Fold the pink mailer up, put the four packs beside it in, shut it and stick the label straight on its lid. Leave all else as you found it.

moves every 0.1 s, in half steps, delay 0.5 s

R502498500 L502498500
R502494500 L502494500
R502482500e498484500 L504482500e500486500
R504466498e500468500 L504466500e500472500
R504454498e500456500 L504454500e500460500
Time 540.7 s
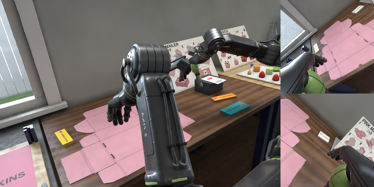C524 R550586463501600500443501582096t515488623i521606624m504606625r487607622l472604602e635561462 L490572360500600500557500418096t515512623i521394624m504394625r487393622l472396602e512577288

R504448500e498452498 L502446498e500452500
R502442500e496450498 L502442498e500448500
R502448500e496452498 L502448500e500452500
R502452500e498454498 L502452500e500456500
R502460500e500460500 L504460500e500464500
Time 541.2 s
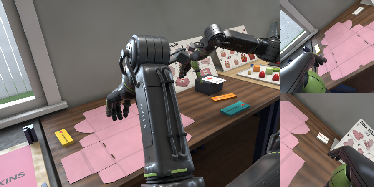C524 R550581462501600500443501582096t515488623i521606624m504606625r487607622l472604602e635557462 L490567360500600500557500418096t515512623i521394624m504394625r487393622l472396602e512573288

R504458498e498460500 L504458498e500462500
R504454498e498456500 L502452498e500458500
R504454500e500454500 L502452500e500458500
R502462500e500458500 L504462500e500468500
R502476498e500472500 L504476500e500482500
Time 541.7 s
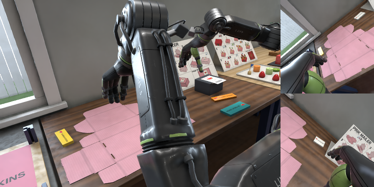C524 R550568463501600500443501582096t515488623i521606624m504606625r487607622l472604602e635544462 L490553360500600500557500418096t515512623i521394624m504394625r487393622l472396602e512559288

hold
hold
hold
L504496498
R504496500
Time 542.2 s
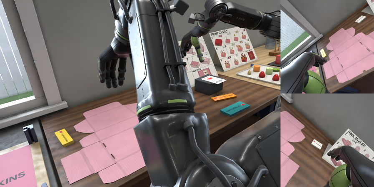C524 R550557463501600500443501582096t515488623i521606624m504606625r487607622l472604602e635533462 L490543360500600500557500418096t515512623i521394624m504394625r487393622l472396602e512548288

B500501499
B500505497
B499512493
B499520489
B499528485
B498534482
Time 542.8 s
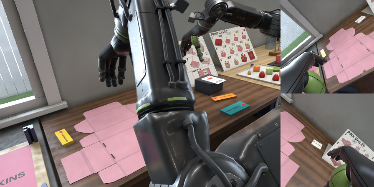C524 R550557462501600500443501582096t515488623i521606624m504606625r487607622l472604602e635532462 L490543360500600500557500418096t515512623i521394624m504394625r487393622l472396602e512548288

B498540479
B498545476
B498550473
B498554470
B498557468
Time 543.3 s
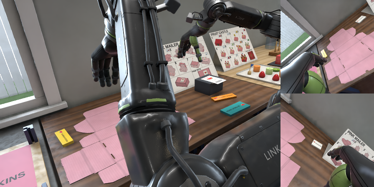C524 R548557461500600499446501584096t515488623i521606624m504606625r487607622l472604602e632531457 L485542359500600500555500416096t515512623i521394624m504394625r487393622l472396602e504548287

B498559468
B498561467
B498561467
B498560467
B498559468
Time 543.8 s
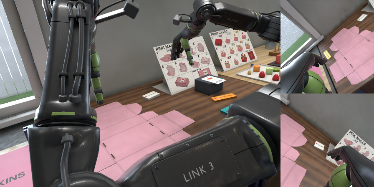C524 R538557453501600500454501589096t515488623i521606624m504606625r487607622l472604602e622531442 L465543358500600500546500411096t515512623i521394624m504394625r487393622l472396602e478548284

B498556469
B498552471
B498548474
B498544476
B498538479
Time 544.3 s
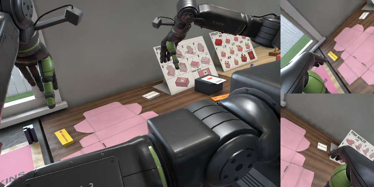C524 R524557445501600500465501594096t515488623i521606624m504606625r487607622l472604602e606532423 L440543360500600500535500406096t515512623i521394624m504394625r487393622l472396602e444548285

B498532483
B499525487
B499518490
B499511494
hold
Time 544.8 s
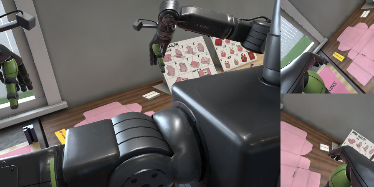C524 R511557440501600499475501597096t515488623i521606624m504606625r487607622l472604602e592532410 L419543364500600500525500403096t515512623i521394624m504394625r487393622l472396602e415547289

hold
hold
hold
hold
hold
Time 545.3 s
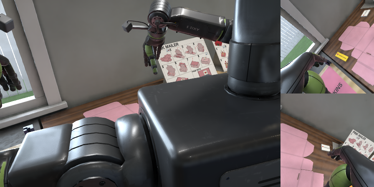C524 R506557438501600499480501598096t515488623i521606624m504606625r487607622l472604602e585532404 L410543367500600500520500402096t515512623i521394624m504394625r487393622l472396602e403547292

hold
hold
R504498498
L502498498
L500502500500498498500
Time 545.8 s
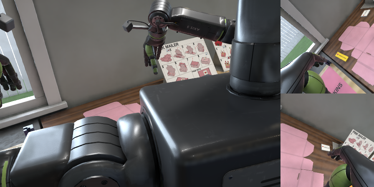C524 R506557438501600499480501598096t515488623i521606624m504606625r487607622l472604602e584532404 L410543367500600500520500402096t515512623i521394624m504394625r487393622l472396602e403548292

L498506502500496496500
L496510504498494494500
L493516508498494494500
L493520512499492492500e499520512
L491526515499490488500e499528512
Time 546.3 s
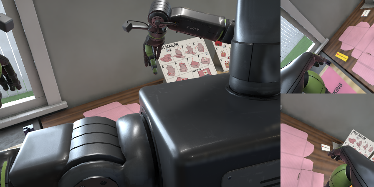C524 R506557438501600499480501598096t515488623i521606624m504606625r487607622l472604602e584532404 L410543367500600500520500402096t515512623i521394624m504394625r487393622l472396602e403548292

L493528520499488488500e499528514
L495536522497488488500e501528520
L498536528497488486500e501528522
L502538534497488486500e502530530
L507542539495490488500e502528532
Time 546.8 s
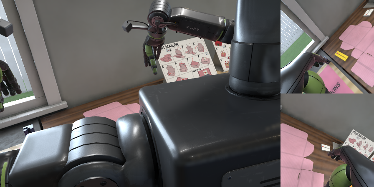C524 R506557438501600499480501598096t515488623i521606624m504606625r487607622l472604602e584531404 L408547369506600499526498403096t515512623i521394624m504394625r487393622l472396602e403550293

L511540543495490490500e502522534
L517542547493492489500e503522542
L523538552493492491500e505520548
L527536554494492494500e505512546
L531532554494494498500e507510551
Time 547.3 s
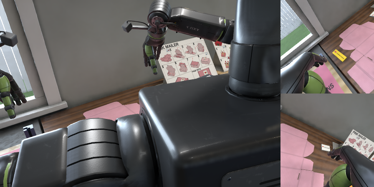C524 R506557438501600499480501598096t515488623i521606624m504606625r487607622l472604602e584532404 L407557376520598498535491407096t515512623i521394624m504394625r487393622l472396602e403558298

L533528554492496499500e507502551
L536524555494496504500e508494555
L537518551494496506500e509492551
L535514548495496508500e509486549
L531510544495496510500e509482545
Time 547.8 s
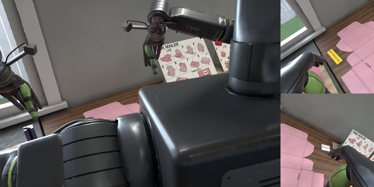C524 R506557438501600499480501598096t515488623i521606624m504606625r487607622l472604602e584532404 L412568390529596493541481411096t515512623i521394624m504394625r487393622l472396602e403562310

L529506540497496512500e511480545
L528502536497496512500e511480541
L524498532499496512500e510478535
L518496527499498512500e508476529
L515496523499498512500e508480525
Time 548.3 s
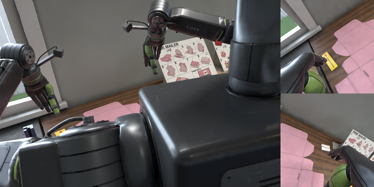C524 R506557438501600499480501598096t515488623i521606624m504606625r487607622l472604602e584532404 L421575405526596487545477414096t515512623i521394624m504394625r487393622l472396602e406561324

L511496517499498510500e507482518
L509496513501498508500e505490512
L507494509502498506500e505492512
L506496504e503496508
Le502498504
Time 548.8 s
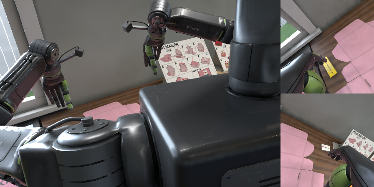C524 R506557438501600499480501598096t515488623i521606624m504606625r487607622l472604602e584532404 L427576415516598485550479416096t515512623i521394624m504394625r487393622l472396602e408555334

hold
hold
hold
hold
hold
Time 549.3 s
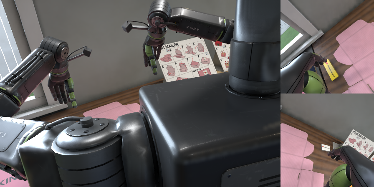C524 R506557438501600499480501598096t515488623i521606624m504606625r487607622l472604602e584531404 L428575418509598485553483417096t515512623i521394624m504394625r487393622l472396602e409552338

L504494496
hold
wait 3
R500500496498500502500
R496504494496498504500
R491508489491498507500
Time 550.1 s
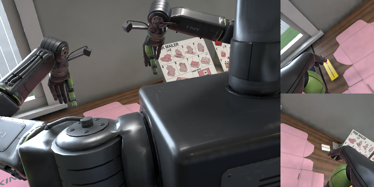C524 R506557438501600499480501598096t515488623i521606624m504606625r487607622l472604602e584531404 L428575418510598486553483417096t515512623i521394624m504394625r487393622l472396602e409552338

R485510485487496511500e498510502
R481514481485496515500e500510502
R477518476481496519500e504512502
R472518470474496522500e504516502
R468516466470494526500e500520504
R464514462466496528500e504526502
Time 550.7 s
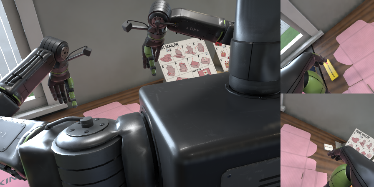C524 R504558436497600494479505598096t515488623i521606624m504606625r487607622l472604602e584533404 L428575418510598486553483417096t515512623i521394624m504394625r487393622l472396602e409552338

R461510457462498532500e504526502
R459504453458500535500e506530502
R459492453453500539500e508530503
R459484455449504543500e506538502
R461472459445508544500e506538502
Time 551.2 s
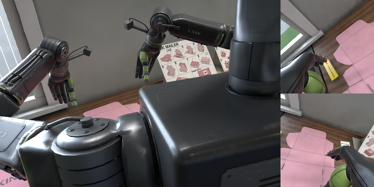C524 R495563428479593472472522593096t515488623i521606624m504606625r487607622l472604602e585536405 L428575418510598486553483417096t515512623i521394624m504394625r487393622l472396602e409552338

R462462465439510546500e508538501
R468446476435512548500e510538499
R475438488429514547500e504544498
R482430505427516547500e506542496
R490426523425520545500e506538496
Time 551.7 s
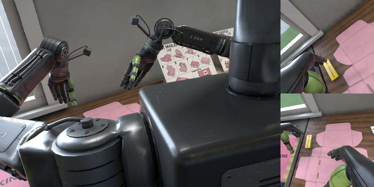C524 R482561414450561438461548578096t515488623i521606624m504606625r487607622l472604602e586544405 L428575418510598486553483417096t515512623i521394624m504394625r487393622l472396602e409552338

R499424540421522545500e508538495
R508424555421522545500e506534494
R515432569421522543500e502532494
R523442582421522541500e500530494
R526454588421522537500e498528494
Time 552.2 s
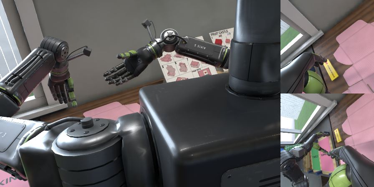C524 R473543411430489430443569545096t515488623i521606624m504606625r487607622l472604602e589555405 L428575418510598486553483417096t515512623i521394624m504394625r487393622l472396602e409552338

R528468592422522535500e496520496
R528486592422522531500e494520496
R526504590422520525500e492518495
R524522586420516521500e492516495
R521540578421514517500e492512497
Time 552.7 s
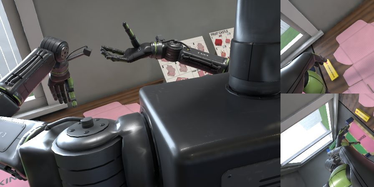C524 R476522431437425479423563508096t515488623i521606624m504606625r487607622l472604602e590563404 L428575418510598486553483417096t515512623i521394624m504394625r487393622l472396602e409552338

R516560567421512511500
R506576555419508507500
R501588542414506504500e488506497
R496602528408504502500e486502499
R493614514400502499500e482496501
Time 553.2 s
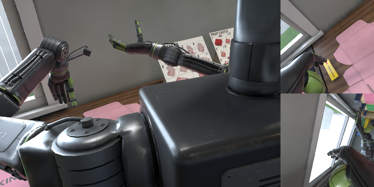C524 R483523459457424549410540484096t515488623i521606624m504606625r487607622l472604602e589568403 L428575418510598486553483417096t515512623i521394624m504394625r487393622l472396602e409552338

R494620502390506499500e478482505
R499610492384514500500e474468506
R509588489392524501500e469460508
R517560489408532500500e470458506
R524540494422538499500e468458506
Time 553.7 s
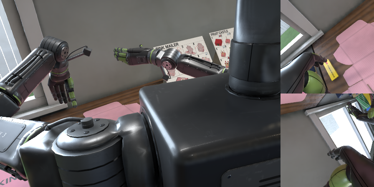C524 R483550473464483592407517466096t515488623i521606624m504606625r487607622l472604602e587570402 L428575418510598486553483417096t515512623i521394624m504394625r487393622l472396602e409552338

R528524496434542500500e472460504
R530512496442544500500e476458502
R530504496448546499500
R532498496454548499500
R530494496460548499500e478466497
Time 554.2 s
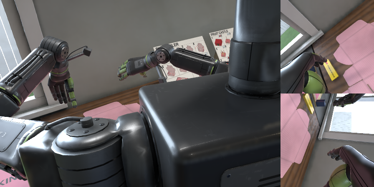C524 R485578471481568571402490484096t515488623i521606624m504606625r487607622l472604602e580562403 L428575418510598486553483417096t515512623i521394624m504394625r487393622l472396602e409552338

R530488498466546500500e478462499
R528486496470544500500e480470497
R526486494474542500500e480474497
R524484496476540500500e480470495
R522484495480538501500
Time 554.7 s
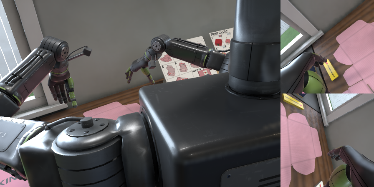C524 R493582470505595532405494531096t515488623i521606624m504606625r487607622l472604602e574553404 L428575418510598486553483417096t515512623i521394624m504394625r487393622l472396602e409552338

R520482495482534501500
R518484495486530501500
R516486495488526501500
R514488495490522499500
R510488495492516499500
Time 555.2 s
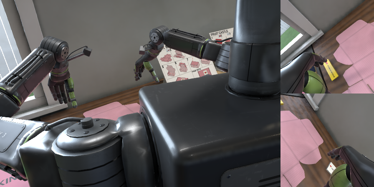C524 R500579468512599502425507565096t515488623i521606624m504606625r487607622l472604602e570544403 L428575418509598486553483417096t515512623i521394624m504394625r487393622l472396602e409552338

R508492495496512500500
R506494496498508500500
hold
hold
hold
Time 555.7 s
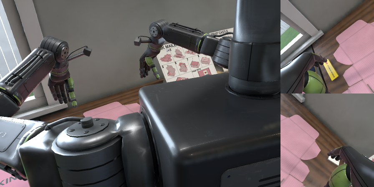C524 R504576467510599488443516581096t515488623i521606624m504606625r487607622l472604602e568540402 L428575418509598485553483417096t515512623i521394624m504394625r487393622l472396602e409552338

hold
R504498496
R506496494
hold
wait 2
R502522496 L502522498
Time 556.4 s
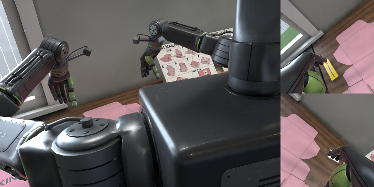C524 R504575467510598486447518583096t515488623i521606624m504606625r487607622l472604602e567539402 L428575418510598485553483417096t515512623i521394624m504394625r487393622l472396602e409552338

R504546496 L502546498
R504558498500502502500e514530505 L502556498
R502556500 L502556496
R502556498 L502556496
R502556496 L504554496
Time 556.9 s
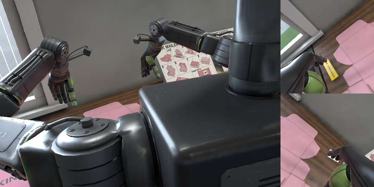C524 R505575467510598486447517583096t515488623i521606624m504606625r487607622l472604602e568539402 L428575418510599486553483417096t515512623i521394624m504394625r487393622l472396602e409552338

R504556496 L504554498
R504556498 L502556498
R502554498 L502556498e500512494
R502550498 L500550496
R502532496 L500530496500500500500
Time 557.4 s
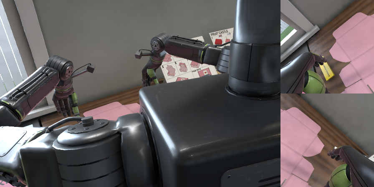C524 R505591466509599485447517583096t515488623i521606624m504606625r487607622l472604602e571547404 L428591418509598485553483417096t515512623i521394624m504394625r487393622l472396602e409558335

hold
hold
hold
hold
R498518494 L506518504
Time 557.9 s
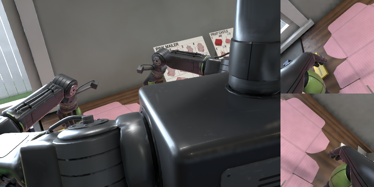C524 R505606466509598485447517583096t515488623i521606624m504606625r487607622l472604602e572555403 L428606418509598485553482417096t515512623i521394624m504394625r487393622l472396602e408562332

R495538488 L510538507
R493548486 L512548507
R495542488 L512542505
R497532490 L510532503
R501520492 L506520498
R502510494
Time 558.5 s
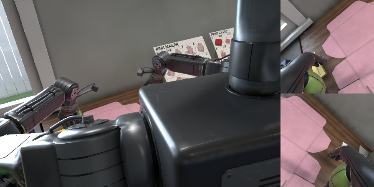C524 R505609465509599485447517583096t515488623i521606624m504606625r487607622l472604602e572557403 L429609419509598485553482417096t515512623i521394624m504394625r487393622l472396602e409563332

R502504498 L504508496
hold
Lm501499501
hold
L504508496m501498501
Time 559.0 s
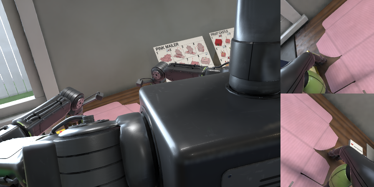C524 R503618463509599485447517583096t515488623i521606624m504606625r487607622l472604602e572563402 L430617420509599486553484417096t515512623i521394624m503394625r487393622l472396602e410567334

hold
R500496500 Lm501497501
hold
R502498500
L504508496494502498500m502496500
hold
R500502500
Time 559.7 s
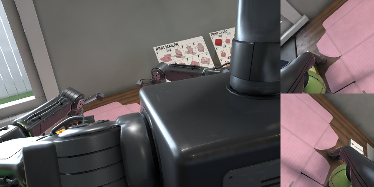C524 R503619463509599485447517583096t515488623i521606624m504606625r487607622l472604602e571563402 L430617420508599487553485417096t515512623i521394624m503395625r487393622l472396602e410567333

R500506500 Lm502496500
R500506498
Lm502496500
Lm502496500
hold
Lm502495500
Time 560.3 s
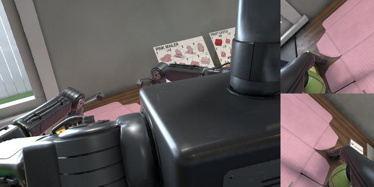C524 R503619463509599485447517583096t515488623i521606624m504606625r487607622l472604602e571563402 L430617420508599487553485417096t515512623i521394624m504395626r487393622l472396602e410567334

R499502492 L510506499
R491502481m501501500 L518504501
R486500473 L526500502m502496499
R484498471e502494502 L530498500
R497498478 L534496498m501501500
R521496485m501499501 L538496499m501503501
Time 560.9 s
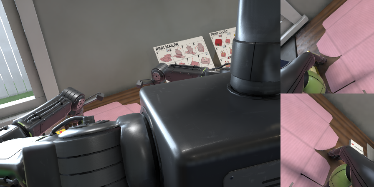C524 R503619463508599486448516584096t515488623i521606624m503606625r487607622l472604602e571563402 L430617420508599486553484417096t515512623i521394624m504394625r487393622l472396602e410567334

R537498492 L540496497m500504501
R540498497 L540496497m500504501
R540498497 L540498497
R540498497m499499500 L540498497m499502500e509500517
R538498499m499499500 L538500497m500503500
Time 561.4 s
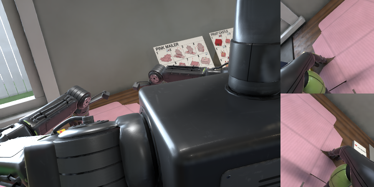C524 R500619458509599486447517583096t515488623i521606624m505607625r487607622l472604602e573563402 L437617421509599485553483417096t515512623i521394624m505389624r487393622l472396602e412568336

R538498499m499499500 L540500497
R538498497 L540500497m500502501
R540498497 L538500497m500502501
R538498497 L540500497
R538500497 L540500497
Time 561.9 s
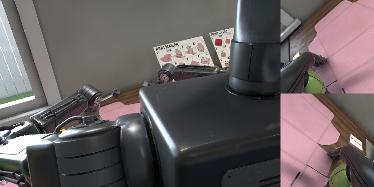C524 R510619457509599486447517583096t515488623i521606624m504607625r487607622l472604602e584564403 L447616420509599485553483417096t515512623i521394624m504392625r487393622l472396602e414569340

R530500498 L532500498m501504501
R516498499 L516500497m502504501
hold
hold
R500470496 L498472500t500495501i500505501m501502500r500506500l500504502
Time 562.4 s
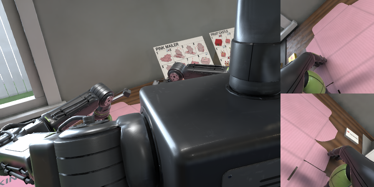C524 R520619457509599485447517583096t515488623i521606624m504606625r487607622l472604602e593565403 L457616420509599485553483417096t515512623i521394624m503392625r487393622l472396602e417571345

R499446488502500500500 L496448506500504500500t500489501i500512501m500501500r500512500l500509505
R496450472506498504500e522478501 L481452517500512502500t500485501i500514501m499499500r500512500l500507504
R491472449510496507500 L466476526500518504500t500487500i500512500r500512500l501506503
R489488427511492509500 L449490541500526506500t500488500i500511500m500499500r500512500l501510503
R484496411515490511500 L441498550500534506500t500487500i500511500r500512500l500511502
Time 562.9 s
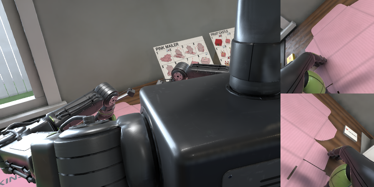C524 R523619457509598485447517583096t515488623i521606624m504606625r487607622l472604602e597565403 L460616420509599485553483417096t515512623i521395624m504394625r487393622l472396602e419572347

R482498407517490513500 L434502556502536506500t500493500i500510500r500511500l500511501
R482498405515490513500 L434502556503536508500t500495500i500505500r500505500l500505500e503486510
R482498403515490513500 L434502554503536508500t500497500i500503500r500503500l500504500
R482498403517490513500 L432502554501536508500
R482498405517490513500e509528489 L432502554501534508500i500503500m500502500r500493500l500494500
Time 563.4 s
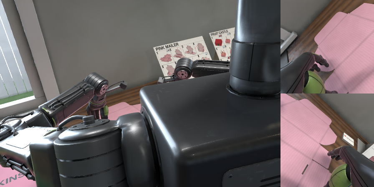C524 R521610445504600493443508582096t515488623i521606624m504606625r487607622l472604602e604562402 L451608427503599483539483409072t515492624i521415626m504394625r488414622l473411609e418567347

R482498405515490513500e501524492 L432500556503534508500t501488499i500507499m500506501r500493500l500493500
R482500407515490513500 L434500554503534510500t500499500i500499500m500510500r500502500l500503500
R484500415513492511500 L439500550501532510500i500497500m500511500r500505500l500505500
R492498445508494507500 L462500532502522506500m500511499r500505500l500504500
R497498480504498502500 Lt500503500m500512500r500502500l500502500
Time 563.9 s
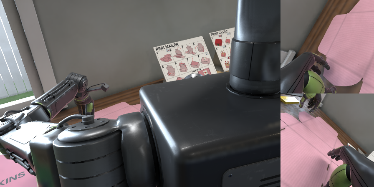C524 R515610420491599510437487576096t515488623i521606624m504606625r487607622l472604602e613569398 L432610442491598484507484402060t515484624i521423626m504394625r488422622l472420609e419564351

Lm500512500
R502498498 L502496498m500512500l500501500
Lt500490499i500505500m500500499
Lt499500500i500499500m500494500
Lt500505501i500495501m500497499r500501500
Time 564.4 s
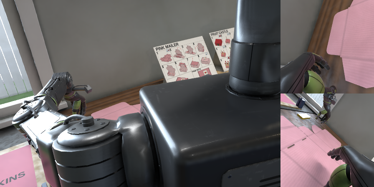C524 R511609401480596520434472569096t515488623i521606624m504606625r487607622l472604602e611577396 L417611454482598488482484403051t515482624i521423625m504409625r488422622l472419609e428561361

L502498498t500516502i498487502m500517491r500511496l501505500
Lt500522500i496479500m501534474r501531479l503522493
Lt500523498i495480498m502535461r502534459l507539473
Li496484496m501520466r502521455l505531458
Lt500510498r501507472l502513463
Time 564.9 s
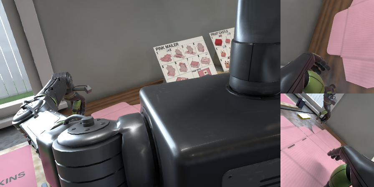C524 R511609401481596520434472569096t515488623i521606624m504606625r487607622l472604602e611577396 L417611454482598488483485403045t515480624i521424626m504415625r488422622l472421609e428561361

Lm501502493l500502481
Lm500501494r500500498l501500495
Lm500500495r500499496l501500496
R502502498 L504498496t500492501i500507502
R502526496 L513516489t500484501i500519496
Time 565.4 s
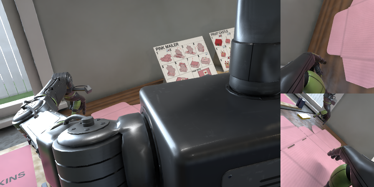C524 R511609401481596520434472569096t515488623i521606624m504606625r487607622l472604602e611577396 L417611454482598488483485403067t515509624i515397624m506456582r490460575l479461573e428561361

R504550496500498500500 L521534481t500485498
R504544496 L519526485t500488493i500515486
R504522498 L509508491t501488486i501510487
R502510500 L504498494t501490486i500504493
R502514500 L504498496t500496491i501502496
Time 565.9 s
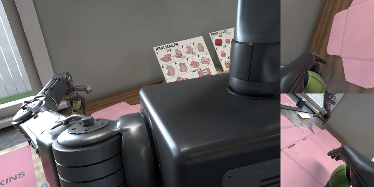C524 R511610401481596520434472569096t515488623i521606624m504606625r487607622l472604602e611578396 L418611454482598488483485403064t515507624i515400624m506457574r490460567l479461560e428562361

R502520498 L504498496t499499498i500501499r500500499
R504524498e504506494 Lt500494500i501507498m500500498r500500498l500500498
R506526498 L504498496t500498500i500501500m500500499r500500499l500500499
R506530498 Lt501499498m500500501l500500501
Rt502502501 Li500497500m500500501r500500501l500500501
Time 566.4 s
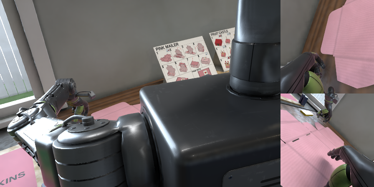C524 R511617400480596519433472569096t515487623i521606624m504606625r487607622l472604602e612582393 L421616451481598488483485403031t516485609i516421610m506456574r490460567l479461560e426565358

hold
R506528500
hold
Rt503502501
hold
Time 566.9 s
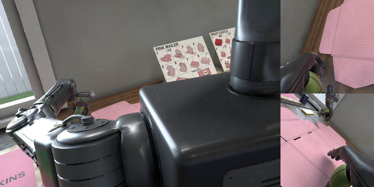C524 R511618400482597518432474569096t514487623i521606624m504606625r487607622l472604602e612581394 L421616450481598488483485403027t516483608i516424608m506457574r490460565l479461559e425565357

hold
L502496500
Rt503503501
hold
hold
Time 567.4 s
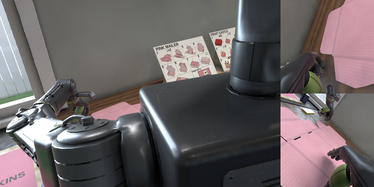C524 R511618400482597517432476569096t514487623i521606624m504606625r487607622l472604602e612581394 L421616450482598488483485403028t516483607i516423608m506456574r490460566l478461560e425565358

hold
Rt504504502
hold
hold
hold
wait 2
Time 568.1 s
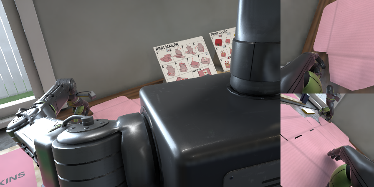C524 R511618400483597517432476569096t514487623i521606624m504606625r487607622l472604602e612581394 L421616450482598488483485403028t516483607i516423608m506456574r490460566l478461560e425565358

R506530498t504504502
hold
R506532498t504505502
R506534498
hold
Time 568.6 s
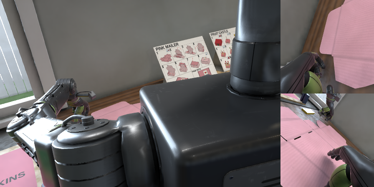C524 R511618400483597517432476569096t515487623i521606624m504606625r487607622l472604602e612580394 L421616450482598488483485403028t516483607i516423608m506456574r490460566l478461560e425565358

hold
hold
Rt505504501
hold
R506534500
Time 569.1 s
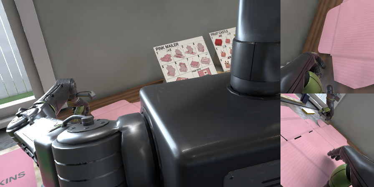C524 R511618400483597517432476569096t514488623i521606624m504606625r487607622l472604602e612581394 L421616450482598488483485403028t516483607i516423608m506456574r490460566l478461560e425565358

R506536498
R506538498t506504502
Rt506504501
R506540498t505503501
Rt502501500
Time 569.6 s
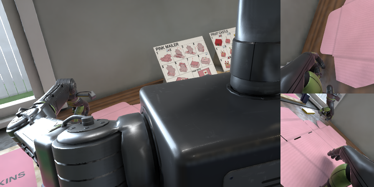C524 R511618400483597517432476569096t515488622i521606624m504606625r487607622l472604602e612581394 L421616450482598488483485403028t516483607i516423608m506456574r490460566l478461560e425565358

Rt506500500
Rt508500500
Rt506500500
Rt500502500
R508538499t503502501 L504504496498500500500
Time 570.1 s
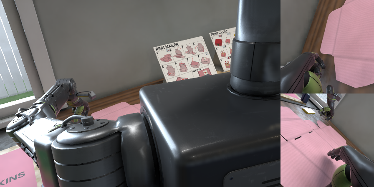C524 R511618400483597517432476569096t513487622i521606624m504606625r487607622l472604602e611581394 L421616450482598488483485403028t516483607i516423608m506456574r490460566l478461560e425565358

Rt505502501 L509514491496498498500
Rt501503502 L515520485496500498500
L517514479496500498500
Rt506503501 L518506475
Rt505504501 L522504473
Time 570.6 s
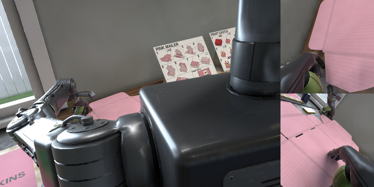C524 R511619400484597517431476569096t513486620i521606624m504606625r487607622l472604602e611581394 L421616450482598488483485403028t516483607i516423608m506456574r490460566l478461560e425565358

R508536503502502504500t504507502m500501500 L523498479500502498500
R504532504492502495500t506511504 L519492487502502496500
R499530508485502487500t505514505 L514490493502500496500
R497526508481502485500t501516506 L510490495502500494500
R498522506483502487500t501518506 L510478495m501502500
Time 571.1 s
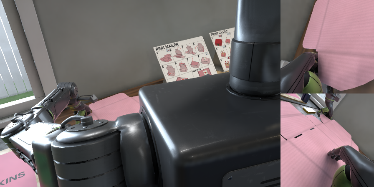C524 R511619400484597517432477569096t512482619i521606624m504606625r487607622l472604602e611581394 L424620445483597485483482403028t516483607i516423608m506456575r490460566l478461560e423567355

R500522504487502489500t505519506 L513462489502502498500e485482489
R504524500489502489500t505514504m500500501 L519440481502502498500
Rt506510503m500501502 L526420472m501501499
Rt503507502 L535408460500494500500
Rt502506502 L541410453500482500500
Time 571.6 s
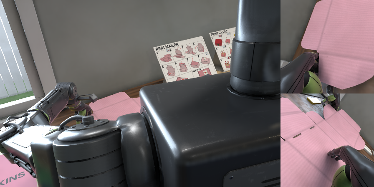C524 R511622400497600503430496571096t514483620i521606624m504607624r487607622l472604602e607578397 L426618443488598487483485403028t516483607i516423608m506456575r490460566l478461560e420568351

Rt502504501m499502503 L548418445498474500500
Rt502503501 L554426441494468500500m500500499
Rt502502500 L558434438490466499500
Rt502501500m500503502 L561444432488464499500e498472502
Rt502500500 L563456428488464499500m499500499e503472510
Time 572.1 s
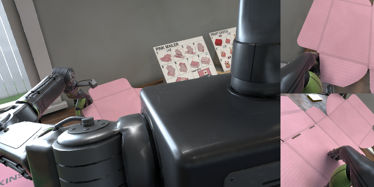C524 R511621401500600500430500571096t517493624i521606624m504605624r487607622l472604602e604576398 L432599435489599488485486402028t516483607i516423608m507457575r490460566l478461560e415561346

Rt502499500e496500502 L565468424486464499500
R506528498t502498499m499504502 L569482420486464497500e505480512
L569492420486462495500e505464510
Rt502498499m499505501e496502498 L567506420486462495500e504454506
Rt503498499 L565516426486464495500m500500502e507450509
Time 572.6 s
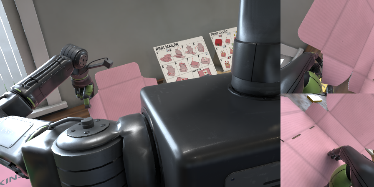C524 R511621401499600501430499571096t517493624i521606624m504605625r487607622l472604602e604576398 L446581417494598480516481403028t516483607i516423608m507457574r490460566l478461560e412554343

Rt502500500m500505501 L550520443488472495500e506464506
Rm500505501 L526512474m500499503
Rt502502501
Rt500502500m500505500
hold
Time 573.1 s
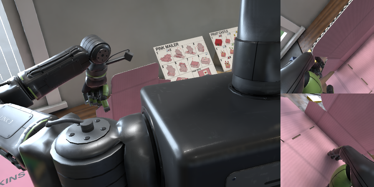C524 R511621400498600502430498572096t518491623i521606624m504605626r487607622l472604602e605575398 L464578396506596471547472416027t516483607i516423608m506457572r490460566l478461560e413546344

Rm499506500 L502498502494498494500
L509490493481494477500e495486488
L513486487469492460500i500501500e489488479
Rt500502501 L508494495459494457500m500500499
Rt499502501 L501510510454498463500i500502500
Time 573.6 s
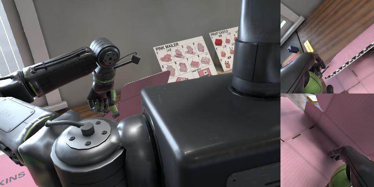C524 R511621400499600501430498572096t518491623i521606624m504606626r487607622l472604602e605575398 L469580390510594469553468422028t516483607i516423608m506457574r490460566l478461560e413541345

L499530522458500471500
L500544528465500478500
L500556532477500486500
Rt499502500m500506500 L502560536488500493500
Rt498502500 L501568542i499499500
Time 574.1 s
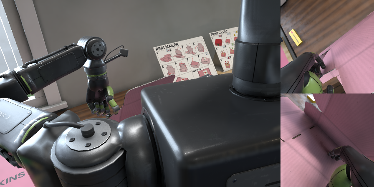C524 R511621400499600501430498572096t518491623i521606624m504606625r487607622l472604602e605576398 L472577387536578448544437436028t516483607i516423608m506456575r490460566l478461560e412540343

L503572546t503491495i499496501
Rm502502501 L508558529i499496501
Rm502502501 L512536507t500499499i499497501
Rm501503501 L511526491t500501500
Rt497502500 L511518487
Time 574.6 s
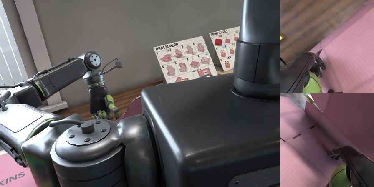C524 R511621400500600501431499572096t517493623i521606624m503609625r487607622l472604602e604575398 L473587392546557432531418452034t514491611i517429605m506456574r490460566l478461560e416548350

Rm501502502 L507512490
Li499498501
L502504498t500501500
Rt497502501m501501502 L502504498i499497502
L502504498
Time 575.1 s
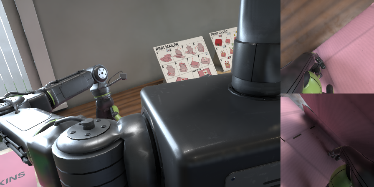C524 R511621401499600501431499572096t518491623i521606624m504608624r487607622l472604602e604575398 L475600397546557432532418452027t516482606i516424607m506456574r490460566l478461560e419554353

Rt496502500 L502504498
L502506498
Rm501501501
hold
Rt496502500m501500501
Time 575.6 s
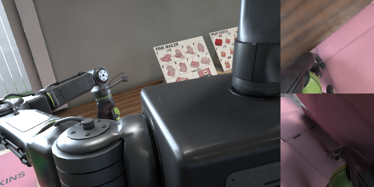C524 R511621401499600501431498572096t518491623i521606624m504608625r487607622l472604602e604576398 L476601396546558432533418452028t516483607i516423607m506456574r490460566l478461560e419554352

Li499496502
hold
Rm502499502
L496498496
L481474487
Rm502498502 L463452482i499496502
Rt496502501 L459450489e481474477
Rm501498502 L460464505i499500500e493478491
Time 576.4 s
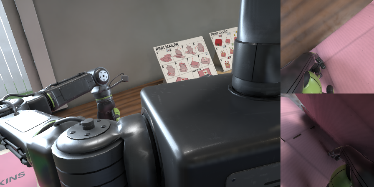C524 R511621400499600501431499572096t516492622i521606624m504608625r487607622l472604602e604576398 L476601396546558433533419452028t516483607i516424607m506456574r490460566l478461560e418554352

L454482533i500501500e504488506
L448496555i500502499e515496521
L448502565i501503499e522498530
L448504567e528494536
Rt497502500 L448504567i500502499
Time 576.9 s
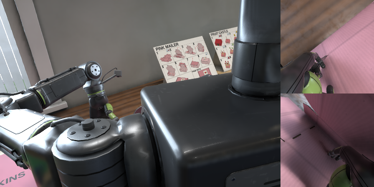C524 R511621401499600501431498572096t516491622i521606624m504607625r487607622l472604602e604575398 L470594393546558432533418452030t516483607i515419609m506456574r490460566l478461560e415551348

L450504565502500502500
R506526496m501498502 L452504559
R506520496 L453504549504500504500
R506500496 L448500527508500507500
R506478496t499501500 L446498504511500509500
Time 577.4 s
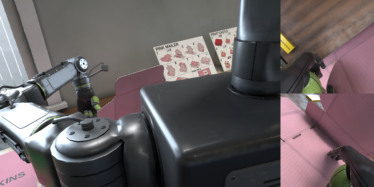C524 R511621401499600501431498572096t515491623i521606624m504607625r487607622l472604602e604575398 L456591406546557432532418453028t516483607i516422608m506456574r490460566l478461560e419549354

R502454496t502497500 L443496486513500509500
R500440494t502496500m499500499 L447492476513500509500
R502460494t502496500 L469492482
R502484498 L492496493504500502500
Rt501499500m500501499 L504498500
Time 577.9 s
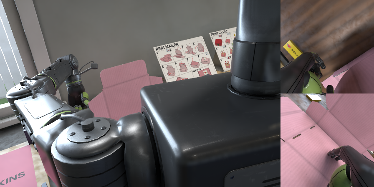C524 R511621401500600500431500572096t513493623i521606624m505608626r487607622l472604602e604575399 L443592419545559433533419452028t516483607i516423608m506456574r490460566l478461560e428547363

hold
hold
hold
L502498496
L502498496
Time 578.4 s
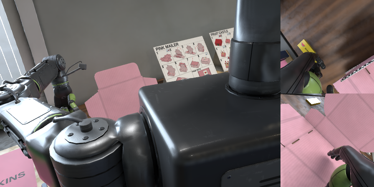C524 R511611400502600497431503572096t515488623i521606624m504606626r487607622l472604602e603570401 L431592416542567439538426445028t516483607i516423608m506456574r490460566l478461560e421547356

hold
R502500498
hold
hold
Lt500501502i500498503m500500501
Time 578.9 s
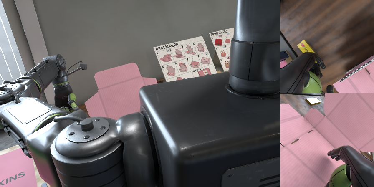C524 R512612400502600497431504572096t515488623i521606624m504606625r487607622l472604602e603570401 L432592416542567439538426445028t516483607i516423608m506456574r490460566l478461560e421547355

Lt501505509i500492511m499499513r500500503l501500501
Lt502514515i502481516m498485535r500500526l501502516
Lt497523514i503476512m498455546r496468552l499489540
Lt497522506i505483504m499447533r496441548l493455545
Lt500514501m500457514r497443524l492435523
Lt500506499i502499500m500478501r501466503l493449500
Lm500490500r501485498l500480494
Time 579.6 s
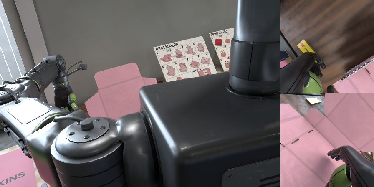C524 R512612400502600497431504572096t515488623i521606624m504606625r487607622l472604602e603570401 L432592416542567438538426445032t517485610i516420613m506457578r490460567l479461560e420547355

Lm500496499r501492499l501494497
Ll501497498 B498497505
B493488518
B486476535
R508494495 B481465550
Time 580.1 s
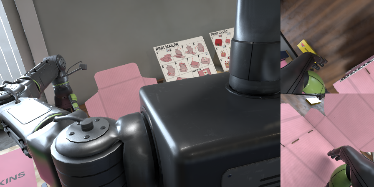C524 R512612400502600497431504572096t515488623i521606624m504606625r487607622l472604602e603570401 L432592416542567438538426445096t516512623i521398625m504398626r486401623l471402606e421547355

B477457561
B475454566
B475454566
B478458560
B481465551
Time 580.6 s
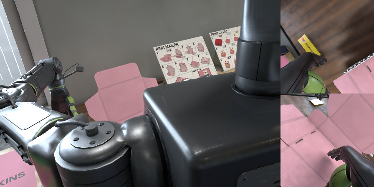C524 R511612397503600497427504568096t515488623i521606624m504606625r487607622l472604602e604570402 L430593409545566441540425447096t515512623i521395624m504394625r487393622l473398603e423547347

B486475537
B493487519
hold
hold
hold
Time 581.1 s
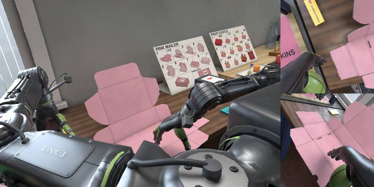C524 R518611382503600498413503549096t515488623i521606624m504606625r487607622l472604602e605570409 L437592375557567453552426458096t515512623i521395624m504394625r487393622l473398603e443547314

hold
hold
R506498498
hold
hold
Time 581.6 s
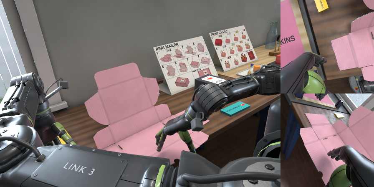C524 R519612379503600498410504543096t515488623i521606624m504606625r487607622l472604602e605570411 L439592366561567457555426462096t515512623i521395624m504394625r487393622l473398603e450547305

hold
R506498500502500504500t500502500i500499500m500498500r500499500l500499500 L506498502502502502500t500499500i500501500m500502500r500501500l499499500
R521494511513502523500t500517501i500488501m500488500r500488500l500491505 L519496513513518509500t500496501i500502500r500502500
R537494522523504542500i500485501m500488500l500492504 L532496526527534518500t500490503i500505502m500504501
R546496527527504550500t500514500i500487500m500488500r500489500 L540496533533542522500t500500501i500497499m500501500
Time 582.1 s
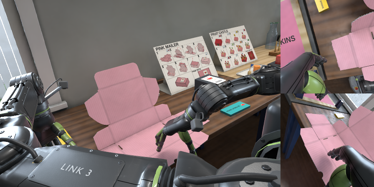C524 R520612379503600498410504543096t515488623i521606624m504606625r487607622l472604602e605570411 L439592366561567457555426462096t515512623i521395624m504394625r487393622l473398603e450547305

R544504525527504552500t500506500i500490500m500488500r500488500l501489503 L538498535535544522500t500503499m500499500
R535522518525504548500t500504500i500495500m500495500r500495500l500494502 L536502534535544522500t500504499
R525540510523502542500i500497500m500495500r500495500l500496501 L536504532535544520500m500499500
R518550503520500533500t500505500m499500500r500497500l499501499 L538504535533544518500
R512550499514500525500t500509500i500496500m500499500e541538463 L542504537531546516500
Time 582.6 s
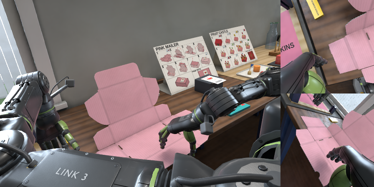C524 R522611382488599507411486544078t515502624i521594625m504596625r488597622l472598606e614573411 L441593369550575457554434448094t515508624i521400626m504396625r487395622l472397603e449547302

R506532496t499500500i500499500m500498500e517520481 L546508539529548512500
R502510498502498504500t500497500 L547512541526552506500
L551516545522554501500e505516516
L553516550518554497500
L553516550516556497500
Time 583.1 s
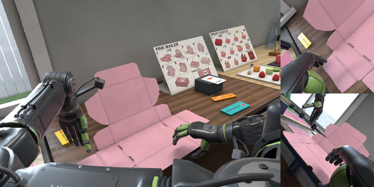C524 R529617387450582527427443539061t515510624i521585625m504586625r488586622l473584611e639588401 L450594379517594470534466413096t515510624i521396625m504395625r487395622l472397603e447549296

R502498500 L553518550516556497500
L553518550516556497500
L553520548514554497500
L545526541512546497500
L534536532510536497500
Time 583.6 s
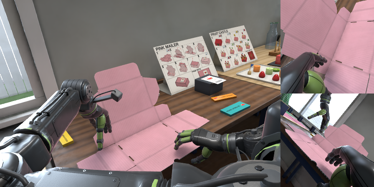C524 R529621386445579528430438536059t515510624i521584625m504584625r488585622l473583611e641591398 L462598392501599487489488401096t515510624i521396625m504395625r487395622l472397603e448554299

L519556517506522498500
L510570505504510500500e515532509
L502558500
L500536498
L500524498
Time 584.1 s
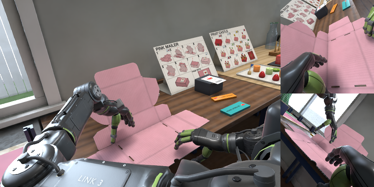C524 R529621387445579528430438537059t515510624i521584625m504584625r488585622l473583611e641590398 L476604406501600500442500419096t515510624i521396625m504395625r487395622l472397603e455562313

L500520498
L500520496
hold
Lt500497501
Lt500496501
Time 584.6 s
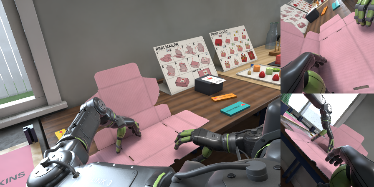C524 R529621387445579528430438537059t515510624i521584625m504584625r488585622l473583611e642590398 L478619409502600503434503425096t515511624i521396625m504395625r487395622l472397603e459569316

hold
Lt500495502
R498498500 Lm500499501
R498500502 Lt501494502
R498500502
Lt501494502m500499501
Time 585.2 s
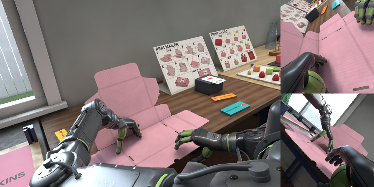C524 R529621386445579528430438537059t515510624i521584625m504584625r488585622l473583611e641590398 L479619409502600504434504425096t515513623i521396625m504396625r487395622l472397603e459570317

hold
Lt500494502
R495498508t500512500i500488500m500488500r500488500l499496498 Lt500493502m499499500
R489498519 L498522496
R482498527t500503500i500499500m500500499r500494500l500496498
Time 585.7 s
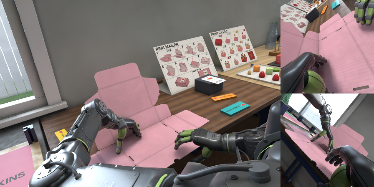C524 R529621387445579528430438536059t515510624i521584625m504584625r488585622l473583611e641590398 L478619409502600504434504425096t515512623i521396625m504396625r487395622l472397603e459570316

R480500531t501513498i500495499m500498499r500497500l500495499 L498524496
R480500531t500501500i500498500m500498500
R482498531500502500500t500513498i500491499m500493500r500494500l500493500 L500526496t500492502
R486486523t501522495i500488498m500493499
R495464512t502527492i500487497m500493498r500497500e495476516 L500526494498502498500
R495446512498500496500t499499501i500506501m500502501r500503500l500503500 Lm502499501
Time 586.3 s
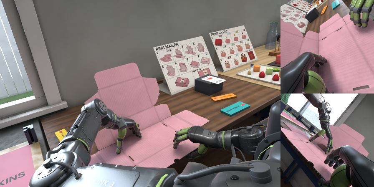C524 R526621391445579528430438536043t515518624i521576625m504577625r488574622l473578609e640589399 L478619409501600503434504425096t515512623i521396625m504396625r487395622l472397603e459570317

R487440521497500492500t496496501 Lt501491503
R480448527493500486500t496490502 Lm503500501
R476454534489500479500t497497500m500501500
R471466542487500477500 Lt499492502
R467476546489500477500t498505500
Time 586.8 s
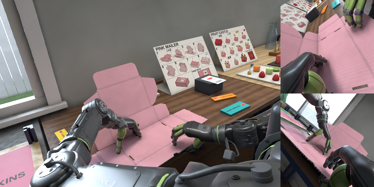C524 R525618395446579528430439537018t518530622i521560623m504567623r488569622l473571609e638587401 L478619409501600503434503425096t515512623i521396625m502395625r487395622l472397603e459570317

R465488548489500479500t498509499e456444525 Lm503502501
R465500548489500481500t499512499 Lt499493502
R469510546489500481500t499513499 Lm503503500
R473520538491500483500t499512499 Lt499493502m502504500
R478526531493500486500t499511499
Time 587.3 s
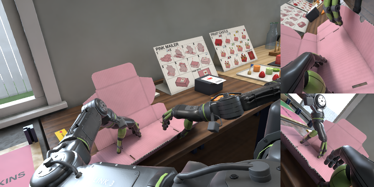C524 R519608404460589521421454542044t515513625i521572625m504572625r488572622l473574609e631574410 L478619410501600503434503425096t516510624i521396625m503393625r487395622l472397603e459569317

R482528525495500488500 Lt499493502m501505501
R489524517497500492500t499507499
R495516510
Rt499505499 Lm501506501
Rt499504499
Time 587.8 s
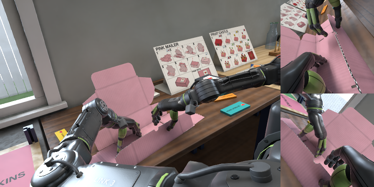C524 R511609414475596513415472545036t515521625i521572625m504572625r488572622l473574609e620563414 L479619410501600503434503425096t515510624i521396625m505394625r487395622l472397603e459569317

Lt499494502m501506502
R506498496502504500500 Lm500506502
R521478489502510502500t498504499 Lm500507502
R535474484502524504500t498503499
R549488485502542502500e512512497
R559502492500550500500t499501499e510514497
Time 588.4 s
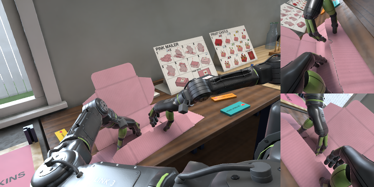C524 R510612417480597510414477545033t515524624i521572625m504572625r488572622l473574609e616562414 L479619410501600503434503425096t515510624i521396625m505394625r487395622l472397603e459569317

R566506500500544500500t499499500e518514495 Lm500507501
R575510515500532500500e544508495
R584512534t500498501e577498491
R585512546500504498500t500498501e593486488
R577508551t501498500 Lt500492502
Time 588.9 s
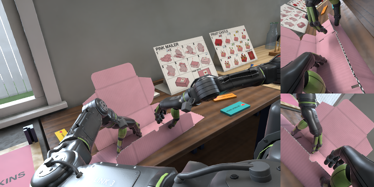C524 R516607414480597515424475560031t514526624i521572625m504572625r488572622l473574609e619563414 L479619410501600503434503425096t515511623i521396625m505395625r487395622l472397603e459569317

R543502553498488496500t501499500
R494494554496466496500t501499500 Lm500507501
R457490549496450494500
R441492536496444494500 Lt500491502
R437492518496440494500
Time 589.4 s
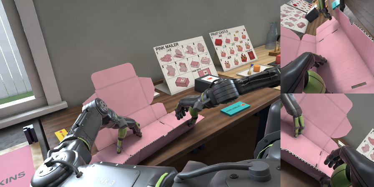C524 R537609420484597519440475576034t514523624i521572625m504572625r488572622l473574609e634563412 L479619410501600503434503425096t515511623i521396625m504395625r487395622l472397603e459570317

R440492502496440494500t500502500
R443490486498442496500t500503500 Lt500490503
R448488473500442494500
R453488459500442494500
R460488445500440494500t500504499 Lt500490503m499507502
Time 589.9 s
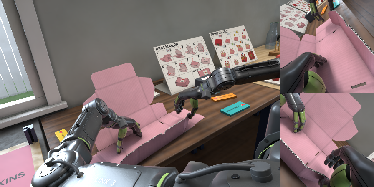C524 R535609433484598511417481553037t515520624i521572625m504572625r488572622l473574609e639556412 L479619410501600503433503425096t515512623i521396625m504395625r487395622l472397603e459570317

R468496436501440492500
R474500432501444492500t501503500e450508501 Lt500490503m499508502
R482504441500456494500
R489506455502476494500
R496506474502492496500
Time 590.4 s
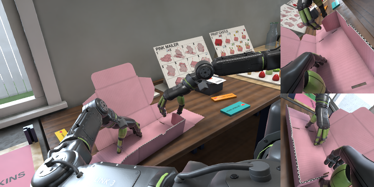C524 R521606428486599501401486503036t515521625i521572625m504572625r488572622l473574609e625552415 L479619410501600503433503426096t515511623i521396625m504395625r487395622l472397603e459570317

R499502488
hold
hold
Rt501500499 Lm500509501
R506484506500508500500
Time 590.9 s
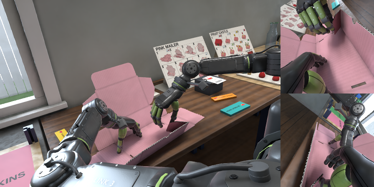C524 R516606413493600497408492461034t515523625i521572625m504572625r488572622l473574609e614555415 L479619410502600504433504426096t515511624i521396625m504395625r487395622l472397603e459570317

R515454517500522500500t501500500
R522434528500532500500
R522432530498536500500t501499500e536452500 Le502512498
R519452541496540496500t500499500e524458500
R516478561493546491500e510468499
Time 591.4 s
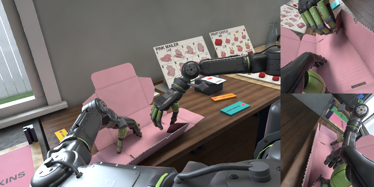C524 R516607411493600498409493460034t515523624i521572625m504572625r488572622l473574609e614554415 L479619410502600504433504426096t515511623i521396625m504395625r487395622l472397603e459570317

R515498575489552487500 Lt501490502
R515508579489554485500 Lm499508501
R511508581489554485500
R511510579489554485500 Lt501489503
R509512579489554487500 Lm499507501
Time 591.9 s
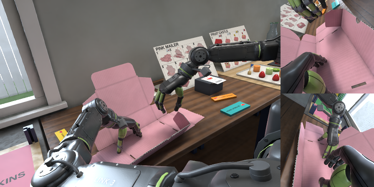C524 R521593419494600498401494488035t516522624i521572625m504572625r488572622l473574609e621545415 L479619410501600503433504426096t515511624i521396625m504396625r487395622l472397603e459569317

R507516579487554487500
R505524578487554489500e448496497
R499530578487554489500e432506494 Lt501489503
R485532571491544491500
R468542556494524496500
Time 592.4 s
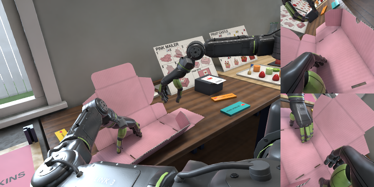C524 R525595440504599488407508537035t516522624i521572625m504572625r488572622l473574609e618541415 L479619410501600503433503426096t515511623i521396625m504396625r487395622l472397603e459569317

R464546528498508498500 Lm500506502
R475548490
R490536467504500502500
R513514457510498507500
R524506445509494509500i501495500e591478518
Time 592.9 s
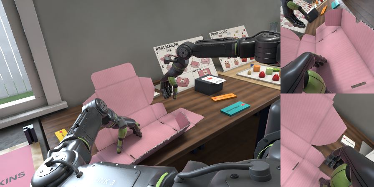C524 R525601461504596473436523573035t516522624i521572625m504572625r488572622l473574609e601543414 L479619410501600503433503426096t515510624i521396625m504396625r487395622l472397603e459569317

R525502431507488509500i502491500e587474512
R521504423506480506500i502489500 Lm498505501
R507508422504474506500i502489500
R489508431503472508500
R475496454505476510500i502499500 Lt502489502
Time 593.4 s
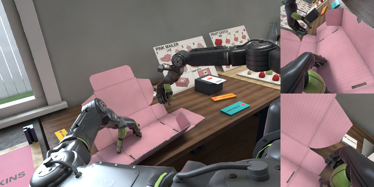C524 R521609461501597476440519577038t516522624i519579625m504572625r488572622l473574609e600546414 L479619410502600504433504426096t515510624i521396625m505396626r487395622l472397603e459570317

R464488468505480510500i501501500 Lt502489502l499501501
R448488473501484508500 Lt502489502m499504501l499500500
R433492478502490504500i501502500
R431502485i501503500e440504496
R440510492i500503501e442502494
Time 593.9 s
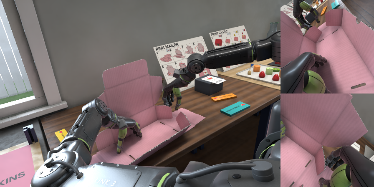C524 R525607446494599484427507568033t515522624i521568625m504572625r488572622l473574609e618542415 L479619409502600504433504426096t514511623i521396625m504397626r487395622l473397603e459570317

R464508498i500503501 Lt502489503l500498499
R486502501500500502500
Ri499502500 Lt502489503
Lm498504501
hold
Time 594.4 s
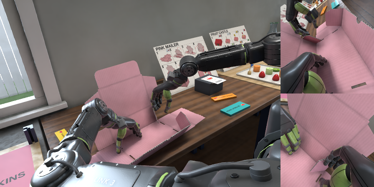C524 R511605439490599486419500559034t515522624i522569625m504572625r488572622l473574609e609544415 L479619409501600503433503426096t515511623i521396625m504396625r487395622l472399604e459569317

hold
hold
R511472519508508501500 Lt501482502i500514501m499513500r500512500l500509504
R522446537518514501500 Lt500485501m499512500
R526442536518506501500 Li500511500m500512500r500511500l500507503
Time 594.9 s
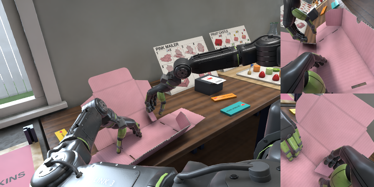C524 R507607439489598486420500559035t515522624i521572626m504572625r488572622l473574609e605544414 L479619410501600503433503426096t515511623i521396625m504396625r487395622l472397603e459569317

R527460522514494503500 L498524494t500483502i500511500m500513501r500512500l500509503
R536476506510472505500i500499500 L502510500500496498500i500511500m500513501r500512500l500519502
R549490491506450504500 L505494508500494498500t499485501i500512500m500513501r500512500
R555494486504440504500 L505476510502490498500t500485501i500511500m500512500r500512500l500512500
R555492482506440506500 L510460507502484498500t500487500i500512500m500512500r500512500l500506500
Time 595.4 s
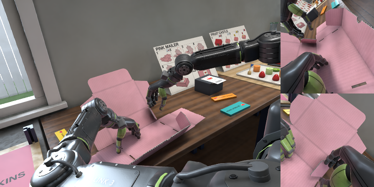C524 R508603442488599491422497562035t515522624i521572626m504572625r488572622l473574609e607541415 L478619410501600503433503426093t515510623i521405626m504399625r487402622l472402606e459569317

R554492477506440506500 L516448495504472498500t500489500i500512500m500513500r500511500l500506500
R554494477504438506500 L523446481506460498500t500489500i500506500m500512500r500506500l500505500e470470462
R551494479504438506500 L532446472506448496500t500489500i500505500m500506500r500503500
R551496479504438506500e506526498 L536448466506442496500t500488500m500505500l500502500
R557500484503440508500e502518500 L540450465508440497500t500494499i500505499m500503499
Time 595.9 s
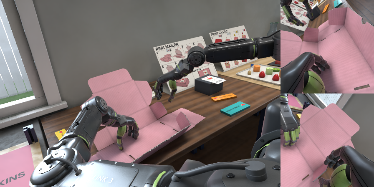C524 R519595445485599497408487536035t515522624i521572626m504572625r488572622l473574609e621542415 L478617411501600502436503423059t515494625i521422626m504417626r487423622l472425609e459568318

R563506492501442512500 L542454465508440497500t501483496i500510497m500507498
R570520505495452518500 L547464461508438499500t500496499i500501499m500502499
R575534519488464523500 L549474455508438501500t501491498i500502499m500502499
R578546533484480531500 L556492448512440503500t499506502i500494502m500497501
R573554543480492535500 L558508442514442505500
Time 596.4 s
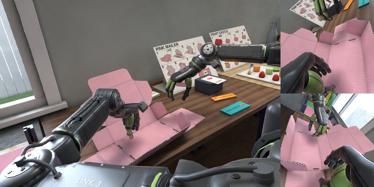C524 R533594440482598493404481481035t515522624i521572626m504572625r488572622l473574609e630552414 L485604407500600508472508404028t515477625i521434626m504432626r487434622l472432609e452560308

R560556538480498529500 L558520442512444507500m500498501
R540554525485498521500 L551528449512448507500
R519556509491498511500 L523552479508464505500
R504560498 L491580511502484502500e520538507
R496540494498500498500 L476582528494494498500e506526494
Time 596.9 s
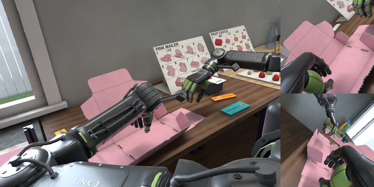C524 R551600443467592479423461449035t515522624i521572626m504572625r488572622l473574609e632561413 L497596396494598517527519406013t516466623i521439624m504437624r487434622l472432609e453561309

R496514496 L478562533488498493500e504518496
R500500496 L486538525489500491500e504508500
L493518516493500491500
L495510508494500494500
L498508506494500496500
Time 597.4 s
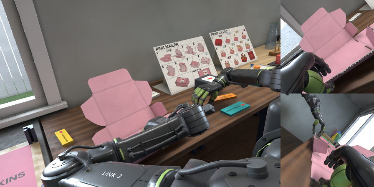C524 R561615450452581468433442454035t515522624i521572626m504572625r488572622l473574609e619571412 L505607389483596523558529424022t515472624i521435626m504435625r487434622l472432609e462572319

hold
L498500500
Lt501499500
hold
hold
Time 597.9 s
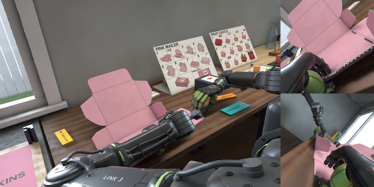C524 R560617450452582468432442454035t515522624i521572626m504572625r488572622l473574609e616571412 L502617395489598515561519423022t515472624i521435626m504435625r487434622l472432609e462574319

hold
L498500498
L496500498
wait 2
L496502498492500495500t499496500i500504500m500503500r500504500l500504500
L492504499487500491500t499500500i500506500m500505500r500506500l500505500
L490504501485500489500i500506500m500505500r500506500l500505500
L490504499485500487500i500506500m500505500r500506500l500505500
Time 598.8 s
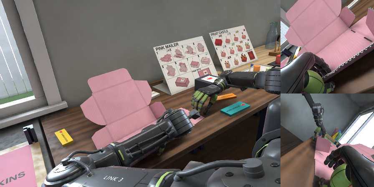C524 R560617450452582468432443454035t515522624i521572626m504572625r488572622l473574609e616571412 L501618396490599513561517422022t516472624i521435626m504435625r487434622l472432609e462575319

L492506497483502487500i500506500m500505500r500506500l500505500
R500496496 L490508497483502489500i500507499m500505500r500506500l500505500
L490512495483500489500i500507499m500505500r500506500l500505500
R500496496500502500500 L492512495481500487500i500502500m500505500l500505500
L492514493481500487500t500493499i499503499m500501500r500505499l500506500
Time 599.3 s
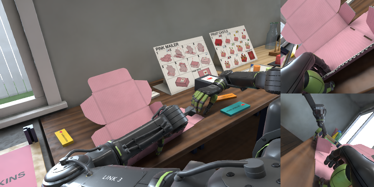C524 R560617450452582468432442454035t515522624i521572626m504572625r488572622l473574609e616571412 L501619396495600506561508421016t515471624i521440626m504439625r487439622l472437609e462574319

L494516494483500489500t502480494i499507497m500502498
L495516492488500493500t503471489i499512494m501505497r501505498
Lt503476489i499514493m501506496r501506497
Lt502476490i499515493m500506497l500502500
R500498496
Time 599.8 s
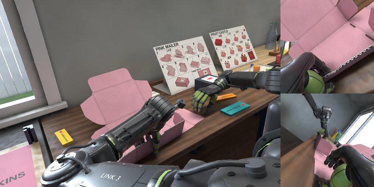C524 R560617450452582468432442455035t515522624i521572626m504572625r488572622l473574609e617572412 L499618397507599492561489421010t515472624i521448626m504447626r487448622l472445609e462572320

hold
L499512490496500500500i502513494m501505498
R496496496 L497502492490500495500
R494496496 L494490496485500491500
R494496494502502500500 L494478502483500491500i502515494
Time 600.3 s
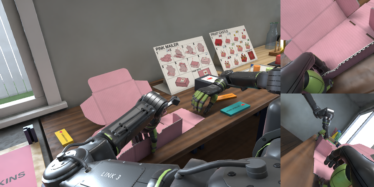C524 R560617450452582468432442455035t515522624i521572626m504572625r488572622l473574609e618572411 L498619397512598485560481422000t516463623i520451624m504449623r487450621l472450609e462571320

R494496494 L496468506483500491500
R496498494 L498468506485498489500e507472522
R492496495500502500500 L496470506485498489500t502475489i498513493e507474520
R483496487 L496478502488500493500e507486514
R469496478e511516493 Li496511494
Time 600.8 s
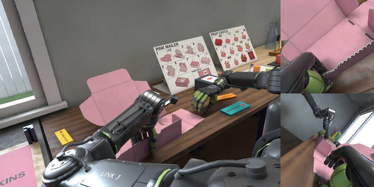C524 R560617450452582468432442455035t515522624i521572626m504572625r488572622l473574609e618572411 L498618396516597480558474423000t514464623i517451624m504450624r487451621l472451609e462571321

R466494474 L500502496504500502500
R468490476 L500510494512500507500
R479486485 L503518490517500513500i497513494
R491480491 L505522488525500518500
R494476494 L507526486529500520500
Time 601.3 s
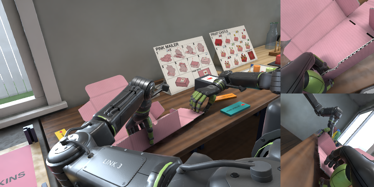C524 R557617448452582469431443456035t515522624i521572626m504572625r488572622l473574609e622573411 L497611397525591467556459428000t518465623i527452624m505451623r487452621l472451609e464565326

R496476494 L509528487529500522500
R496478496 L509526487529500520500
R496480496t499502500 L507526488527500518500
R498484496 L505522490517500513500
L503522492t503475488i498514493r501502500
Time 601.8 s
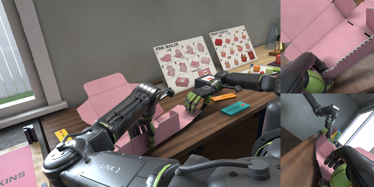C524 R551615444452582469431443456036t515520624i521572626m504572625r488572622l473574609e625575410 L497615397516596479559474424000t516464623i522451625m504451623r487452621l472451609e462568322

hold
hold
R474466496500494500500t501501500
R452434491500490500500
R441424478504492496500
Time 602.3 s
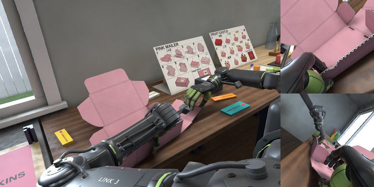C524 R550610443452582469431443456035t514521624i521572626m504572625r488572622l473574609e627574410 L498619396498600504561505421000t516463623i521451625m505451623r487452620l472451609e461573317

R442432462507498490500e503468512
R439442452507500488500t499502500e507470509
R435452446507500490500e495476508
R428468443509500489500
R424482441513500485500t500502500 L500520494496500498500
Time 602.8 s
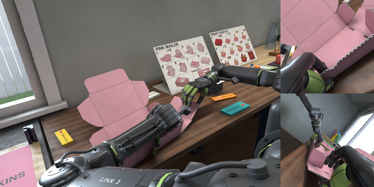C524 R546603443453582467433443453035t516521624i521572626m504572625r488572622l473574609e623571412 L498619396497600505561505421000t516464623i521451624m505451623r488452621l472451609e461573317

R422500439516500477500 L500520496490500493500
R426514439518500473500e448472505 L498518498485500489500
R435524448520500473500e446470502 L496516500473500480500
R450530461518500475500e450476499 L496514502466498476500
R472520476511500487500e468484500 L498514500475498482500
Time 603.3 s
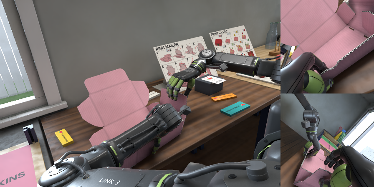C524 R529589430462588473428453449035t515522625i521572626m504572625r488572622l473574609e621564414 L498619396497600505561505421000t516464622i521451624m505451623r488452621l472451609e461573317

R489506491504500496500t500505499e490494499 L500514496489500491500
Rt500506499e498502500
Rt500507499
Rt500506499
R506484506 L503512492
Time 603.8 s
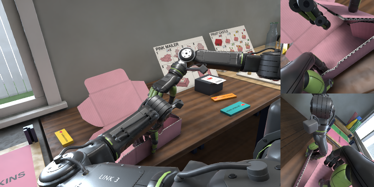C524 R513594417484598488420480443038t515519625i521572626m504572625r488572622l473574609e608557414 L498619396510599489560486421000t516464623i521451624m505451623r488452621l472451609e461571319

R516448529500496502500t501506499
R529430550504496506500
R538446557507498512500
R554470564513502517500
R567488575521506523500t500500499e574508503
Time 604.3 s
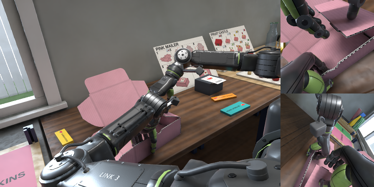C524 R511595416486599491420483443036t514520625i521572626m504572625r488572622l473574609e606556414 L498619396513598486560481422000t516464623i521451624m505451623r488452621l472451609e462571320

R577498583526508530500t500498500e588518498
R581502583526508532500t500496501e587526492
R581504583526508532500e577530487
R579504583528508532500e567530484
R567510573524508530500e553530483
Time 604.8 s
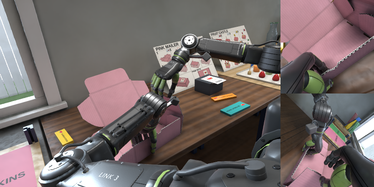C524 R519583429478598496422480441031t515526624i521572626m504572625r488572622l473574609e612552415 L498619396513598486560481422000t516464623i521451624m505451623r488452621l472451609e462571320

R547522551518506525500
R520544527515506523500
R499574508510508527500
R488588497508510529500
R486576493507508522500
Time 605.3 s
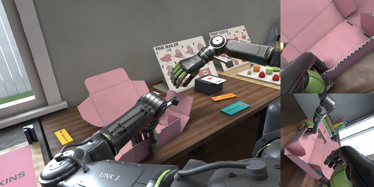C524 R539583453452585520425471441035t515522624i521572626m504572625r488572622l473574609e635559413 L498619396513598486560481422000t516464623i521451624m505451623r488452621l472451609e461571320

R489550491503504514500e497538486
R492522495502502506500
hold
hold
hold
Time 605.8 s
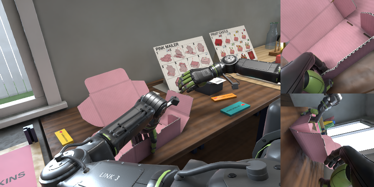C524 R543597461434567534429460442035t515522624i521572626m504572625r488572622l473574609e641573407 L498619396513598486560481422000t516464623i521451624m505451623r488452621l472451609e461571320

hold
R500496496
hold
R498496496
R498498496
Lt503474489i499512494m500504498r500503498
R500498498
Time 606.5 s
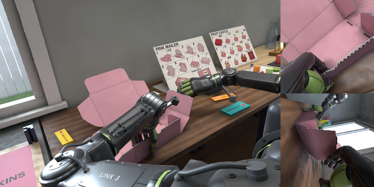C524 R542604461431562536431456443035t515522624i521572626m504572625r488572622l473574609e641578405 L498619396513598486560481422000t516464623i521451624m505451623r488452621l472451609e461571320

R498496498t500496500i500505500m500504500r500504500l500505500
R483482487502500496500t500488500i500512500m500512500r500512500l500512500
R464468476506500494500l500510500 L506512494
R454462467507500492500
R454466465504500494500l500502500 Lt500472488i494511495r501502500
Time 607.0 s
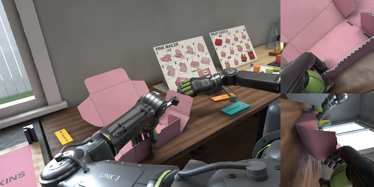C524 R542604460431562536431456443035t515522624i521572626m504572625r488572622l473574609e642578405 L498619396513598486560481422000t517464623i523452624m504451623r488452621l472451609e461571320

R454472463502500496500
R452480461502500498500e487484509
R454488463502500498500e483484511 Li494512494
R458494465504500496500
R462500467
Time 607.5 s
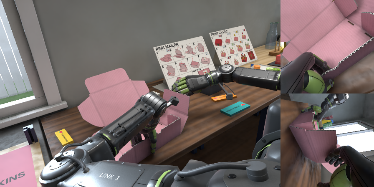C524 R535599456433564538429461442057t515511624i521583626m504583625r488584622l472585609e641575406 L497619396512598485560481422000t518465623i526453624m504452623r487453620l472451609e461571320

R464504470 Lt504474488i502511495m501505497r501504498
R468508472
R470510476
R475512478i501501499
R477512480
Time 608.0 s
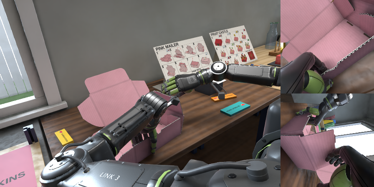C524 R524595447436565540427465441059t515510624i521583626m504584625r488584622l472587609e637571409 L498619396513598486560481422000t515464623i518451624m504451623r488452622l472451609e462571320

R479512481i501504500
R481512483i501506500
R487510487i501506501
Ri501506501
hold
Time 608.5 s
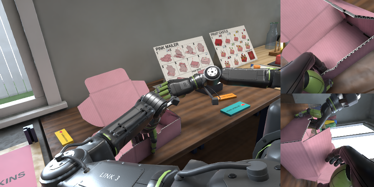C524 R516597440436565541427465441057t515510624i520581625m504584625r488584622l472587609e633572410 L498619396513598486560481422000t515464623i520451624m505451623r488452621l472451609e462571320

Ri502504500
Lt502478492i500510496m500503499r500503498
L499510492t501491497i500504498m500501499r500501499
L497508492496498500500t500501500i500499500m500499500r500499500l500499500
L494506494496496500500t500503500i500497500m500497500r500497500l500497500
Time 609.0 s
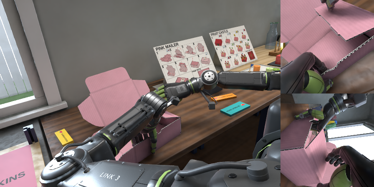C524 R512599437435565541427465441059t515510624i521583625m504584625r488584622l472587609e631573410 L498619396513598486560481422000t515464623i520451624m505451623r488452621l472451609e462571320

L492502493t500504499i500495500m500495500r500496500l499495500
L492498493498496500500t500515500i500479501m500486500r500478501l500476500
Ri501500500 L492492495t500528500i500463501m500475502r500468501l500472501
Ri501499500 L494464498t500523501i500464500m499479502r500475500l500478500e497476508
L496432498t499508500i500469498m499484501r500487499l501488499
Ri501498500 L500412500t499498500i501492499l501494499
Ri500498500 L500408500500500502500i501505502
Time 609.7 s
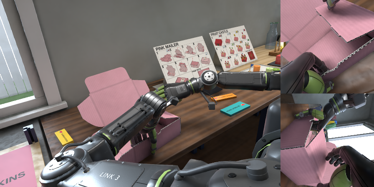C524 R512600437435565540428465441060t515510624i521587625m504584625r488584622l472587609e631573410 L497619396513598485561480423006t515469623i520449623m505446623r488448621l472446609e461571320

L496408504502502504500i501510502
Ri500497500 L491410509506502504500
L483408515511504509500i500503501e496448506
Ri501497501 L477406521517506513500
Ri501496501 L472404524521508515500
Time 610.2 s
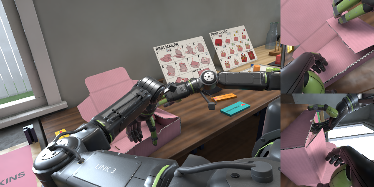C524 R512599437435565540428465441060t515510624i521586625m504584625r488584622l472587609e631573410 L496604395513598485562480424060t515490624i521409623m504419625r488418622l473417609e460564321

L472404528521508515500
L475414538521508513500
L479430551519506513500
L481448571517504511500
Ri501497499 L484460587517504511500e532478538
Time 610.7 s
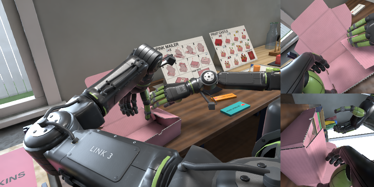C524 R512600437435565540428465441060t515510624i521585626m504584625r488584622l472587609e631573410 L492580400504600494560493421055t514489624i521418626m504419625r488418622l473416609e459552323

L486468595517504511500e536480538
Re498492504 L488472595515504509500
L488474595515504509500
L486474597517504509500
Ri500498500 L482480597517504509500
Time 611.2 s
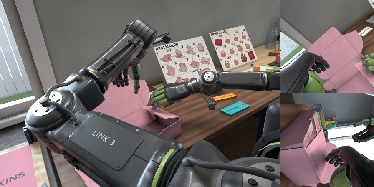C524 R512599437435565540428465441059t515510624i521584626m504584625r488584622l472587609e631573410 L485561415493599511555513418055t514489624i521418626m504419625r488418622l473416609e462543326

L478486597519504511500
L466502588519506511500
L457520575519506509500
Ri501498501 L454532557518504507500e544508527
Ri501499501 L459530545516504507500e549506523
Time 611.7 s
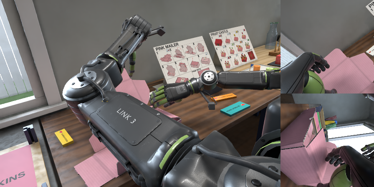C524 R512600437436565540427465441059t515510624i521583625m504584625r488584622l472587609e631572410 L481554442485596524550529418055t514489624i521418626m504419625r488418622l473416609e474538339

L464528536514504507500
L474544524510504505500
L485556513508502503500
L492556503
L496548498
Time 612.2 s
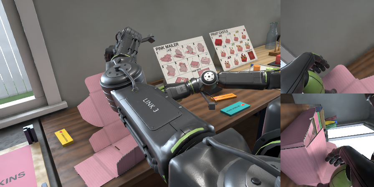C524 R512600437436565540428465441059t515510624i521583625m504584625r488584622l472587609e631572410 L471557463479590538543544421055t514489624i521418626m504419625r488418622l473416609e489539349

L500526494
Ri500500499 Lt501500501
L501502492t501499501
Li500503500
Lt500498500i500501500r500504500l500504500
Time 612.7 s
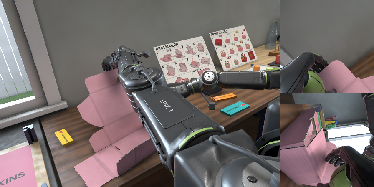C524 R512600437436565540428465441059t515510624i521583626m504584625r488584622l472587609e631572410 L466570469477587544540550423055t514489624i521418626m504419625r488418622l473416609e501544354

Ri501501500 L503498492t500494499i500503499m500501500
Ri501501501 L511488485496500498500t500489499i500506500m500502500
L520478473492498495500t501486498i500508500m500503500
L526472468490498495500e455482479
L528472464490498495500t501491499i500510500m500506500r500505500l500504500e463478484
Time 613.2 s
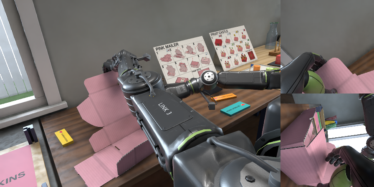C524 R512600437436565540428465441059t515510624i521583625m504584625r488584622l472587609e631572410 L466572469477587544540550423056t515488625i521415626m504419625r488418622l473416609e499546353

L531470462490496495500t500493499i500510499m500506499r500506500l500506500e471480484
L520480471492496495500t500494499i500508499m500506499r500507500l500506500e486486493
Lt500494499i500507499m500505500r500506500l500505500
L500498496i500506499m500505500l500504500
Lt500495499r500503500l500504500
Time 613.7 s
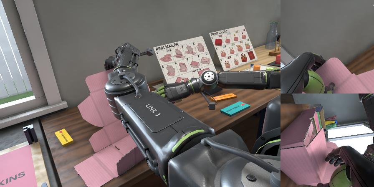C524 R512600437436565540428465441059t515510624i521583626m504584625r488584622l472587609e631571410 L471567465479589539542545421037t516474623i521420625m504422625r488422622l473420609e490544350

L500498496t500495499i500505500m500504500r500503500l500504500
L503492490t500494499i500505500r500503500
Ri500501499 L509486481498500498500i500505500m500503500r500503500l500502500
L520480469494498496500t500494499i500506500m500503500r500503500l500503500
L531472460490496493500i500506499r500503500
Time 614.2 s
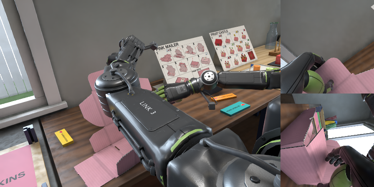C524 R512600437436565540428465441059t515510624i521584626m504584625r488584622l472587609e631572410 L474564460480591535545541420021t516467622i521430624m505431624r488431622l473429609e486541347

Ri501500500 L537470454488496493500t500495499i500506499m500503500r500503500l500503500
R500496498 L539472452488498493500t500495499m500503500r500503500l500503500
Ri501500501 L537476452488498493500i500503500r500503500l500503500
L537480450488500495500t500497499i500503499m500503499r500503500l500503500
L539482450488500493500t500497499l500503500e489480487
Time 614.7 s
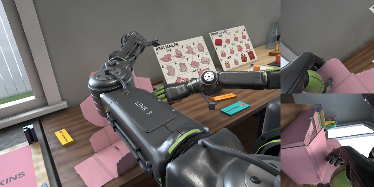C524 R512600437436565540428465441059t515510624i521584625m504584625r488584622l472587609e631572410 L478561456482593532547537420012t516462622i521434625m505436624r488436622l473434609e483540346

Ri501499500 L537486452488500493500i500503500m500502500r500502500
L537490452490500493500
L537494452492500495500m500501500
L537498452t500496499i500503499m500502500r500502500l500502500
Ri501499500 L537500454496500498500i500504499
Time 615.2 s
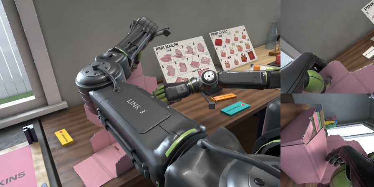C524 R512599437436565540428465441060t515510624i521585625m504584625r488584622l472587609e631571410 L488555443486597522550526417001t516457621i521440624m505440624r488441622l473438609e479535342

Ri501499500 L524500468
L509498485t501496499m500502499
Ri500499500 Lm500503499r500501500l500501500
Lt501495498i499505498
R498500498
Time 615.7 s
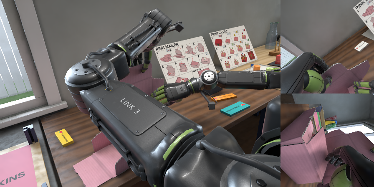C524 R512600437436565540428465441059t515510624i521584625m504584625r488584622l472587609e631571410 L499554431490598516551519416000t516456621i521441624m505442624r488443622l473441609e476533339

R497506492502502498500 Lr500501500
R491512483502504496500
R489516481504504494500i501498500 Li500504499
R491516485507502492500i501499501 Lt500494498
R495516490509500489500
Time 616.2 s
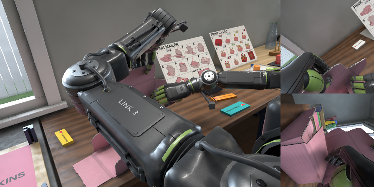C524 R512599437435565540428465441059t515510624i521584625m504584625r488584622l472587609e631571410 L501555429491598515551518416000t516456621i521441624m505442624r488444622l473442609e475533338

R498516494509500487500 Li500505499
R500516496509500487500i501501500 Ll499501500
R502518498509500487500 Lr500501500
R502512498507500490500i501501500e489476507 Ll500501500
R500506498504500494500e496484504
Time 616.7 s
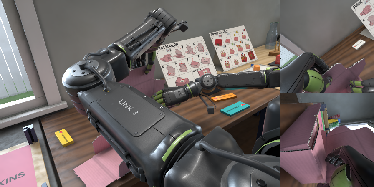C524 R511603435439566544425470441058t515510624i521582626m504584625r488584622l472587609e630569411 L501555428491598515551518416000t516456621i521441624m504443624r488445622l473443609e475533338

Ri501501500 Li500505498
Lm500502500
Rt500502500i501502499m500498500r500498500l500497500 Lt501493498i500506498
R500504496502500496500t500505500i500501500m500495500r500495500l500495500 L498498500t502484493i500510496m500505498
R500510496504498494500l500495500 L492496501t503478489i499514495m500506497
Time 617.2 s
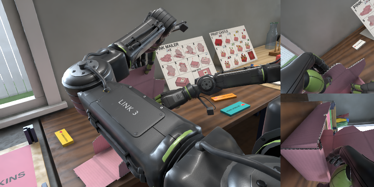C524 R511607435446568549422482440059t515510624i521583626m504584625r488584622l472587609e628563413 L501555428491598515551518416000t516456622i521441625m504443624r488445622l472444609e475533338

R500512494504496494500t500505500m500495500r500495500l500495500 L488496503500498498500
R500516494505496492500t500504500m500495500r500495500l500495500 L486494505i499515494m500507497r500501500l500501500
R498516494505496492500t500504500i501500500m500495500r500495500l500495500 L486494505500498500500t502479489r500505498
R498516494507494492500t500504500i501501500m500495500r500494500l500495500 L486494505
R500516494505496490500t500504500m500501500r500494500l500495500 L488494503500498500500
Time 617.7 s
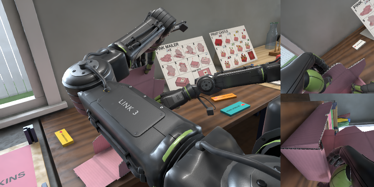C524 R511608434447568550422484439055t515513624i520585625m504580625r488581622l472582609e627562413 L500554429491598515551518416000t516455622i521441625m504443625r488445622l473444609e475533339

R502514496503498488500t500504500m500501500r500494500l500495500 L490494501500496500500
R502512500501500486500t499504500r500494500l500495500 L492494497
R502512500501502482500t499504500r500494500l500495500
R502510502501504480500t500504500m501500500r500494500l500495500
R502512502499504480500t500504500r500500499l500495500
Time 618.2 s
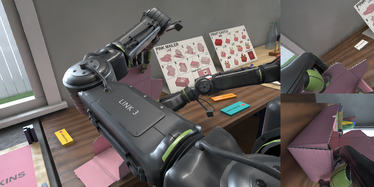C524 R511612433448569551424491435046t515519624i521586626m504575625r488572622l472574609e625562414 L497554431491599515552517417000t516455621i521442625m504444625r487446622l473445609e475533339

R504514502497504482500t500504500r500500499l500495500
R504512502497504484500t500504500l500495500
R504508502497502486500t500504500r501499500l500495500
R504508502497502488500t500504500r501500500l501495500
R506508504497502490500t500504500l501495500
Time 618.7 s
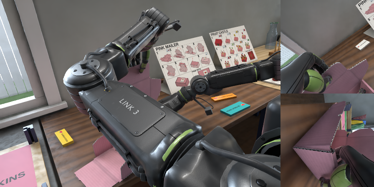C524 R512615434459575552423503436042t515525625i521586626m504577625r487566622l472566609e621559414 L496554431491599515554517417000t516455621i521442625m504444625r487447622l473445609e475533339

R506508504497502490500t500504500l500495500
R506506502494502496500t501506498i500497500m500497500r500507500l498510501
R508504505494502504500t502517494i500490500m500494499l501522500
R510502505495502508500t503526489i500485499m500490498r500505500
R506498502495500510500t504525489i500485498m501488497r500502500l501511499
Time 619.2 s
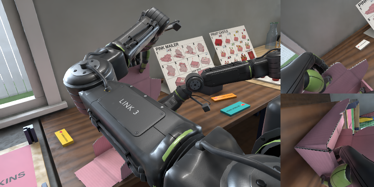C524 R512616434469580551423510437037t515530625i521586626m504578625r487569622l472558609e616557415 L496554431491599515554517417000t516455621i521442625m504444625r487447622l473445609e475533339

R504496500495500512500i499484498m501486497r501496499l500502499
R504494500495500512500t504520491
R504494500495500512500m500486496
R504492502497500512500t504520491m500486496r500497500l500498500
R502494502497500508500
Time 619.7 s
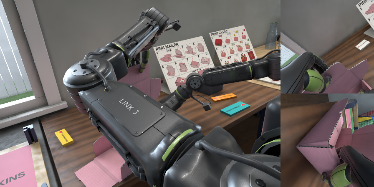C524 R513617435468582548423506437027t514539622i521582626m504579625r487576622l473577610e617558415 L496554431491599515554517417000t516455621i521442625m504444625r487447622l473445609e475533339

R500494500
hold
Rt505520492i500487498l500499500 Lt501479489i500516494m501508497r501503499
hold
R498498496502502496500
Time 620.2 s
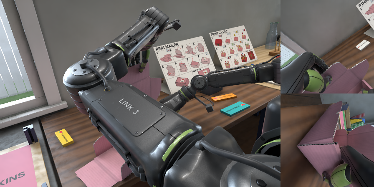C524 R514616436459580544423496436024t514540622i521580625m505577625r488574621l473577609e622562414 L496553431491598515554517417000t516455621i521442625m504444625r487447622l473445609e475532339

R496500496503502488500t505521491m499486496r500496499l500499500e482478505
R494502494505502482500
R494504494505502482500
R494506494503502482500t504522491r500499500
R494508496503502482500
R498508496503502490500
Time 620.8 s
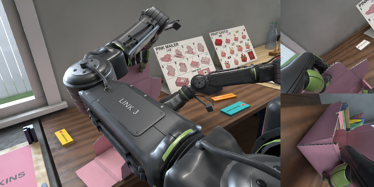C524 R514616436460580544423497436023t515539622i521579625m505576625r488574621l473575609e622562414 L496553431491598515554517418000t517455621i522442625m505444625r488447622l473445609e475532339

R504506498500500504500t503524490m501490498
R506504500497500512500
R508502501495500514500
R508500501495500514500
R508498503497500516500
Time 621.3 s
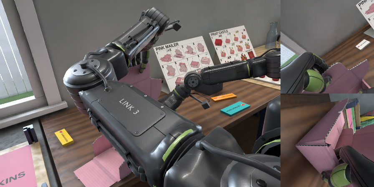C524 R513617435472584548423511437022t516538623i521577625m503574624r488571621l473575609e615556415 L496554431491599514554517418000t517455622i523442625m505444625r488446622l473445609e475533339

R506496502497500516500t503521490i500486497m501486496r500496499l500498500
R506494502497500516500
R504494502497500512500
hold
hold
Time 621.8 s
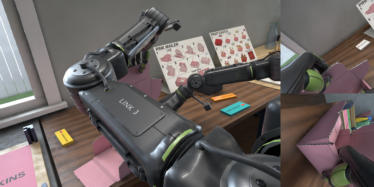C524 R513617435465582545423502437021t516540623i521578625m504575625r488572621l473575609e619560414 L496554431491599515554517417000t517455622i523442625m505444625r488446622l473445609e475533339

R496498496503500492500
R494502494505502484500e473470508
R493504491505502480500
R493504491505502478500 Lt500478489i497516493m500508496r500502499
R494506494505502478500t503521491i499489498l500501500
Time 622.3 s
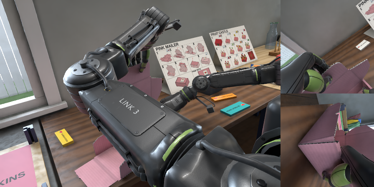C524 R514616436456579543423492436020t515541622i521577625m505575626r487573621l473573609e623564413 L496553431491598515554517417000t517455622i523442625m505444625r488446622l473445609e475532339

R496508494503502480500t502518493i499491499m500489497
R500506496501502492500t502522491i500490499m500489497
R504506498498500506500t502523490r500500501l500499500
R506504500495498512500t502524489i500490498m501489497r500499500
R508502501497500514500i500489498r500497500
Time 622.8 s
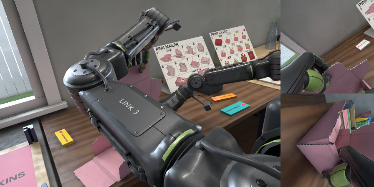C524 R513617435467582547423505437020t516540623i521576625m504574625r487570620l473573609e617557415 L496554431491599514554517417000t516455622i522442625m505444625r488446622l473445609e475533339

R508500501497500516500
R508496503497500516500
R506496502497500516500t503521491m500487496r501496499l500499500
R506494502497500516500
R504494502497500510500
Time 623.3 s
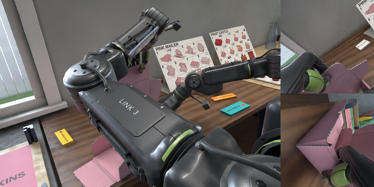C524 R513617435469583546423506437019t515540623i520576625m504573625r487570621l473573609e617557415 L496554431491599515554517417000t516455622i519442625m504444625r487446622l473445609e475533339

Rr500494498
hold
R500496498500500502500
hold
hold
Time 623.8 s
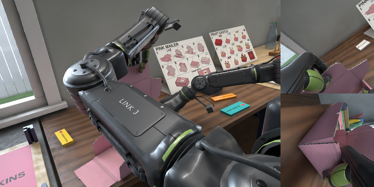C524 R514616436457579543423494436019t514541623i521575625m504574625r488572622l473572609e623563414 L496553431491598515554517417000t516455622i519442625m504444625r487446622l473445609e475532339

R496500496503502492500
R494502494503502484500e471472508
R493504491505502480500
R493504491505502478500 Lm500509495r500501500
R494506494505502478500
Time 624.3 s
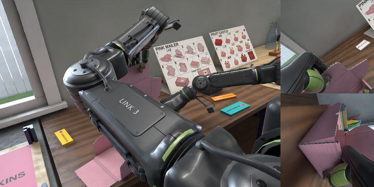C524 R514616436456579543424492436018t514541623i521575625m504574625r488572622l473572609e623564413 L496553431491598515554517417000t516455622i519442625m504444625r487446622l473445609e475532339

R496506496503502480500
R500506496501502492500
R504506498498500506500t503523490
R506504498495500514500
R508502501495500516500
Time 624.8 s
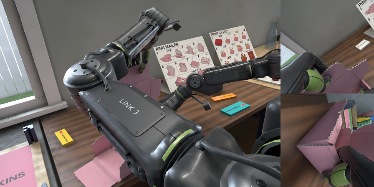C524 R513617435469583547423507437018t515540623i520574625m504572624r488569620l473572609e617557415 L496554431491599514554517417000t516455622i519442625m504444625r487446622l473445609e475533339

R508498501497500516500
R508496503497500516500
R506496502497500516500
R504494502497500516500
R504494500497500510500t503520491i500490498m500487496l499499500
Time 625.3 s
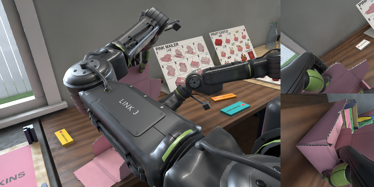C524 R513617435467583546423505437017t516540623i520574624m504572624r488569620l473572609e617557415 L496554431491599515554517417000t515455622i519442625m503444625r487446622l473445609e475533339

R502496500
hold
hold
R496496498496500494500t503515495i500492499m501490497r501495499
R492496495493498486500t501505498i500497500m500496499r500498500
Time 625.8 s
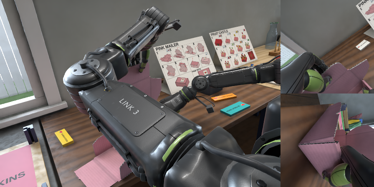C524 R514616436457579543423493436017t515542623i521574625m504573625r487571621l473572609e623563414 L496553431491598515554517417000t515455622i519442625m503444625r487446622l473445609e475532339

R490496493493498482500t500499500i500501500m500501500r500501500l500501500e459476507
R491500491493498480500t499498500i500503500m500503500r500504500l500503500
R492502493491500477500l500501500 L498496500
R492506493489502477500r500502500 L498496504502498500500r500500501
R492506495490502475500t500501499r500497500 L498496506
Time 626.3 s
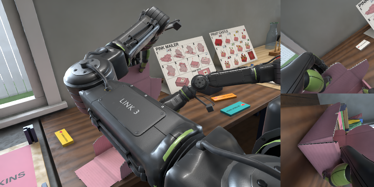C524 R514616436459581542423494436017t515541623i521574625m504573625r488571621l472571609e622563414 L496553431491598515554517417000t515455622i519442625m503444625r487446622l473445609e475532339

R492508495490502475500r500495500 L498496506502498502500
R492510495490502475500m499500500 L498496506t500479489i501516493m501508496r500502498
R494510496491502477500t502504499r500497500 L500496504
R496506496495502486500i500497500m500499500 L500498502502500500500
Rt502506498i500495500m500496500r500497500 Lt500478489r501503499
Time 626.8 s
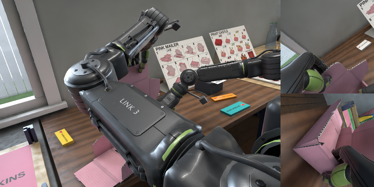C524 R512617435476591535424505436025t513537624i521578625m504576625r488575621l472573609e612557415 L495554432491598515555518418000t515455622i519442625m503444625r487446623l473445609e476533339

R500504496t502507498i500494500m500494500 L500498498
Rt502508497i500495499m500495500
Rt502500500i500495500m501499500r500500501l500495500
Rt502507498m501498499r500499500l500497500
R502502496t503519493i500492499m501495498r500497499
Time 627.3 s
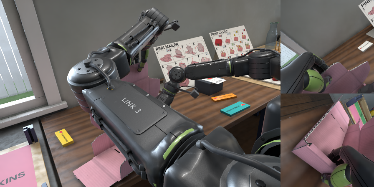C524 R511619435493596528424514436027t514534624i521576625m503576625r488570621l472572609e600555413 L495554434490598516555519419000t515455622i521442625m504444625r487446622l473445609e477532340

Rt505530487i500487497m500492497r500495499
Rt505527488r500496499
R500500496t504523489i499488496m500493498r500496499l500499500 Lt501478488r500502499
R500500498t503521490i499488496r500496499
R500498498500500502500i500488497
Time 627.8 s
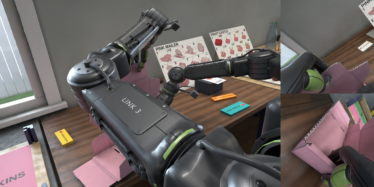C524 R511619434493596528424514436022t514534624i521571625m504571625r488569622l472569609e600555413 L494554434489598516555519419000t515455622i521442625m504444625r488446622l473445609e477533340

R502496498t503520491r501496499
R502496500500500502500
R502496500498500502500
R504494500498500502500t502519491i499487496m500493498l500499500
R504494500
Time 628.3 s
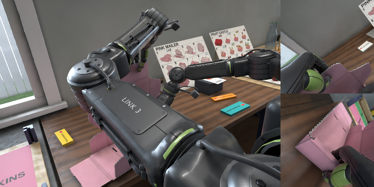C524 R512620435494596528424514436010t515542621i520567624m504567624r487565621l472569609e600555413 L495553434489598516555519419000t515455622i521442625m504444625r487445623l473445609e477532340

R502494498500500502500
hold
hold
R498498498500500498500
R498500498498500496500 Lt502477488m501510495l500501500
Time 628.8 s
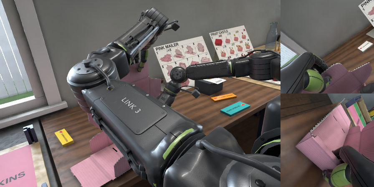C524 R513620435492596526424511436009t515543621i521568624m504567624r488566621l472568609e601556413 L494554434489598516555519419000t515455622i521443625m504444625r487445623l473444609e477533340

R498502498498500494500
R500504498499500492500
R500506496499500492500t502518492r500496499l500499500
R500508496499500492500
R500510496499500492500
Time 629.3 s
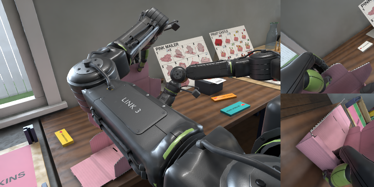C524 R513620435492596526425511435009t515543621i521567624m504567624r488565621l472568609e601556413 L495554434489598516555519419000t515455622i521442625m504444625r487445623l473444609e477532340

R502512498499500492500
hold
R502514496
hold
hold
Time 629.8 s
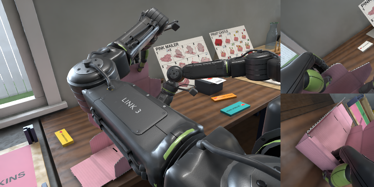C524 R512620435498597525425515435009t514542622i520567624m504566624r488564621l472567609e597556412 L495554434489598516555519419000t516455622i521443625m505444625r487445623l473445609e477533340

R502516498498502496500 Lt502477488i499516493r500502500l500501500
R502518498498502494500t501519492
R502522498499500492500
R504524498 Lr500499500
R504528498499500492500t504523489i500490497r500499500
R504528498
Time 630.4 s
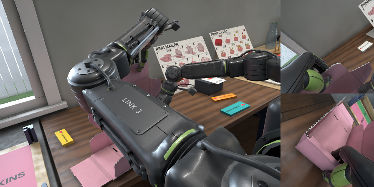C524 R512620435500597524426516435008t514542622i520566624m504565624r488564620l472567609e595556412 L495554434489598516555519419000t516455622i521443625m505444625r487445623l473445609e477533340

Lt502478488m500509495r501506497l499500500
R506528498
hold
hold
R504520498502504500500 Lr501503499l501501499
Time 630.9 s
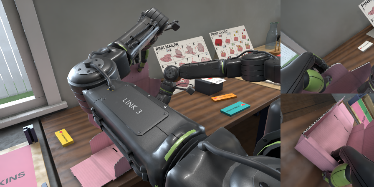C524 R512620435503597523426517435008t515541622i520565623m504564623r488563620l472567609e593556411 L495554433489598516555519419000t516455622i522443625m505444625r487444623l473445610e477533340

R504510498502506506500
R504504498501504512500e527498510
R502500498503504514500
R502498498505502518500
R504498496505500522500t504521490i500489497m500494498r500496499 Lt502477488m501510495l499500500
R506498496504500524500
R506496498504500524500
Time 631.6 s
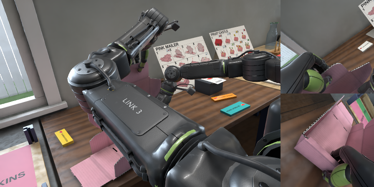C524 R512620435501597523424516437008t515542622i521565623m504565623r488564621l472567609e595556412 L495554434490598516555519419000t516455622i522443625m504444625r487445623l473445609e477533340

R504496498505500522500
R504496498505500522500i499487496m500492497r501494498l500499500
hold
hold
R498496498500500502500
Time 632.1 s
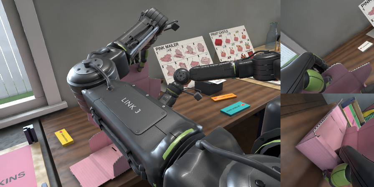C524 R512620435484595526422503438007t514544621i521566624m504566624r487566621l472567609e606558414 L494553434489598516555519419000t516455622i522443625m505444625r488445623l472445609e477533340

hold
Lt503477487i498517492r500503499l501501500
hold
R500500496t505519491m501492497
R500504496502500500500
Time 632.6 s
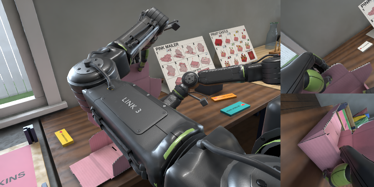C524 R513620435471591528422494437006t514544621i521565624m504566624r488566622l472566609e613562414 L495553434489598516555519419000t516455622i522443625m505444625r488445623l472444609e477532340

R500508496504500498500
R500510496
R500514496504502498500
R500518498504502498500
R500520498504500498500
R500524498504500496500
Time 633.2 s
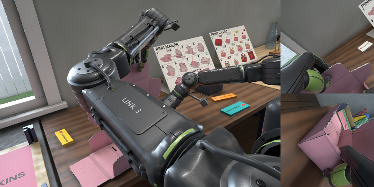C524 R512620435470591528422494437006t515544621i521565624m504566624r488566622l472566609e613562414 L495554434489598516555519419000t517455621i523443625m505444625r487445623l473445609e477533340

hold
R502524498t504521489i499490497m500495498r500497499
hold
hold
R498520498503500488500 L498498498
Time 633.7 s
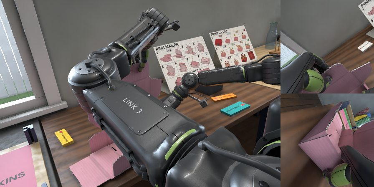C524 R512620435471591531422496437006t515544621i521565624m504565624r488565621l473566609e612562414 L495554433489598516555519419000t517455621i523443625m505444625r487445623l473445609e477533340

R496514496503502478500 L496498496
R494510496506502474500 L494498496t503476487i497517492r500502500e496492496
R494508496506502472500 L494498494
R494504496506502472500 L496498494
R494500496506502474500 L496496494r500499500
R496498494506502476500 L496496494
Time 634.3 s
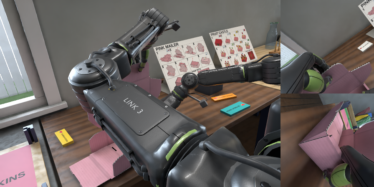C524 R512620435473591532422499437006t514544621i520565623m504565624r488565621l473566609e611561414 L495554434489598516555519419000t517455621i523443625m505444625r487445623l473445609e477533340

R496494494506502476500 L496496494
R498494496505502484500 Lt503477488i501516493m500509496r501506497l499500500
hold
Rt501522489m500497500 Lm500510495r501504499l500501500
hold
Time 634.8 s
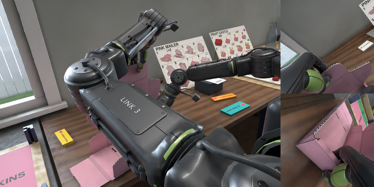C524 R512620435494593536423519439005t515544621i520564623m504564623r488563621l473566609e601554413 L493554433489598516555519419000t516455621i519443624m505444625r487445623l472445609e476532339

hold
Rt501522489i500489497m500496499l500499500 Li498517492r500501499l501500500
hold
hold
R502498498 Lr500504499l501501499
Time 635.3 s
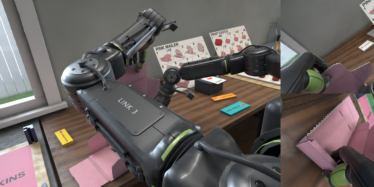C524 R511619435504592539425529440005t516544622i520564623m504564623r488562620l473566609e595551412 L493553432490598516555519419000t516455621i522443625m505444625r487445623l472445609e475532338

hold
Rt501523488i500488497r500500501
Lr500501500
R502500498505498510500 Lr501500500l500499500
R504502498514498531500t500523488r500498500e561504512
R508502499521496547500 Lt503477488i499516493m500509495l500501500
R510504497525494552500
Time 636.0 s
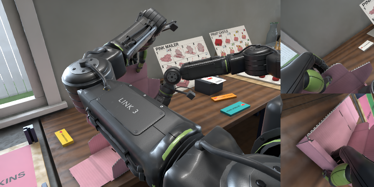C524 R512619435504592539425529440005t515544622i520564624m504564624r488563621l473565609e596551412 L493554432490598516555519419000t516455621i521443624m505444625r487445623l473445609e475532338

R508508497521496547500t502524488i500489497m500494499r500496499l500499500
R504512496516496537500 Lt503476487i498517492m500510495r500502499
R504516498512496525500
R506522500
R508526505t504524488m500494497r500495498
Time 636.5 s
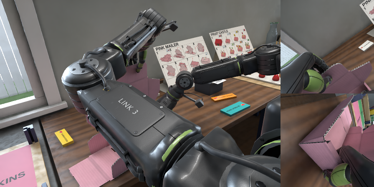C524 R512620435481586548421515441004t514544622i520563624m504564624r488563622l473565609e607552415 L493554432489598516555519419000t516455621i521443625m505444625r488444623l473445609e475532338

R508530505
R510530505r500494498
R510532505
hold
Lt503477488i501517493r499500500l500501500
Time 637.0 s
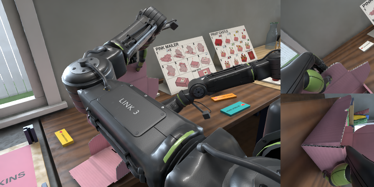C524 R511619434463577553420502440004t515543623i521562624m504564625r488564622l473564609e618557415 L493553432489598517555520419000t516455621i519443624m505444624r488445623l473445609e475532339

R512532507
hold
Lt503478489i501516493m500507497r501504498
R512532507
R512534507 Li500517492m500509496r501500500
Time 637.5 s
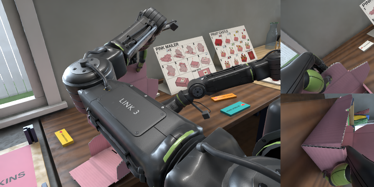C524 R511620434463577552420502440005t515543623i521562624m504564625r487564622l473564609e617557415 L493553432489598516555519419000t516455621i519443624m505444624r488446623l473446609e475532339

R512536507
R512538507
R512540507 Lt501477488r500502500
R512542507
hold
Li497518492r500499500
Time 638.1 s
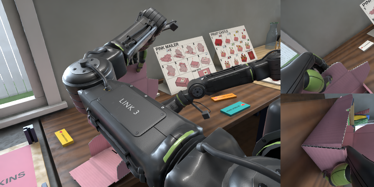C524 R511620434464578552420502440005t515543623i521562624m504564625r487564622l473564609e617557415 L493553432489598516555519419000t517455622i523442625m505444625r488446622l473446609e475532339

hold
hold
R512536507515498511500t503519491i500493498m501496498r501495498 Lt501479489i499517493m500507497r500504498
R510530505517498511500t503516493i500495498m501497498
R510526505517498513500t502513495i499497499m500497499r500496499 Lt502478488i499518492m500509495r500501500
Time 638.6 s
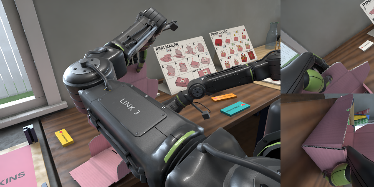C524 R511620434464578551420502440004t515543623i521562624m504564625r487564622l473564609e617558415 L493553432489598516555519419000t517455622i523442625m504444625r487446623l473446609e476532339

R510520505517498513500t502511495i499498499m500498499e516520497
R508516505517498513500t501510496r500497499 L502500498
R508512503517498513500t501509496i500499499 Lr500499500
R508508503515498513500t500509497i500499500m500499500
R506504502515498511500 Lt501479489m501507497r500503498
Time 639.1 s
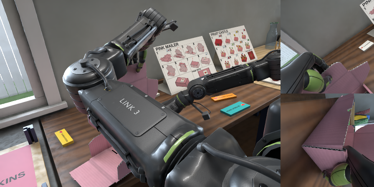C524 R510620434463576553420503440005t515543623i521562624m505564624r488564622l473564609e617557415 L493553432489598516555519419000t517455621i522442625m504444625r487446622l473446609e476532339

R502502502515498511500t499509497i500499500 Lr501505498
R502498500513498511500t498508497 Lt501478488m501509496r500501500
hold
hold
R502502500508498507500 Li497519491r500499500
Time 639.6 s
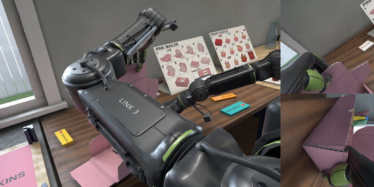C524 R511619434461572557420504440007t518541623i521563624m504564625r487563622l473564609e619557415 L493553432489598516555519419000t517455621i523442625m503445624r487445623l473446609e475532339

hold
Rt497511496i500498500 Lt500479489i496518492m501507497r501504498
R500502500502498502500t499520491i500493498m500496498r500497499
R500502500498496498500t500526487i500490497m500494498r500496499 Lt499477488i494519491m500508496r500501500
R500498500496496496500i499490496m500494497
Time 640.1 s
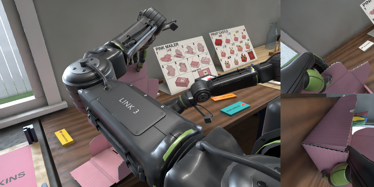C524 R511618434458568560420504440007t518541623i521563624m504564625r487563622l473564609e621560414 L493553432489598516555519419000t517455621i524442625m504445625r487446623l473446609e475532339

R500496500496498496500t500525487i499489496m500493497l500499500
R498498500491500491500 Li502517492r500499500
R498500500487500487500m500494498
R496504500483502483500r501496499 Lm501510495r500502499l499498500
R498506500481502483500i500488496
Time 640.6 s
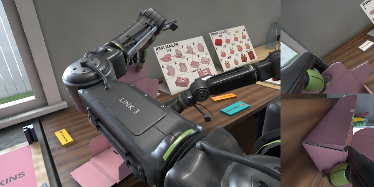C524 R511618434459570558421505439005t518543623i521562624m504563624r487563622l473564609e620558415 L493553432489598516555519419000t517455621i520442625m504445625r487446622l473446609e475532339

R498510500481502481500 Li498518492m501509495l500501500
R498514502479502481500e460504497
R498516500479502479500
R498518500481502479500 Ll499499500
R500522500481502481500
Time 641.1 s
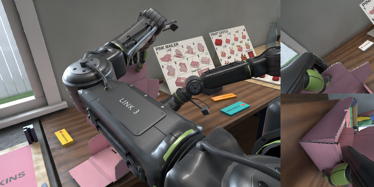C524 R510618434468580550422507438004t517543623i520562624m504562624r487562621l473563609e615554415 L493553432489598516555519419000t516455621i522442624m504444625r487445623l473445609e475532339

R500524500483502481500
R500524498489500487500t503525487i500489497 Ll501502500
R502522498495500492500
hold
Lm500510495l499498500
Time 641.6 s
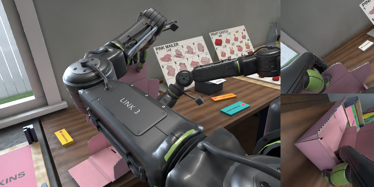C524 R510618434481591536423509437004t516543623i520562624m504562623r488562621l473563609e607554414 L493553432489598516555519419000t516455621i521442624m504444625r487445623l472445609e475532339

hold
R502526498497502492500
R502528498493502489500 Lm501509495l501502499
R502532498493502488500
R502534498493502486500
R502536498493502486500 Lt501477488m501510495l500499501
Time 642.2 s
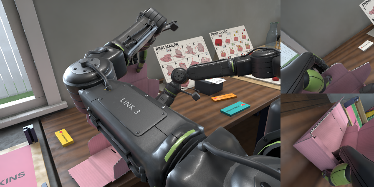C524 R510619434487594531423510437004t516543623i520562624m504562623r488562621l473563609e602554414 L493553432489598516555519419000t516455622i521442624m504444625r487445623l472446609e475532339

R502538498493502486500
Lt500477488m500509496l501501500
hold
R504532496498500494500
Lm500510495l499499500
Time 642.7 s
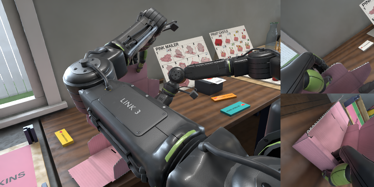C524 R510619435492596527423511437004t516543623i520561624m504562623r488562621l473563609e598555413 L493553432489598516555519419000t516455622i521442625m504444625r487445623l472446609e475532339

hold
Rt503520491i500493497m500497499r500498499 Ll500501500
R502526496t501507498i500498500m500499500r500499500
R502520496t500499500i500501500m500501500r500501500l500501500
R500512496t500498500i500504501m500504501r500504500l500504500 Lm501510494l500499500
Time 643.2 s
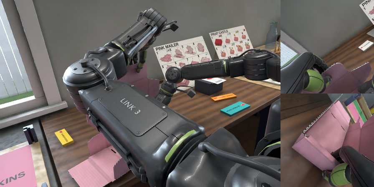C524 R510620435496597524423513437004t515542623i520561624m504561623r488561621l473563609e595555412 L493553432489598516555519419000t516455622i521442625m504444625r487445623l473446609e475532339

R500504496t500497499i500507501m500506500r500506500l500506500
R500498496t500485500i501517503m500509501r500509500l500509500
R498494494t501482500i501521503m500505501 Lm500509495r501502500l501502499
R498494494t500487501i501521503m500503502
Rt500496500i501518501
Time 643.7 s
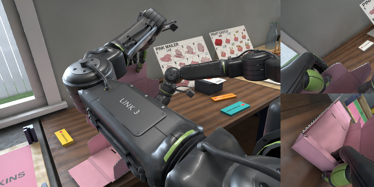C524 R509621434497597523424513437007t515539624i520559622m504562623r488562621l473564609e594555411 L493554432489598516555519419000t516455622i521442624m504444625r487445623l472446609e475532339

Ri501514501r500501501 Lm501511495r500501499l499499501
Rt500501500i501512501
R500500496
R500476496500500504500i501508501e508486503 Lm501510495r500502499l501501499
R500450496499502508500i501505500e518476507
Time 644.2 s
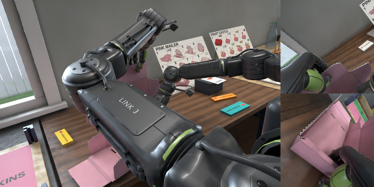C524 R509619434498597523424514437036t515521624i521575625m504571625r488571621l473574609e594554411 L493553432489598516555519419000t516455622i521442624m504444624r487445623l473446609e475532339

R502432498499502510500i500492500e524468508
R504430496497500510500i499486500
R504428498497500510500i499487500
R502436498497500508500
R500460498
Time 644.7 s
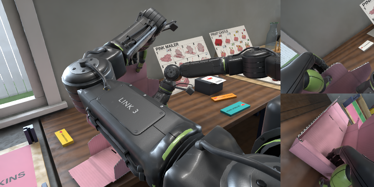C524 R509616434496597523423512437042t515522624i522587626m504571625r488572622l473574609e595553412 L493554432490598516555519419000t516455622i521442625m504444625r487445623l472445609e475532338

R500486498500500502500
hold
hold
R504500496498500500500t500504500i500493499m500495500r500494500l499495500
R508500495494500502500
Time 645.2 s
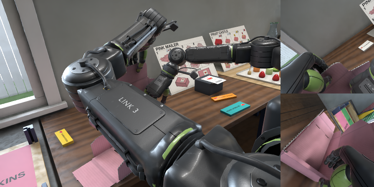C524 R509599434488597521422504437034t515522624i521572626m504571625r488572622l473574609e601546414 L493554432490598516555519419000t516455622i521442625m504444625r487445622l473445609e475532338

R508498495494498502500i500494500m500495500r500494500l500495500
R508498495494498502500t500503500i500496500m500495500r500494500l500495500
R509500493494498502500t500503500i500496500m500495500r500494500l500495500
R511500493494498502500t500504500i500495500m500495500r500494500l500495500
R509498493494498504500t500504500i500495500m500495500r500494499l500495500
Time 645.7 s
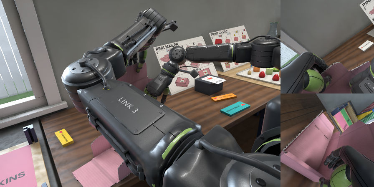C524 R509598434487597520422503437029t515524624i521568625m504568625r488569622l472571609e601545414 L493554432490598516555519419000t516455622i521442625m504444625r487445622l473445609e475532338

R508498495494498504500t500504500i500495500m500495500r500494499l500495500
R510500495494498502500t500504500i500495500m500494500r500494500l500495500
R508500495494498502500t500504500i500495500m500494500l500495500
R504498494t500504500i500495500m500494500r500496500l500495500
Rt500504500i500496500l500495500
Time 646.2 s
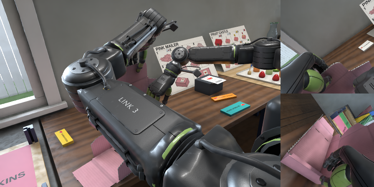C524 R512599432485598514423498436016t515529624i521560625m504560625r488559622l472563609e604547414 L493554432490598516555519419000t516455622i521442625m504444625r487445622l473445609e475532338

Rt500504500l500497500
Rt500505500
R500498498t500505500
R506500498500498500500t500505500
R510502499t500504499i500497499m500499499
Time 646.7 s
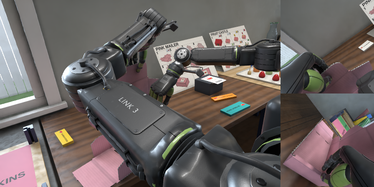C524 R513599431483598509424493435002t515535624i521553626m504551626r488552622l472555609e605549415 L493554433490598516555519419000t516455622i521442625m504444625r487445622l473445609e475532338

R512504499500498500500t501511496i500493497m501497498
R512506499t500505498i500496498m500499499
R508510499500498500500t500503499
R502514498
R500518498
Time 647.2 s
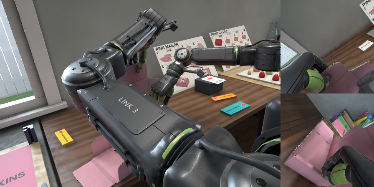C524 R514599432483598509425493434000t515541625i521552626m504550626r488551621l472553609e606549415 L493554432490598516555519419000t516455622i521442625m504444625r487445622l473445609e475532338

R502524498
R502532500t500503499i500498500
R504538500i500499500e492512499
hold
R506538502t501504498
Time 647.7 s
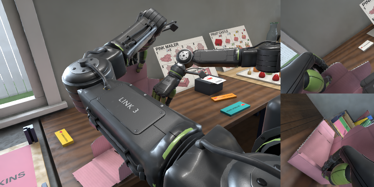C524 R516601432482598508426492433000t515541624i521550625m504549625r488551621l472553609e607551415 L493554432490598516555519419000t516455622i521442625m504444625r487445622l473446609e475532338

hold
hold
Ri500502501
hold
Ri501502501
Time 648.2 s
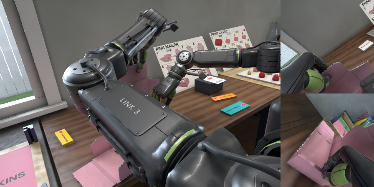C524 R515601431481598508426491433000t514539625i521548624m504549625r488551621l472553609e607551415 L493554432489598516555519419000t516455622i521442625m504444625r487446622l473446609e475532339

Rt501504499
R508532503t501503499i501503501m500501501r500501500l500501500 L500486498t500484492i499512495m500507496r500501500
R508524503t500497500i501510502m500507501r500507501l499506501 L502454494502498502500t500496498i500503499m500502499r500501500
R510514503502498496500t500488500i502518502m500514501r500513501l499514501 L501426488504498502500t500501500i500498500m500498500r500498500l500498500
R510504501502498496500t500483500i501519502m500516500r500514500l500514500 L492426475504498498500t499503500i500496500m500496500r500495500l500496500
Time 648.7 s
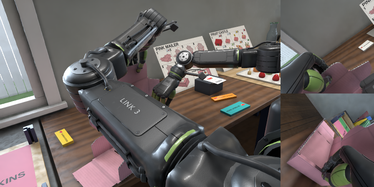C524 R515602431481598508426491434000t514539624i521547624m504549624r488551621l472553609e606551415 L493554432490598516555519419000t516455622i521442625m504444625r487446622l473446609e475532339

R506494496i500516501l501508499 L473456460502498494500t499508500i500494500m500492500r500490500l500491500
R500482496t501494500i499515500m500508500r500508499l501507499 L444480438503496488500t499518502i500487500m500487500r501488500l499487501
R498474498508500505500i499506499 L419490417503496482500t499517502i500491500m500488500r501492499l498486501e423516425
R496486496527500514500i500502500l500504500 L410496406503496478500t500512502r500491499l500490500e418522406
R496500494547500523500e558490504 L410496406503496478500t500506501i500499501m500497501
R496506496554500530500i500498500 L410496410503496480500r500496500
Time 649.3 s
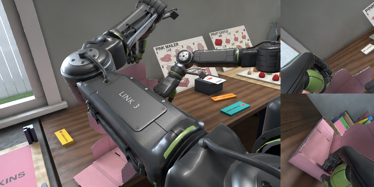C524 R516601432483598508426492433018t514528624i522560625m504562625r488563622l472565610e607551415 L493543430489598518556521420000t516457622i521440625m504442625r487444622l473444609e475527337

R496512498552500529500t500501500 L411502422503498480500
R494524500548500527500 L417514452505506484500t500501500l500499500
R494536498541502521500 L421526483505514486500
R496550496526506508500e498506500 L416538504505520486500
R498556496512508499500e482512501 L421538513507520486500
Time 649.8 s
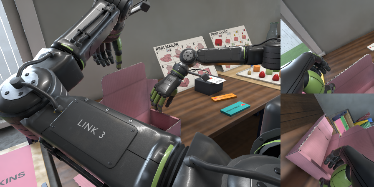C524 R515599432474593526427498432034t515522624i522572626m504570625r488571621l473573609e614548415 L473540409504598522562515423033t515477624i521429625m504428625r487429621l472427609e457531317

R498558498506508496500 L451522507
R502552498504508496500 L486506501
R504526498
R504506498
hold
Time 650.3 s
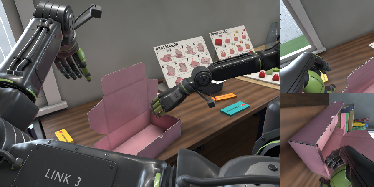C524 R513607433459570558425510435032t515523624i521571625m504570625r488571621l473573609e622550415 L451545399521595524556509418034t515478624i521429626m504428626r488428621l472426609e449540300

hold
hold
hold
R504498500 L506496500500502500500
L508496501
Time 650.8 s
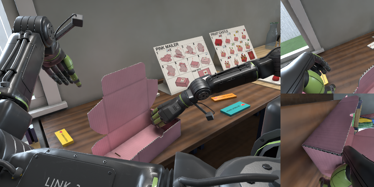C524 R513617433463569563422514439032t515523624i521571625m504570625r488571621l473573609e620555415 L444548400525593525553509415034t515478624i521429626m504428626r488428621l472425609e448543300

hold
L504496498
hold
Ri500499500m500498500l500499500
Rt500504500i500495500m500495500r500496500l500495500
Rm500495500
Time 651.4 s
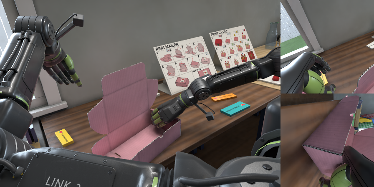C524 R513617433463569563422514439032t515523624i521571625m504570625r488571621l473573609e620555415 L445548401525593525552509415034t515478624i521429626m504428626r488428621l472425609e448543300

Rt500504500i500495500m500494500r500496500l500495500
Rt500503500i500495500m501500500r500496500l500495500
Rt500498501i500495500r500496500l500495500
Rt500499500i500499499m500498499r500493500l500494500
R502498500t501511497i499494498m500494499
Rt502523492i499490496m500492497
Rt503526490i499487495m500493497r500496499
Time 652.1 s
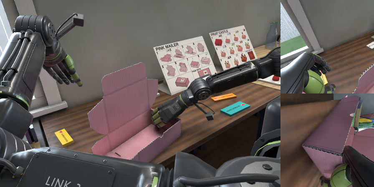C524 R513617433463569563422514439023t515527624i521566625m504565626r488567621l473568609e620555415 L445548401525593525552509415034t515478624i521429626m504428626r488428621l472425609e448543300

Rt501515495i499488496m500495498
Rt501510497m500495499l500498500
Rt500506498i500491497
Rt500509498i500490497m500494499l500497500
Rt500510497i500490497
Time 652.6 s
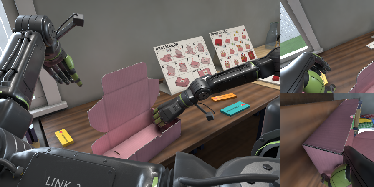C524 R513617433463569562422513439008t516537621i521560624m504560624r487559621l473560609e620555415 L445548401525593525552509415034t515478624i521429626m504428626r488428621l472425609e448543300

R502500498502500498500l500498500
R502502498504502496500t500512496i500489497m501494498l500498500
R502504498504504496500
R502508500502504494500
R510508507502506496500t500515495i499488496m500494497r500499500
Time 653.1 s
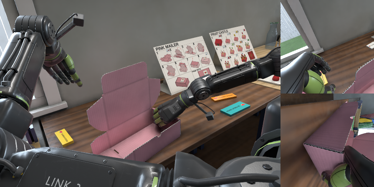C524 R513617433463569562422514439005t516538622i521558624m504558624r487557621l473558609e620555415 L445548401525593525552509415034t515478624i521429626m504428626r488428621l472425609e448543300

R521508517502510496500t501518494i499487495m500493497
R530508526500512498500t501520492i499485494m500492496r500498500
R532508528500512498500
R532508528500512498500
R534508528500512498500r501498499
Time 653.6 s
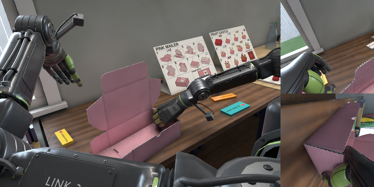C524 R513617433466568564422517440005t515537622i521558625m505557625r487557621l473555609e619555415 L445548400525593525552509415034t515478624i521429626m504428626r488428621l472425609e448543300

R534508528500512498500
R532508528500512498500
R532508528500512498500
R532508526500510498500
R525508520500508498500
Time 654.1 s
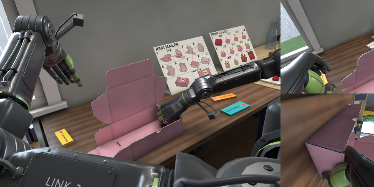C524 R519617439472568568417518448004t515538623i521558625m504557625r487555621l473555609e623556415 L445548400525593525552509415034t515478624i521429626m504428626r488428621l472425609e448543300

hold
hold
L502504500
R508508503498500498500 L506538504496500496500
R508510503498496498500 L509576509493498491500
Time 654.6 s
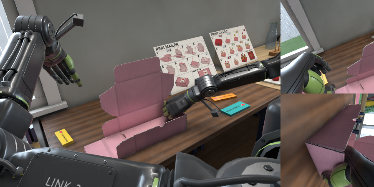C524 R526617446478568570412518456004t515538623i521558625m504557625r488555621l473555609e628557414 L445548400525593525552509415034t515478624i521429626m504428626r488428621l472425609e448543300

R506510502500496498500 L511594513491498489500
R506510502500496498500 L509594513489500487500e504534506
R508512503500496498500t500519492m501492496r500499500 L509594513489500487500e505532508
R508512503500496498500 L509594511491500489500e505534508
R508514503498496498500 L509594511491500489500e507534512
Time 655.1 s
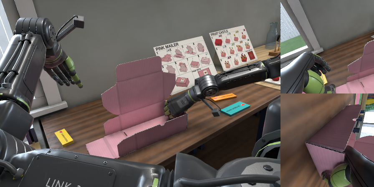C524 R527617447479568570412518456004t515538623i521558625m504557625r488555621l473555609e629556414 L445551401526593524552507415034t515478624i521429626m504428626r488428621l472425609e448544300

R508514503498494498500 L509594513491498489500
R508514503500494498500 L509588513491498489500
R506514502500496498500 L509580511493500491500
R506514500 L506548506496500496500
hold
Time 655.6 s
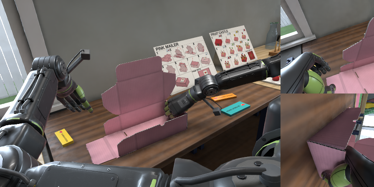C524 R527617447476568570414518453004t515538623i521558625m504556625r488555621l473555609e629555414 L448577404536592516553494415034t515478624i521429626m504428626r488428621l472425609e449554302

hold
hold
hold
hold
hold
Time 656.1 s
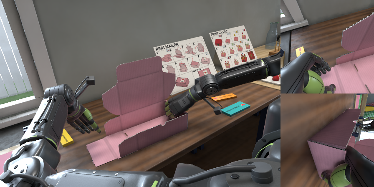C524 R527617447473568569415518450004t515538623i521558625m505556624r488554621l473555609e629554414 L450598407544589509552483416034t515478624i521429626m504428626r488428621l472425609e452562306

hold
R506516500t499518493r500499500 L492512534500506500500
R506518500 L484526567500514500500
L489538575500514500500
R506518500498498498500 L494542564500506502500
L515534547
L542518533
L554506504502502502500
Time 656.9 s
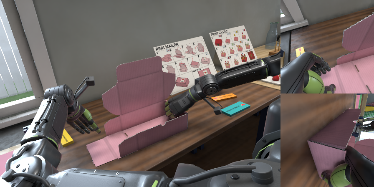C524 R527617447474568569415518450004t515538623i521558625m505556624r488554621l473555609e629554414 L449599409544589509551483416034t515478624i521429626m504428626r488428621l472425609e453563309

R506518500 L552498467502504504500e460516439
L552496445503514514500
L561498450504526526500
L572498469506532532500
L579500489508532533500
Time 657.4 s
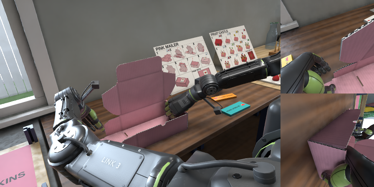C524 R527617447473568568416518449004t515537623i521557625m505555624r488554621l473555609e629554414 L451608424545589505545482412034t515478624i521429626m504428626r488428621l472425609e465563328

L577500513506524524500i500500499
L570500535503514512500
L557500552502506504500
Rr500498499 L540500563e538492561
L525498550
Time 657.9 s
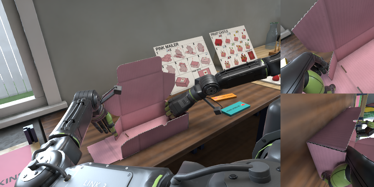C524 R527618447473568569416518449004t515537623i521557625m505555624r488554621l473555609e629554414 L466608414529596503533493406035t515478624i521428626m504428626r488428621l472425609e456566313

Rt501520492i500487495r500499500 L511498523i500500501m500499500
hold
hold
L496494496m500498500
L486472475504496506500
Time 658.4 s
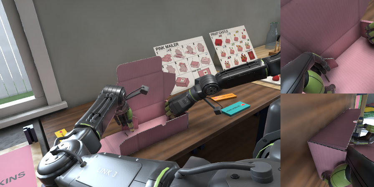C524 R527618448473568569416518449004t514537623i520557625m505555624r488553620l473555609e629554414 L481609424517598504522500402034t515478624i521428625m504429625r488428621l472425609e462566323

L475450452507490514500
L472446440509486517500
L476454436509484515500
L479470420511482515500m500501500
L482482405513478517500
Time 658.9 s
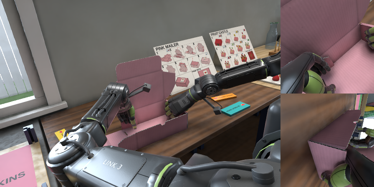C524 R527618448474568569415518450004t515536623i521556625m505554624r488552621l473555609e629554414 L483608427517598504522500402034t515478624i521428626m504429625r488428621l472425609e464565326

L486492409511478517500
L491504425509482513500
L495540454505490508500e494516464
L499568478e500524476
L498556504498510500500
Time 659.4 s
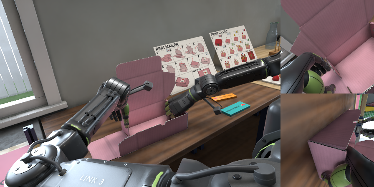C524 R527618448473568569416518450004t515536623i521556625m505554624r488552621l473555609e629554414 L475597411502599515534513407035t515478624i521428626m504427625r488428621l472425609e453562310

L492528526496524498500
L491508546494542498500
L496500560494556498500
L504494562494560500500
L516494561496560500500
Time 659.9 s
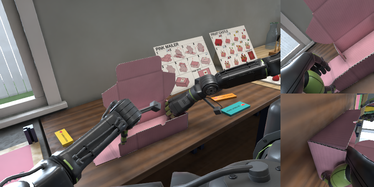C524 R527618448473568569416518450004t515536623i521556625m505554624r488552621l473555609e629554414 L472603395489597522544525414034t515478624i521428626m504428625r488428621l472425609e450566296

L530496556496560500500
L541496547496560502500
L552496537496562504500t501498500
L560498528496562504500t501497500
L567500514494562504500
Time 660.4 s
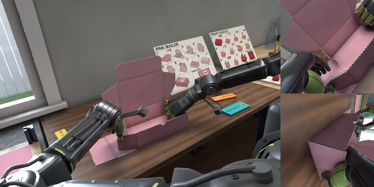C524 R527618448473568569416518450004t515536623i521556625m505554624r488552621l473555609e629554414 L471607407499598518507518402036t515480624i521428626m504428625r488428621l472425609e450562301

L570500501494558506500
L571500487494542506500
L566502478494522506500
L541502483e500492502
hold
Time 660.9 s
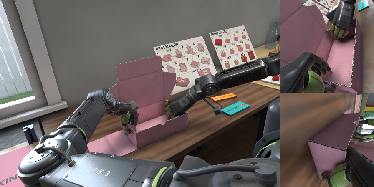C524 R527618448473568569416518450004t515536623i521556625m505554624r488552621l473555609e629554414 L483607418506599511452512413035t514479625i521429626m504428625r488428621l472425609e458562318

L500498498500500500500t502498499
hold
hold
L496494500t501500500
L477468509500504500500
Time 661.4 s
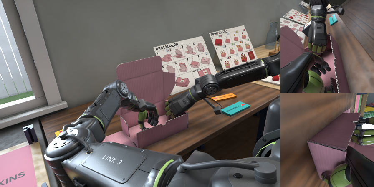C524 R527618448473568569416518449004t515536623i521556625m505554624r488552621l473555609e629554414 L500608416504600504426505433034t515478625i521429626m504428625r488428621l472425609e463562326

Ri499488495m500495497r500498499 L457440519502510498500
L449432519502510498500t500501501
L445440508502510498500
L433460478504506494500t499501500
L421478447509504491500
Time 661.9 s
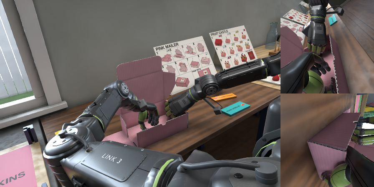C524 R527618448473568569416518449004t515536623i521556625m505554624r488552621l473555609e629554414 L500607416504600504426505433033t515477624i521429626m504428625r488428621l472425609e463562326

L413490428509502489500e449510426
L413494426509502487500
R506516496498500500500 L412510430513500481500
R506516496498500502500 L412526434518500475500
R506516496498498502500 L412544438522500469500
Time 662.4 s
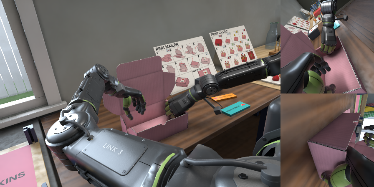C524 R527618448473568568416518449004t515536623i521556625m504555624r488552620l473555609e629554414 L486593417507600506421509439034t516478625i521429626m504428625r488428621l472425609e464556328

R506516498496498504500 L417556444524500466500
L431560455522500469500
R508516499498500504500 L450558469518500477500
R508516499498498504500 L477562484509500487500
R508516499496498504500 L498564498502500494500
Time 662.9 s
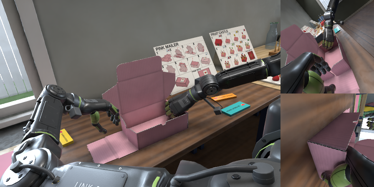C524 R527618448473568568415517450004t515536623i521556625m504555624r488552620l473555609e629554414 L463594399523596518423529443034t515478624i521429626m504428625r488428621l472425609e453563308

L517542511
L529512520
L534498524
R504516496 L533496522e496504494
R504516496500498498500 L527490518500502500500
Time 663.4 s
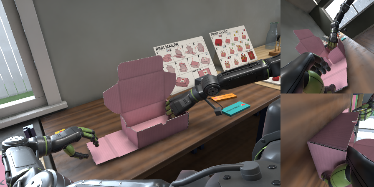C524 R527618448470568567415513449004t514536623i521556625m504555624r488552620l473555609e631555414 L447610389546582535434557451034t515478624i521429626m504428625r488428621l472425609e457573310

R504516496500498494500 L517482511
R502516496500498494500 L512480507
R502516496502500494500 L506482502
L506482500
R504516496500498494500 L506482500
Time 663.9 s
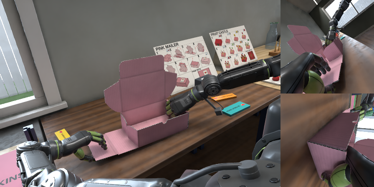C524 R527618448469568567415511449004t514536623i521556625m504555624r488552620l473555609e631555414 L453615393546582534434557451035t515478624i521429626m504428625r488428621l472425609e459576312

R504516496500498494500t502520492m500496498 L504484500500502500500
R502516496500500494500 L504484500
R504516496500500496500 Lt500498501
R504516496 L502494500
hold
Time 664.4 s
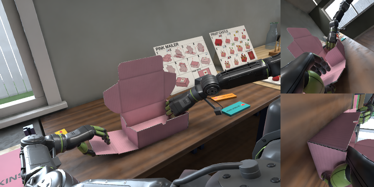C524 R527618448472568568415515449004t514536623i521556625m504554623r488552620l473555609e630555414 L456611395546582534434558452035t515479624i521429626m504428625r488428621l472425609e458575310

hold
L520466503500502500500
L538434508500506502500t501499499
L551424515498508504500
L560432526495506508500e492472505
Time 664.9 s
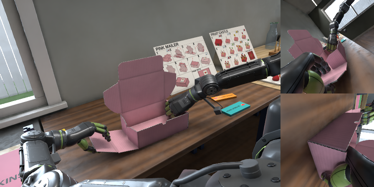C524 R527618448473567569416518449004t515536623i521556625m504554623r488552620l473555609e629554414 L457608395547582534434558452035t515478625i521429626m504428625r488428621l472425609e457574310

L568444533493506510500e497470516
L572454535493506510500
L578468539491504511500
L581480541491500513500
L583496542489500519500
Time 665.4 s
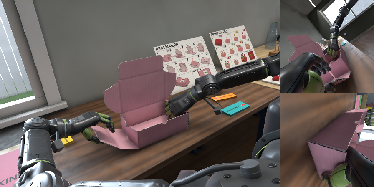C524 R527618448473567569416518449004t515536623i521556625m504554623r488552620l473555609e629554414 L463597397547583531431556454035t514479625i521429626m504428625r488428621l472425609e455572308

L583510542484500525500e521468547
L578524539482500531500t501498500
L568532535484500531500
L543524521491500519500
Lt501495499
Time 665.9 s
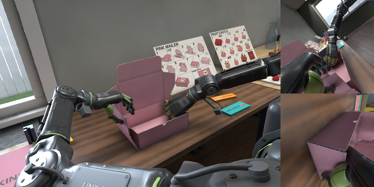C524 R527618448473567569416518449004t515536623i521556625m504554623r488552620l473555609e629554414 L482587407538590523424544453035t515478624i521429626m504428625r488428621l472425609e457565314

hold
Lt500495499
L500500500
Rr500497499 L484474503
L459438507502502500500
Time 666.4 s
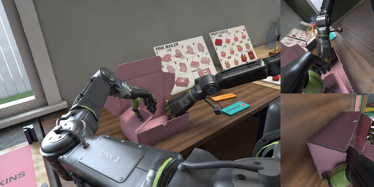C524 R527618448473567569416518449004t515536623i521556625m504555624r488552620l473555609e629554414 L499593416515598510416518448037t515480625i521429626m504428625r488428621l472425609e463558327

L442432504508502503500
L434454492514500505500t499499500
L419478477524496508500t499500500
L402494467533492510500e449512422
L390502461537492510500t500501501
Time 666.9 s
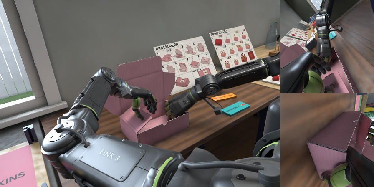C524 R527618448473567569416518449004t514536623i521556625m504555624r488552620l473555609e629554414 L497591416515598509416518448033t516477624i521429626m504428625r488428621l472425609e463558327

L390502459539492513500t500502501
L392504459539492513500
L394506461539492513500
L414514470533492510500t500501500e488528439
Rr501496498 L443524482528494506500
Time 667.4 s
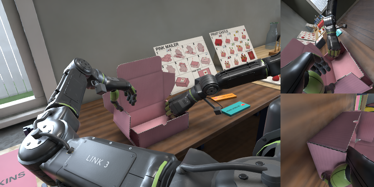C524 R527618448473567569416518449004t514536623i521556625m504555624r487552620l473555609e629554414 L477581413509596527416522450032t515476624i521429626m504428625r488428621l472425609e456555318

L474548494528492502500
L496578504528490498500
L507584509526492498500
L513574509522494497500
L512548507514496497500e516538493
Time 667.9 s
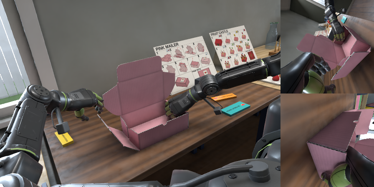C524 R527618448473567569416518449004t514536623i521556625m504555624r487552620l473555609e629554414 L449583404496581559417530453034t515478625i521429626m504428625r488428621l472425609e449563296

hold
hold
L502498500
L502498500t500501500i500498500m500499500r500499500l500499500
L516486505498500504500t500512500i500488500m500488500r500488500l501490500
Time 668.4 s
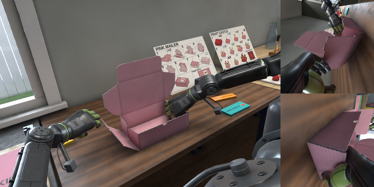C524 R527618448473567569416518449004t514536623i521556625m504555623r488551620l473555609e629554414 L446600405492564576421542457035t515478625i521429626m504428625r488428621l472425609e453579289

L533470512495498508500
L545464517495498508500
L549466519497500508500l500497500
L553474524
L554480528498500502500
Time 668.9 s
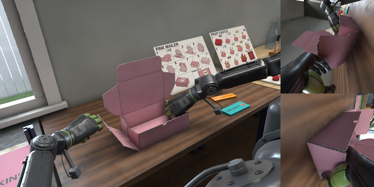C524 R527618448473567569416518449004t514536623i521556625m504555623r488551620l473555609e629554414 L447602406492563578421544457037t515479625i521427626m504427625r488427622l472424609e454581289

L552486527498500502500m500499500
L548492525498500504500e498482524
L547498523498502504500
Rt503520492i500489495m500497499 L543502521
L537508518500500502500i500499500
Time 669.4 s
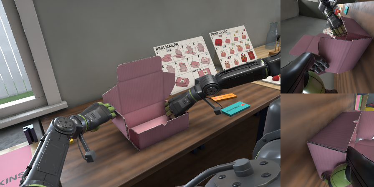C524 R527618448473567569416518449004t514536623i521556625m504555623r488551620l473555609e629554414 L459595411488564576419538455058t515490625i521417626m504417625r488416621l473414609e452576291

L535510516
L531510514
L525512512i500497499
L523514512i501496499
L523516512
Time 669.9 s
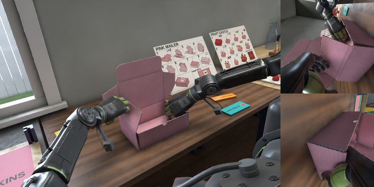C524 R527618448473567569416518449004t515536623i522556625m504555624r488551620l473555609e629554414 L470594418486565574418535454058t515490625i521417626m504416625r488416621l473414609e452573297

L517516509i501496500
L512516505498500502500
L506516502498500506500
L504516502495500510500i501498501e497486508
L504516500493500512500e495480510
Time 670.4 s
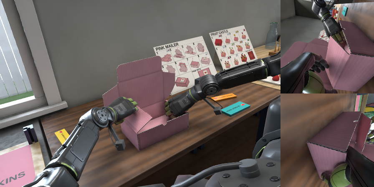C524 R527618448473567569416518449004t515536623i522556624m504555624r488551620l473555609e629554414 L477597422486565575418534454058t515490625i520417625m504416625r488416621l473414609e454574301

L502516500493500514500i501500501e497482510
L500516498493502514500i501501500e497484508
L500514498491502513500i501502500e499486510
L498510498493500510500e499490508
Li501503500
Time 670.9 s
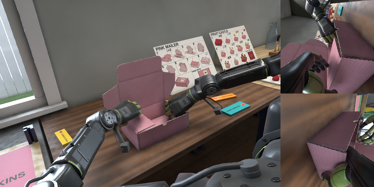C524 R527618448473567569416518449004t515536623i522556624m504555624r488551620l473555609e629554414 L480602423483566573417529453060t515490625i521414625m504416625r488416621l473414609e454574303

hold
Li500503500
Lt500499500i500501500m500502500r500502500l500502500
L502502500500500502500t500496500i499500500m500505500r500505500l500504500
L502508500498500506500m500505500r500505500l500504500
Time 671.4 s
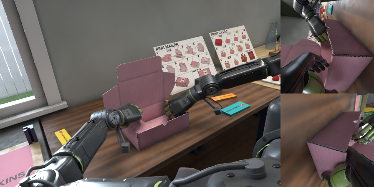C524 R527618448473567569416518449004t515536623i522556624m504555624r488551620l473555609e629554414 L479606423476568569414518452060t515490625i521414626m504416625r488416621l473414609e454570306

L502514500495500508500t500496500m500505500r500505500l500504500
L502516500495500508500t500496500i501500500m500505500r500505500l500504500
L502516500495500508500t500496500m500505500r500505500l500504500
L502516502495500508500t500496500m500505500r500505500l500504500
L502516502491500507500t500496500m501500500r500505500l500504500
L500516500484500507500t500496500m500499500r500505500l500504500
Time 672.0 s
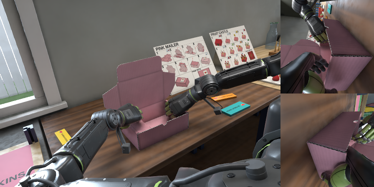C524 R527618448473567569416518449004t515536623i522556624m504555624r488551620l473555609e629554414 L479606423475568569414516452055t515488625i520414625m504420625r488420621l473418609e454569306

L498516502478498505500t500495500r500505500l500504500
L498514502472498504500t500495500r500505500l500504500
L498512502468498504500t500495500r500505500l500504500
Rt503520493i498490496m500496498r501496497 L498510502468496504500t500495500m501501500r500505500l500505500
L498508502470496502500t500495500r500499500l500505500
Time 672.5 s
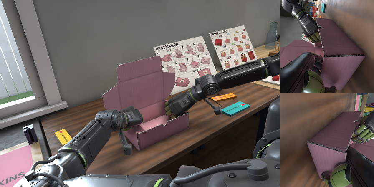C524 R527618448473567569416518449004t515536623i522556624m504555624r488551620l473555609e629554414 L479610423470570565413508451047t515482625i521414625m504425625r488428622l473424609e455569308

L498508502474496500500t500496499i500502500m500501500r500490500l500491500
L498508504476496498500t501492497i500505500m500503499
Ri500489496r500497498 L500506504476494498500t501489497i500507500m500504499
L500504504476494498500t501493498i500504500
L502506504476496498500t501493498i500502500r500501500
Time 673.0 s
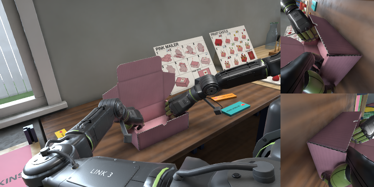C524 R527618448473567569416518449004t515536623i521556624m504555624r488551620l473555609e629554414 L479614423466583545414492450041t515475625i521414625m504424625r487435622l473431609e458564318

L504506504484498499500t501492498i500502500
Lt501491498m500502500
L502504500498500502500
Lt501488497i500503500m500504500r500502500l500503500
Rr501498499 Lt501488497i500504500
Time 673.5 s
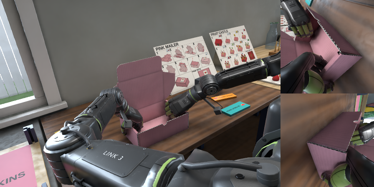C524 R527618448473568569416518449004t514536623i520556624m503554624r488552619l473555609e629554414 L478616423466591523416481449031t515470623i521420625m504426625r487425622l473422609e464561327

L502504500498500502500t502479493i500509499m500506499r500503499
L500504500496500504500t503473490i500511498m501508498r500503499
L498504498494500504500m501509498
L498504498492498503500t502473489i500510498m501511497r500503500l500502500
L498504498492498505500m500512497
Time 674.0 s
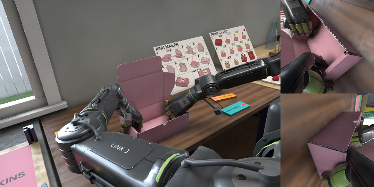C524 R527618448473568569416518449004t514536623i520556625m503554624r488552619l473555609e629554414 L478616423466593516416478450030t515470623i521421625m504427625r487426622l473423609e467560331

L496504498t502475490r500502500
L496502496498500504500
L496502496498500504500t502477491i500509498m501511498r500502500l500502500
L498500498498500504500i500509498r500502500
L500500498i500509498m501511497r500502500l500503500
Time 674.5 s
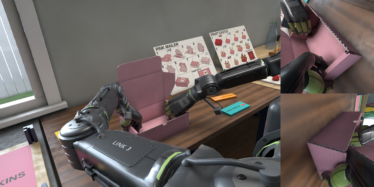C524 R527618448473568569416518449004t514536623i520556625m503554624r489552619l473555609e629554414 L477616422465593512417475450024t516466623i521426625m504427624r487431621l473426609e469559333

L504500500500500502500i500506499m500509498r500502500l500503500
Lr500502500
Rt504520492r500499499 Lt502484493i500506498r500502500l500502500
Lt503483493i500507498m501510497r500502500l500502500
Lr500502500
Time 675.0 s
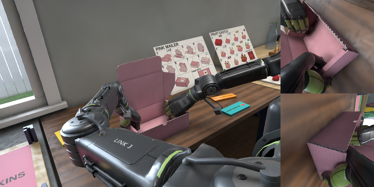C524 R527618448473568569416518449004t514536623i520556625m503554624r489552619l473555609e629554414 L475617421461592509418470451007t515456621i521434623m504435624r487434621l473428609e469558333

L502504500502500494500t503482492m501510496r500503499
L500508500503500488500t503481492i499507498m500511496l500501500
L498512500503498484500
L498516498503498484500l500501500
L496518498503498484500t503480491i500507498l500501500
Rr500499500 L496522498503498484500l500501500
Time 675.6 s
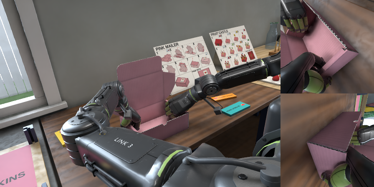C524 R527618448473568569416518449004t515536623i520556625m503555624r488552619l473555609e629554414 L475616421460591508419469451006t515457621i521435623m504436625r487436621l473433609e469558334

L496522498501498488500
hold
Lt504476489i500505499m501507498
hold
hold
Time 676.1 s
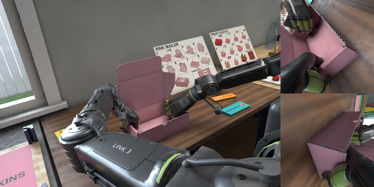C524 R527618448473568569416518449004t514536623i520556625m503555624r488552619l473555609e629554414 L475617421473596511416482450004t515457622i520437623m504437624r487438620l473434609e468561332

R498508498 L496510500
R492500501 L492500501
R474500504 L476500506
R457500507 L457500511
R452500505t503521492i500487495m501493497l500498500 L449500511
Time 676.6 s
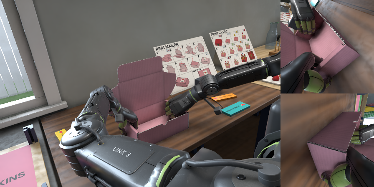C524 R527618448473567569416518449004t514536623i520556625m503555624r488553619l473555609e629554414 L475618421478597512415487449004t515456622i520437623m504437624r487437620l473434609e468562332

R454500503e452498503 L453500507
R472500500 L472500504
R490502497 L488500501
hold
hold
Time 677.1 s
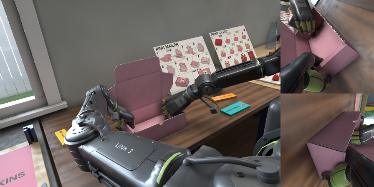C524 R523618449474568568416518449004t515536623i521556625m503555624r488553619l473555609e624554415 L471617423478597511415486449004t515456622i521436624m504436625r487436621l473434609e471561334

R500500498t501520493i499489496m500494497 L500498498t503481490
R500496498t500509497i499495498m500497499 L500496498t501491496i500503499m500504499r500501500
R502494498t500499500i500501500m500501500r500501500 L502492498t500501500i500499500m500499500r500499500
R502488498t500497500i500502500m500503500r500503500l500503500 L502484498t500502500i500497500m500497500r500497500l500497500
R506458496t500496500i500504500m500504500r500505500l500505500 L506458496506500502500t500504500i500495500m500496500r500495500l500495500e475478482
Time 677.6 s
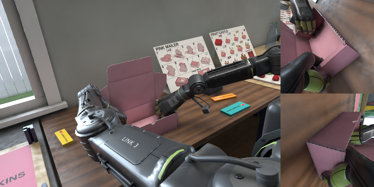C524 R517617450474568568416518449004t516536623i522556625m504554624r488552619l473553609e618553415 L465617424479597511415487450004t515455622i521436624m504436625r487436621l473434609e475560338

R509426493t499487500i500512499m500514500r500515501l500518500 L510430495512502503500t500521501i500486501m500487500r500489500l500488500
R509410491t499475500i500523500m500522501r500521502l499523501 L513414491514502503500t500534501i500475501m500480500r500481501l499479500
R509414491498502500500t500469501i499531501m500533501r499535502l499533498 L513416491512502503500t500540501i500470501m500475501r500471501l500476497
R516428495494508502500t500475501i499527501m500527501r500530502l500526496 L507426488510498503500t500530500i500479500m500477500r500479501l501482495
R526444496488518501500t500485500m500520500r500519499 L499440482508490501500t500516500i500493500m500486500r500487499l500489495
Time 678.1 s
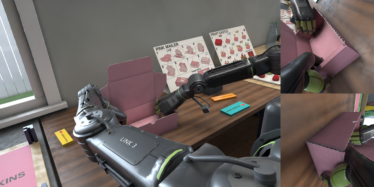C524 R517617451474568568416518449008t516534624i522559625m504556624r488553619l473554609e618553415 L465616424478597511415487449008t515458623i521434624m504434625r487434621l473434609e474560338

R542460495478532503500t500492499i500508499r500510499l500509496e526474496 L484454463504474496500t500506500i500499500
R555468494470542504500e532476494 L474462442501458490500
R561476492468548504500e539486493 L467472428497450488500
R561480492468548504500e535488492 L465478424495446488500
R560482496468548506500 L463480425495444488500
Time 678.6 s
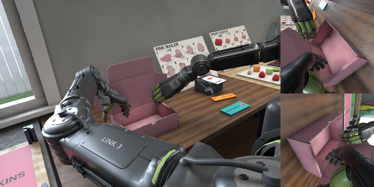C524 R520596449475569568415517451076t515501625i521593626m504591626r488591623l472592608e624543415 L467596423475594521415489448083t515501625i521400626m504405626r487404623l472405607e463552328

R562482496466550506500e518496495 L461480427495444488500e473478428
R564482496466550504500e533492490 L463480429495446488500
R566482498468548504500e539488487 L466480434495450488500
R574486501470548506500e547496483 L479488459497468492500
R586492508471550508500e558502478 L493496486
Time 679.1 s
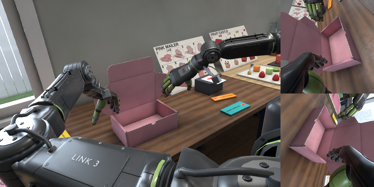C524 R534589448496585553402506483092t515493624i521601625m504600626r488601622l472601604e633538413 L460587408475596512440494420093t515507625i521399625m504399626r487399622l473403606e452547310

R603500517479552509500
R617508524485550511500
R622510528491550511500
R626512528493550510500
R624516528493548510500
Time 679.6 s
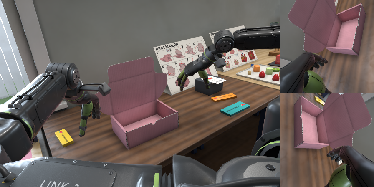C524 R553585447510597523404503528092t515493624i521601625m504600626r488601622l472601604e645536410 L450583390482598499480495402093t515507625i521399626m504399626r487399622l473403606e447543293

R620518528493546510500
R595524522495536508500 L500498498
R563536514496524506500
R532564506498514502500
R514582503500506500500
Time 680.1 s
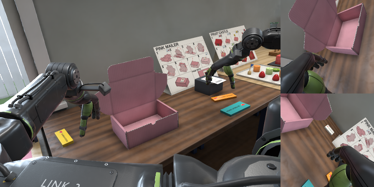C524 R583588453506600506427501569092t515493624i521601625m504600626r488601622l472601604e666541399 L451583391483598499480495402093t515507625i521399626m504399626r487399622l473403606e447543293

R504558498
R502518498
hold
hold
hold
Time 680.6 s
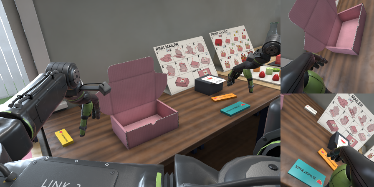C524 R605598458500600500450500587092t515493624i521601625m504600626r488601622l472601604e676545389 L451583390482598499480495402093t515507625i521399626m504399626r487399622l473402606e447543293

R498498498
L498498498
L498500496
hold
hold
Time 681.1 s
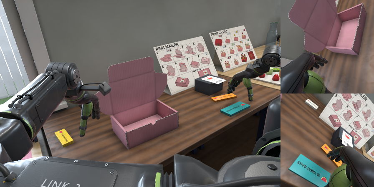C524 R605606458500600500451500587092t515493624i521601625m504600626r488601622l472601604e676546389 L451583390482598499480495402093t515507625i521399626m504399626r487399622l473402606e447543293

hold
R488526495t500507500i500495500m500496500r500495500l501496502
R478554493500498500500
R480562493i500496500m500496500r500495500l500496502e483502519
R488550495t500503501m500499500r500497500l500497501
R494540498t499500500i500498500m500497500
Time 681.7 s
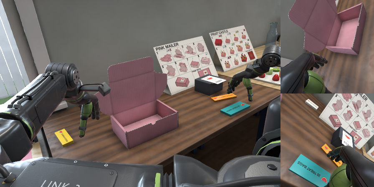C524 R605606458500600500451500587092t515493624i521601625m504600626r488601622l472601604e676546390 L451583390482598499480495402093t515507625i521399626m504399626r487399622l473402606e447543293

R500532496
R500516498t500499500
hold
hold
Rm501500500
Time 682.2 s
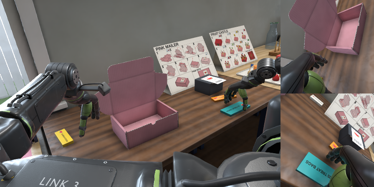C524 R601619457500600499450501587080t515501625i521595626m504596626r488595622l473595607e673547393 L450583390482598498480495402093t515507625i521399626m504399626r487399622l473402606e447542293

Rt500505500i500495500m501494500r500494500l500489503
Rt500511500i500489500m500488500r500488500l500482502 L500498498
Ri500489500m500488500r500488500l500489502
Rt500512500i500489500m500488500r500488500l500495500
Rt501511500i500495500m500495500r500495500l500498500
Rt501511500i500495500m500495500r500495500
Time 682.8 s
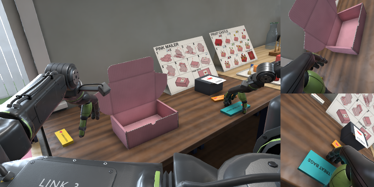C524 R601622458500600500450500587079t515500625i521594626m504593625r488595622l473595607e672548394 L450583390482598499480495402093t515507625i521399626m504399626r487399622l473402606e447543293

Rt501501500i500499500m500500501r500495500l500497500
Rt501510500i500494499m500498500r500498500
Rt501521498i500489498m500496499r500498499
Rt502528496i499487498m500495499r500497499
Rm500495499
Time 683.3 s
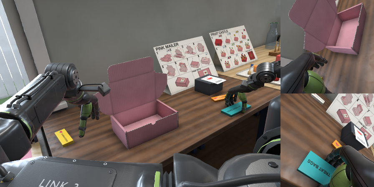C524 R601622457500600500450500587056t514508624i521579626m504579625r488578622l473579609e672548394 L450583390483598499480495402093t515507625i521399626m504399626r487399622l473402606e447543292

R502502498t502529496i499485498m500492499l500497500
hold
R502500498i500484497
Rt502528495
hold
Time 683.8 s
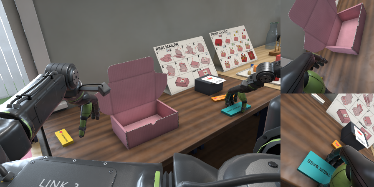C524 R601622457500600500450500587053t515510624i521577625m504578625r488577621l473576609e672548394 L450583390483598499480495402093t515507625i521399626m504399626r487399622l473402606e447543293

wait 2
R506452500
R510406503
R512382503
R508386501t500528495m501492498
R498404500
R484430497500498500500
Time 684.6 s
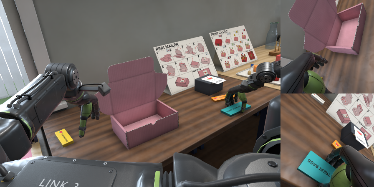C524 R601622458500600500450500587052t515510624i521577625m504577625r488577621l473573609e672548394 L450583390483598499480495402093t515507625i521399626m504399626r487399622l473402606e447543292

R466452492
R449468487e474484524 Le502500502
R415484478e453480541
R384494470500498500500e432480556
R368500467e422484559
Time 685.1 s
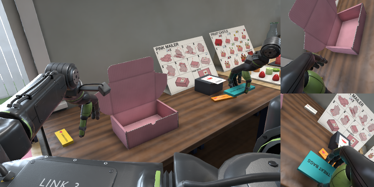C524 R603596459500600500450500587051t515510624i521577625m504577625r488577621l473573609e676545390 L451583390482598499480495402093t515507625i521399626m504399626r487399622l473402606e446543292

R366500467500498500500e408478558
R368502465
R370500465502498500500
R368500465502498502500
R370502465500498502500e382490530
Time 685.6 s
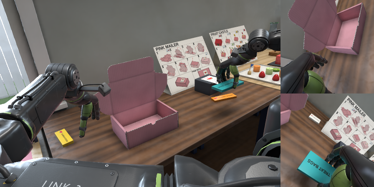C524 R585589454500600500449500586051t514510624i521577625m504577625r488577621l473573609e666541399 L451583390482598498480495402093t515507625i521399626m504399626r487399622l473402606e447543292

R370502465e374492522
R372504466500498500500e373498512
R372506464e376498500
R376506464
R384508466
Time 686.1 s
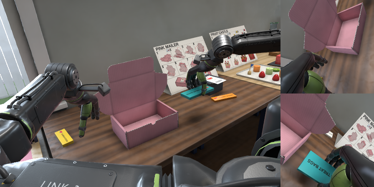C524 R549590446501600500448500585051t514510624i521577625m504577625r488577621l473573609e638537412 L450583390482598499480495402093t515507625i521399626m504399626r487399622l473402606e447543292

R394514469
R423528479
R453542489
R478564501e469534490
R492584505e480540493
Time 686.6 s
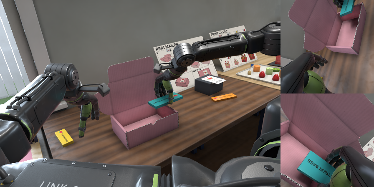C524 R514592436501600499447501585051t514510624i521577625m504577625r488577621l473573609e604535414 L450583390483598498480495402093t515507625i521399626m504399626r487399622l473402606e447543292

R497588508
R498580506
R500558504
R504536500
R504514498
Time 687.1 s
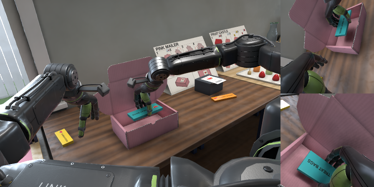C524 R495602431501600500447501584051t514510624i521577625m504577625r488577621l473573609e585542408 L450583390483598499480495402093t515507625i521399626m504399626r487399622l473402606e447543292

hold
hold
hold
Rt500514499i500492499m500496499r500498500
Rt500501500i500500501m500500501r500500501
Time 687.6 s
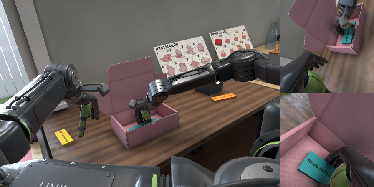C524 R494621432501600500446501584051t514510624i521577625m504577625r488577621l473573609e582553407 L450583390483598499480495402093t515507625i521399626m504399626r487399622l473402606e446543292

R504500498t500498500i500502500m500502500r500502500l500502500
Rt500497500i500505500m500504500r500504500l500505500
Rt500493500i500513500m500511500r500512500l500514500
Rt501481498i500527498m500520500r500519500l500522497
Rt501481498i500530496m500531498r500521500l500520495
Rt501488498i500516497m500528497l500512495
Rt500497500i500502500m500522496r500508499l499508496
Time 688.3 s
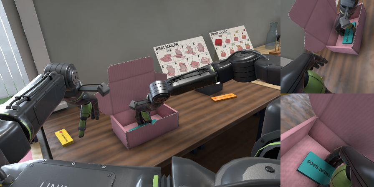C524 R494621432500600500447500585055t514507624i521577626m504578626r488578622l473573609e582553407 L450583390483598499480495402093t515507625i521399626m504399626r487399622l473402606e446543292

Rm500505499r500504499
Rm500499500r500503500
Rm500494502l500502499
Rm500493502
Rm500493502
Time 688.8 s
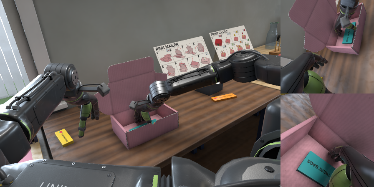C524 R494621432500600500447500585096t515487623i521609623m504609624r487602622l473599605e582553407 L450583390483598499480495402093t515507625i521399626m504399626r487399622l473402606e447543292

R502496500
hold
R504472496m500498500
R505430492m500499500e508460507 Le500498502
R507400490
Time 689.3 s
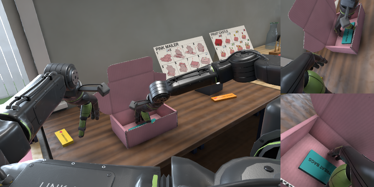C524 R494621432500600500447500584096t515487623i521606624m504611624r487607622l472604602e582553407 L450583390483598499480495402093t515507625i521399626m504399626r487399622l473402606e447543292

R511392491
R518408493
R530432500e528460508
R557456512e553468516
R592472526e589480524
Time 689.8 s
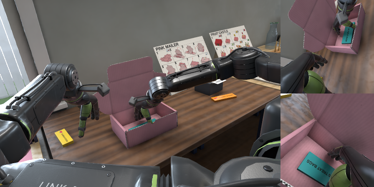C524 R494615432500600500447500585096t515488623i521606624m504606625r487607622l472604602e583549408 L450583390483598498480495402093t515507625i521399626m504399626r487399622l473402606e446543292

R618482534e611494525
R628486538500502500500e619496518
R630490541500504500500e618498508
R625494544500508500500e608502499
R623496546498510500500e605504491
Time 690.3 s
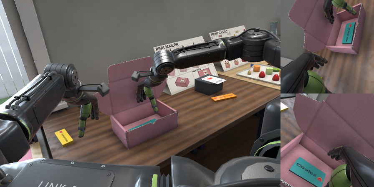C524 R501593432500600500446500584096t515488623i521606624m504606625r487607622l472604602e592537411 L450583390483598499480495402093t515507625i521399626m504399626r487399622l473402606e447543292

R623498548498512500500e599506484
R623500550500514498500e596510478
R623498550500514498500e588510474
R625498550500514500500e582508469
R623498548500514500500
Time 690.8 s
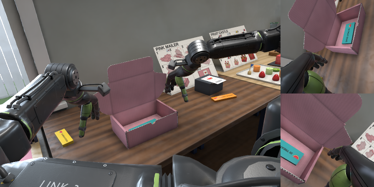C524 R533591443500600501450499586096t515488623i521606624m504606625r487607622l472604602e623536415 L450583390483598499480495402093t515507625i521399626m504399626r487399622l473402606e446543292

R623498548500514500500
R621498548500514498500
R619500548500514498500
R615504546500512500500
R596514538500510500500
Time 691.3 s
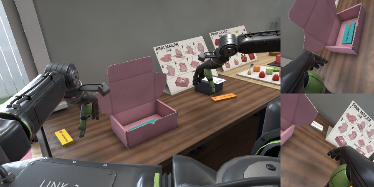C524 R566591457500600500460500592096t515488623i521606624m504606625r487607622l472604602e649538408 L450583390483598499480495402093t515507625i521399626m504399626r487399622l473402606e447543292

R561526524500506500500
R529544512502504498500
R512568503e498506500
R502562498
R500528498
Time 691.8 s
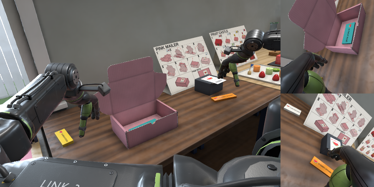C524 R598591471500600500472500596096t515488623i521606624m504606625r487607622l472604602e666542399 L450583390483598499480495402093t515507625i521399626m504399626r487399622l473402606e447543292

hold
hold
hold
hold
R498498498
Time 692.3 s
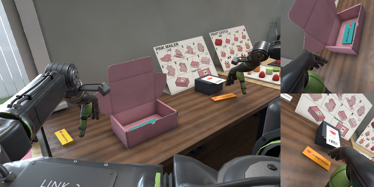C524 R607605475500600500475500597096t515488623i521606624m504606625r487607622l472604602e668544398 L450583390482598498480495402093t515507625i521399626m504399626r487399622l473402606e447543292

hold
R498496496
R498496496
hold
hold
hold
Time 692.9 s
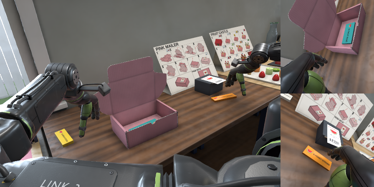C524 R607605475500600500475500597096t515488623i521606624m504606625r487607622l472604602e668544398 L450583390482598498480495402093t515507625i521399626m504399626r487399622l473402606e447543292

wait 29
R493516510t500503501i500497501m500497500r500497500l500498501
R489536521
R486546527
R486544525500502500500
R489534521
R493524516
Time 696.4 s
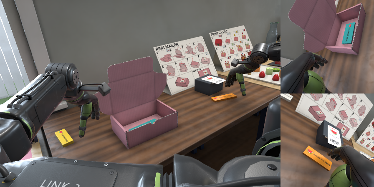C524 R607606475500600500476500597096t515488623i521606624m504606625r487607622l472604602e668544398 L450583390482598499480495402093t515507625i521399626m504399626r487399622l473402606e447543292

R497520508
R500520502
R498512500
hold
hold
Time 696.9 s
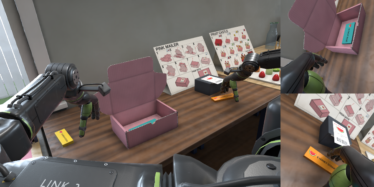C524 R604617482500600500476500597096t515491624i521603625m504603625r487604622l472602603e660547403 L450583390482598498480495402093t515507625i521399626m504399626r487399622l473402606e447543292

hold
R502496496t500513500i500486500m500488500r500489500l500493503
hold
R500496494t500511500i500489500m500488500r500489500
Ri500495500m500495500r500490500l500491504
R500498494t500505500i500495500m500495500r500496500
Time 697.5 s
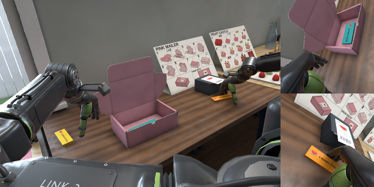C524 R603621483500600500476500597096t515491624i521603625m504603625r487604622l472602603e658549404 L450583390482598499480495402093t515507625i521399626m504399626r487399622l473402606e447543292

R500498494i500499500m499500500r500496500
R500498494t500512500i500496500m500498500
R500496494t500504500i500497500l500499500
R502496494t500511500i500492500m500495500
R502496494t500495500i500501500m500498500
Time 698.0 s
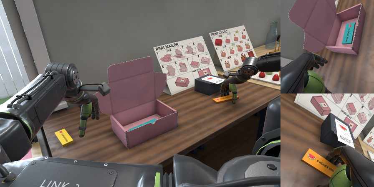C524 R603621482500600500476500597068t515505625i521587625m504589625r487588622l472592608e659549404 L450583390482598498480495402093t515507625i521399626m504399626r487399622l473402606e447543292

R500498494
R500498494
hold
hold
hold
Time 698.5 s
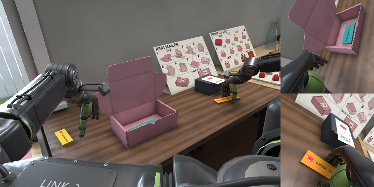C524 R604621481500600500476500597051t515516625i521581625m504584625r488585622l472587610e659549404 L450583390482598498480495402093t515507625i521399626m504399626r487399622l473402606e447543292

R496500500
R494502502
R494502502
R494500502
R496500500
hold
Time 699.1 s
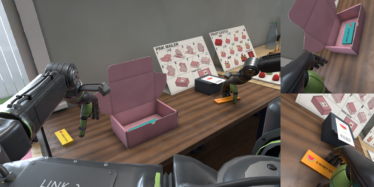C524 R604621480500600500476500597061t515509625i521584625m504585625r488585622l472587609e660549403 L450583390482598498480495402093t515507625i521399626m504399626r487399622l473402606e447543292

hold
Rt500512500i500488500m500488500r500488500l500489500
hold
Rt500511500i500488500m500488500r500488499l500491499
Rt501511500l500490499
Rt501510500i500495500m500495500r500495500l500495500
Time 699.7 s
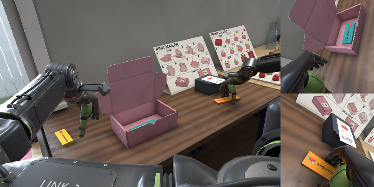C524 R602622481500600500476500597061t515508624i521584625m504585625r488585622l472587609e658549404 L450583390482598499480495402093t515507625i521399626m504399626r487399622l473402606e447543292

Rt501501500i500499500m500499500r500494500l500494500
Rt501509498i500494499m500497499r500496500
Rt502519495i499489497m500495498
Rt502527493i499487497m500494498r500497499
Ri499488496
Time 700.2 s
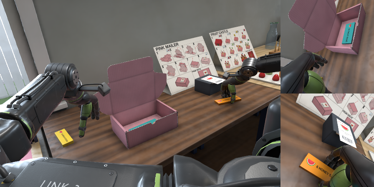C524 R602621481500600500476500597038t514518625i521571626m504571626r487571621l472571609e658549404 L450583390483598499480495402093t515507625i521399626m504399626r487399622l473402606e447543292

R500500498t502527493i500485496m500492498l500497500
Rt501527493
hold
hold
hold
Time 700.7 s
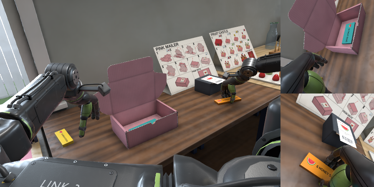C524 R602622481500600500476500597035t515519624i521569625m504569625r487569622l472567609e658549404 L450583390483598498480495402093t515507625i521399626m504399626r487399622l473402606e447543292

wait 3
R507454482
R512408469500498500500
R516382463
R513386461e536472470
R502404464500498500500e523476479
R490424469500496500500
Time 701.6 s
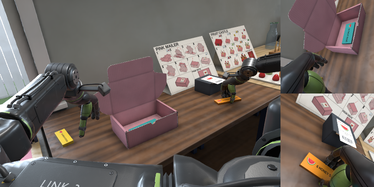C524 R602621481501600500476501597034t515519624i521569625m504569625r487569622l473564609e658549404 L450583390483598498480495402093t515507625i521399626m504399626r487399622l473402606e447543292

R472446470498494500500t500527493r501496499
R452464471498492500500
R416482462500490500500
R387492456500488500500
R369500451500486500500e433480544
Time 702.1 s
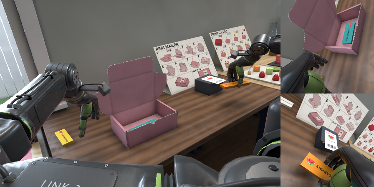C524 R605594472500600501475500597034t515519624i521569625m504569625r487569622l473564609e668543397 L451583390482598499480495402093t515507625i521399626m504399626r487399622l473402606e447543292

R367502451500486500500
R369500451500486500500
R369500449500484502500
R371500451500484502500e402488534
R371502451500486500500e398486527
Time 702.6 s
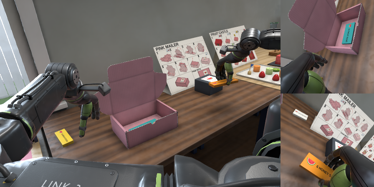C524 R584589462500600500466500594034t515519624i521569625m504569625r488569622l473564609e662540401 L451583390482598498480495402093t515507625i521399626m504399626r487399622l473402606e447543292

R369502451500486500500e390490521
R371502453500488502500
R371504455500490502500
R373506458
R374506460e377502484
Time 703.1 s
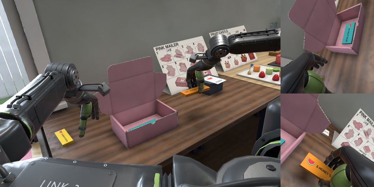C524 R549590449500600500453501588034t515519624i521569625m504569625r488569622l473564609e639536412 L450583390482598498480495402093t515507625i521399626m504399626r487399622l473402606e447543292

R382510464
R410518474502498500500t499527493
R441534484
R466556496
R482576503
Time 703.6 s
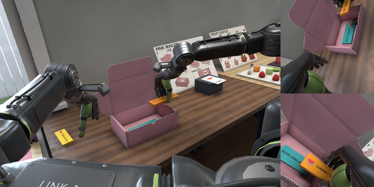C524 R513592437500600499446501584034t515519624i521569625m504569625r488569622l473564609e608536414 L450583390483598499480495402093t515507625i521399626m504399626r487399622l473402606e447543292

R494584506e478544493
R498578506
R500556504
R502534500
R504514500
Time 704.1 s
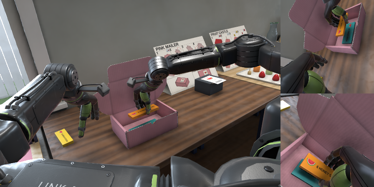C524 R494602432501600500445501584034t514519624i521568625m504569625r488569622l473564609e585541408 L450583390483598499480495402093t515507625i521399626m504399626r487399622l473402606e446543292

hold
R504500498
hold
Rt500520495i499489497m501494498r500497499 L496498496
Rt500507499i500496499m500498499r500499500 L468498474
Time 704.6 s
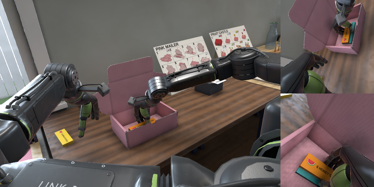C524 R493618433500600500445500584034t514519624i521568625m504569625r488569622l473564609e582551407 L450583390483598499480495402093t515507625i521399626m504399626r487399622l473402606e446543292

Rt500499500i500501500m500501500r500501500l500501500 L441496454
R502498498t500497500i500503500m500503500r500503500l500504500 L454496465
Rt500496500i500505500m500505500r500505500l500506500 L487498487
R504498500t501485500i500518500m500516500r500513500l499522500
R506488500t501483500i500521500m500521500r500520500l499523500 L506498500500500502500
R506452494t501489500i500515500r500515500l501516499
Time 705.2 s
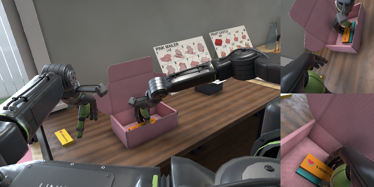C524 R493618433500600500445500584035t514518624i521568625m504569625r488569622l473564609e582551407 L447583388483598498480495402093t515507625i521399626m504399626r487399622l473402606e446543290

R507412490m500507500r500509500e510452505 L502496498e500502502
R511400489t500501500l501503499e514442505 L502496498e500498504
R517408491t500501500
R530430496l499503499
R550452503
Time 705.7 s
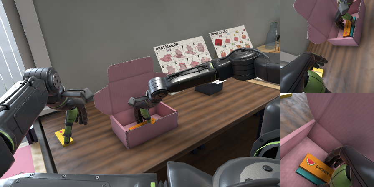C524 R493617433500600500445500584066t515504625i521586626m504585626r487584622l472586610e582551407 L441583384482598499480495402093t515507625i521399626m504399626r487399622l473402606e446544286

R576472509
R595484514e589486522
R605492517e595490518
R607492515e597496512
R607490519e602496505
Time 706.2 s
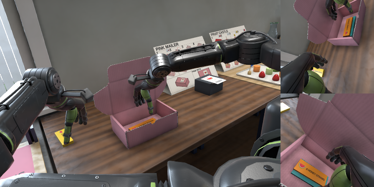C524 R497595431500600500446500584076t515501625i521592626m504592626r487593622l473593608e588538409 L441583383482598499480495402093t515507625i521399626m504399626r487399622l473402606e446544286

R603488525e596498498
R598482537e593500492
R595476548e585498488
R590472560e573498485
R578472559
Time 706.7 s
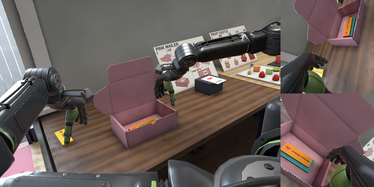C524 R521591435500600500446500584076t515501625i521592626m504592626r487593622l472594608e612535415 L441583384482598499480495402093t515507625i521399626m504399626r487399622l473402606e446544286

R548480537
R515490513
hold
hold
hold
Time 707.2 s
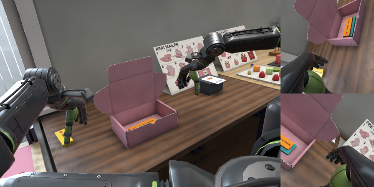C524 R546586447500600500445500584076t515501625i521592626m504592626r487593622l472594608e636534412 L441583384482598499480495402093t515507625i521399626m504399626r487399622l473402606e446544286

B506499500
B517498500
B529497500
B539496499
B546495499
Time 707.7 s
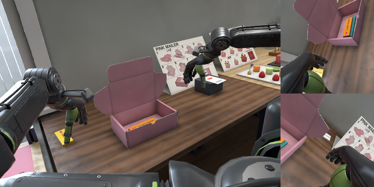C524 R552584452500600500445500584076t515501625i521592626m504592626r487593622l472594608e640535411 L441583384482598499480495402093t515507625i521399626m504399626r487399622l473402606e446544286

B551495499
B553495499
B551495499
B547495500
B540495500
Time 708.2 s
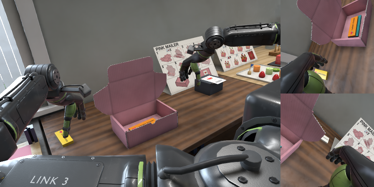C524 R548584461500600500446500584076t515501625i521592626m504592626r487593622l472594608e635535421 L437583393482598499480495402093t515507625i521399626m504399626r487399622l473402606e441544296

B531496499
B520498499
hold
hold
hold
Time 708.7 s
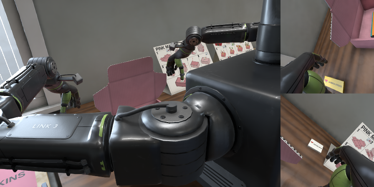C524 R535584487500600500446501584076t515501625i521592626m504592626r487593622l472594608e624535446 L424583419482598499480495402093t515507625i521399626m504399626r487399622l473402606e429544321

hold
hold
hold
hold
hold
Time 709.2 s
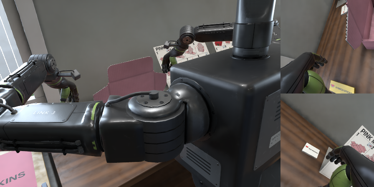C524 R532584495500600500446500584076t515501625i521592626m504592626r487593622l472594608e621534454 L421583427482598499479495402093t515507625i521399626m504399626r487399622l473402606e425544329

hold
hold
L478504503504526502500t500496500i500505500m500504500r500505500l500502501
L455512507506550502500
L445516510508560503500t500497500i500504500m500504500r500505500
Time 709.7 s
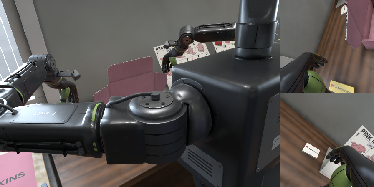C524 R532584495500600499446501584076t515501625i521592626m504592626r487593622l472594608e620535454 L421583427482598499480495402093t515507625i521399626m504399626r487399622l473402606e425544329

L445518508508562505500t500501500i500499500m500500499
L447526509508560505500t500492501i500504501m500502500
L451540507508556505500t500498500i500502500m500502500
L468568504506538504500t500490501i500505500m500503500
L484588501502520504500t501480500i500510501m500507500
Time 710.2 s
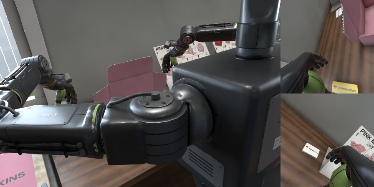C524 R532584495500600500446500584076t515501625i521592626m504592626r487593622l472594608e620535454 L416584428482598504462497408085t515503625i521403626m504402626r487403622l473404607e425546331

L494562498t500499500i500499500m500502500
L498520498t500510498i500495499m500498500
hold
L502496498500500500500t500507499
hold
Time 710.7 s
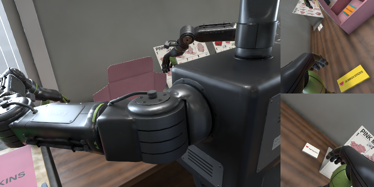C524 R532584495500600500446500584076t515501625i521592626m504592626r487593622l472594608e620535454 L404595431486597519422501437077t515498625i521407626m504405625r487405622l473404607e428553346

hold
L502498498
hold
L508514495t500495500i500505500m500505500r500505500l500504502
L519544491e497518484
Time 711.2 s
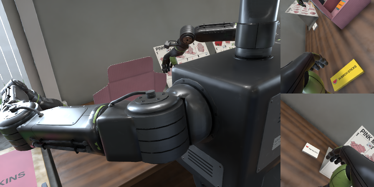C524 R532584495500600500446500584076t515501625i521592626m504592626r487593622l472594608e620535454 L403604431485597519420500440079t515500624i521406625m504405625r487405622l473404607e430556348

L523560489500502500500t500495500i500505500m500505500r500505500l500504502e499524482
L517558491i500501500m500501500e503526492
L510548495t500489500i500506500m500503500l500502501e504524502
L506540498t500495500i500503500m500502500
L502526498t500487500i500507500m500505500
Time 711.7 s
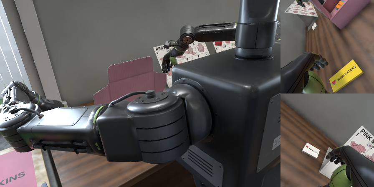C524 R532584495500600500446500584076t515501625i521592626m504592626r487593622l472594608e620535454 L404606431485597519420500440075t515498624i521408625m504408625r487408622l473407608e429557347

Lt500504500i501498500m499500500
L500512496t500506500i501497500m500499500
Lt500509500i501496500
Lt501507500
Lt501490500i501512501m500512500r500512500l500511500
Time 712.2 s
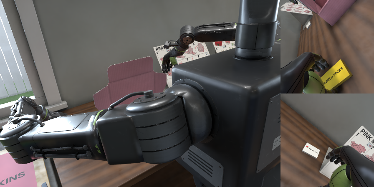C524 R532584495500600500446500584076t515501625i521592626m504592626r487593622l472594608e620535454 L407619430486597520419501441060t515489624i520415625m504413625r487412622l473411609e430563345

L500510498t501489500
L500508496t500489500i501512500m500512500r500512500l500509499
L496508494t500490500i500512500r500507500l500509500
L495506492t500490500i500512500m500505500r500505500l500505500
Lt500497499i500503499m500502499
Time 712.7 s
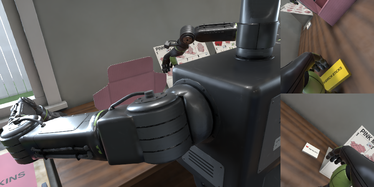C524 R532584495500600500446500584076t515501625i521592626m504592626r487593622l472594608e620535454 L407619430487597521419501441065t514494625i520415625m504413625r487412622l473411609e430564345

L494504494t501489497i500504498m500506498
L496502494t501480494i500510497m500509497
Lt501478494i500512498
Lt501477494i500513498m500513497r500504500l500503500
L498500496i500514498
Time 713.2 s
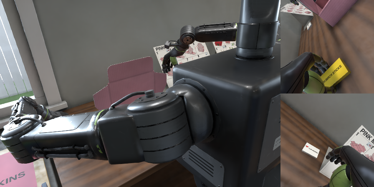C524 R532584495500600500446500584076t515501625i521592626m504592626r487593622l472594608e620535454 L408619430487597521419502441041t515481625i520424627m504425626r487428622l473427609e430563345

hold
Lt500477494
L498476498
L496434502
L493398508t499480495i501510498m501511497
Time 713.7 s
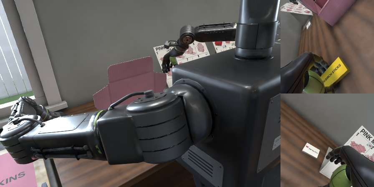C524 R532584495500600500446500584076t515501625i521592626m504592626r487593622l472594608e620535454 L407619430486597520419501441039t516479624i520425625m504426626r487429622l473429609e430563345

L495388508t498484497i501508499m501510497
L502396504500498500500r501503499e498452506
L510408499500492500500e493456491
L519428485500484500500i500507499m500509497e487468461
L530446472500476500500
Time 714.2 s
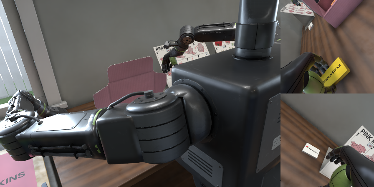C524 R532584495500600500446501584076t515501625i521592626m504592626r487593622l472594608e620535454 L406610430486597520419500441039t516480624i520425625m504426626r487431622l473430609e429561345

L545462459500468498500
L558474448500460498500t500480496r500502499
L566482440500454498500t500478495i500508499m500510498
L576482435500448498500t500475494i499509498m500510497
L583482431500444498500t500474493i499510498m500511497
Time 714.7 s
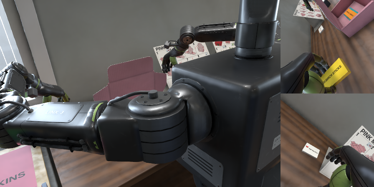C524 R532584495500600500446501584076t515501625i521592626m504592626r487593622l472594608e620535454 L408587429484597518425499434039t515481624i521426625m504427626r488432622l473430609e427549342

L587482430500442498500i500511498
L585484431498444498500
L582492449496448498500
L582502473498452498500e496488524
L594518504498454498500e491488578
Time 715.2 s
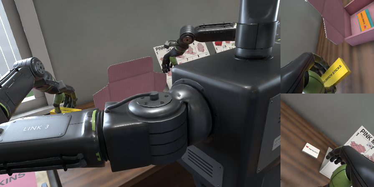C524 R532584495500600500446500584076t515501625i521592626m504592626r487593622l472594608e620535454 L424581414477597510459500409039t515481624i521426625m504427626r487431621l473430609e424546316

L608530529498452500500e493494638
L613536548496454500500e507494675
L613534556498460500500
L608528561500472500500
L604520567500482500500
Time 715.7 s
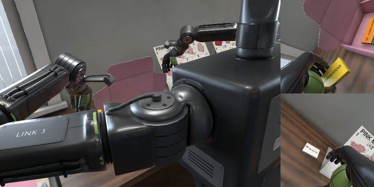C524 R532584495500600500446500584076t515501625i521592626m504592626r487593622l472594608e620535454 L446580401475597499507501400039t515480624i521426625m504427626r487431621l473430609e425544307

L597514573
L589512572
L570518559t500476494m501512496e561508578
L549526543e545510551
L526542530e530518530
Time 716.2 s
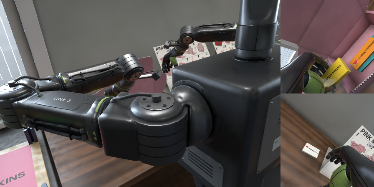C524 R532584495500600500446500584076t515501625i521592626m504592626r487593622l472594608e620535454 L475589416478597490540500408039t515480624i521426625m504427626r487431621l473430609e430543350

L513560517
L503568510
L498570506t499479495i500509498m501511496r500502500
L496556502t499482496i500507499m501510497
L498534498t499483496
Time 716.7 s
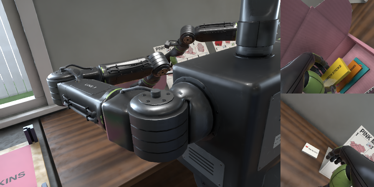C524 R532584495500600500446500584076t515501625i521592626m504592626r487593622l472594608e620534454 L494595432478597489542499409039t515480624i521426625m504427626r488431621l473430609e446546376

L500514498
L500504496i499506499
Lt499479496i499507499m500510497
Lt500477494i500509498
L498498498500500500500t500474493i500510498m500511496
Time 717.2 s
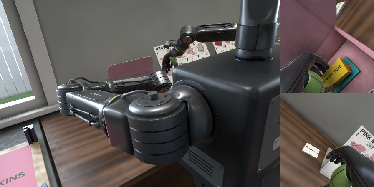C524 R532584495500600500446500584076t515501625i521592626m504592626r487593622l472594608e620535454 L495611435478597489542500409039t515481624i521426625m505427626r488431622l473430609e449555378

hold
Lt500475494r500503499
Lm500512496
Lt500478495i500508499m500510497r500502500
L500500498t500491499i500503500m500504499r500501500
L500502496t500501500i500499500m500499500r500499500l500499500
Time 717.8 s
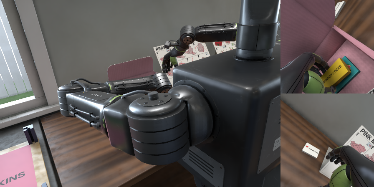C524 R532584495500600500446500584076t515501625i521592626m504592626r487593622l472594608e620535454 L495612435478597490542501409039t515481624i521426625m505427626r487431622l473430609e449556378

Lt500502500i500497500m500497500r500497500l500497500
Lt500504500i500495500m500495500r500494500l500495500
Lt500513500i500486500m500486500r500480500l500482500
Lt500520500i500481500m500482500r501477501l499476497
Lt500515500i500486500m500485500r501482500l500483496
Lr500491500l500493497
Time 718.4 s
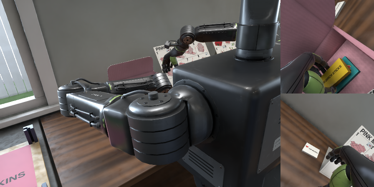C524 R532584495500600500446500584076t515501625i521592626m504592626r487593622l472594608e620535454 L495612435478597490542501409041t515482624i521426626m504426626r487431621l473430609e449556378

hold
hold
Ll501501501
hold
Ll500500501
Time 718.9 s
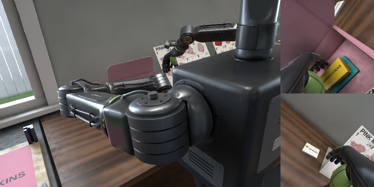C524 R532584495500600500446500584076t515501625i521592626m504592626r487593622l472594608e620535454 L495613435478597490542500409079t515501625i521406626m504407626r488407622l472405607e449557378

L498494498l500499500
L500468494500500496500
L503434490505500490500
L499414486507500486500
L495414482505500486500
L484432475505500488500e470470468
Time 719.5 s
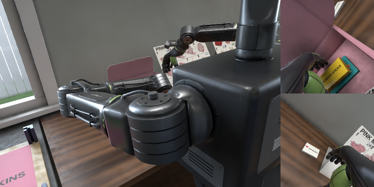C524 R532584495500600500446500584076t515501625i521592626m504592626r487593622l472594608e620535454 L495612435478597490542500409083t515503625i521404626m504405626r487404622l473404607e449557378

L470454468505500490500e461476455
L455472457505500490500
L441484446503500490500
L434488444503498490500
L434492442503498492500
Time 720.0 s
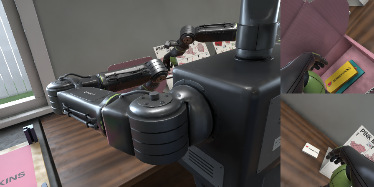C524 R532584495500600500446500584076t515501625i521592626m504592626r487593622l472594608e620535454 L495597433486599494542500409083t515503625i521404626m504404626r487404622l473404606e445550374

L438492444505500492500
L443492450505500492500
L462494467
L485496485
hold
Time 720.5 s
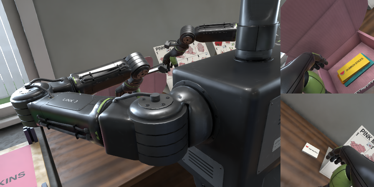C524 R532584495500600500446500584076t515501625i521592626m504592626r487593622l472594608e620535454 L482589421495600498542500409083t515503625i521404626m504404626r487404622l473403606e432548355

hold
hold
hold
R464500524t500491500i500508500m500508500r500509500l500507497e500500498 L464462474e491478449
R429504549e414500520 L425424449e486464401
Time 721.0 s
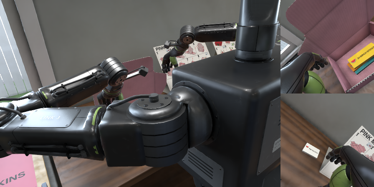C524 R532584495500600500446500584076t515501625i521592626m504592626r487593622l472594608e620535454 L470588411500600500543500410083t515503625i521404626m504404626r487404622l473403606e425549335

R408508560i500506499e390502521 L408408438e496464383
R410510560502496498500 L410416440
R428518563504492496500i500501500 L427436447502504500500
R446528563504488494500 L445464452506508500500
R465542548506488496500 L457496453510516503500
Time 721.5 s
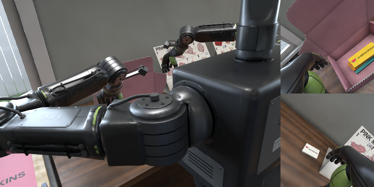C524 R530584497499600500446500584081t515499625i521595626m504595626r487595622l472595607e617535454 L468585409499600500543500409083t515503625i521404626m504404626r487404622l473403606e425548331

R482558529506492498500 L461526447514522505500
R495570514504496500500 L464554439520530505500
R500568504e490530499 L466564440522534505500
R502544500 L479542461516522505500
L493514488
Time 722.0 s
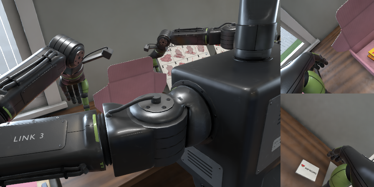C524 R509589514503600501441501581093t515492624i521601625m504600626r487601622l472600605e589539457 L447567394500600502540502408083t515503625i521404626m504404626r487404622l473403606e426543303

R502502502500500500500
hold
L502498498
hold
hold
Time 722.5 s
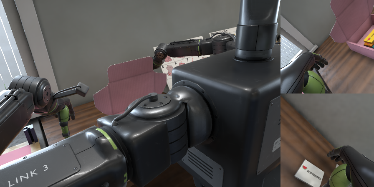C524 R506605518504600503438500578093t515493624i521601626m504600626r487601622l472600605e584547457 L437579381497599517516517403083t515503625i521404626m504404626r487404622l473403606e440545274

R506496500 L506496500
L506496500
hold
R504498498 L504498498
hold
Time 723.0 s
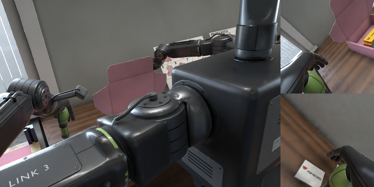C524 R505605518504600503438500578093t515493624i521601626m504600626r487601622l472600605e583547457 L437580381497598517516517403083t515503625i521404626m504404626r487404622l473403606e440545273

hold
R493526489500498500500t500504500i500496500m500496500r500496500l500496502
R485554479
R485562477500498500500t500504500i500496500m500496500r500496500l500496502
R491550485t500504500i500497500m500497500r500496500
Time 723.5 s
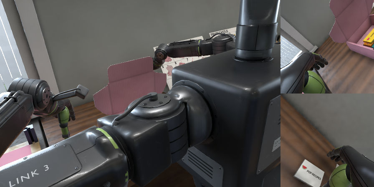C524 R506605518504600503438500578093t515493624i521601626m504600626r487601622l472600605e584547457 L437579381497598517516517403083t515503625i521404626m504404626r487404622l473403606e440545273

R496542494t500506501
R500536498t500502500
R502520498t500508501i500497501m500498500
Rt500499500i500499500m500499500
Rt500505500i500498500m500498500
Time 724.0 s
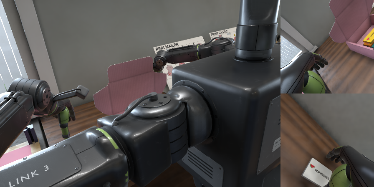C524 R504614515504600503437500578085t515497625i521597626m504596626r487597622l472596607e583551457 L437579381497599517516517403083t515503625i521404626m504404626r487404622l473403606e440545273

Rt501512500i500495500m500497500
Rt501520500i500490501m500494500r500495500l500496502
Rt502524498i500487500m500493499r500493500l500494502
Rt502521497i500488499m500492499r500492500l500493502
Rt501519496i499485498m500490499r500490500l500491501
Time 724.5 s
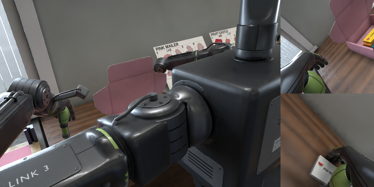C524 R503622514504600503437500578076t515502625i521593626m504593626r487594622l472595607e581555456 L437579381497598517516517403083t515503625i521404626m504404626r487404622l473403606e440545273

Rt501520495i499483497m500489499r500490500l500491500
Rt501522495i500483498m500489499r500497499l500493500
R502502498500498500500r500498499
Rm500492499
hold
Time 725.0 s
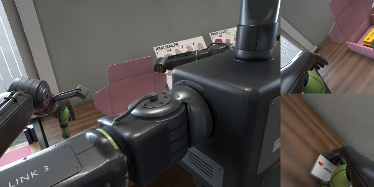C524 R503621514504600503437500578053t515517625i521585626m504586625r488587622l473588609e581555456 L437579381497598517516517403083t515503625i521404626m504404626r487404622l473403606e440545273

hold
R508456503
R512412505e518454507
R512386507e518442507
R512390503e512448503
R516400497e518448501
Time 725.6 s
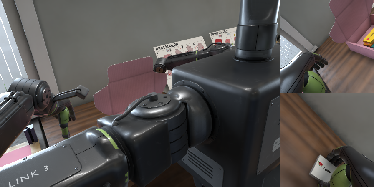C524 R503622514504600503436500577052t516516624i521583625m504583625r487584621l473579609e581555456 L437579381497598517516517403083t515503625i521404626m504404626r487404622l473403606e440545273

R525416488500502500500e532456500
R538436472
R551454457500502500500
R570468438500504500500t500524495m501492499
R585476421498504502500
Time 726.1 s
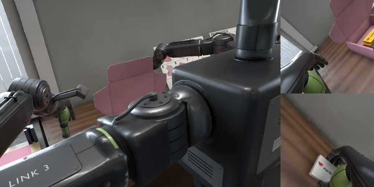C524 R505601515504600504436500577052t516515624i521583625m504583625r487584621l473579609e585545457 L437579381497598517516517403083t515503625i521404626m504404626r487404622l473403606e440545273

R592480412498504502500e609486481
R592482410498506500500e604484473
R590484408
R586484409498504498500
R566484414498504500500
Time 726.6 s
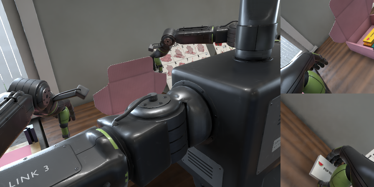C524 R516586506504600504438499578052t515515624i521583625m504583625r487584621l473579609e601536457 L437579381497598517516517403083t515503625i521404626m504404626r487404622l473403606e440545273

R538488416498504500500
R500490404e500484496
R471492392
R453502397498502498500
R446516412
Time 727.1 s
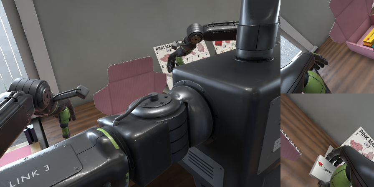C524 R540581483504600504441499581052t515516624i521583625m504583625r487584621l473579609e629534450 L437579381497598517516517403083t515503625i521404626m504404626r487404622l473403606e440545273

R433538423498502500500
R418552430498504500500e376494534
R404548440e354498522
R393534449e357502511
R389522457e360506495
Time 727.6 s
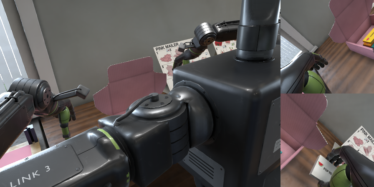C524 R540579457504600504444499583052t515516624i521583625m504583625r487584621l473579609e628531450 L438579381497598517516517403083t515503625i521404626m504404626r487404622l473403606e440545273

R390512463e377504486
R408512472e401508481
R429520481e423514481 L504496500
R452534491
R472548498
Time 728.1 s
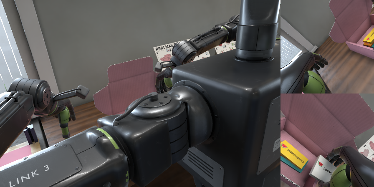C524 R517590439505600503446501584052t515515624i521583625m504583625r487584621l473579609e594530456 L437579381497599517516517403083t515503625i521404626m504404626r487404622l473403606e440545273

R486560505
R495566508
R500552504
R502532502
R502514500
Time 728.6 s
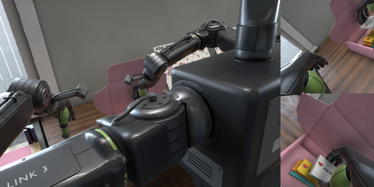C524 R494597432505600503446501584052t515515624i521583625m504583625r487584621l473579609e569533452 L437579381497598517516517403083t515503625i521404626m504404626r487404622l473403606e440545274

hold
Ri499486499r501497500
hold
Rt501518497i499489499m500493499r501498500
Rt500506500i500496500m500498500r500499500
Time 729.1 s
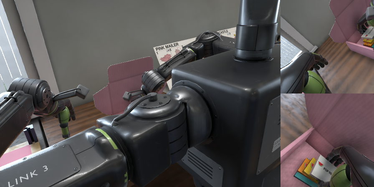C524 R491611433505600503445500584052t515515624i521583625m504583625r487584621l473579609e566543452 L437579381497598517516517403083t515503625i521404626m504404626r487404622l473403606e440545274

Rt500499500i500501500m500501500r499501500l500501500
R504500498t500497500i501503500m500503500r499504500l500504500
Rt500496500i500505500m500505500r500506500
Rt500481499i500517499m500516500r500513500l500517496
R502496500t500479499i500517499m500517500r500513500l499519495
Rt500485499i500507500m500510500r500509500
Ri500502500m500503500r500505500
hold
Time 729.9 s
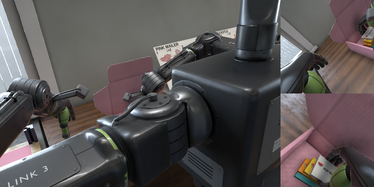C524 R491612433505600503445500584057t515513625i521585626m504585625r487585621l473580610e566543452 L437579381497598517516517403083t515503625i521404626m504404626r487404622l473403606e440545274

hold
hold
hold
R502496500
R504488498e498486498
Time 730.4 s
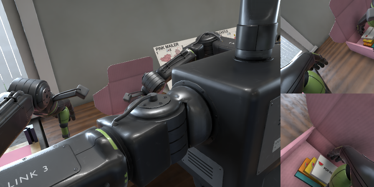C524 R492612433505600503445500584095t515492624i521601625m504601626r487602622l472601604e566543452 L437579381497598517516517403083t515503625i521404626m504404626r487404622l473403606e440545274

R508454495500500502500m500501499e508466501
R515420491498500504500e520456503
R524416496e530458506
R536436502498500502500e538464506
R553456510
R571470517500500502500
R586482526500500502500
R596490528498500502500
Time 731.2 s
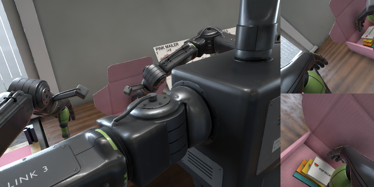C524 R493603432503600502445500584095t515492624i521602625m504602625r487602622l472601604e568537452 L437579381497598517516517403083t515503625i521404626m504404626r487404622l473403606e440545274

R600492531498500502500e614498504
R592492528
R557494516
R520498503
hold
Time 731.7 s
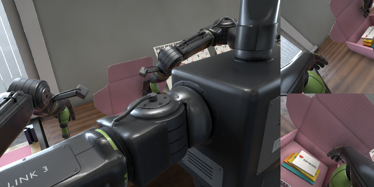C524 R508592436501600501445499584095t515492624i521602625m504602625r487602622l472601604e586531456 L437579381497598517516517403083t515503625i521404626m504404626r487404622l473403606e440545274

hold
hold
hold
R504498502
R502500502
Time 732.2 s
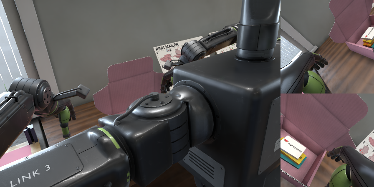C524 R526590441500600500445500584095t515492624i521602625m504602625r487602622l472601604e607532456 L438579381497598517516517403083t515503625i521404626m504404626r487404622l473403606e440545273

R502500502
hold
hold
hold
B497502498
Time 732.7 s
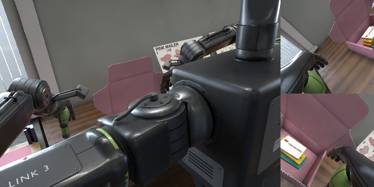C524 R526590441500600500445500584095t515492624i521602625m504602625r487602622l472601604e607532456 L437579381497598517516517403083t515503625i521404626m504404626r487404622l473403606e440545273

B489509492
B478519483
B467528475
B460535470
B456538468
B457538468
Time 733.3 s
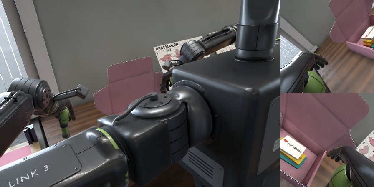C524 R526591442500600500446500584095t515492624i521602625m504602625r487602622l472601604e607532455 L437579381497599517516517403083t515503625i521404626m504404626r487404622l473403606e440545273

B461534470
B468528475
B477520482
R504502506498500502500 B488510491
hold
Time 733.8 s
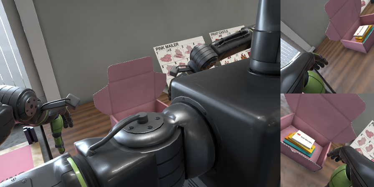C524 R531590420500600501453500588095t515492624i521602625m504602625r487602622l472601604e614532427 L438579368499598518507518402083t515503625i521404626m504404626r487404622l473403606e430545261

hold
hold
hold
R498496494
hold
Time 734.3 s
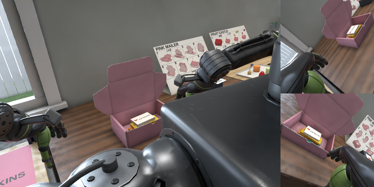C524 R534590402500600501461500592095t515492624i521602625m504602625r487602622l472601604e618532402 L436579357500598518499518402083t515503625i521404626m504404626r487404622l473403606e420545252

hold
hold
R509492547495496516500r500501500l500501499 L513488541500494500500t500503500i500496500m500496500r500496500l499497499
R516486593488494531500t500496499i500504499m500504501r500505500l500504498 L523478580500486500500t500510498i500492499m500489499r500489500l499492496
R522484618485494539500 L529474600500484502500
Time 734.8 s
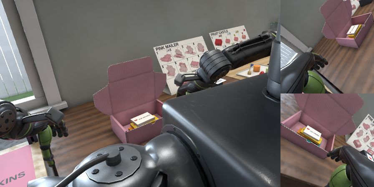C524 R534590403500600500461500592095t515492624i521602625m504602625r487602622l472601604e617532403 L436579358500598517499517402083t515503625i521404626m504404626r487404622l473403606e421545252

R522484618487492539500l500502499 L527474600502484502500i500495499m500494500
R521482614489492539500e546522473 L524474598502484502500t500502500i500497499
R519480611487494541500 L524474594502484502500
R519480611487494541500e511514493 L524474592502484502500e504490621
R519482611489494539500e491530507 L526474594502482500500
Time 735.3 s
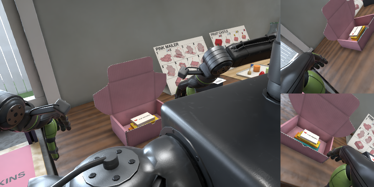C524 R534589412489599495459500591096t515491624i521603625m504604625r487604622l472602603e627536400 L438577366500598517504517402092t515507624i521400625m504399626r487399622l472400605e416546262

R513486607492496538500 L526472596502482500500
R505496601492496532500 L526474594502484502500
R482510593495498520500 L524474594504484502500
R463524578 L524474594504484502500
R469520544 L526476588502486502500
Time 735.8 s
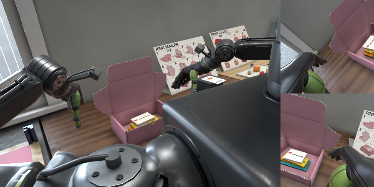C524 R537585441456588480453497588096t515488623i521606624m504606626r487607622l472604602e638542394 L445571393496598518519518403096t515513623i521398625m504393626r487393622l472396602e412546296

R489506513502502500500 L535480580502488502500e555478582
L558486568502492502500e559480576
L576490559504496500500e563486572
L585500552502498500500
L587502550
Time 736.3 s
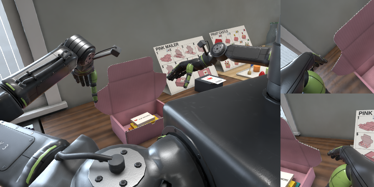C524 R534586468439574472451492587096t515488623i521606624m504606626r487607622l472604602e624553402 L451564420493598518534520408096t515512623i521398625m504393626r487393622l472396602e421543325

L589502548
L587500546
L581500543e579490545
R498496496 L567502545500500500500
L531506548494500498500
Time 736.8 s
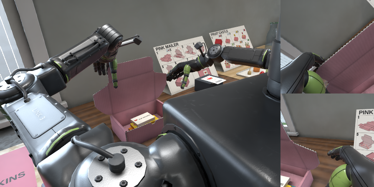C524 R532587470438574473452492587096t515488623i521606624m504606626r487607622l472604602e622554402 L468561439492598518540520410096t515512623i521398625m504393626r487393622l472396602e438538346

L497512552488500493500
L479518545488500493500e563496522
L478520533490500495500e553492512
L485520515
L494524500
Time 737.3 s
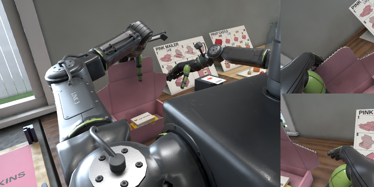C524 R532587470438574473452491587096t515488623i521606624m504606626r487607622l472604602e622554402 L490562452491598517540519410096t515512623i521398625m504393626r487393622l472396602e459536360

L496518496
L496506496500500498500
hold
hold
hold
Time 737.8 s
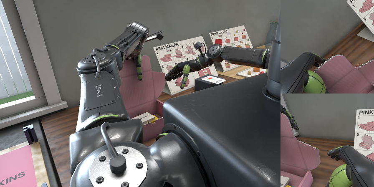C524 R532587470438574473452492587096t515488623i521606624m504606626r487607622l472604602e622554402 L488568462496600507540508409096t515512623i521398625m504393626r487393622l472396602e473536364

hold
R496498496
R494496496
R494496496
hold
hold
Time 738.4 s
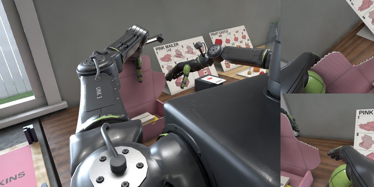C524 R532587470438574473452491587096t515488623i521606624m504606626r487607622l472604602e622554402 L488570462496600507540508409096t515512623i521398625m504393626r487393622l472396602e472537364

hold
R477502486 L496506496
R460504473502498502500 L496508496
R475502456504498502500 L496510498
R505500448506500502500e545494481 Lt500499500
R516498443512500505500e558490474 L498508496
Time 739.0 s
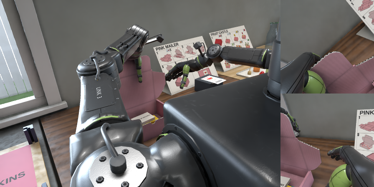C524 R531587470438574473452491587096t515488623i521606624m504606626r487607622l472604602e621554403 L488569462496600507540508409096t515512623i521398625m504393626r487393622l472396602e472537364

R508500438515500509500
R494502437515500509500
R482502441516500507500
R469502450516500505500i501498501 Lt500500499
R465504460516498503500
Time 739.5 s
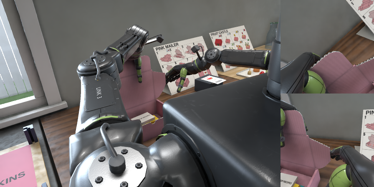C524 R528588462437574475452489587096t515488623i521606624m504606626r487607622l472604602e626553401 L488570462496600507540508409096t515512623i521398625m504393626r487393622l472396602e473537364

R458504463516498501500e492520503 Lt500499500
R452506471516502495500i502499501e482550507 Lt500498501
R447506480521506491500i503499500 Lt500497501
R442508492525508490500
R440508504525510488500
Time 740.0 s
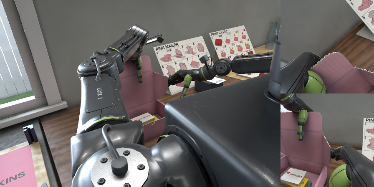C524 R527589448432572486454473585096t515488623i520607624m504606626r487607622l472604602e635550396 L488570462496600507540508409096t515511623i521398625m504393626r487393622l471396602e472537364

R441508516525512488500i502499501
R448510525525512490500
R467508520516508493500i501501499 Lt501500500
Ri499502499 Lt500502500
Rm500502499 Lt500504500
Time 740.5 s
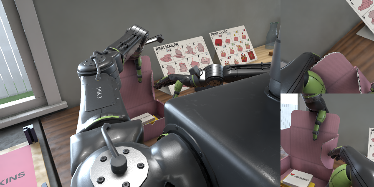C524 R515590442435576501455460580096t515488623i521604624m504606626r487607622l472604602e630561398 L488570462496600507540508409096t515509623i521398625m504393626r487393622l471396602e472537364

Ri499504499
Rm500503499r501501500
hold
R504496496498498500500
R533488480484490503500m500503499 L498502500
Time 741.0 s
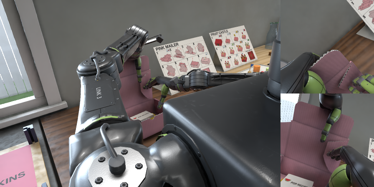C524 R505592447441578519458450576096t515488623i522602625m504605626r487606622l472604602e618569401 L488570462496600507540508409096t516509623i521398625m504393626r487393622l471396602e473537364

R564478464472484504500i499502499m500502500 L496494500502498498500
R584464467472490498500m500500501 L492476499502496500500
R586454480479496487500m500498501e564412478 L482462497502494500500
R572442501486500475500r499500500 L465464484
R557430522492500467500i500499500m500499500 L446478468
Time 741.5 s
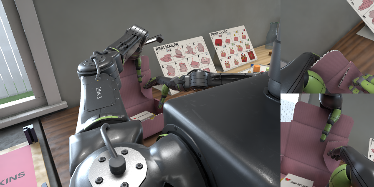C524 R505592446441578518458450576096t515488623i522605624m504606625r488607622l472604602e619569401 L488570462496600507540508409096t515512623i521398625m504393626r487393622l471396602e473537364

R546424535496498464500 L433490459500498498500
R542422539499498462500 L431496455
R534428538500498466500 L437496456e428498465
R524440536500498470500 L446494460
R504458532502500476500 L452494467
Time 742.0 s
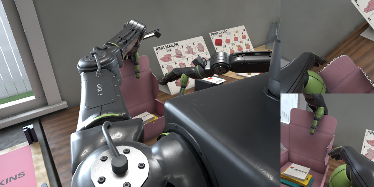C524 R526583442446584498450470581096t515488623i521607624m504607625r488607622l472604602e635550396 L485564462495600507543509410096t515512623i521398625m504393626r487393622l472396602e471534364

R480474535505500482500 L454496469
R451490547507500484500 L446498464
R428496557507502486500 L438498462
R416500559509502489500e386484527 L435500460
R416502555511502489500e385486516 L439500460
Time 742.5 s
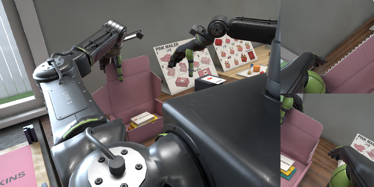C524 R537565452475597496442488581096t515488623i521606624m504606625r487607622l472604602e629536398 L467562451496600508544509411096t515512623i521398625m504393626r487393622l472396602e451534355

R423500541511502491500 L450502463502500496500
R428502523509502493500 L462508465505500490500
R424502495 L474524462512500477500
R414502468 L485538461518498465500e446546434
R409500452 L489548457521498459500e449550428
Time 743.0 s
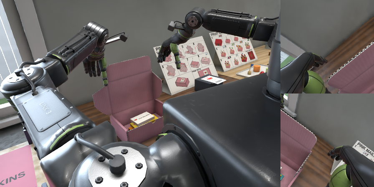C524 R524563466489599501441493580096t515488623i521606624m504606625r487607622l472604602e607530405 L453562442496600508544509411096t515512623i521398625m504393626r487393622l472396602e438536346

R409500446 L495548458521498457500
R413502446e431492483 L497550460521498457500
R415500448 L497548462523498457500
R421504453 L496548464521498459500
R430512461 L498542468518500465500
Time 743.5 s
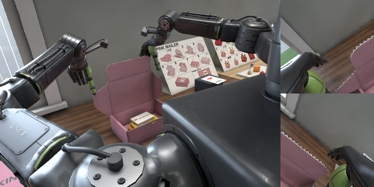C524 R502563469495600506441492581096t515488623i521606624m504606625r487607622l472604602e583529405 L444568433511598517546510412096t515512623i521398625m504393626r487393622l472396602e425543332

R453522483500500500500 L499524480511500479500
R480534501 L503508492505500492500
R498534506
R504524502 L504498500500500500500
R504510498 L502498498
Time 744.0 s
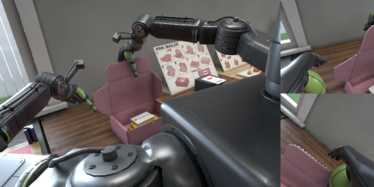C524 R478564456495600507441491581096t515488623i521606624m504606625r487607622l472604602e565527400 L443581424546581536551509414096t515512623i521398625m504393626r487393622l472396602e416557310

Rt501500500
hold
hold
hold
hold
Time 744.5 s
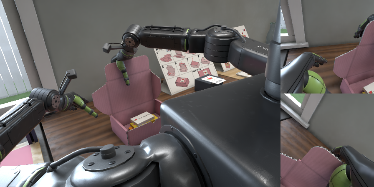C524 R471572454495600507441491581096t515488623i521606624m504606625r487607622l472604602e558532398 L443584422554574540551509415096t515512623i521398625m504393626r487393622l472396602e415560306

hold
Rt500501500 L502498500
hold
Rt500502500
Rt500502500
Rt500503501
L504498500
R502506498t500501500 L522500507
R502508498 L543504513
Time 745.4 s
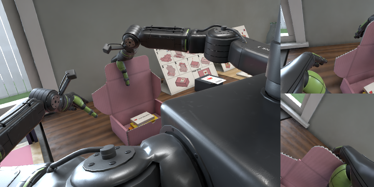C524 R471572454495600507441491581096t516490623i521606624m504606625r487607622l472604602e558532398 L443584421554574540551509415096t515512623i521398625m504393626r487393622l472396602e415560306

Rt500501500 L553504491504500502500
R504508498 L549502461508500507500
L549500449513500509500
R502508498 L559502456515500509500
L568504474517502511500i501497499
L573506493517502513500
L571506513513500517500
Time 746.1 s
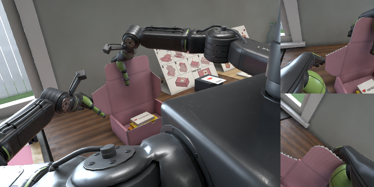C524 R471572454495600507441491580096t516492623i521606624m504606625r487607622l471604602e558532398 L451586421553574542551511415096t515512623i521397625m504393626r487393622l472396602e416562307

L568506531510496525500e530536566
L557506548508494531500i503498500e535526580
L544508559506492532500
L528510564504490532500
L514512565502490532500
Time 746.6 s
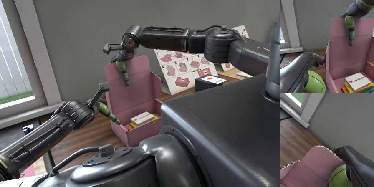C524 R471572454496600507441491580096t516493624i521606624m504606625r487607622l471604602e558532398 L466587414544572553550529418096t515512623i520394624m504393626r487393622l472396602e416568302

L503508544503492522500
Rt500498500 L501502518501496510500
Rt500496500
Rt500496500 Lm500499499
Li500499500
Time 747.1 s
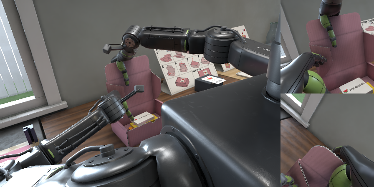C524 R472572454496600507441492580096t516493624i521606624m504606625r487607622l471604602e558532398 L476589428519578560546546425096t515512623i522394624m504394626r487393622l472396602e426576322

Rt500499500
L492492475495510488500i499499500
L480480443490522473500
L467468420486522475500e438446414
R502506496 L459460415479512485500
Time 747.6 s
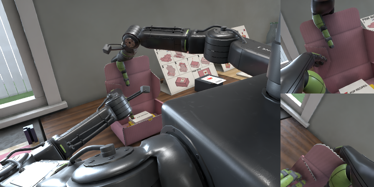C524 R472572454496600507441492580096t515488623i521606624m504606625r487607622l471604602e558532398 L476590432512578561545550426096t515512623i522394624m504394625r487394622l472396602e429577328

R515484489506504506500 L446468434480514499500i499500500
R534454478515510513500e569458521 L434478462485524511500i500501500
R546436471521514515500e579444517 L423482479489530515500
R542442465515512511500e564454506 L417480483491534517500
R537456460510508507500e546466501 L413484486493536520500
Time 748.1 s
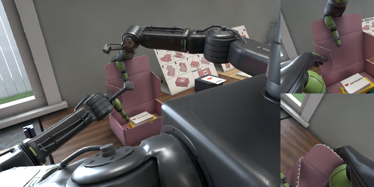C524 R472572454496600507441492581096t515488623i521606624m504606625r487607622l471604602e558532398 L471586420530580552542538417096t515512623i521393624m504394625r487393622l472396602e421571316

R533470448e542470499 L418490499495538520500
R539482432496502498500 L427496511497542520500
R543492423492500495500 L446502527503548522500
R543498419490500495500 L459508539506554524500
R543506419488500493500i500498501e530484496 L471514546507552522500
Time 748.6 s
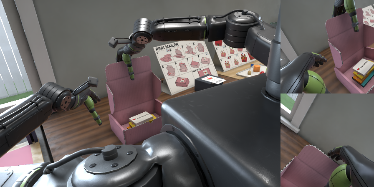C524 R480561448488597520450476583096t515488623i521606624m504606625r487607622l472604602e573523401 L451581410531589533516529406096t515512623i521394624m504394625r487393622l472396602e413556300

R541516421488500493500e524486496 L481516547507548518500
R539526420488500493500i501498501e520490497 L489514547507544516500
R539534422486498493500i501499501 L497512548509538517500
R537542426487498491500i501499500 L511514549507530514500
R535552432489500491500 L523514550505524510500
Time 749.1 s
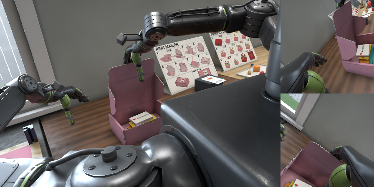C524 R490558429490598517451480585096t515488623i521606623m504606625r487607622l472604602e584516401 L434582416524595521469528409096t515512623i521394624m504394625r487393622l472396602e415556308

R525566450488500493500 L539512549504516506500
R516580467486500493500 L555510548
R509588483486500493500i500498501e487538513 L565510550
R505590492488498493500i500497501 L569512551500500502500
R502572500490498495500i500495501m501499500 L565518546
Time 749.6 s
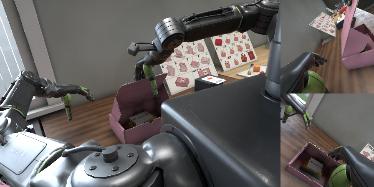C524 R501567409496600507450492586096t515488623i521606624m504607625r487607622l472604602e591515401 L434587429519596518436527428096t515512623i521394624m504394625r487393622l472396602e426557331

R500550504492500495500i500494502 L559526540
R500524504i500494502 L548542529
R500508502i499495502 L537560516
Ri499498500m499500500 L526568508
Ri499501499 L520564503
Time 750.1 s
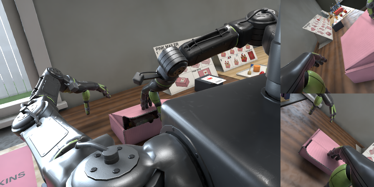C524 R504589402502600497449504586096t515488623i521603625m504607625r487607622l472604602e589523404 L449591443519597518431526432096t515512623i521394624m504394625r487393622l472396602e439556347

Ri500502499 L514540501
Ri499500500 L508514499
Ri500499501
hold
Ri500501499
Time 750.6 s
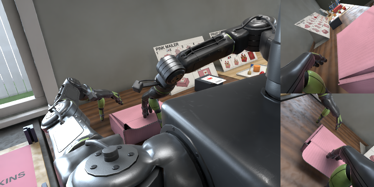C524 R504594403504600494450507586096t515488623i521596627m504606625r487607622l472604602e587528405 L459606450519597518432526432096t515512623i521394624m504394625r487393622l472396602e450561354

Ri500503499
Ri500504498
R504500498i500503499 L500496494
hold
Ri500502500
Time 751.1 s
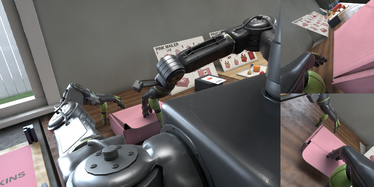C524 R504594403504600494450507586096t515488623i521597627m504606625r487607622l472604602e587528405 L460609450519597518432526432096t515512623i521394624m504394625r487393622l472396602e453563355

Ri500504499
Ri500504499
R502498500i500503499
R495500514496502498500m500500501 L507496492e485498489
R484504531490502495500i500501500 L513496487500498500500e467506478
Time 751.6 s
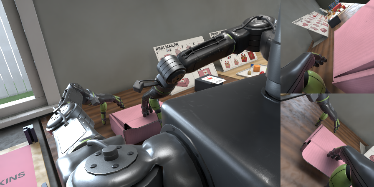C524 R504594403503600494450507586096t515488623i521601625m504606625r487607622l472604602e588528405 L460609450519597518432526432096t515512623i521394624m504394625r487393622l472396602e452563355

R475508540486502495500 L515498483
R473508544488504493500 L515498483
R475508542488504493500m500503499 L515500483500498500500
R475504542488502495500 L517498483i501501501
R484504529492502497500m500503499e476510498 L513498487
Re486498497
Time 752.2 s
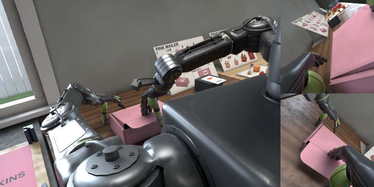C524 R502595406505599491451510586096t515488623i521606624m504605626r487607622l472604602e586528405 L461609449518597518432526431096t515512623i521394624m504394625r487393622l472396602e448564352

R502498500500500500500 Li502502501
hold
L504500496i502503501
Li502503501
Rm501501500
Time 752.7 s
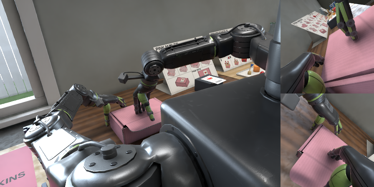C524 R495597417510598480454522586096t515488623i521606624m504606625r487607622l472604602e579532405 L464609446518597519433526430096t515512623i520393624m504394625r487393622l472396602e441566347

R502508502516500507500 L504500498i503501501
R504520506537500518500 L504500502
R506528502548500525500 L506498502
R508528499550500527500m499500500 L506500502500500502500
R509528489550500525500m499499500 L504500498i501500500
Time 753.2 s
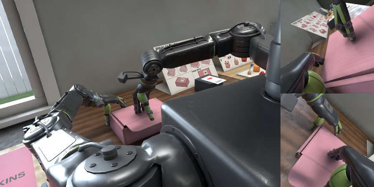C524 R495597417510598481454522586096t515488623i521606624m504607625r487607622l472604602e579531405 L464609446518597519433526430096t515512623i520395624m504394625r487393622l472396602e441566346

R511528481548500525500
R516530473544500525500t499502501m500499500 L502500494i501498499
R518528469541500523500e480550501 Li500498499
R512520477527500514500t499501500 Li499497499
R505510490512500507500
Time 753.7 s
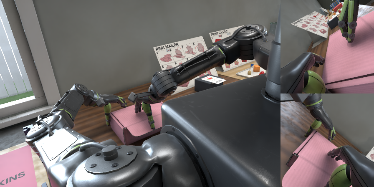C524 R496602419492598516453482587096t516486622i521606624m504608625r487607622l472604602e583534406 L465609446518597519434526430096t515512623i522396625m504394625r487393622l472396602e442566347

R504504500504500502500
hold
R502498498t500499500
Rm500499501
hold
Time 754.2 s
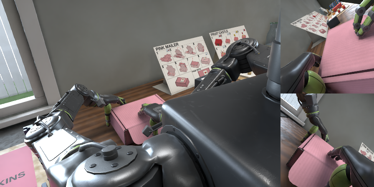C524 R498607414475585546460448575096t514488623i521606624m504607625r487607622l472604602e580544407 L465609446518597519433526430096t515512623i522397625m504394625r487393622l472396602e442566347

R500494504502500500500
R497488514506498502500m500498500
R493482522506500502500
R492478524502504502500
R492474524500508502500t501501501m500501500
R494474526498512500500
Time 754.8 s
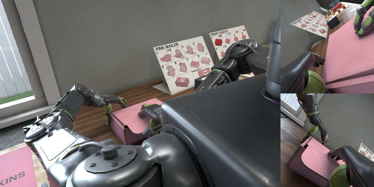C524 R498608414475585547460447575096t515487623i521606624m504607625r487607622l472604602e580545407 L465609446518597519433526430096t515512623i521394624m504394625r487393622l472396602e442566347

R494472528494514496500t501504501e490478497 L508498495
R492472532488514495500t501505502e494476498 Li504502501
R492476534484514493500t501506502e496480498
R492480536480516493500e496482498
R494484538478516493500t501508503m499497501r500498500e488484495 Li508503502
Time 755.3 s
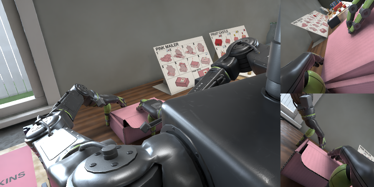C524 R496604418474583549462444574096t515485622i521606624m504606625r487607622l472604602e580543407 L464609446517597519434526429096t515512623i518393624m504394625r487393622l472396602e442566347

R494494538480516493500t501509503i500497501m499495501
R493506540480514495500t502510503m498494501r500495501 Li509505502
R493512542482514497500t502511504i499496501m498493501r500495502 Li507505502
R493520542480514497500t503512504i499497501r500494502 Li508505503
R493528540476512498500t503514505m499494502l498493505 Li510506503
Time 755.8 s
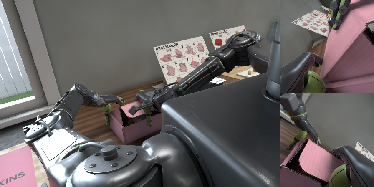C524 R494596425483588544468453583096t514484621i521608623m505610624r488610621l472604602e578538406 L464609446517597519435525428096t515512623i516392623m504393625r487393622l472396602e442566347

R494520530480506501500t503514504i500501500r499496501
R499508512t503511503l499495503 Li507504502
Li505503501
Rt502505501m501499500r500499501l500499501 Li503503501
Rt501503501m501500500l500501500
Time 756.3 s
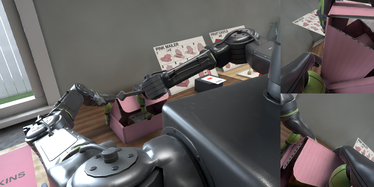C524 R491595433492593536474463589096t514484621i521605624m503606625r488607621l473609599e575536405 L464609446517597519435526428096t515512623i518394624m504393625r487393622l472396602e442566348

Rt501501501m501501500r499500500 Li502501500
R502502500500500502500t501500501r499500500l500502499 Li502500500
R506508502512496505500t500499500m500502499l501501499 Li501500500
R508516501524492506500t501499499r500501500l501501499e506508502 Li501499500
R508520495526494506500t500499499r501501499l501501499 Li500499500
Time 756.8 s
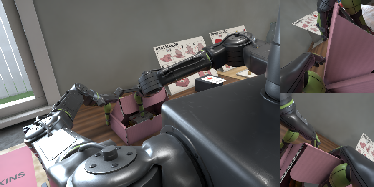C524 R490597436493595529476470592096t516493624i521606624m503604626r487605622l471602604e574538405 L465608446518596519434526429096t515512623i525397625m504393625r487393622l472396602e442566347

R507516488524498508500t499499500l500501500 L502502498i500499500
R505510490514498505500t499499500l500499501 L495496512500496502500i499500500
Rt499500500r500501500l500500501 L487486519500490502500i499500500
Rl500501500 L478466507500492500500i498500500
R502498500t499500500 L473450488500496500500
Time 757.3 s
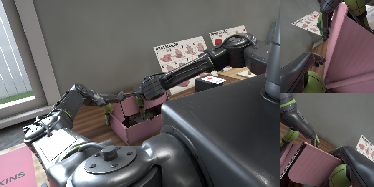C524 R491599437490593536474462589096t517491624i521606624m504606625r487606622l472603603e575539406 L465609446518597519434526430096t515512623i524395625m504393625r487393622l472396602e442566347

L470438474i499500500
L474436466
L491440459502500498500e455476459
L513446449502500496500
L530446440502500496500
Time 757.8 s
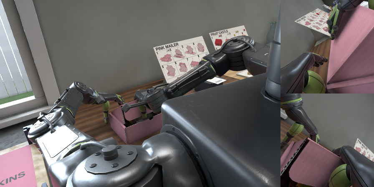C524 R491601436486588546474452584096t516489623i521606624m504606625r487607621l472603603e575541406 L462606449517597519437526427096t515512623i522394624m504393625r487393622l472396602e443564348

L540452437502502496500
L554468445
Rt499501500 L561486456
L560496468500500498500
Rt500501500 L552500475
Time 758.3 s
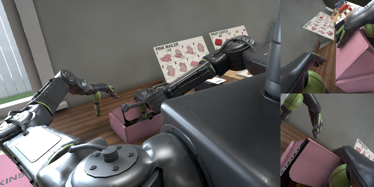C524 R491601436486588546474452584096t515488623i521606624m504606625r487607621l472604602e575541406 L457590439517596521438527426096t515512623i521395624m504393625r487393622l472396602e431558338

L531502486
Rt500501500
hold
hold
Rt500501500
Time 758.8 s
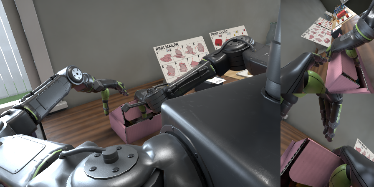C524 R491601436486588546474452584096t515489623i521606624m504606625r487607621l472604602e575541406 L471584426519596523438529427096t515512623i521395624m504393625r487393622l472396602e423556328

hold
L504498500
Rt500501500
hold
Rt500501500
Rt500501500
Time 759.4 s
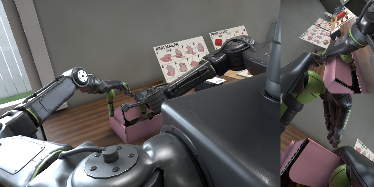C524 R491601436486588546474452584096t515491623i521606624m504606625r487607621l472604602e575541406 L474584425519596523439530427096t515512623i521395624m504393625r487393622l472396602e423557327

hold
L504500498500500502500
R502498502494502500500 L507512492496502504500
R502498506488502497500 L509524487491502507500
R501498508486500495500 L511532485491500507500e502496504
R501498508486500497500 L511530485491500507500
R502492506488502497500 L507526488491502507500
R502488502488500497500 L507520492494502506500
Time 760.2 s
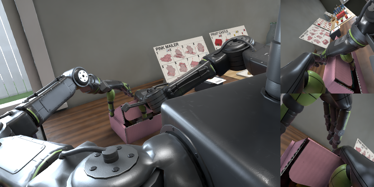C524 R491601436486588545474453584096t515493623i521606624m504606625r487607621l472604602e575541406 L474585425518596522438529427096t515512623i521395624m504393625r487393622l472396602e423557327

R502486502486500497500t501502501 L507518492494500506500i501505502
R502486502486500497500 L507516492494500506500
R504484500484500495500 L506510494494502506500i501506502
R504480496484500495500 L505512492
R506480494484502497500 L505512492494502504500i502507503
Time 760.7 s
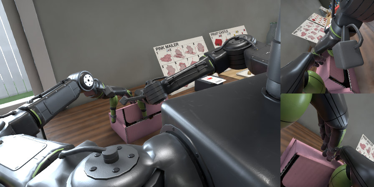C524 R491602437490593534474464590096t515491623i521606624m504606625r487607621l472604602e576541406 L476591422513598516436521426096t515512623i520390623m504393625r487393622l472396602e423556328

R506484494484502497500 L504510494496500504500i502507503
R504488496490500497500e500486498 L504504496498500504500i502507503
R502492498t501503500 L502502496i502507503
hold
Rt501503501
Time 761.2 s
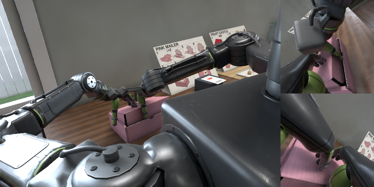C524 R492599436494597522472477593096t515490623i521606624m504606625r487607621l472604602e577538406 L477594421511599513436517425096t515512623i520392623m504393625r487393622l472396602e424556329

hold
Li501502501
Li500501501
Li500501500
Li500501500
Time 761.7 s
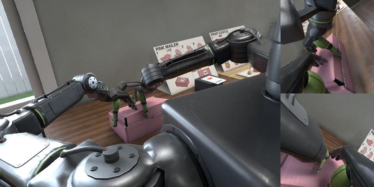C524 R493598436495599516472483595096t516490622i521606624m504606625r487607621l472604602e578536406 L477595420509599511436515425096t515512623i522397625m504393625r487393622l472396602e424556329

Rt500502500 Li501500500
Li500499500
Li500498499
R502496498 Li500498499
R514486493 L504502500498500502500
R529474490 L504506502496500504500
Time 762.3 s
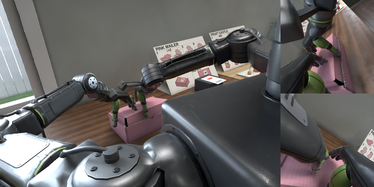C524 R493598435495599516472483595096t516490623i521606624m504606625r487607621l472604602e578536406 L477595420509599511436515425096t515512623i522398625m504393625r487393622l472396602e424556329

R537470486t500499501 L506508502496498504500
R539470487t500497500 L506508502496498504500i499500500
R543474493t500497500 L504510502496498504500
R548476501 L502510500496500504500
R552478507 L502512498496500504500m500500501
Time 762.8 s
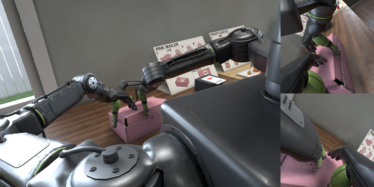C524 R494596435495599516472483595096t515491623i521606624m504606625r487607621l472604602e579535406 L477596420509599510436513425096t515512623i522394624m504393625r487393622l472396602e424556329

R552480507e548488497 L504512498496500504500m500501501
R552480505e548486495 L504512498498500504500
R548480505e549486493 L502512498498500504500
R532486504e528496496 L502508496
Re510500499
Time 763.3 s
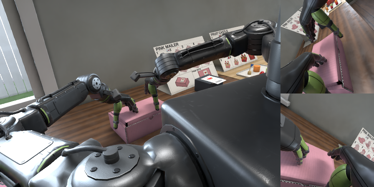C524 R506589434495599516472483595096t515488623i521606624m504606625r487607621l472604602e590531406 L477599421506600506436509424096t515512623i521394624m504393625r487393622l472396602e426556332

hold
hold
R519496517504492502500t500508501i500496501m500495500r500495500l500497502 L496462498498498502500t500496501i500506501m500505500r500505500l500503502
R540496535508484503500t500516501i500488501m500487500r500488500l500491505 L488426497496494502500i500510501e496460500
R551498541510482505500t499515501i500486501m500487501r500488500 L474422498498486502500t500493501i500508501m500505500r500504500l501504502e491456491
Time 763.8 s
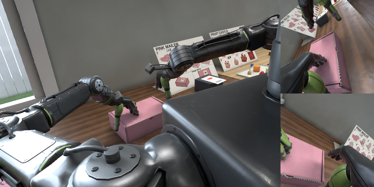C524 R516585435495599516472483595096t515488623i521606624m504606625r487607621l472604602e602528405 L477601421504600505436506423096t515512623i521394624m504393625r487393622l472396602e426556332

R549498541510480505500t499512500i500489500m500487500r500488500l501491504 L454448495498478502500t500493500i500506500m500505500r500504500l501504502e487468483
R545498541508480505500t500513500i500489500m500488500r500488500l501489503 L428464491496466502500i500506500m500505500r500504500
R543496543508482505500t500513500i500489500m500488500r500488500l500489502 L408468492496456502500t499495500i500506500m500505500r500504500
R545498541510482505500t500513500i500489500m500488500r500488500l500487501 L402476490494454502500t499494500i500506500m500505500r500504500l500502501
R545496541510482505500i500489500m500489500r500488500l500488500 L410474492496458502500t500493500i500506500m500505500r500504500l500502501
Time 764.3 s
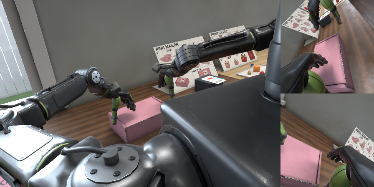C524 R521585441493598519465480592081t515500624i521596626m504597625r487598622l472599605e608529405 L475592420503600504438505421093t516508624i521403625m504398625r487398622l472398604e426552332

R547496541510480505500t500502500i500498500m500499500r500494500l500494500e543504479 L446484494498474502500t500494500i500506500m500505500r500504500l500503501
R544496539508482505500t500501500i500496500m500496500r500496500l500498500e533502482 L484492497500490502500t500494500i500506500m500505500r500504500l500504502
R528496526506490502500t501503499i500496499m500498499r500498500l500499500 L500498498t500495500i500506500m500505500r500504500l500502501
Rt501510498i500492499m500495499 Lt500495500i500505500m500505500r500504500l500509502
Rt500503500i500498500m500499500 Lt500495500i500505500m500505500r500504500l500504501
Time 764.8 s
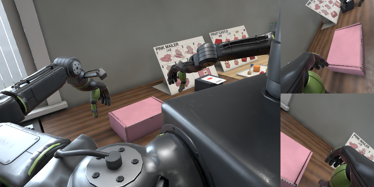C524 R533585453484596525451471582043t515519625i521578626m504577625r487579622l473580609e625534400 L454583418501600500470501405074t515498624i521412625m504406625r487404622l472403606e421546324

Rt499497501i500501501 Lt500495500i500505500m500505500r500505500l500505501
Ri500503500 Lt500496500i500505500m500505500r500505500l500506500
Rt500497500 Lt500497500i500505500m500505500r500505500
Lt500497500i500504500m500505500r500505500l500505500
R498498496 Lt500497500i500504500m500505500r500505500l500505500
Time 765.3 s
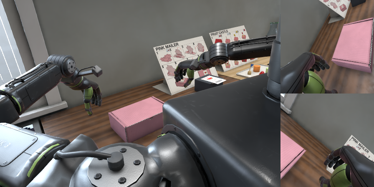C524 R540584460480594527443466575029t516527623i521569625m504572625r488573622l473575609e633535397 L449582418500600500478500402057t515490624i521421625m504414625r487411622l473412609e420544322

Lt500496500i500504500m500505500r500505500l500505500
Lt500496500i500504500m500505500r500505500l500505500
Lt500496500i500504500m500505500r500505500l500505500
Lt500496500i500504500m500505500r500505500l500505500
Lt500496500i500504500m500505500r500505500l500505500
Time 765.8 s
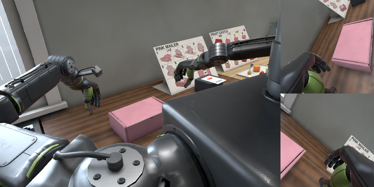C524 R539584460480594527444466575035t515522624i521572625m504572625r488573622l473575609e632535397 L449582418500600500478500403043t515484624i521429625m504422625r488419622l473419609e420544322

Lt500496500i500504500m500505500r500506500l500505500
Lt500496500i500504500m500505500r500506500l500505500
Lt500496500i500504500m500505500r500506500l500505500
Lt500496500i500505500m500505500r500506500l500505500
Lt500496500i500505500m500505500r500506500l500505500
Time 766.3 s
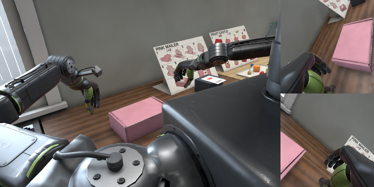C524 R539584460480594527444466575035t515522624i521572625m504572625r488573622l473575609e632535397 L449582418500600500478500403030t515478624i521435625m504430625r488427622l472428609e420544322

Lt500495500i500505500m500505500r500506500l500505500
Lt500495500i500505500m500505500r500506500l500505500
Lt500495500i500505500m500505500r500506500l500505500
Lt500495500m500505500r500506500l500505500
Lt500495500m500505500r500506500l500505500
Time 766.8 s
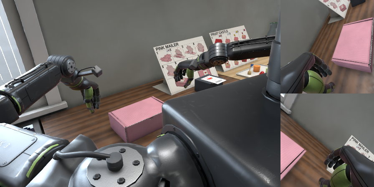C524 R539584460480594527444466575035t515522624i521572625m504572625r488573622l473575609e632535397 L449582418500600500478500403017t515472624i521442625m504438625r488436622l472436609e420544322

R520498503504500502500 L510500503500502500500t500495500m500504500
R567504520513500511500 L533504516500506500500t500495500l501502500
R608510533523502518500 L554508526500510500500t500495500e521496539
R626514538527502518500 L564510530500512500500t500497499i500502499m500501499
R614510534525502518500 L550506525500510502500t501492497i500505498m500502499
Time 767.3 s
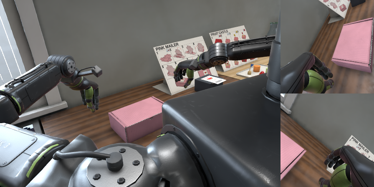C524 R539584460480594527444466575035t515522624i521572625m504572625r488573622l473575609e632535397 L449582418500600500478500403002t515465624i521449626m504446626r487446622l472444609e420544322

R588508526519502513500 L525504512500506500500t501490496i500507498m500503499
R567506520515502511500 Lt500496499i500503499m500501500
R557502518515502509500
R555504516513500509500
R549504513511500509500
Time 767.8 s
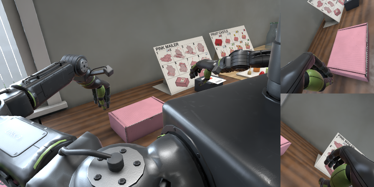C524 R561586468469585543450447568035t515522624i521572625m504572625r488572622l473575609e647544387 L460584424500600500470500405000t515460624i521449625m504450625r488449622l473447609e424544329

R543504513510502507500
R539502513510502505500 L500498498
R539502513510500507500
R539504511510500507500
R553504516511502509500
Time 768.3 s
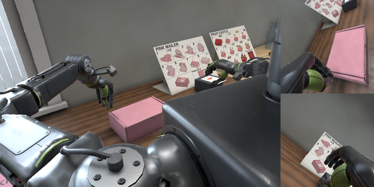C524 R578588474461575554456434561035t515522624i521572625m504572625r488572622l473575609e655554378 L462585425500600500469500405000t515459624i521449625m504451625r488449622l473447609e425545332

R571504523517502511500
R584510526519502513500
R584516528519502513500
R576522527517502511500
R547534521511502509500
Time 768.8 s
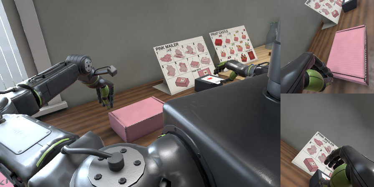C524 R589589478457567560461426555035t515522624i521572625m504572625r488572622l473575609e657565372 L462585425500600500469500405000t515459624i521449626m504451625r488449622l473447609e425545332

R515540513506502504500
R498528506
hold
hold
hold
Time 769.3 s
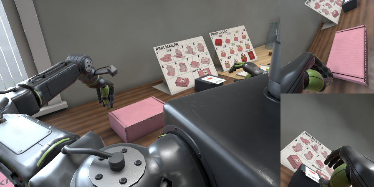C524 R610593487452552571471414543035t515522624i521572625m504572625r488572622l473575609e652581370 L462585425500600500469500405000t515459624i521449626m504451625r488449622l473447609e425545332

hold
hold
L498498498
R498494498 L496498496
L496498496
R498496498
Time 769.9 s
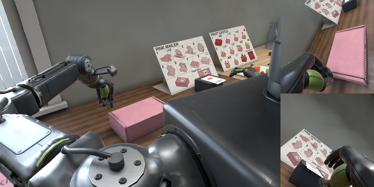C524 R611599488451550571472413542035t515522624i521572625m504572625r488572622l473575609e647586372 L462585425500600500469500405000t515459624i521449626m504451625r488449622l473447609e425545332

L498498498
hold
R494502504
R487514517
R478524527
R476526530
R476522530
R476512530
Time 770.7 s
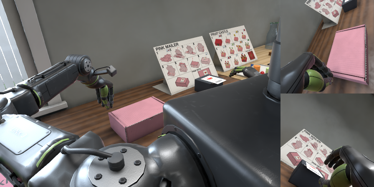C524 R610598489451550571472414542035t515522624i521572625m504572625r488572622l473575609e647586372 L461585425500600500469500405000t515459624i521449626m504451625r488449622l473447609e425545331

R476502528
R478498527
R483496521
hold
hold
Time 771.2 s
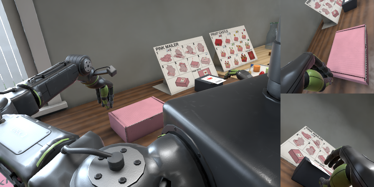C524 R605604496451550571472413542035t515522624i521572625m504572625r488572622l473575609e638588380 L461585425500600500469500405000t515459624i521449626m504451625r488449622l473447609e425545331

hold
hold
hold
Rt500504500i500496500m500496500r500495500l500496500
Rm500495500
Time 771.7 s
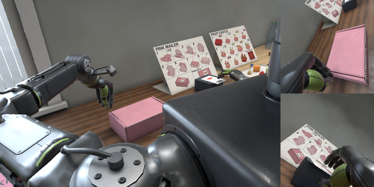C524 R601605503451550572472413541035t515522624i521572625m504572625r488572622l473575609e630587387 L461585425500600500469500405000t515459624i521449626m504451625r488449622l473447609e425545331

Rt500504500i500496500m500495500r500495500l500496500
Rt500504500i500496500m500495500r500495500l500495500
Ri500496500m500495500r500495500l500495500
Rt500503500i500496500m500495500r500495500l500495500
Rt500504500i500496500m500495500r500495500l500495500
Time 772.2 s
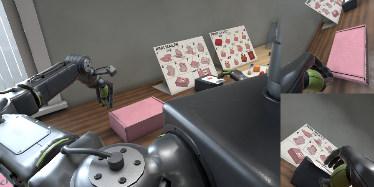C524 R601605502451550572472413541031t515524624i521570625m504570625r488570622l473573609e630587387 L461585425500600500469500405000t515459624i521449626m504451625r488449622l473447609e425545331

Ri500496500m500495500r500495500l500495500
Rt500504500i500496500m500495500r500495500l500495500
Rt500504500i500496500m500495500r500495500l500495500
Rt500504500i500496500m500495500r500495500l500494500
Rt500504500i500496500m500495500r500495500l500494500
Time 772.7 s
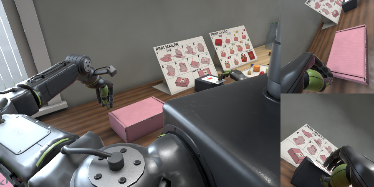C524 R601605502451550572472413541019t515529624i521564625m504562625r488562622l473565609e630587387 L461585425500600500469500405000t515459624i521449626m504451625r488449622l473447609e425545331

Rt499504500i500495500m500499500l500495500
Rt499504500i500495500
Rt500505500i500495500
Rt500503499i500499499m500497499r500496500l500497500
Rt501509497i500496498m500495498
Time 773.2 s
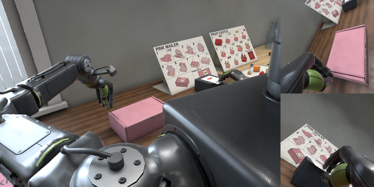C524 R601605502451550572472413541006t516535624i521557625m504554626r487554622l473556610e630587387 L461585425500600500469500405000t515459624i521449626m504451625r488449622l473447609e425545331

Rt502515493i500493496m500494497r501497498
Rt502517493i500493497r501496498
Ri499493497m501493497l500499500
Rt502516494r500497499
hold
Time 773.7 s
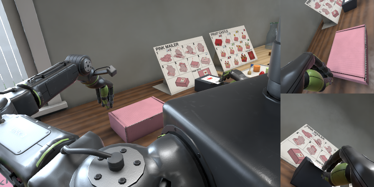C524 R601605502451550572472413541001t515538625i521553625m504554626r487551622l472551610e630587387 L461585425500600500469500405000t515459624i521449626m504451625r488449622l473447609e425545331

Rr501496498
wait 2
R498486498
R498468500
R498454500
R498442502
R496430504i500492497m500496498r500499500
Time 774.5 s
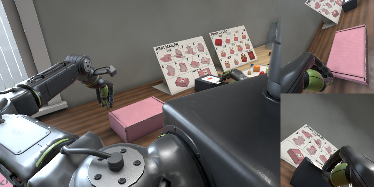C524 R601605502451550572472413541000t515539624i520552624m504553626r487550622l472549610e630587387 L461585425500600500469500405000t515459624i521449626m504451625r488449622l473447609e425545331

R492420505
R490416505
R486420501
R477442490
R461468477
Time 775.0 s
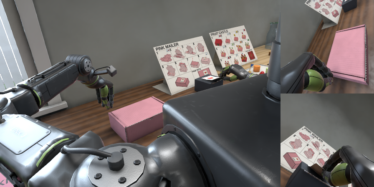C524 R601597503451550572472413542000t516541623i520553625m505551625r488547620l472549610e634584386 L461585425500600500469500405000t515459624i521449626m504451625r488449622l473447609e425545331

R431490457
R406498440502502500500
R392500431
R390500431
R390500431t501513495
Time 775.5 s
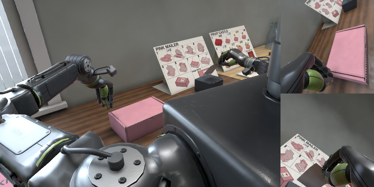C524 R597578504452550572472414542000t516542623i521553625m504551625r488547621l472549610e639576387 L461585425500600500469500405000t515459624i521449626m504451625r488449622l473447609e425545331

R392502431500500500500
R392502431
R392502431500500500500
R390500431e455532511
R392500431500502500500e445534514
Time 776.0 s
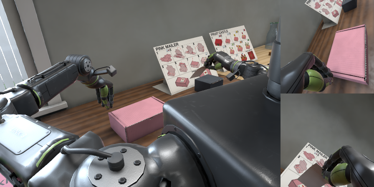C524 R573577489452550572472413542000t516542623i521553625m504551625r488547621l472549610e643581381 L461585425500600500469500405000t515459624i521449626m504451625r488449622l473447609e425545331

R392500431e435538514
R392504431e427540511
R392502431e417540509
R394502431e410538504
R392502431500502500500e404536500
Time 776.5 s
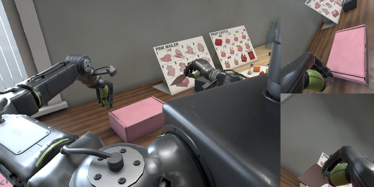C524 R545578470453550572473414542000t516542623i521553625m504551625r488547621l472549610e635590381 L461585425500600500469500405000t515459624i521449626m504451625r488449622l473447609e425545331

R394502433e400532495
R406502440e408526492
R421502449e423518489
R454500469
R487498487
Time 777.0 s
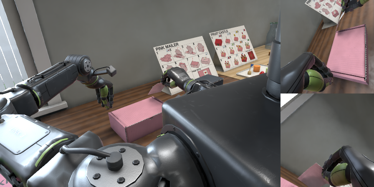C524 R516579452453550573473414542000t516542623i521553625m504551625r488547621l472549610e614601383 L461585425500600500469500405000t515459624i521449626m504451625r488449622l473447609e425544331

hold
hold
hold
hold
R504498500 L502498498
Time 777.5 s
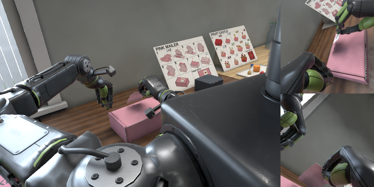C524 R493580437454550573474414543000t516542623i521553625m504551625r488547621l472549610e593607381 L461585425500600500469500405000t515459624i521449626m504451625r488449622l473447609e425544331

R506498500 L504498498
hold
hold
hold
R496514496509496489500
R493530491513492479500
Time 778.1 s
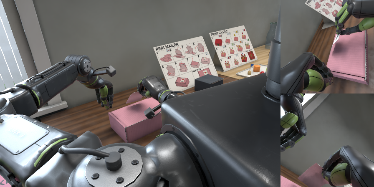C524 R493580437454550573473414543000t516542623i521553625m504551625r488547621l472549610e593607381 L461585425500600500469500405000t515459624i521449626m504451625r488449622l473447609e425544331

R499530492509494485500
R505522490504496494500
R509522487t501512496
R511522483
R511522485
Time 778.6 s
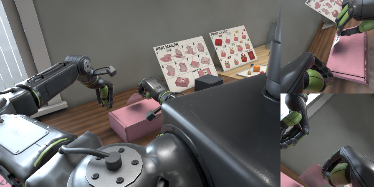C524 R493582437455550574468414539000t516542623i521553625m504551625r488547621l472549610e594606381 L461585425500600500469500405000t515459624i521449626m504451625r488449622l473447609e425544331

R509524485
R507524486e509510489
R507524488e509508489
R507524490e507508486
R507522492e507508486
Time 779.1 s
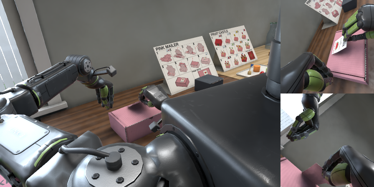C524 R494589434456550575463414535000t516542623i521553625m504552625r488547621l472549610e598608379 L461585425500600500469500405000t515459624i521449626m504451625r488449622l473447609e425544331

R506512494
hold
hold
hold
L530506530
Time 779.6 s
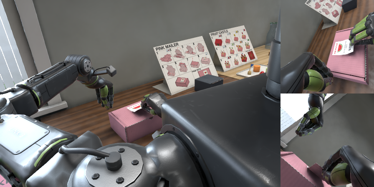C524 R496596431456550575463414535000t516542623i521553625m504552625r488547621l472549610e600611375 L461585425500600500469500405000t515459624i521449626m504451625r488449622l473447609e425544331

L558514562
L571520577
L569520577
L567522573502500502500
L564522568
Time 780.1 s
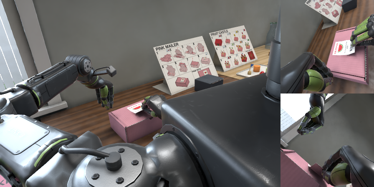C524 R496598431456550575463414535000t516542624i521553625m504552625r488547621l472549610e601612374 L462585425500600500469500405000t515459624i521449625m504451625r488449622l473447609e425545331

L545526547e561508542
L524530524
R500498498 L507530509
L502530500
L500522498
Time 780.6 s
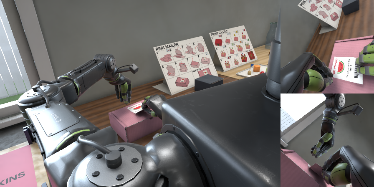C524 R496598431456550575463414535000t516542624i521553625m504552625r488547621l472549610e601612374 L479591445500600499469499405000t515459624i521449626m504451625r488449622l473447609e442547350

L500516498
L500510496
Lt501490496i499505498m500502499
Lt502484494i499509497m500503498
Rt500512495i499490496 Lt502484493i499510496
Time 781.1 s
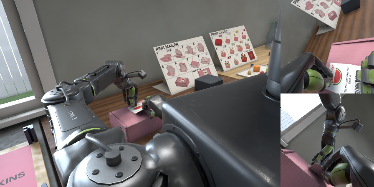C524 R496598431456550575463414535000t516542624i521553625m504552625r488547621l472549610e601612374 L484599451500600500469499405000t515459624i521449625m504451625r488449622l473447609e451551356

Rt500509496i499493497m500497498 Lm500503498
Rt500503499i500497499m500499499 L500510496
R498496500t500499500i501501500m500501500r500501500l500501500 L500512496
Rt500497500i501503500m500503500r500504500l500504500 L498514496
R498496500t500495500i500505500m500505500r500506500l499505500
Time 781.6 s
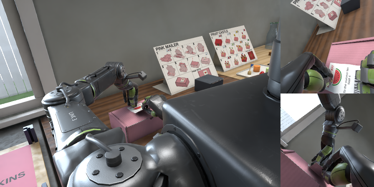C524 R497598431456550575463414535000t516542624i521553625m504551625r488547621l472549610e601612374 L484600451500600500469500405000t514458624i521450625m504451624r488449622l473447609e451551356

R500496500t500491500i500508500m500510500r500514501l500513500 L498516496
R500496500t500490500l500510500 L498518496
R500496502t500491501
R498496502t499494501l500504500 L498520496
Rt499496501
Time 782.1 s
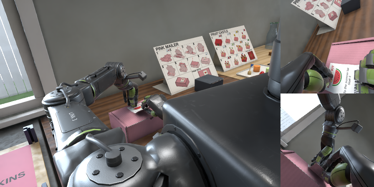C524 R496597431456550575463414535000t515539623i521555625m504554625r488549621l473552609e601612374 L484600451500600501469501405000t514457623i521451625m504451624r488449622l473447609e451552356

hold
Rt499500500
Rr500501500
Rt498502500
Rt498502500
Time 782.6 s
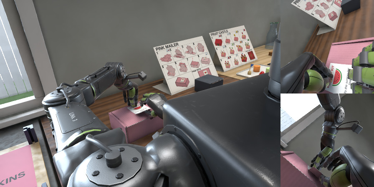C524 R496596431456550575463414535020t516527624i521562625m504563625r488562622l472564610e600612374 L484600451500600501469501405000t514458623i521451625m504451624r488449622l473447609e451552356

Rt498503500
hold
hold
Rt499501500
hold
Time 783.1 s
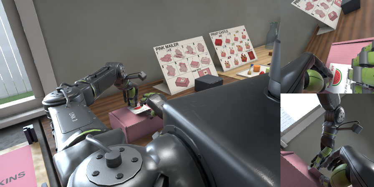C524 R496596431456550575463414535020t515528625i521562625m504563625r488563622l472565610e600612374 L484600451500600501469501405000t514458623i521451625m504451624r488449622l473447609e451552356

hold
R502500498
R504500496
R504498494
R505498492
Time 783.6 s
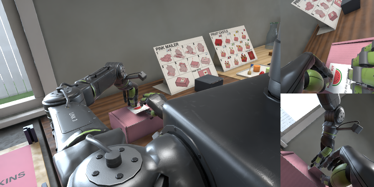C524 R496596431456550575463414535017t515530625i521562625m504563625r488563622l472565610e600612374 L484600451500600501469501405000t514458623i521451625m504451624r488449622l473447609e451552356

R505498492t499501499 Li499508497
R507496490 L498520494
R511494481t499502499
R516494473
R520492469
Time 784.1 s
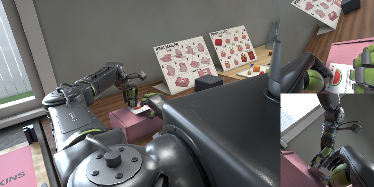C524 R496597430456550575463414535018t515530625i521562625m504563625r488563622l472565610e601612374 L484600451500600501469501405000t514458623i521451625m504451624r488449622l473447609e451552356

R528494478t500502500
R548484499t501501500e548486505
R571474519t501500500e571472515
R586466530e585462516
R592464532e590454510
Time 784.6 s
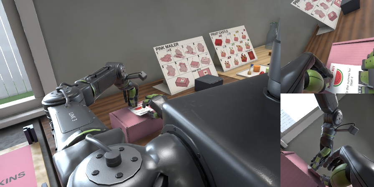C524 R499596427456549575463414535017t514531624i521562625m504563625r488563622l472565610e603613372 L485600451500600501469501405000t514458623i521451625m504451624r488449622l473447609e451552356

R594462532e592446506
R592462532e590440500
R584464530e583440493
R574468527e569444490
R543482515e541466493
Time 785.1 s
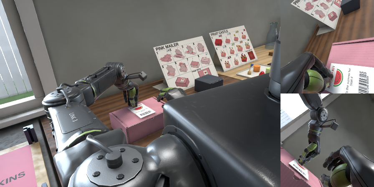C524 R516591429456550575463414535016t515531624i521562625m504563625r488563622l472565610e618608373 L485600451500600501469501405000t514458623i521451625m504451624r488449622l473447609e451552356

R514494505e514488497
hold
hold
hold
hold
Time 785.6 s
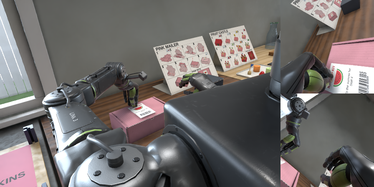C524 R539582437456550575463414535016t515531624i521562625m504563625r488563622l472565610e641592373 L485600451500600501469501405000t514458623i521451625m504451624r488449622l473447609e451552356

R496498500
hold
R496500500
hold
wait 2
L503518486
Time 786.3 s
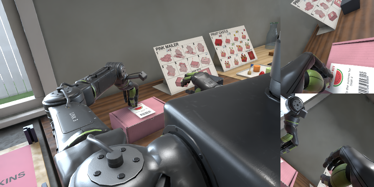C524 R539581437456550575463414535016t515531624i521562625m504563625r488563622l472565610e642591373 L485600451500600501469501405000t514458623i521451625m504451624r488449622l473447609e451552356

L508514476
R498498500 L514514469
L516514465
L518514463
L516514465
L516514465e485498489
L516516467e487498489
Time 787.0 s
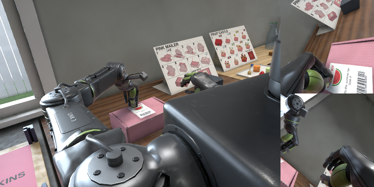C524 R539582438456550575463414535016t515531624i521562625m504563625r488563622l472565610e642591373 L485600450500600501469501405000t514457623i521451625m504451624r488449622l473447609e450552355

L516514467e489500491
L516514465e489504491
L516514465496500500500e490504493
L516514467e491502491
L516514469e491500491
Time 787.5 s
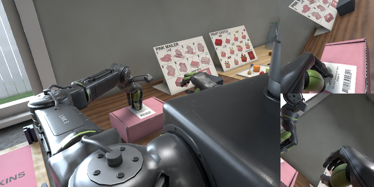C524 R539582438456550575463414535016t515531624i521562625m504563625r488563622l472565610e642591373 L490600443500600501469501405000t514457623i521450625m504451624r488449622l473447609e445551352

L514514469
L509512479t503489496i499507497m501502499
L503512486t502498499i500502499m500500501
L501512492t501499500i501501500m500499501
hold
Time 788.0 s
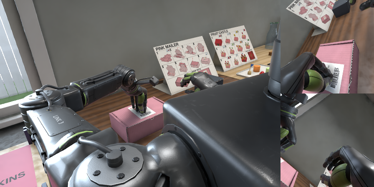C524 R539582438456550575463414535016t515531624i521562625m504563625r488563622l472565610e642591373 L494600436500600501469501405000t514457623i521450625m504451624r488449622l473447609e441550349

L500510494t501498499
L498496498t502492497i499504498m500501499
L494484506t502486495i499507497m500503499
L476482534t502485494i499508496m500504498
L462494556
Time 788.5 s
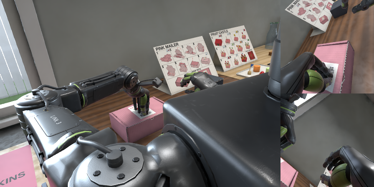C524 R539582438456550575463414535016t515531624i521562625m504563625r488563622l472565610e642591373 L496600433500600501469501405000t514459623i521450625m504451625r488449622l473447609e440549349

L471512542t503486495i498509496
L489522513t503487495
L498514500
L496512496m501503499
Lt503490496i499506498m501502499
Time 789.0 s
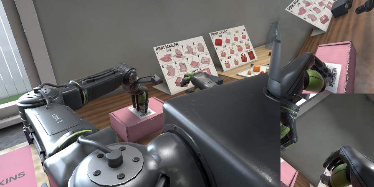C524 R539582438456550575463414535016t515531624i521562625m504563625r488563622l472565610e642591373 L494598436500600500469500405000t514456623i522450625m504451625r488449622l473447609e442549350

L496510498t502499500i500501500m500499501
L494498498t501500500
L492484505t502497498i500501499
L476484532t502489496i499506498m500502499
L464492556t503485494i499509496m501504498
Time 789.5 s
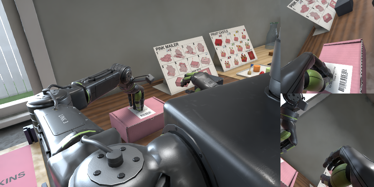C524 R539582437456550575463414535016t515531624i521562625m504563625r488563622l472565610e642591373 L491600441500600500469500405000t513456623i521450625m504451624r488449622l473447609e445551352

L471510540
L489520513t503487495i499510496
L496516498
hold
L498514496500500502500t502491496i499506497m500502499
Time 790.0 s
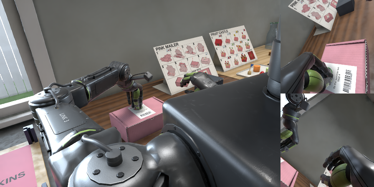C524 R539582438456550575463414535016t515531624i521562625m504563625r488563622l472565610e642591373 L488598445500600499469500405000t514457623i521449626m504450625r488449622l473447609e446550353

Lt501500499i499501499m499499500
Lt501501500i500499500
L496508494e498496500
L495474492t501505501i501493502m499493502r500494500l499495501e492478495
L495440486t500516501i501485502m500483503r500486501l499487501e486466493
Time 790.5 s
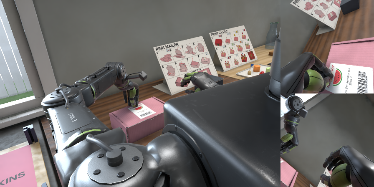C524 R539582437456550575463414535016t515531624i521562625m504563625r488563622l472565610e642591373 L485600450500600500469500405000t514456623i522451625m504451625r488449622l473447609e451552356

L490430471t500523501i500481501m500477501r500482500l499483500e471466482
L481446453i499482500m501483500r500483499l500487500e456474471
L472462434t501509500i499488499m501491499l501492499e439478452
L465470420498500498500l501493499
L462474413i500498499
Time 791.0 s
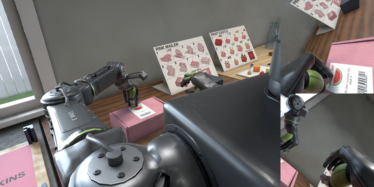C524 R539582438456550575463414535016t515531624i521562625m504563625r488563622l472565610e642591373 L485598450500600500469500405000t514459623i522448626m503449625r488447622l473446610e450550356

L461474415
L461474415i500501500
L462474413t500499500
L462474413
L461476415
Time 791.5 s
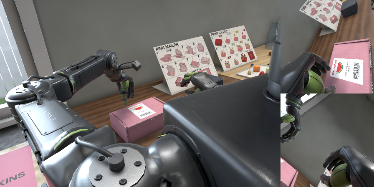C524 R539582438456550574463414535016t515531624i521562625m504563625r488563622l472565610e642591373 L479585437499600500469500405040t514481624i521425626m504426626r487426621l472426609e437543345

L463474415
L467476422e473490430
L479484451
hold
hold
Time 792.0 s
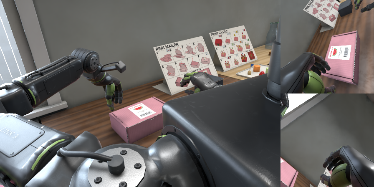C524 R539582438456550575463414535016t515531624i521562625m504563625r488563622l472565610e642591373 L469579414500600500469500405040t515481624i521426626m504426626r487425621l473423609e422541326

hold
hold
hold
hold
hold
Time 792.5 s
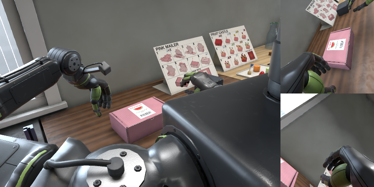C524 R539582437456550575463414535016t515531624i521562625m504563625r488563622l472565610e642591373 L462575399500600500469500405040t515481624i521426626m504426626r487425621l473423609e416540311

hold
hold
L500498498
hold
hold
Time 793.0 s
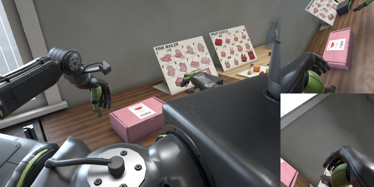C524 R539582438456550575463414535016t515531624i521562625m504563625r488563622l472565610e642591373 L462575399500600500469500405040t515481624i521426626m504426626r487425621l473423609e416540311

hold
hold
hold
hold
hold
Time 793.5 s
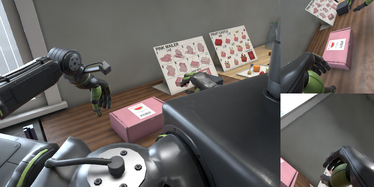C524 R539582438456550575463414535016t515531624i521562625m504563625r488563622l472565610e642591373 L462575399500600500469500405040t515481624i521426626m504426626r487425621l473423609e416540311

hold
hold
hold
hold
hold
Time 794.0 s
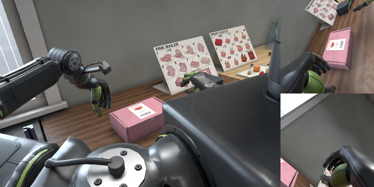C524 R539582438456550575463414535016t515531624i521562625m504563625r488563622l472565610e642591373 L462575399500600500469500405040t515481624i521426626m504426626r487425621l473423609e416540311

done
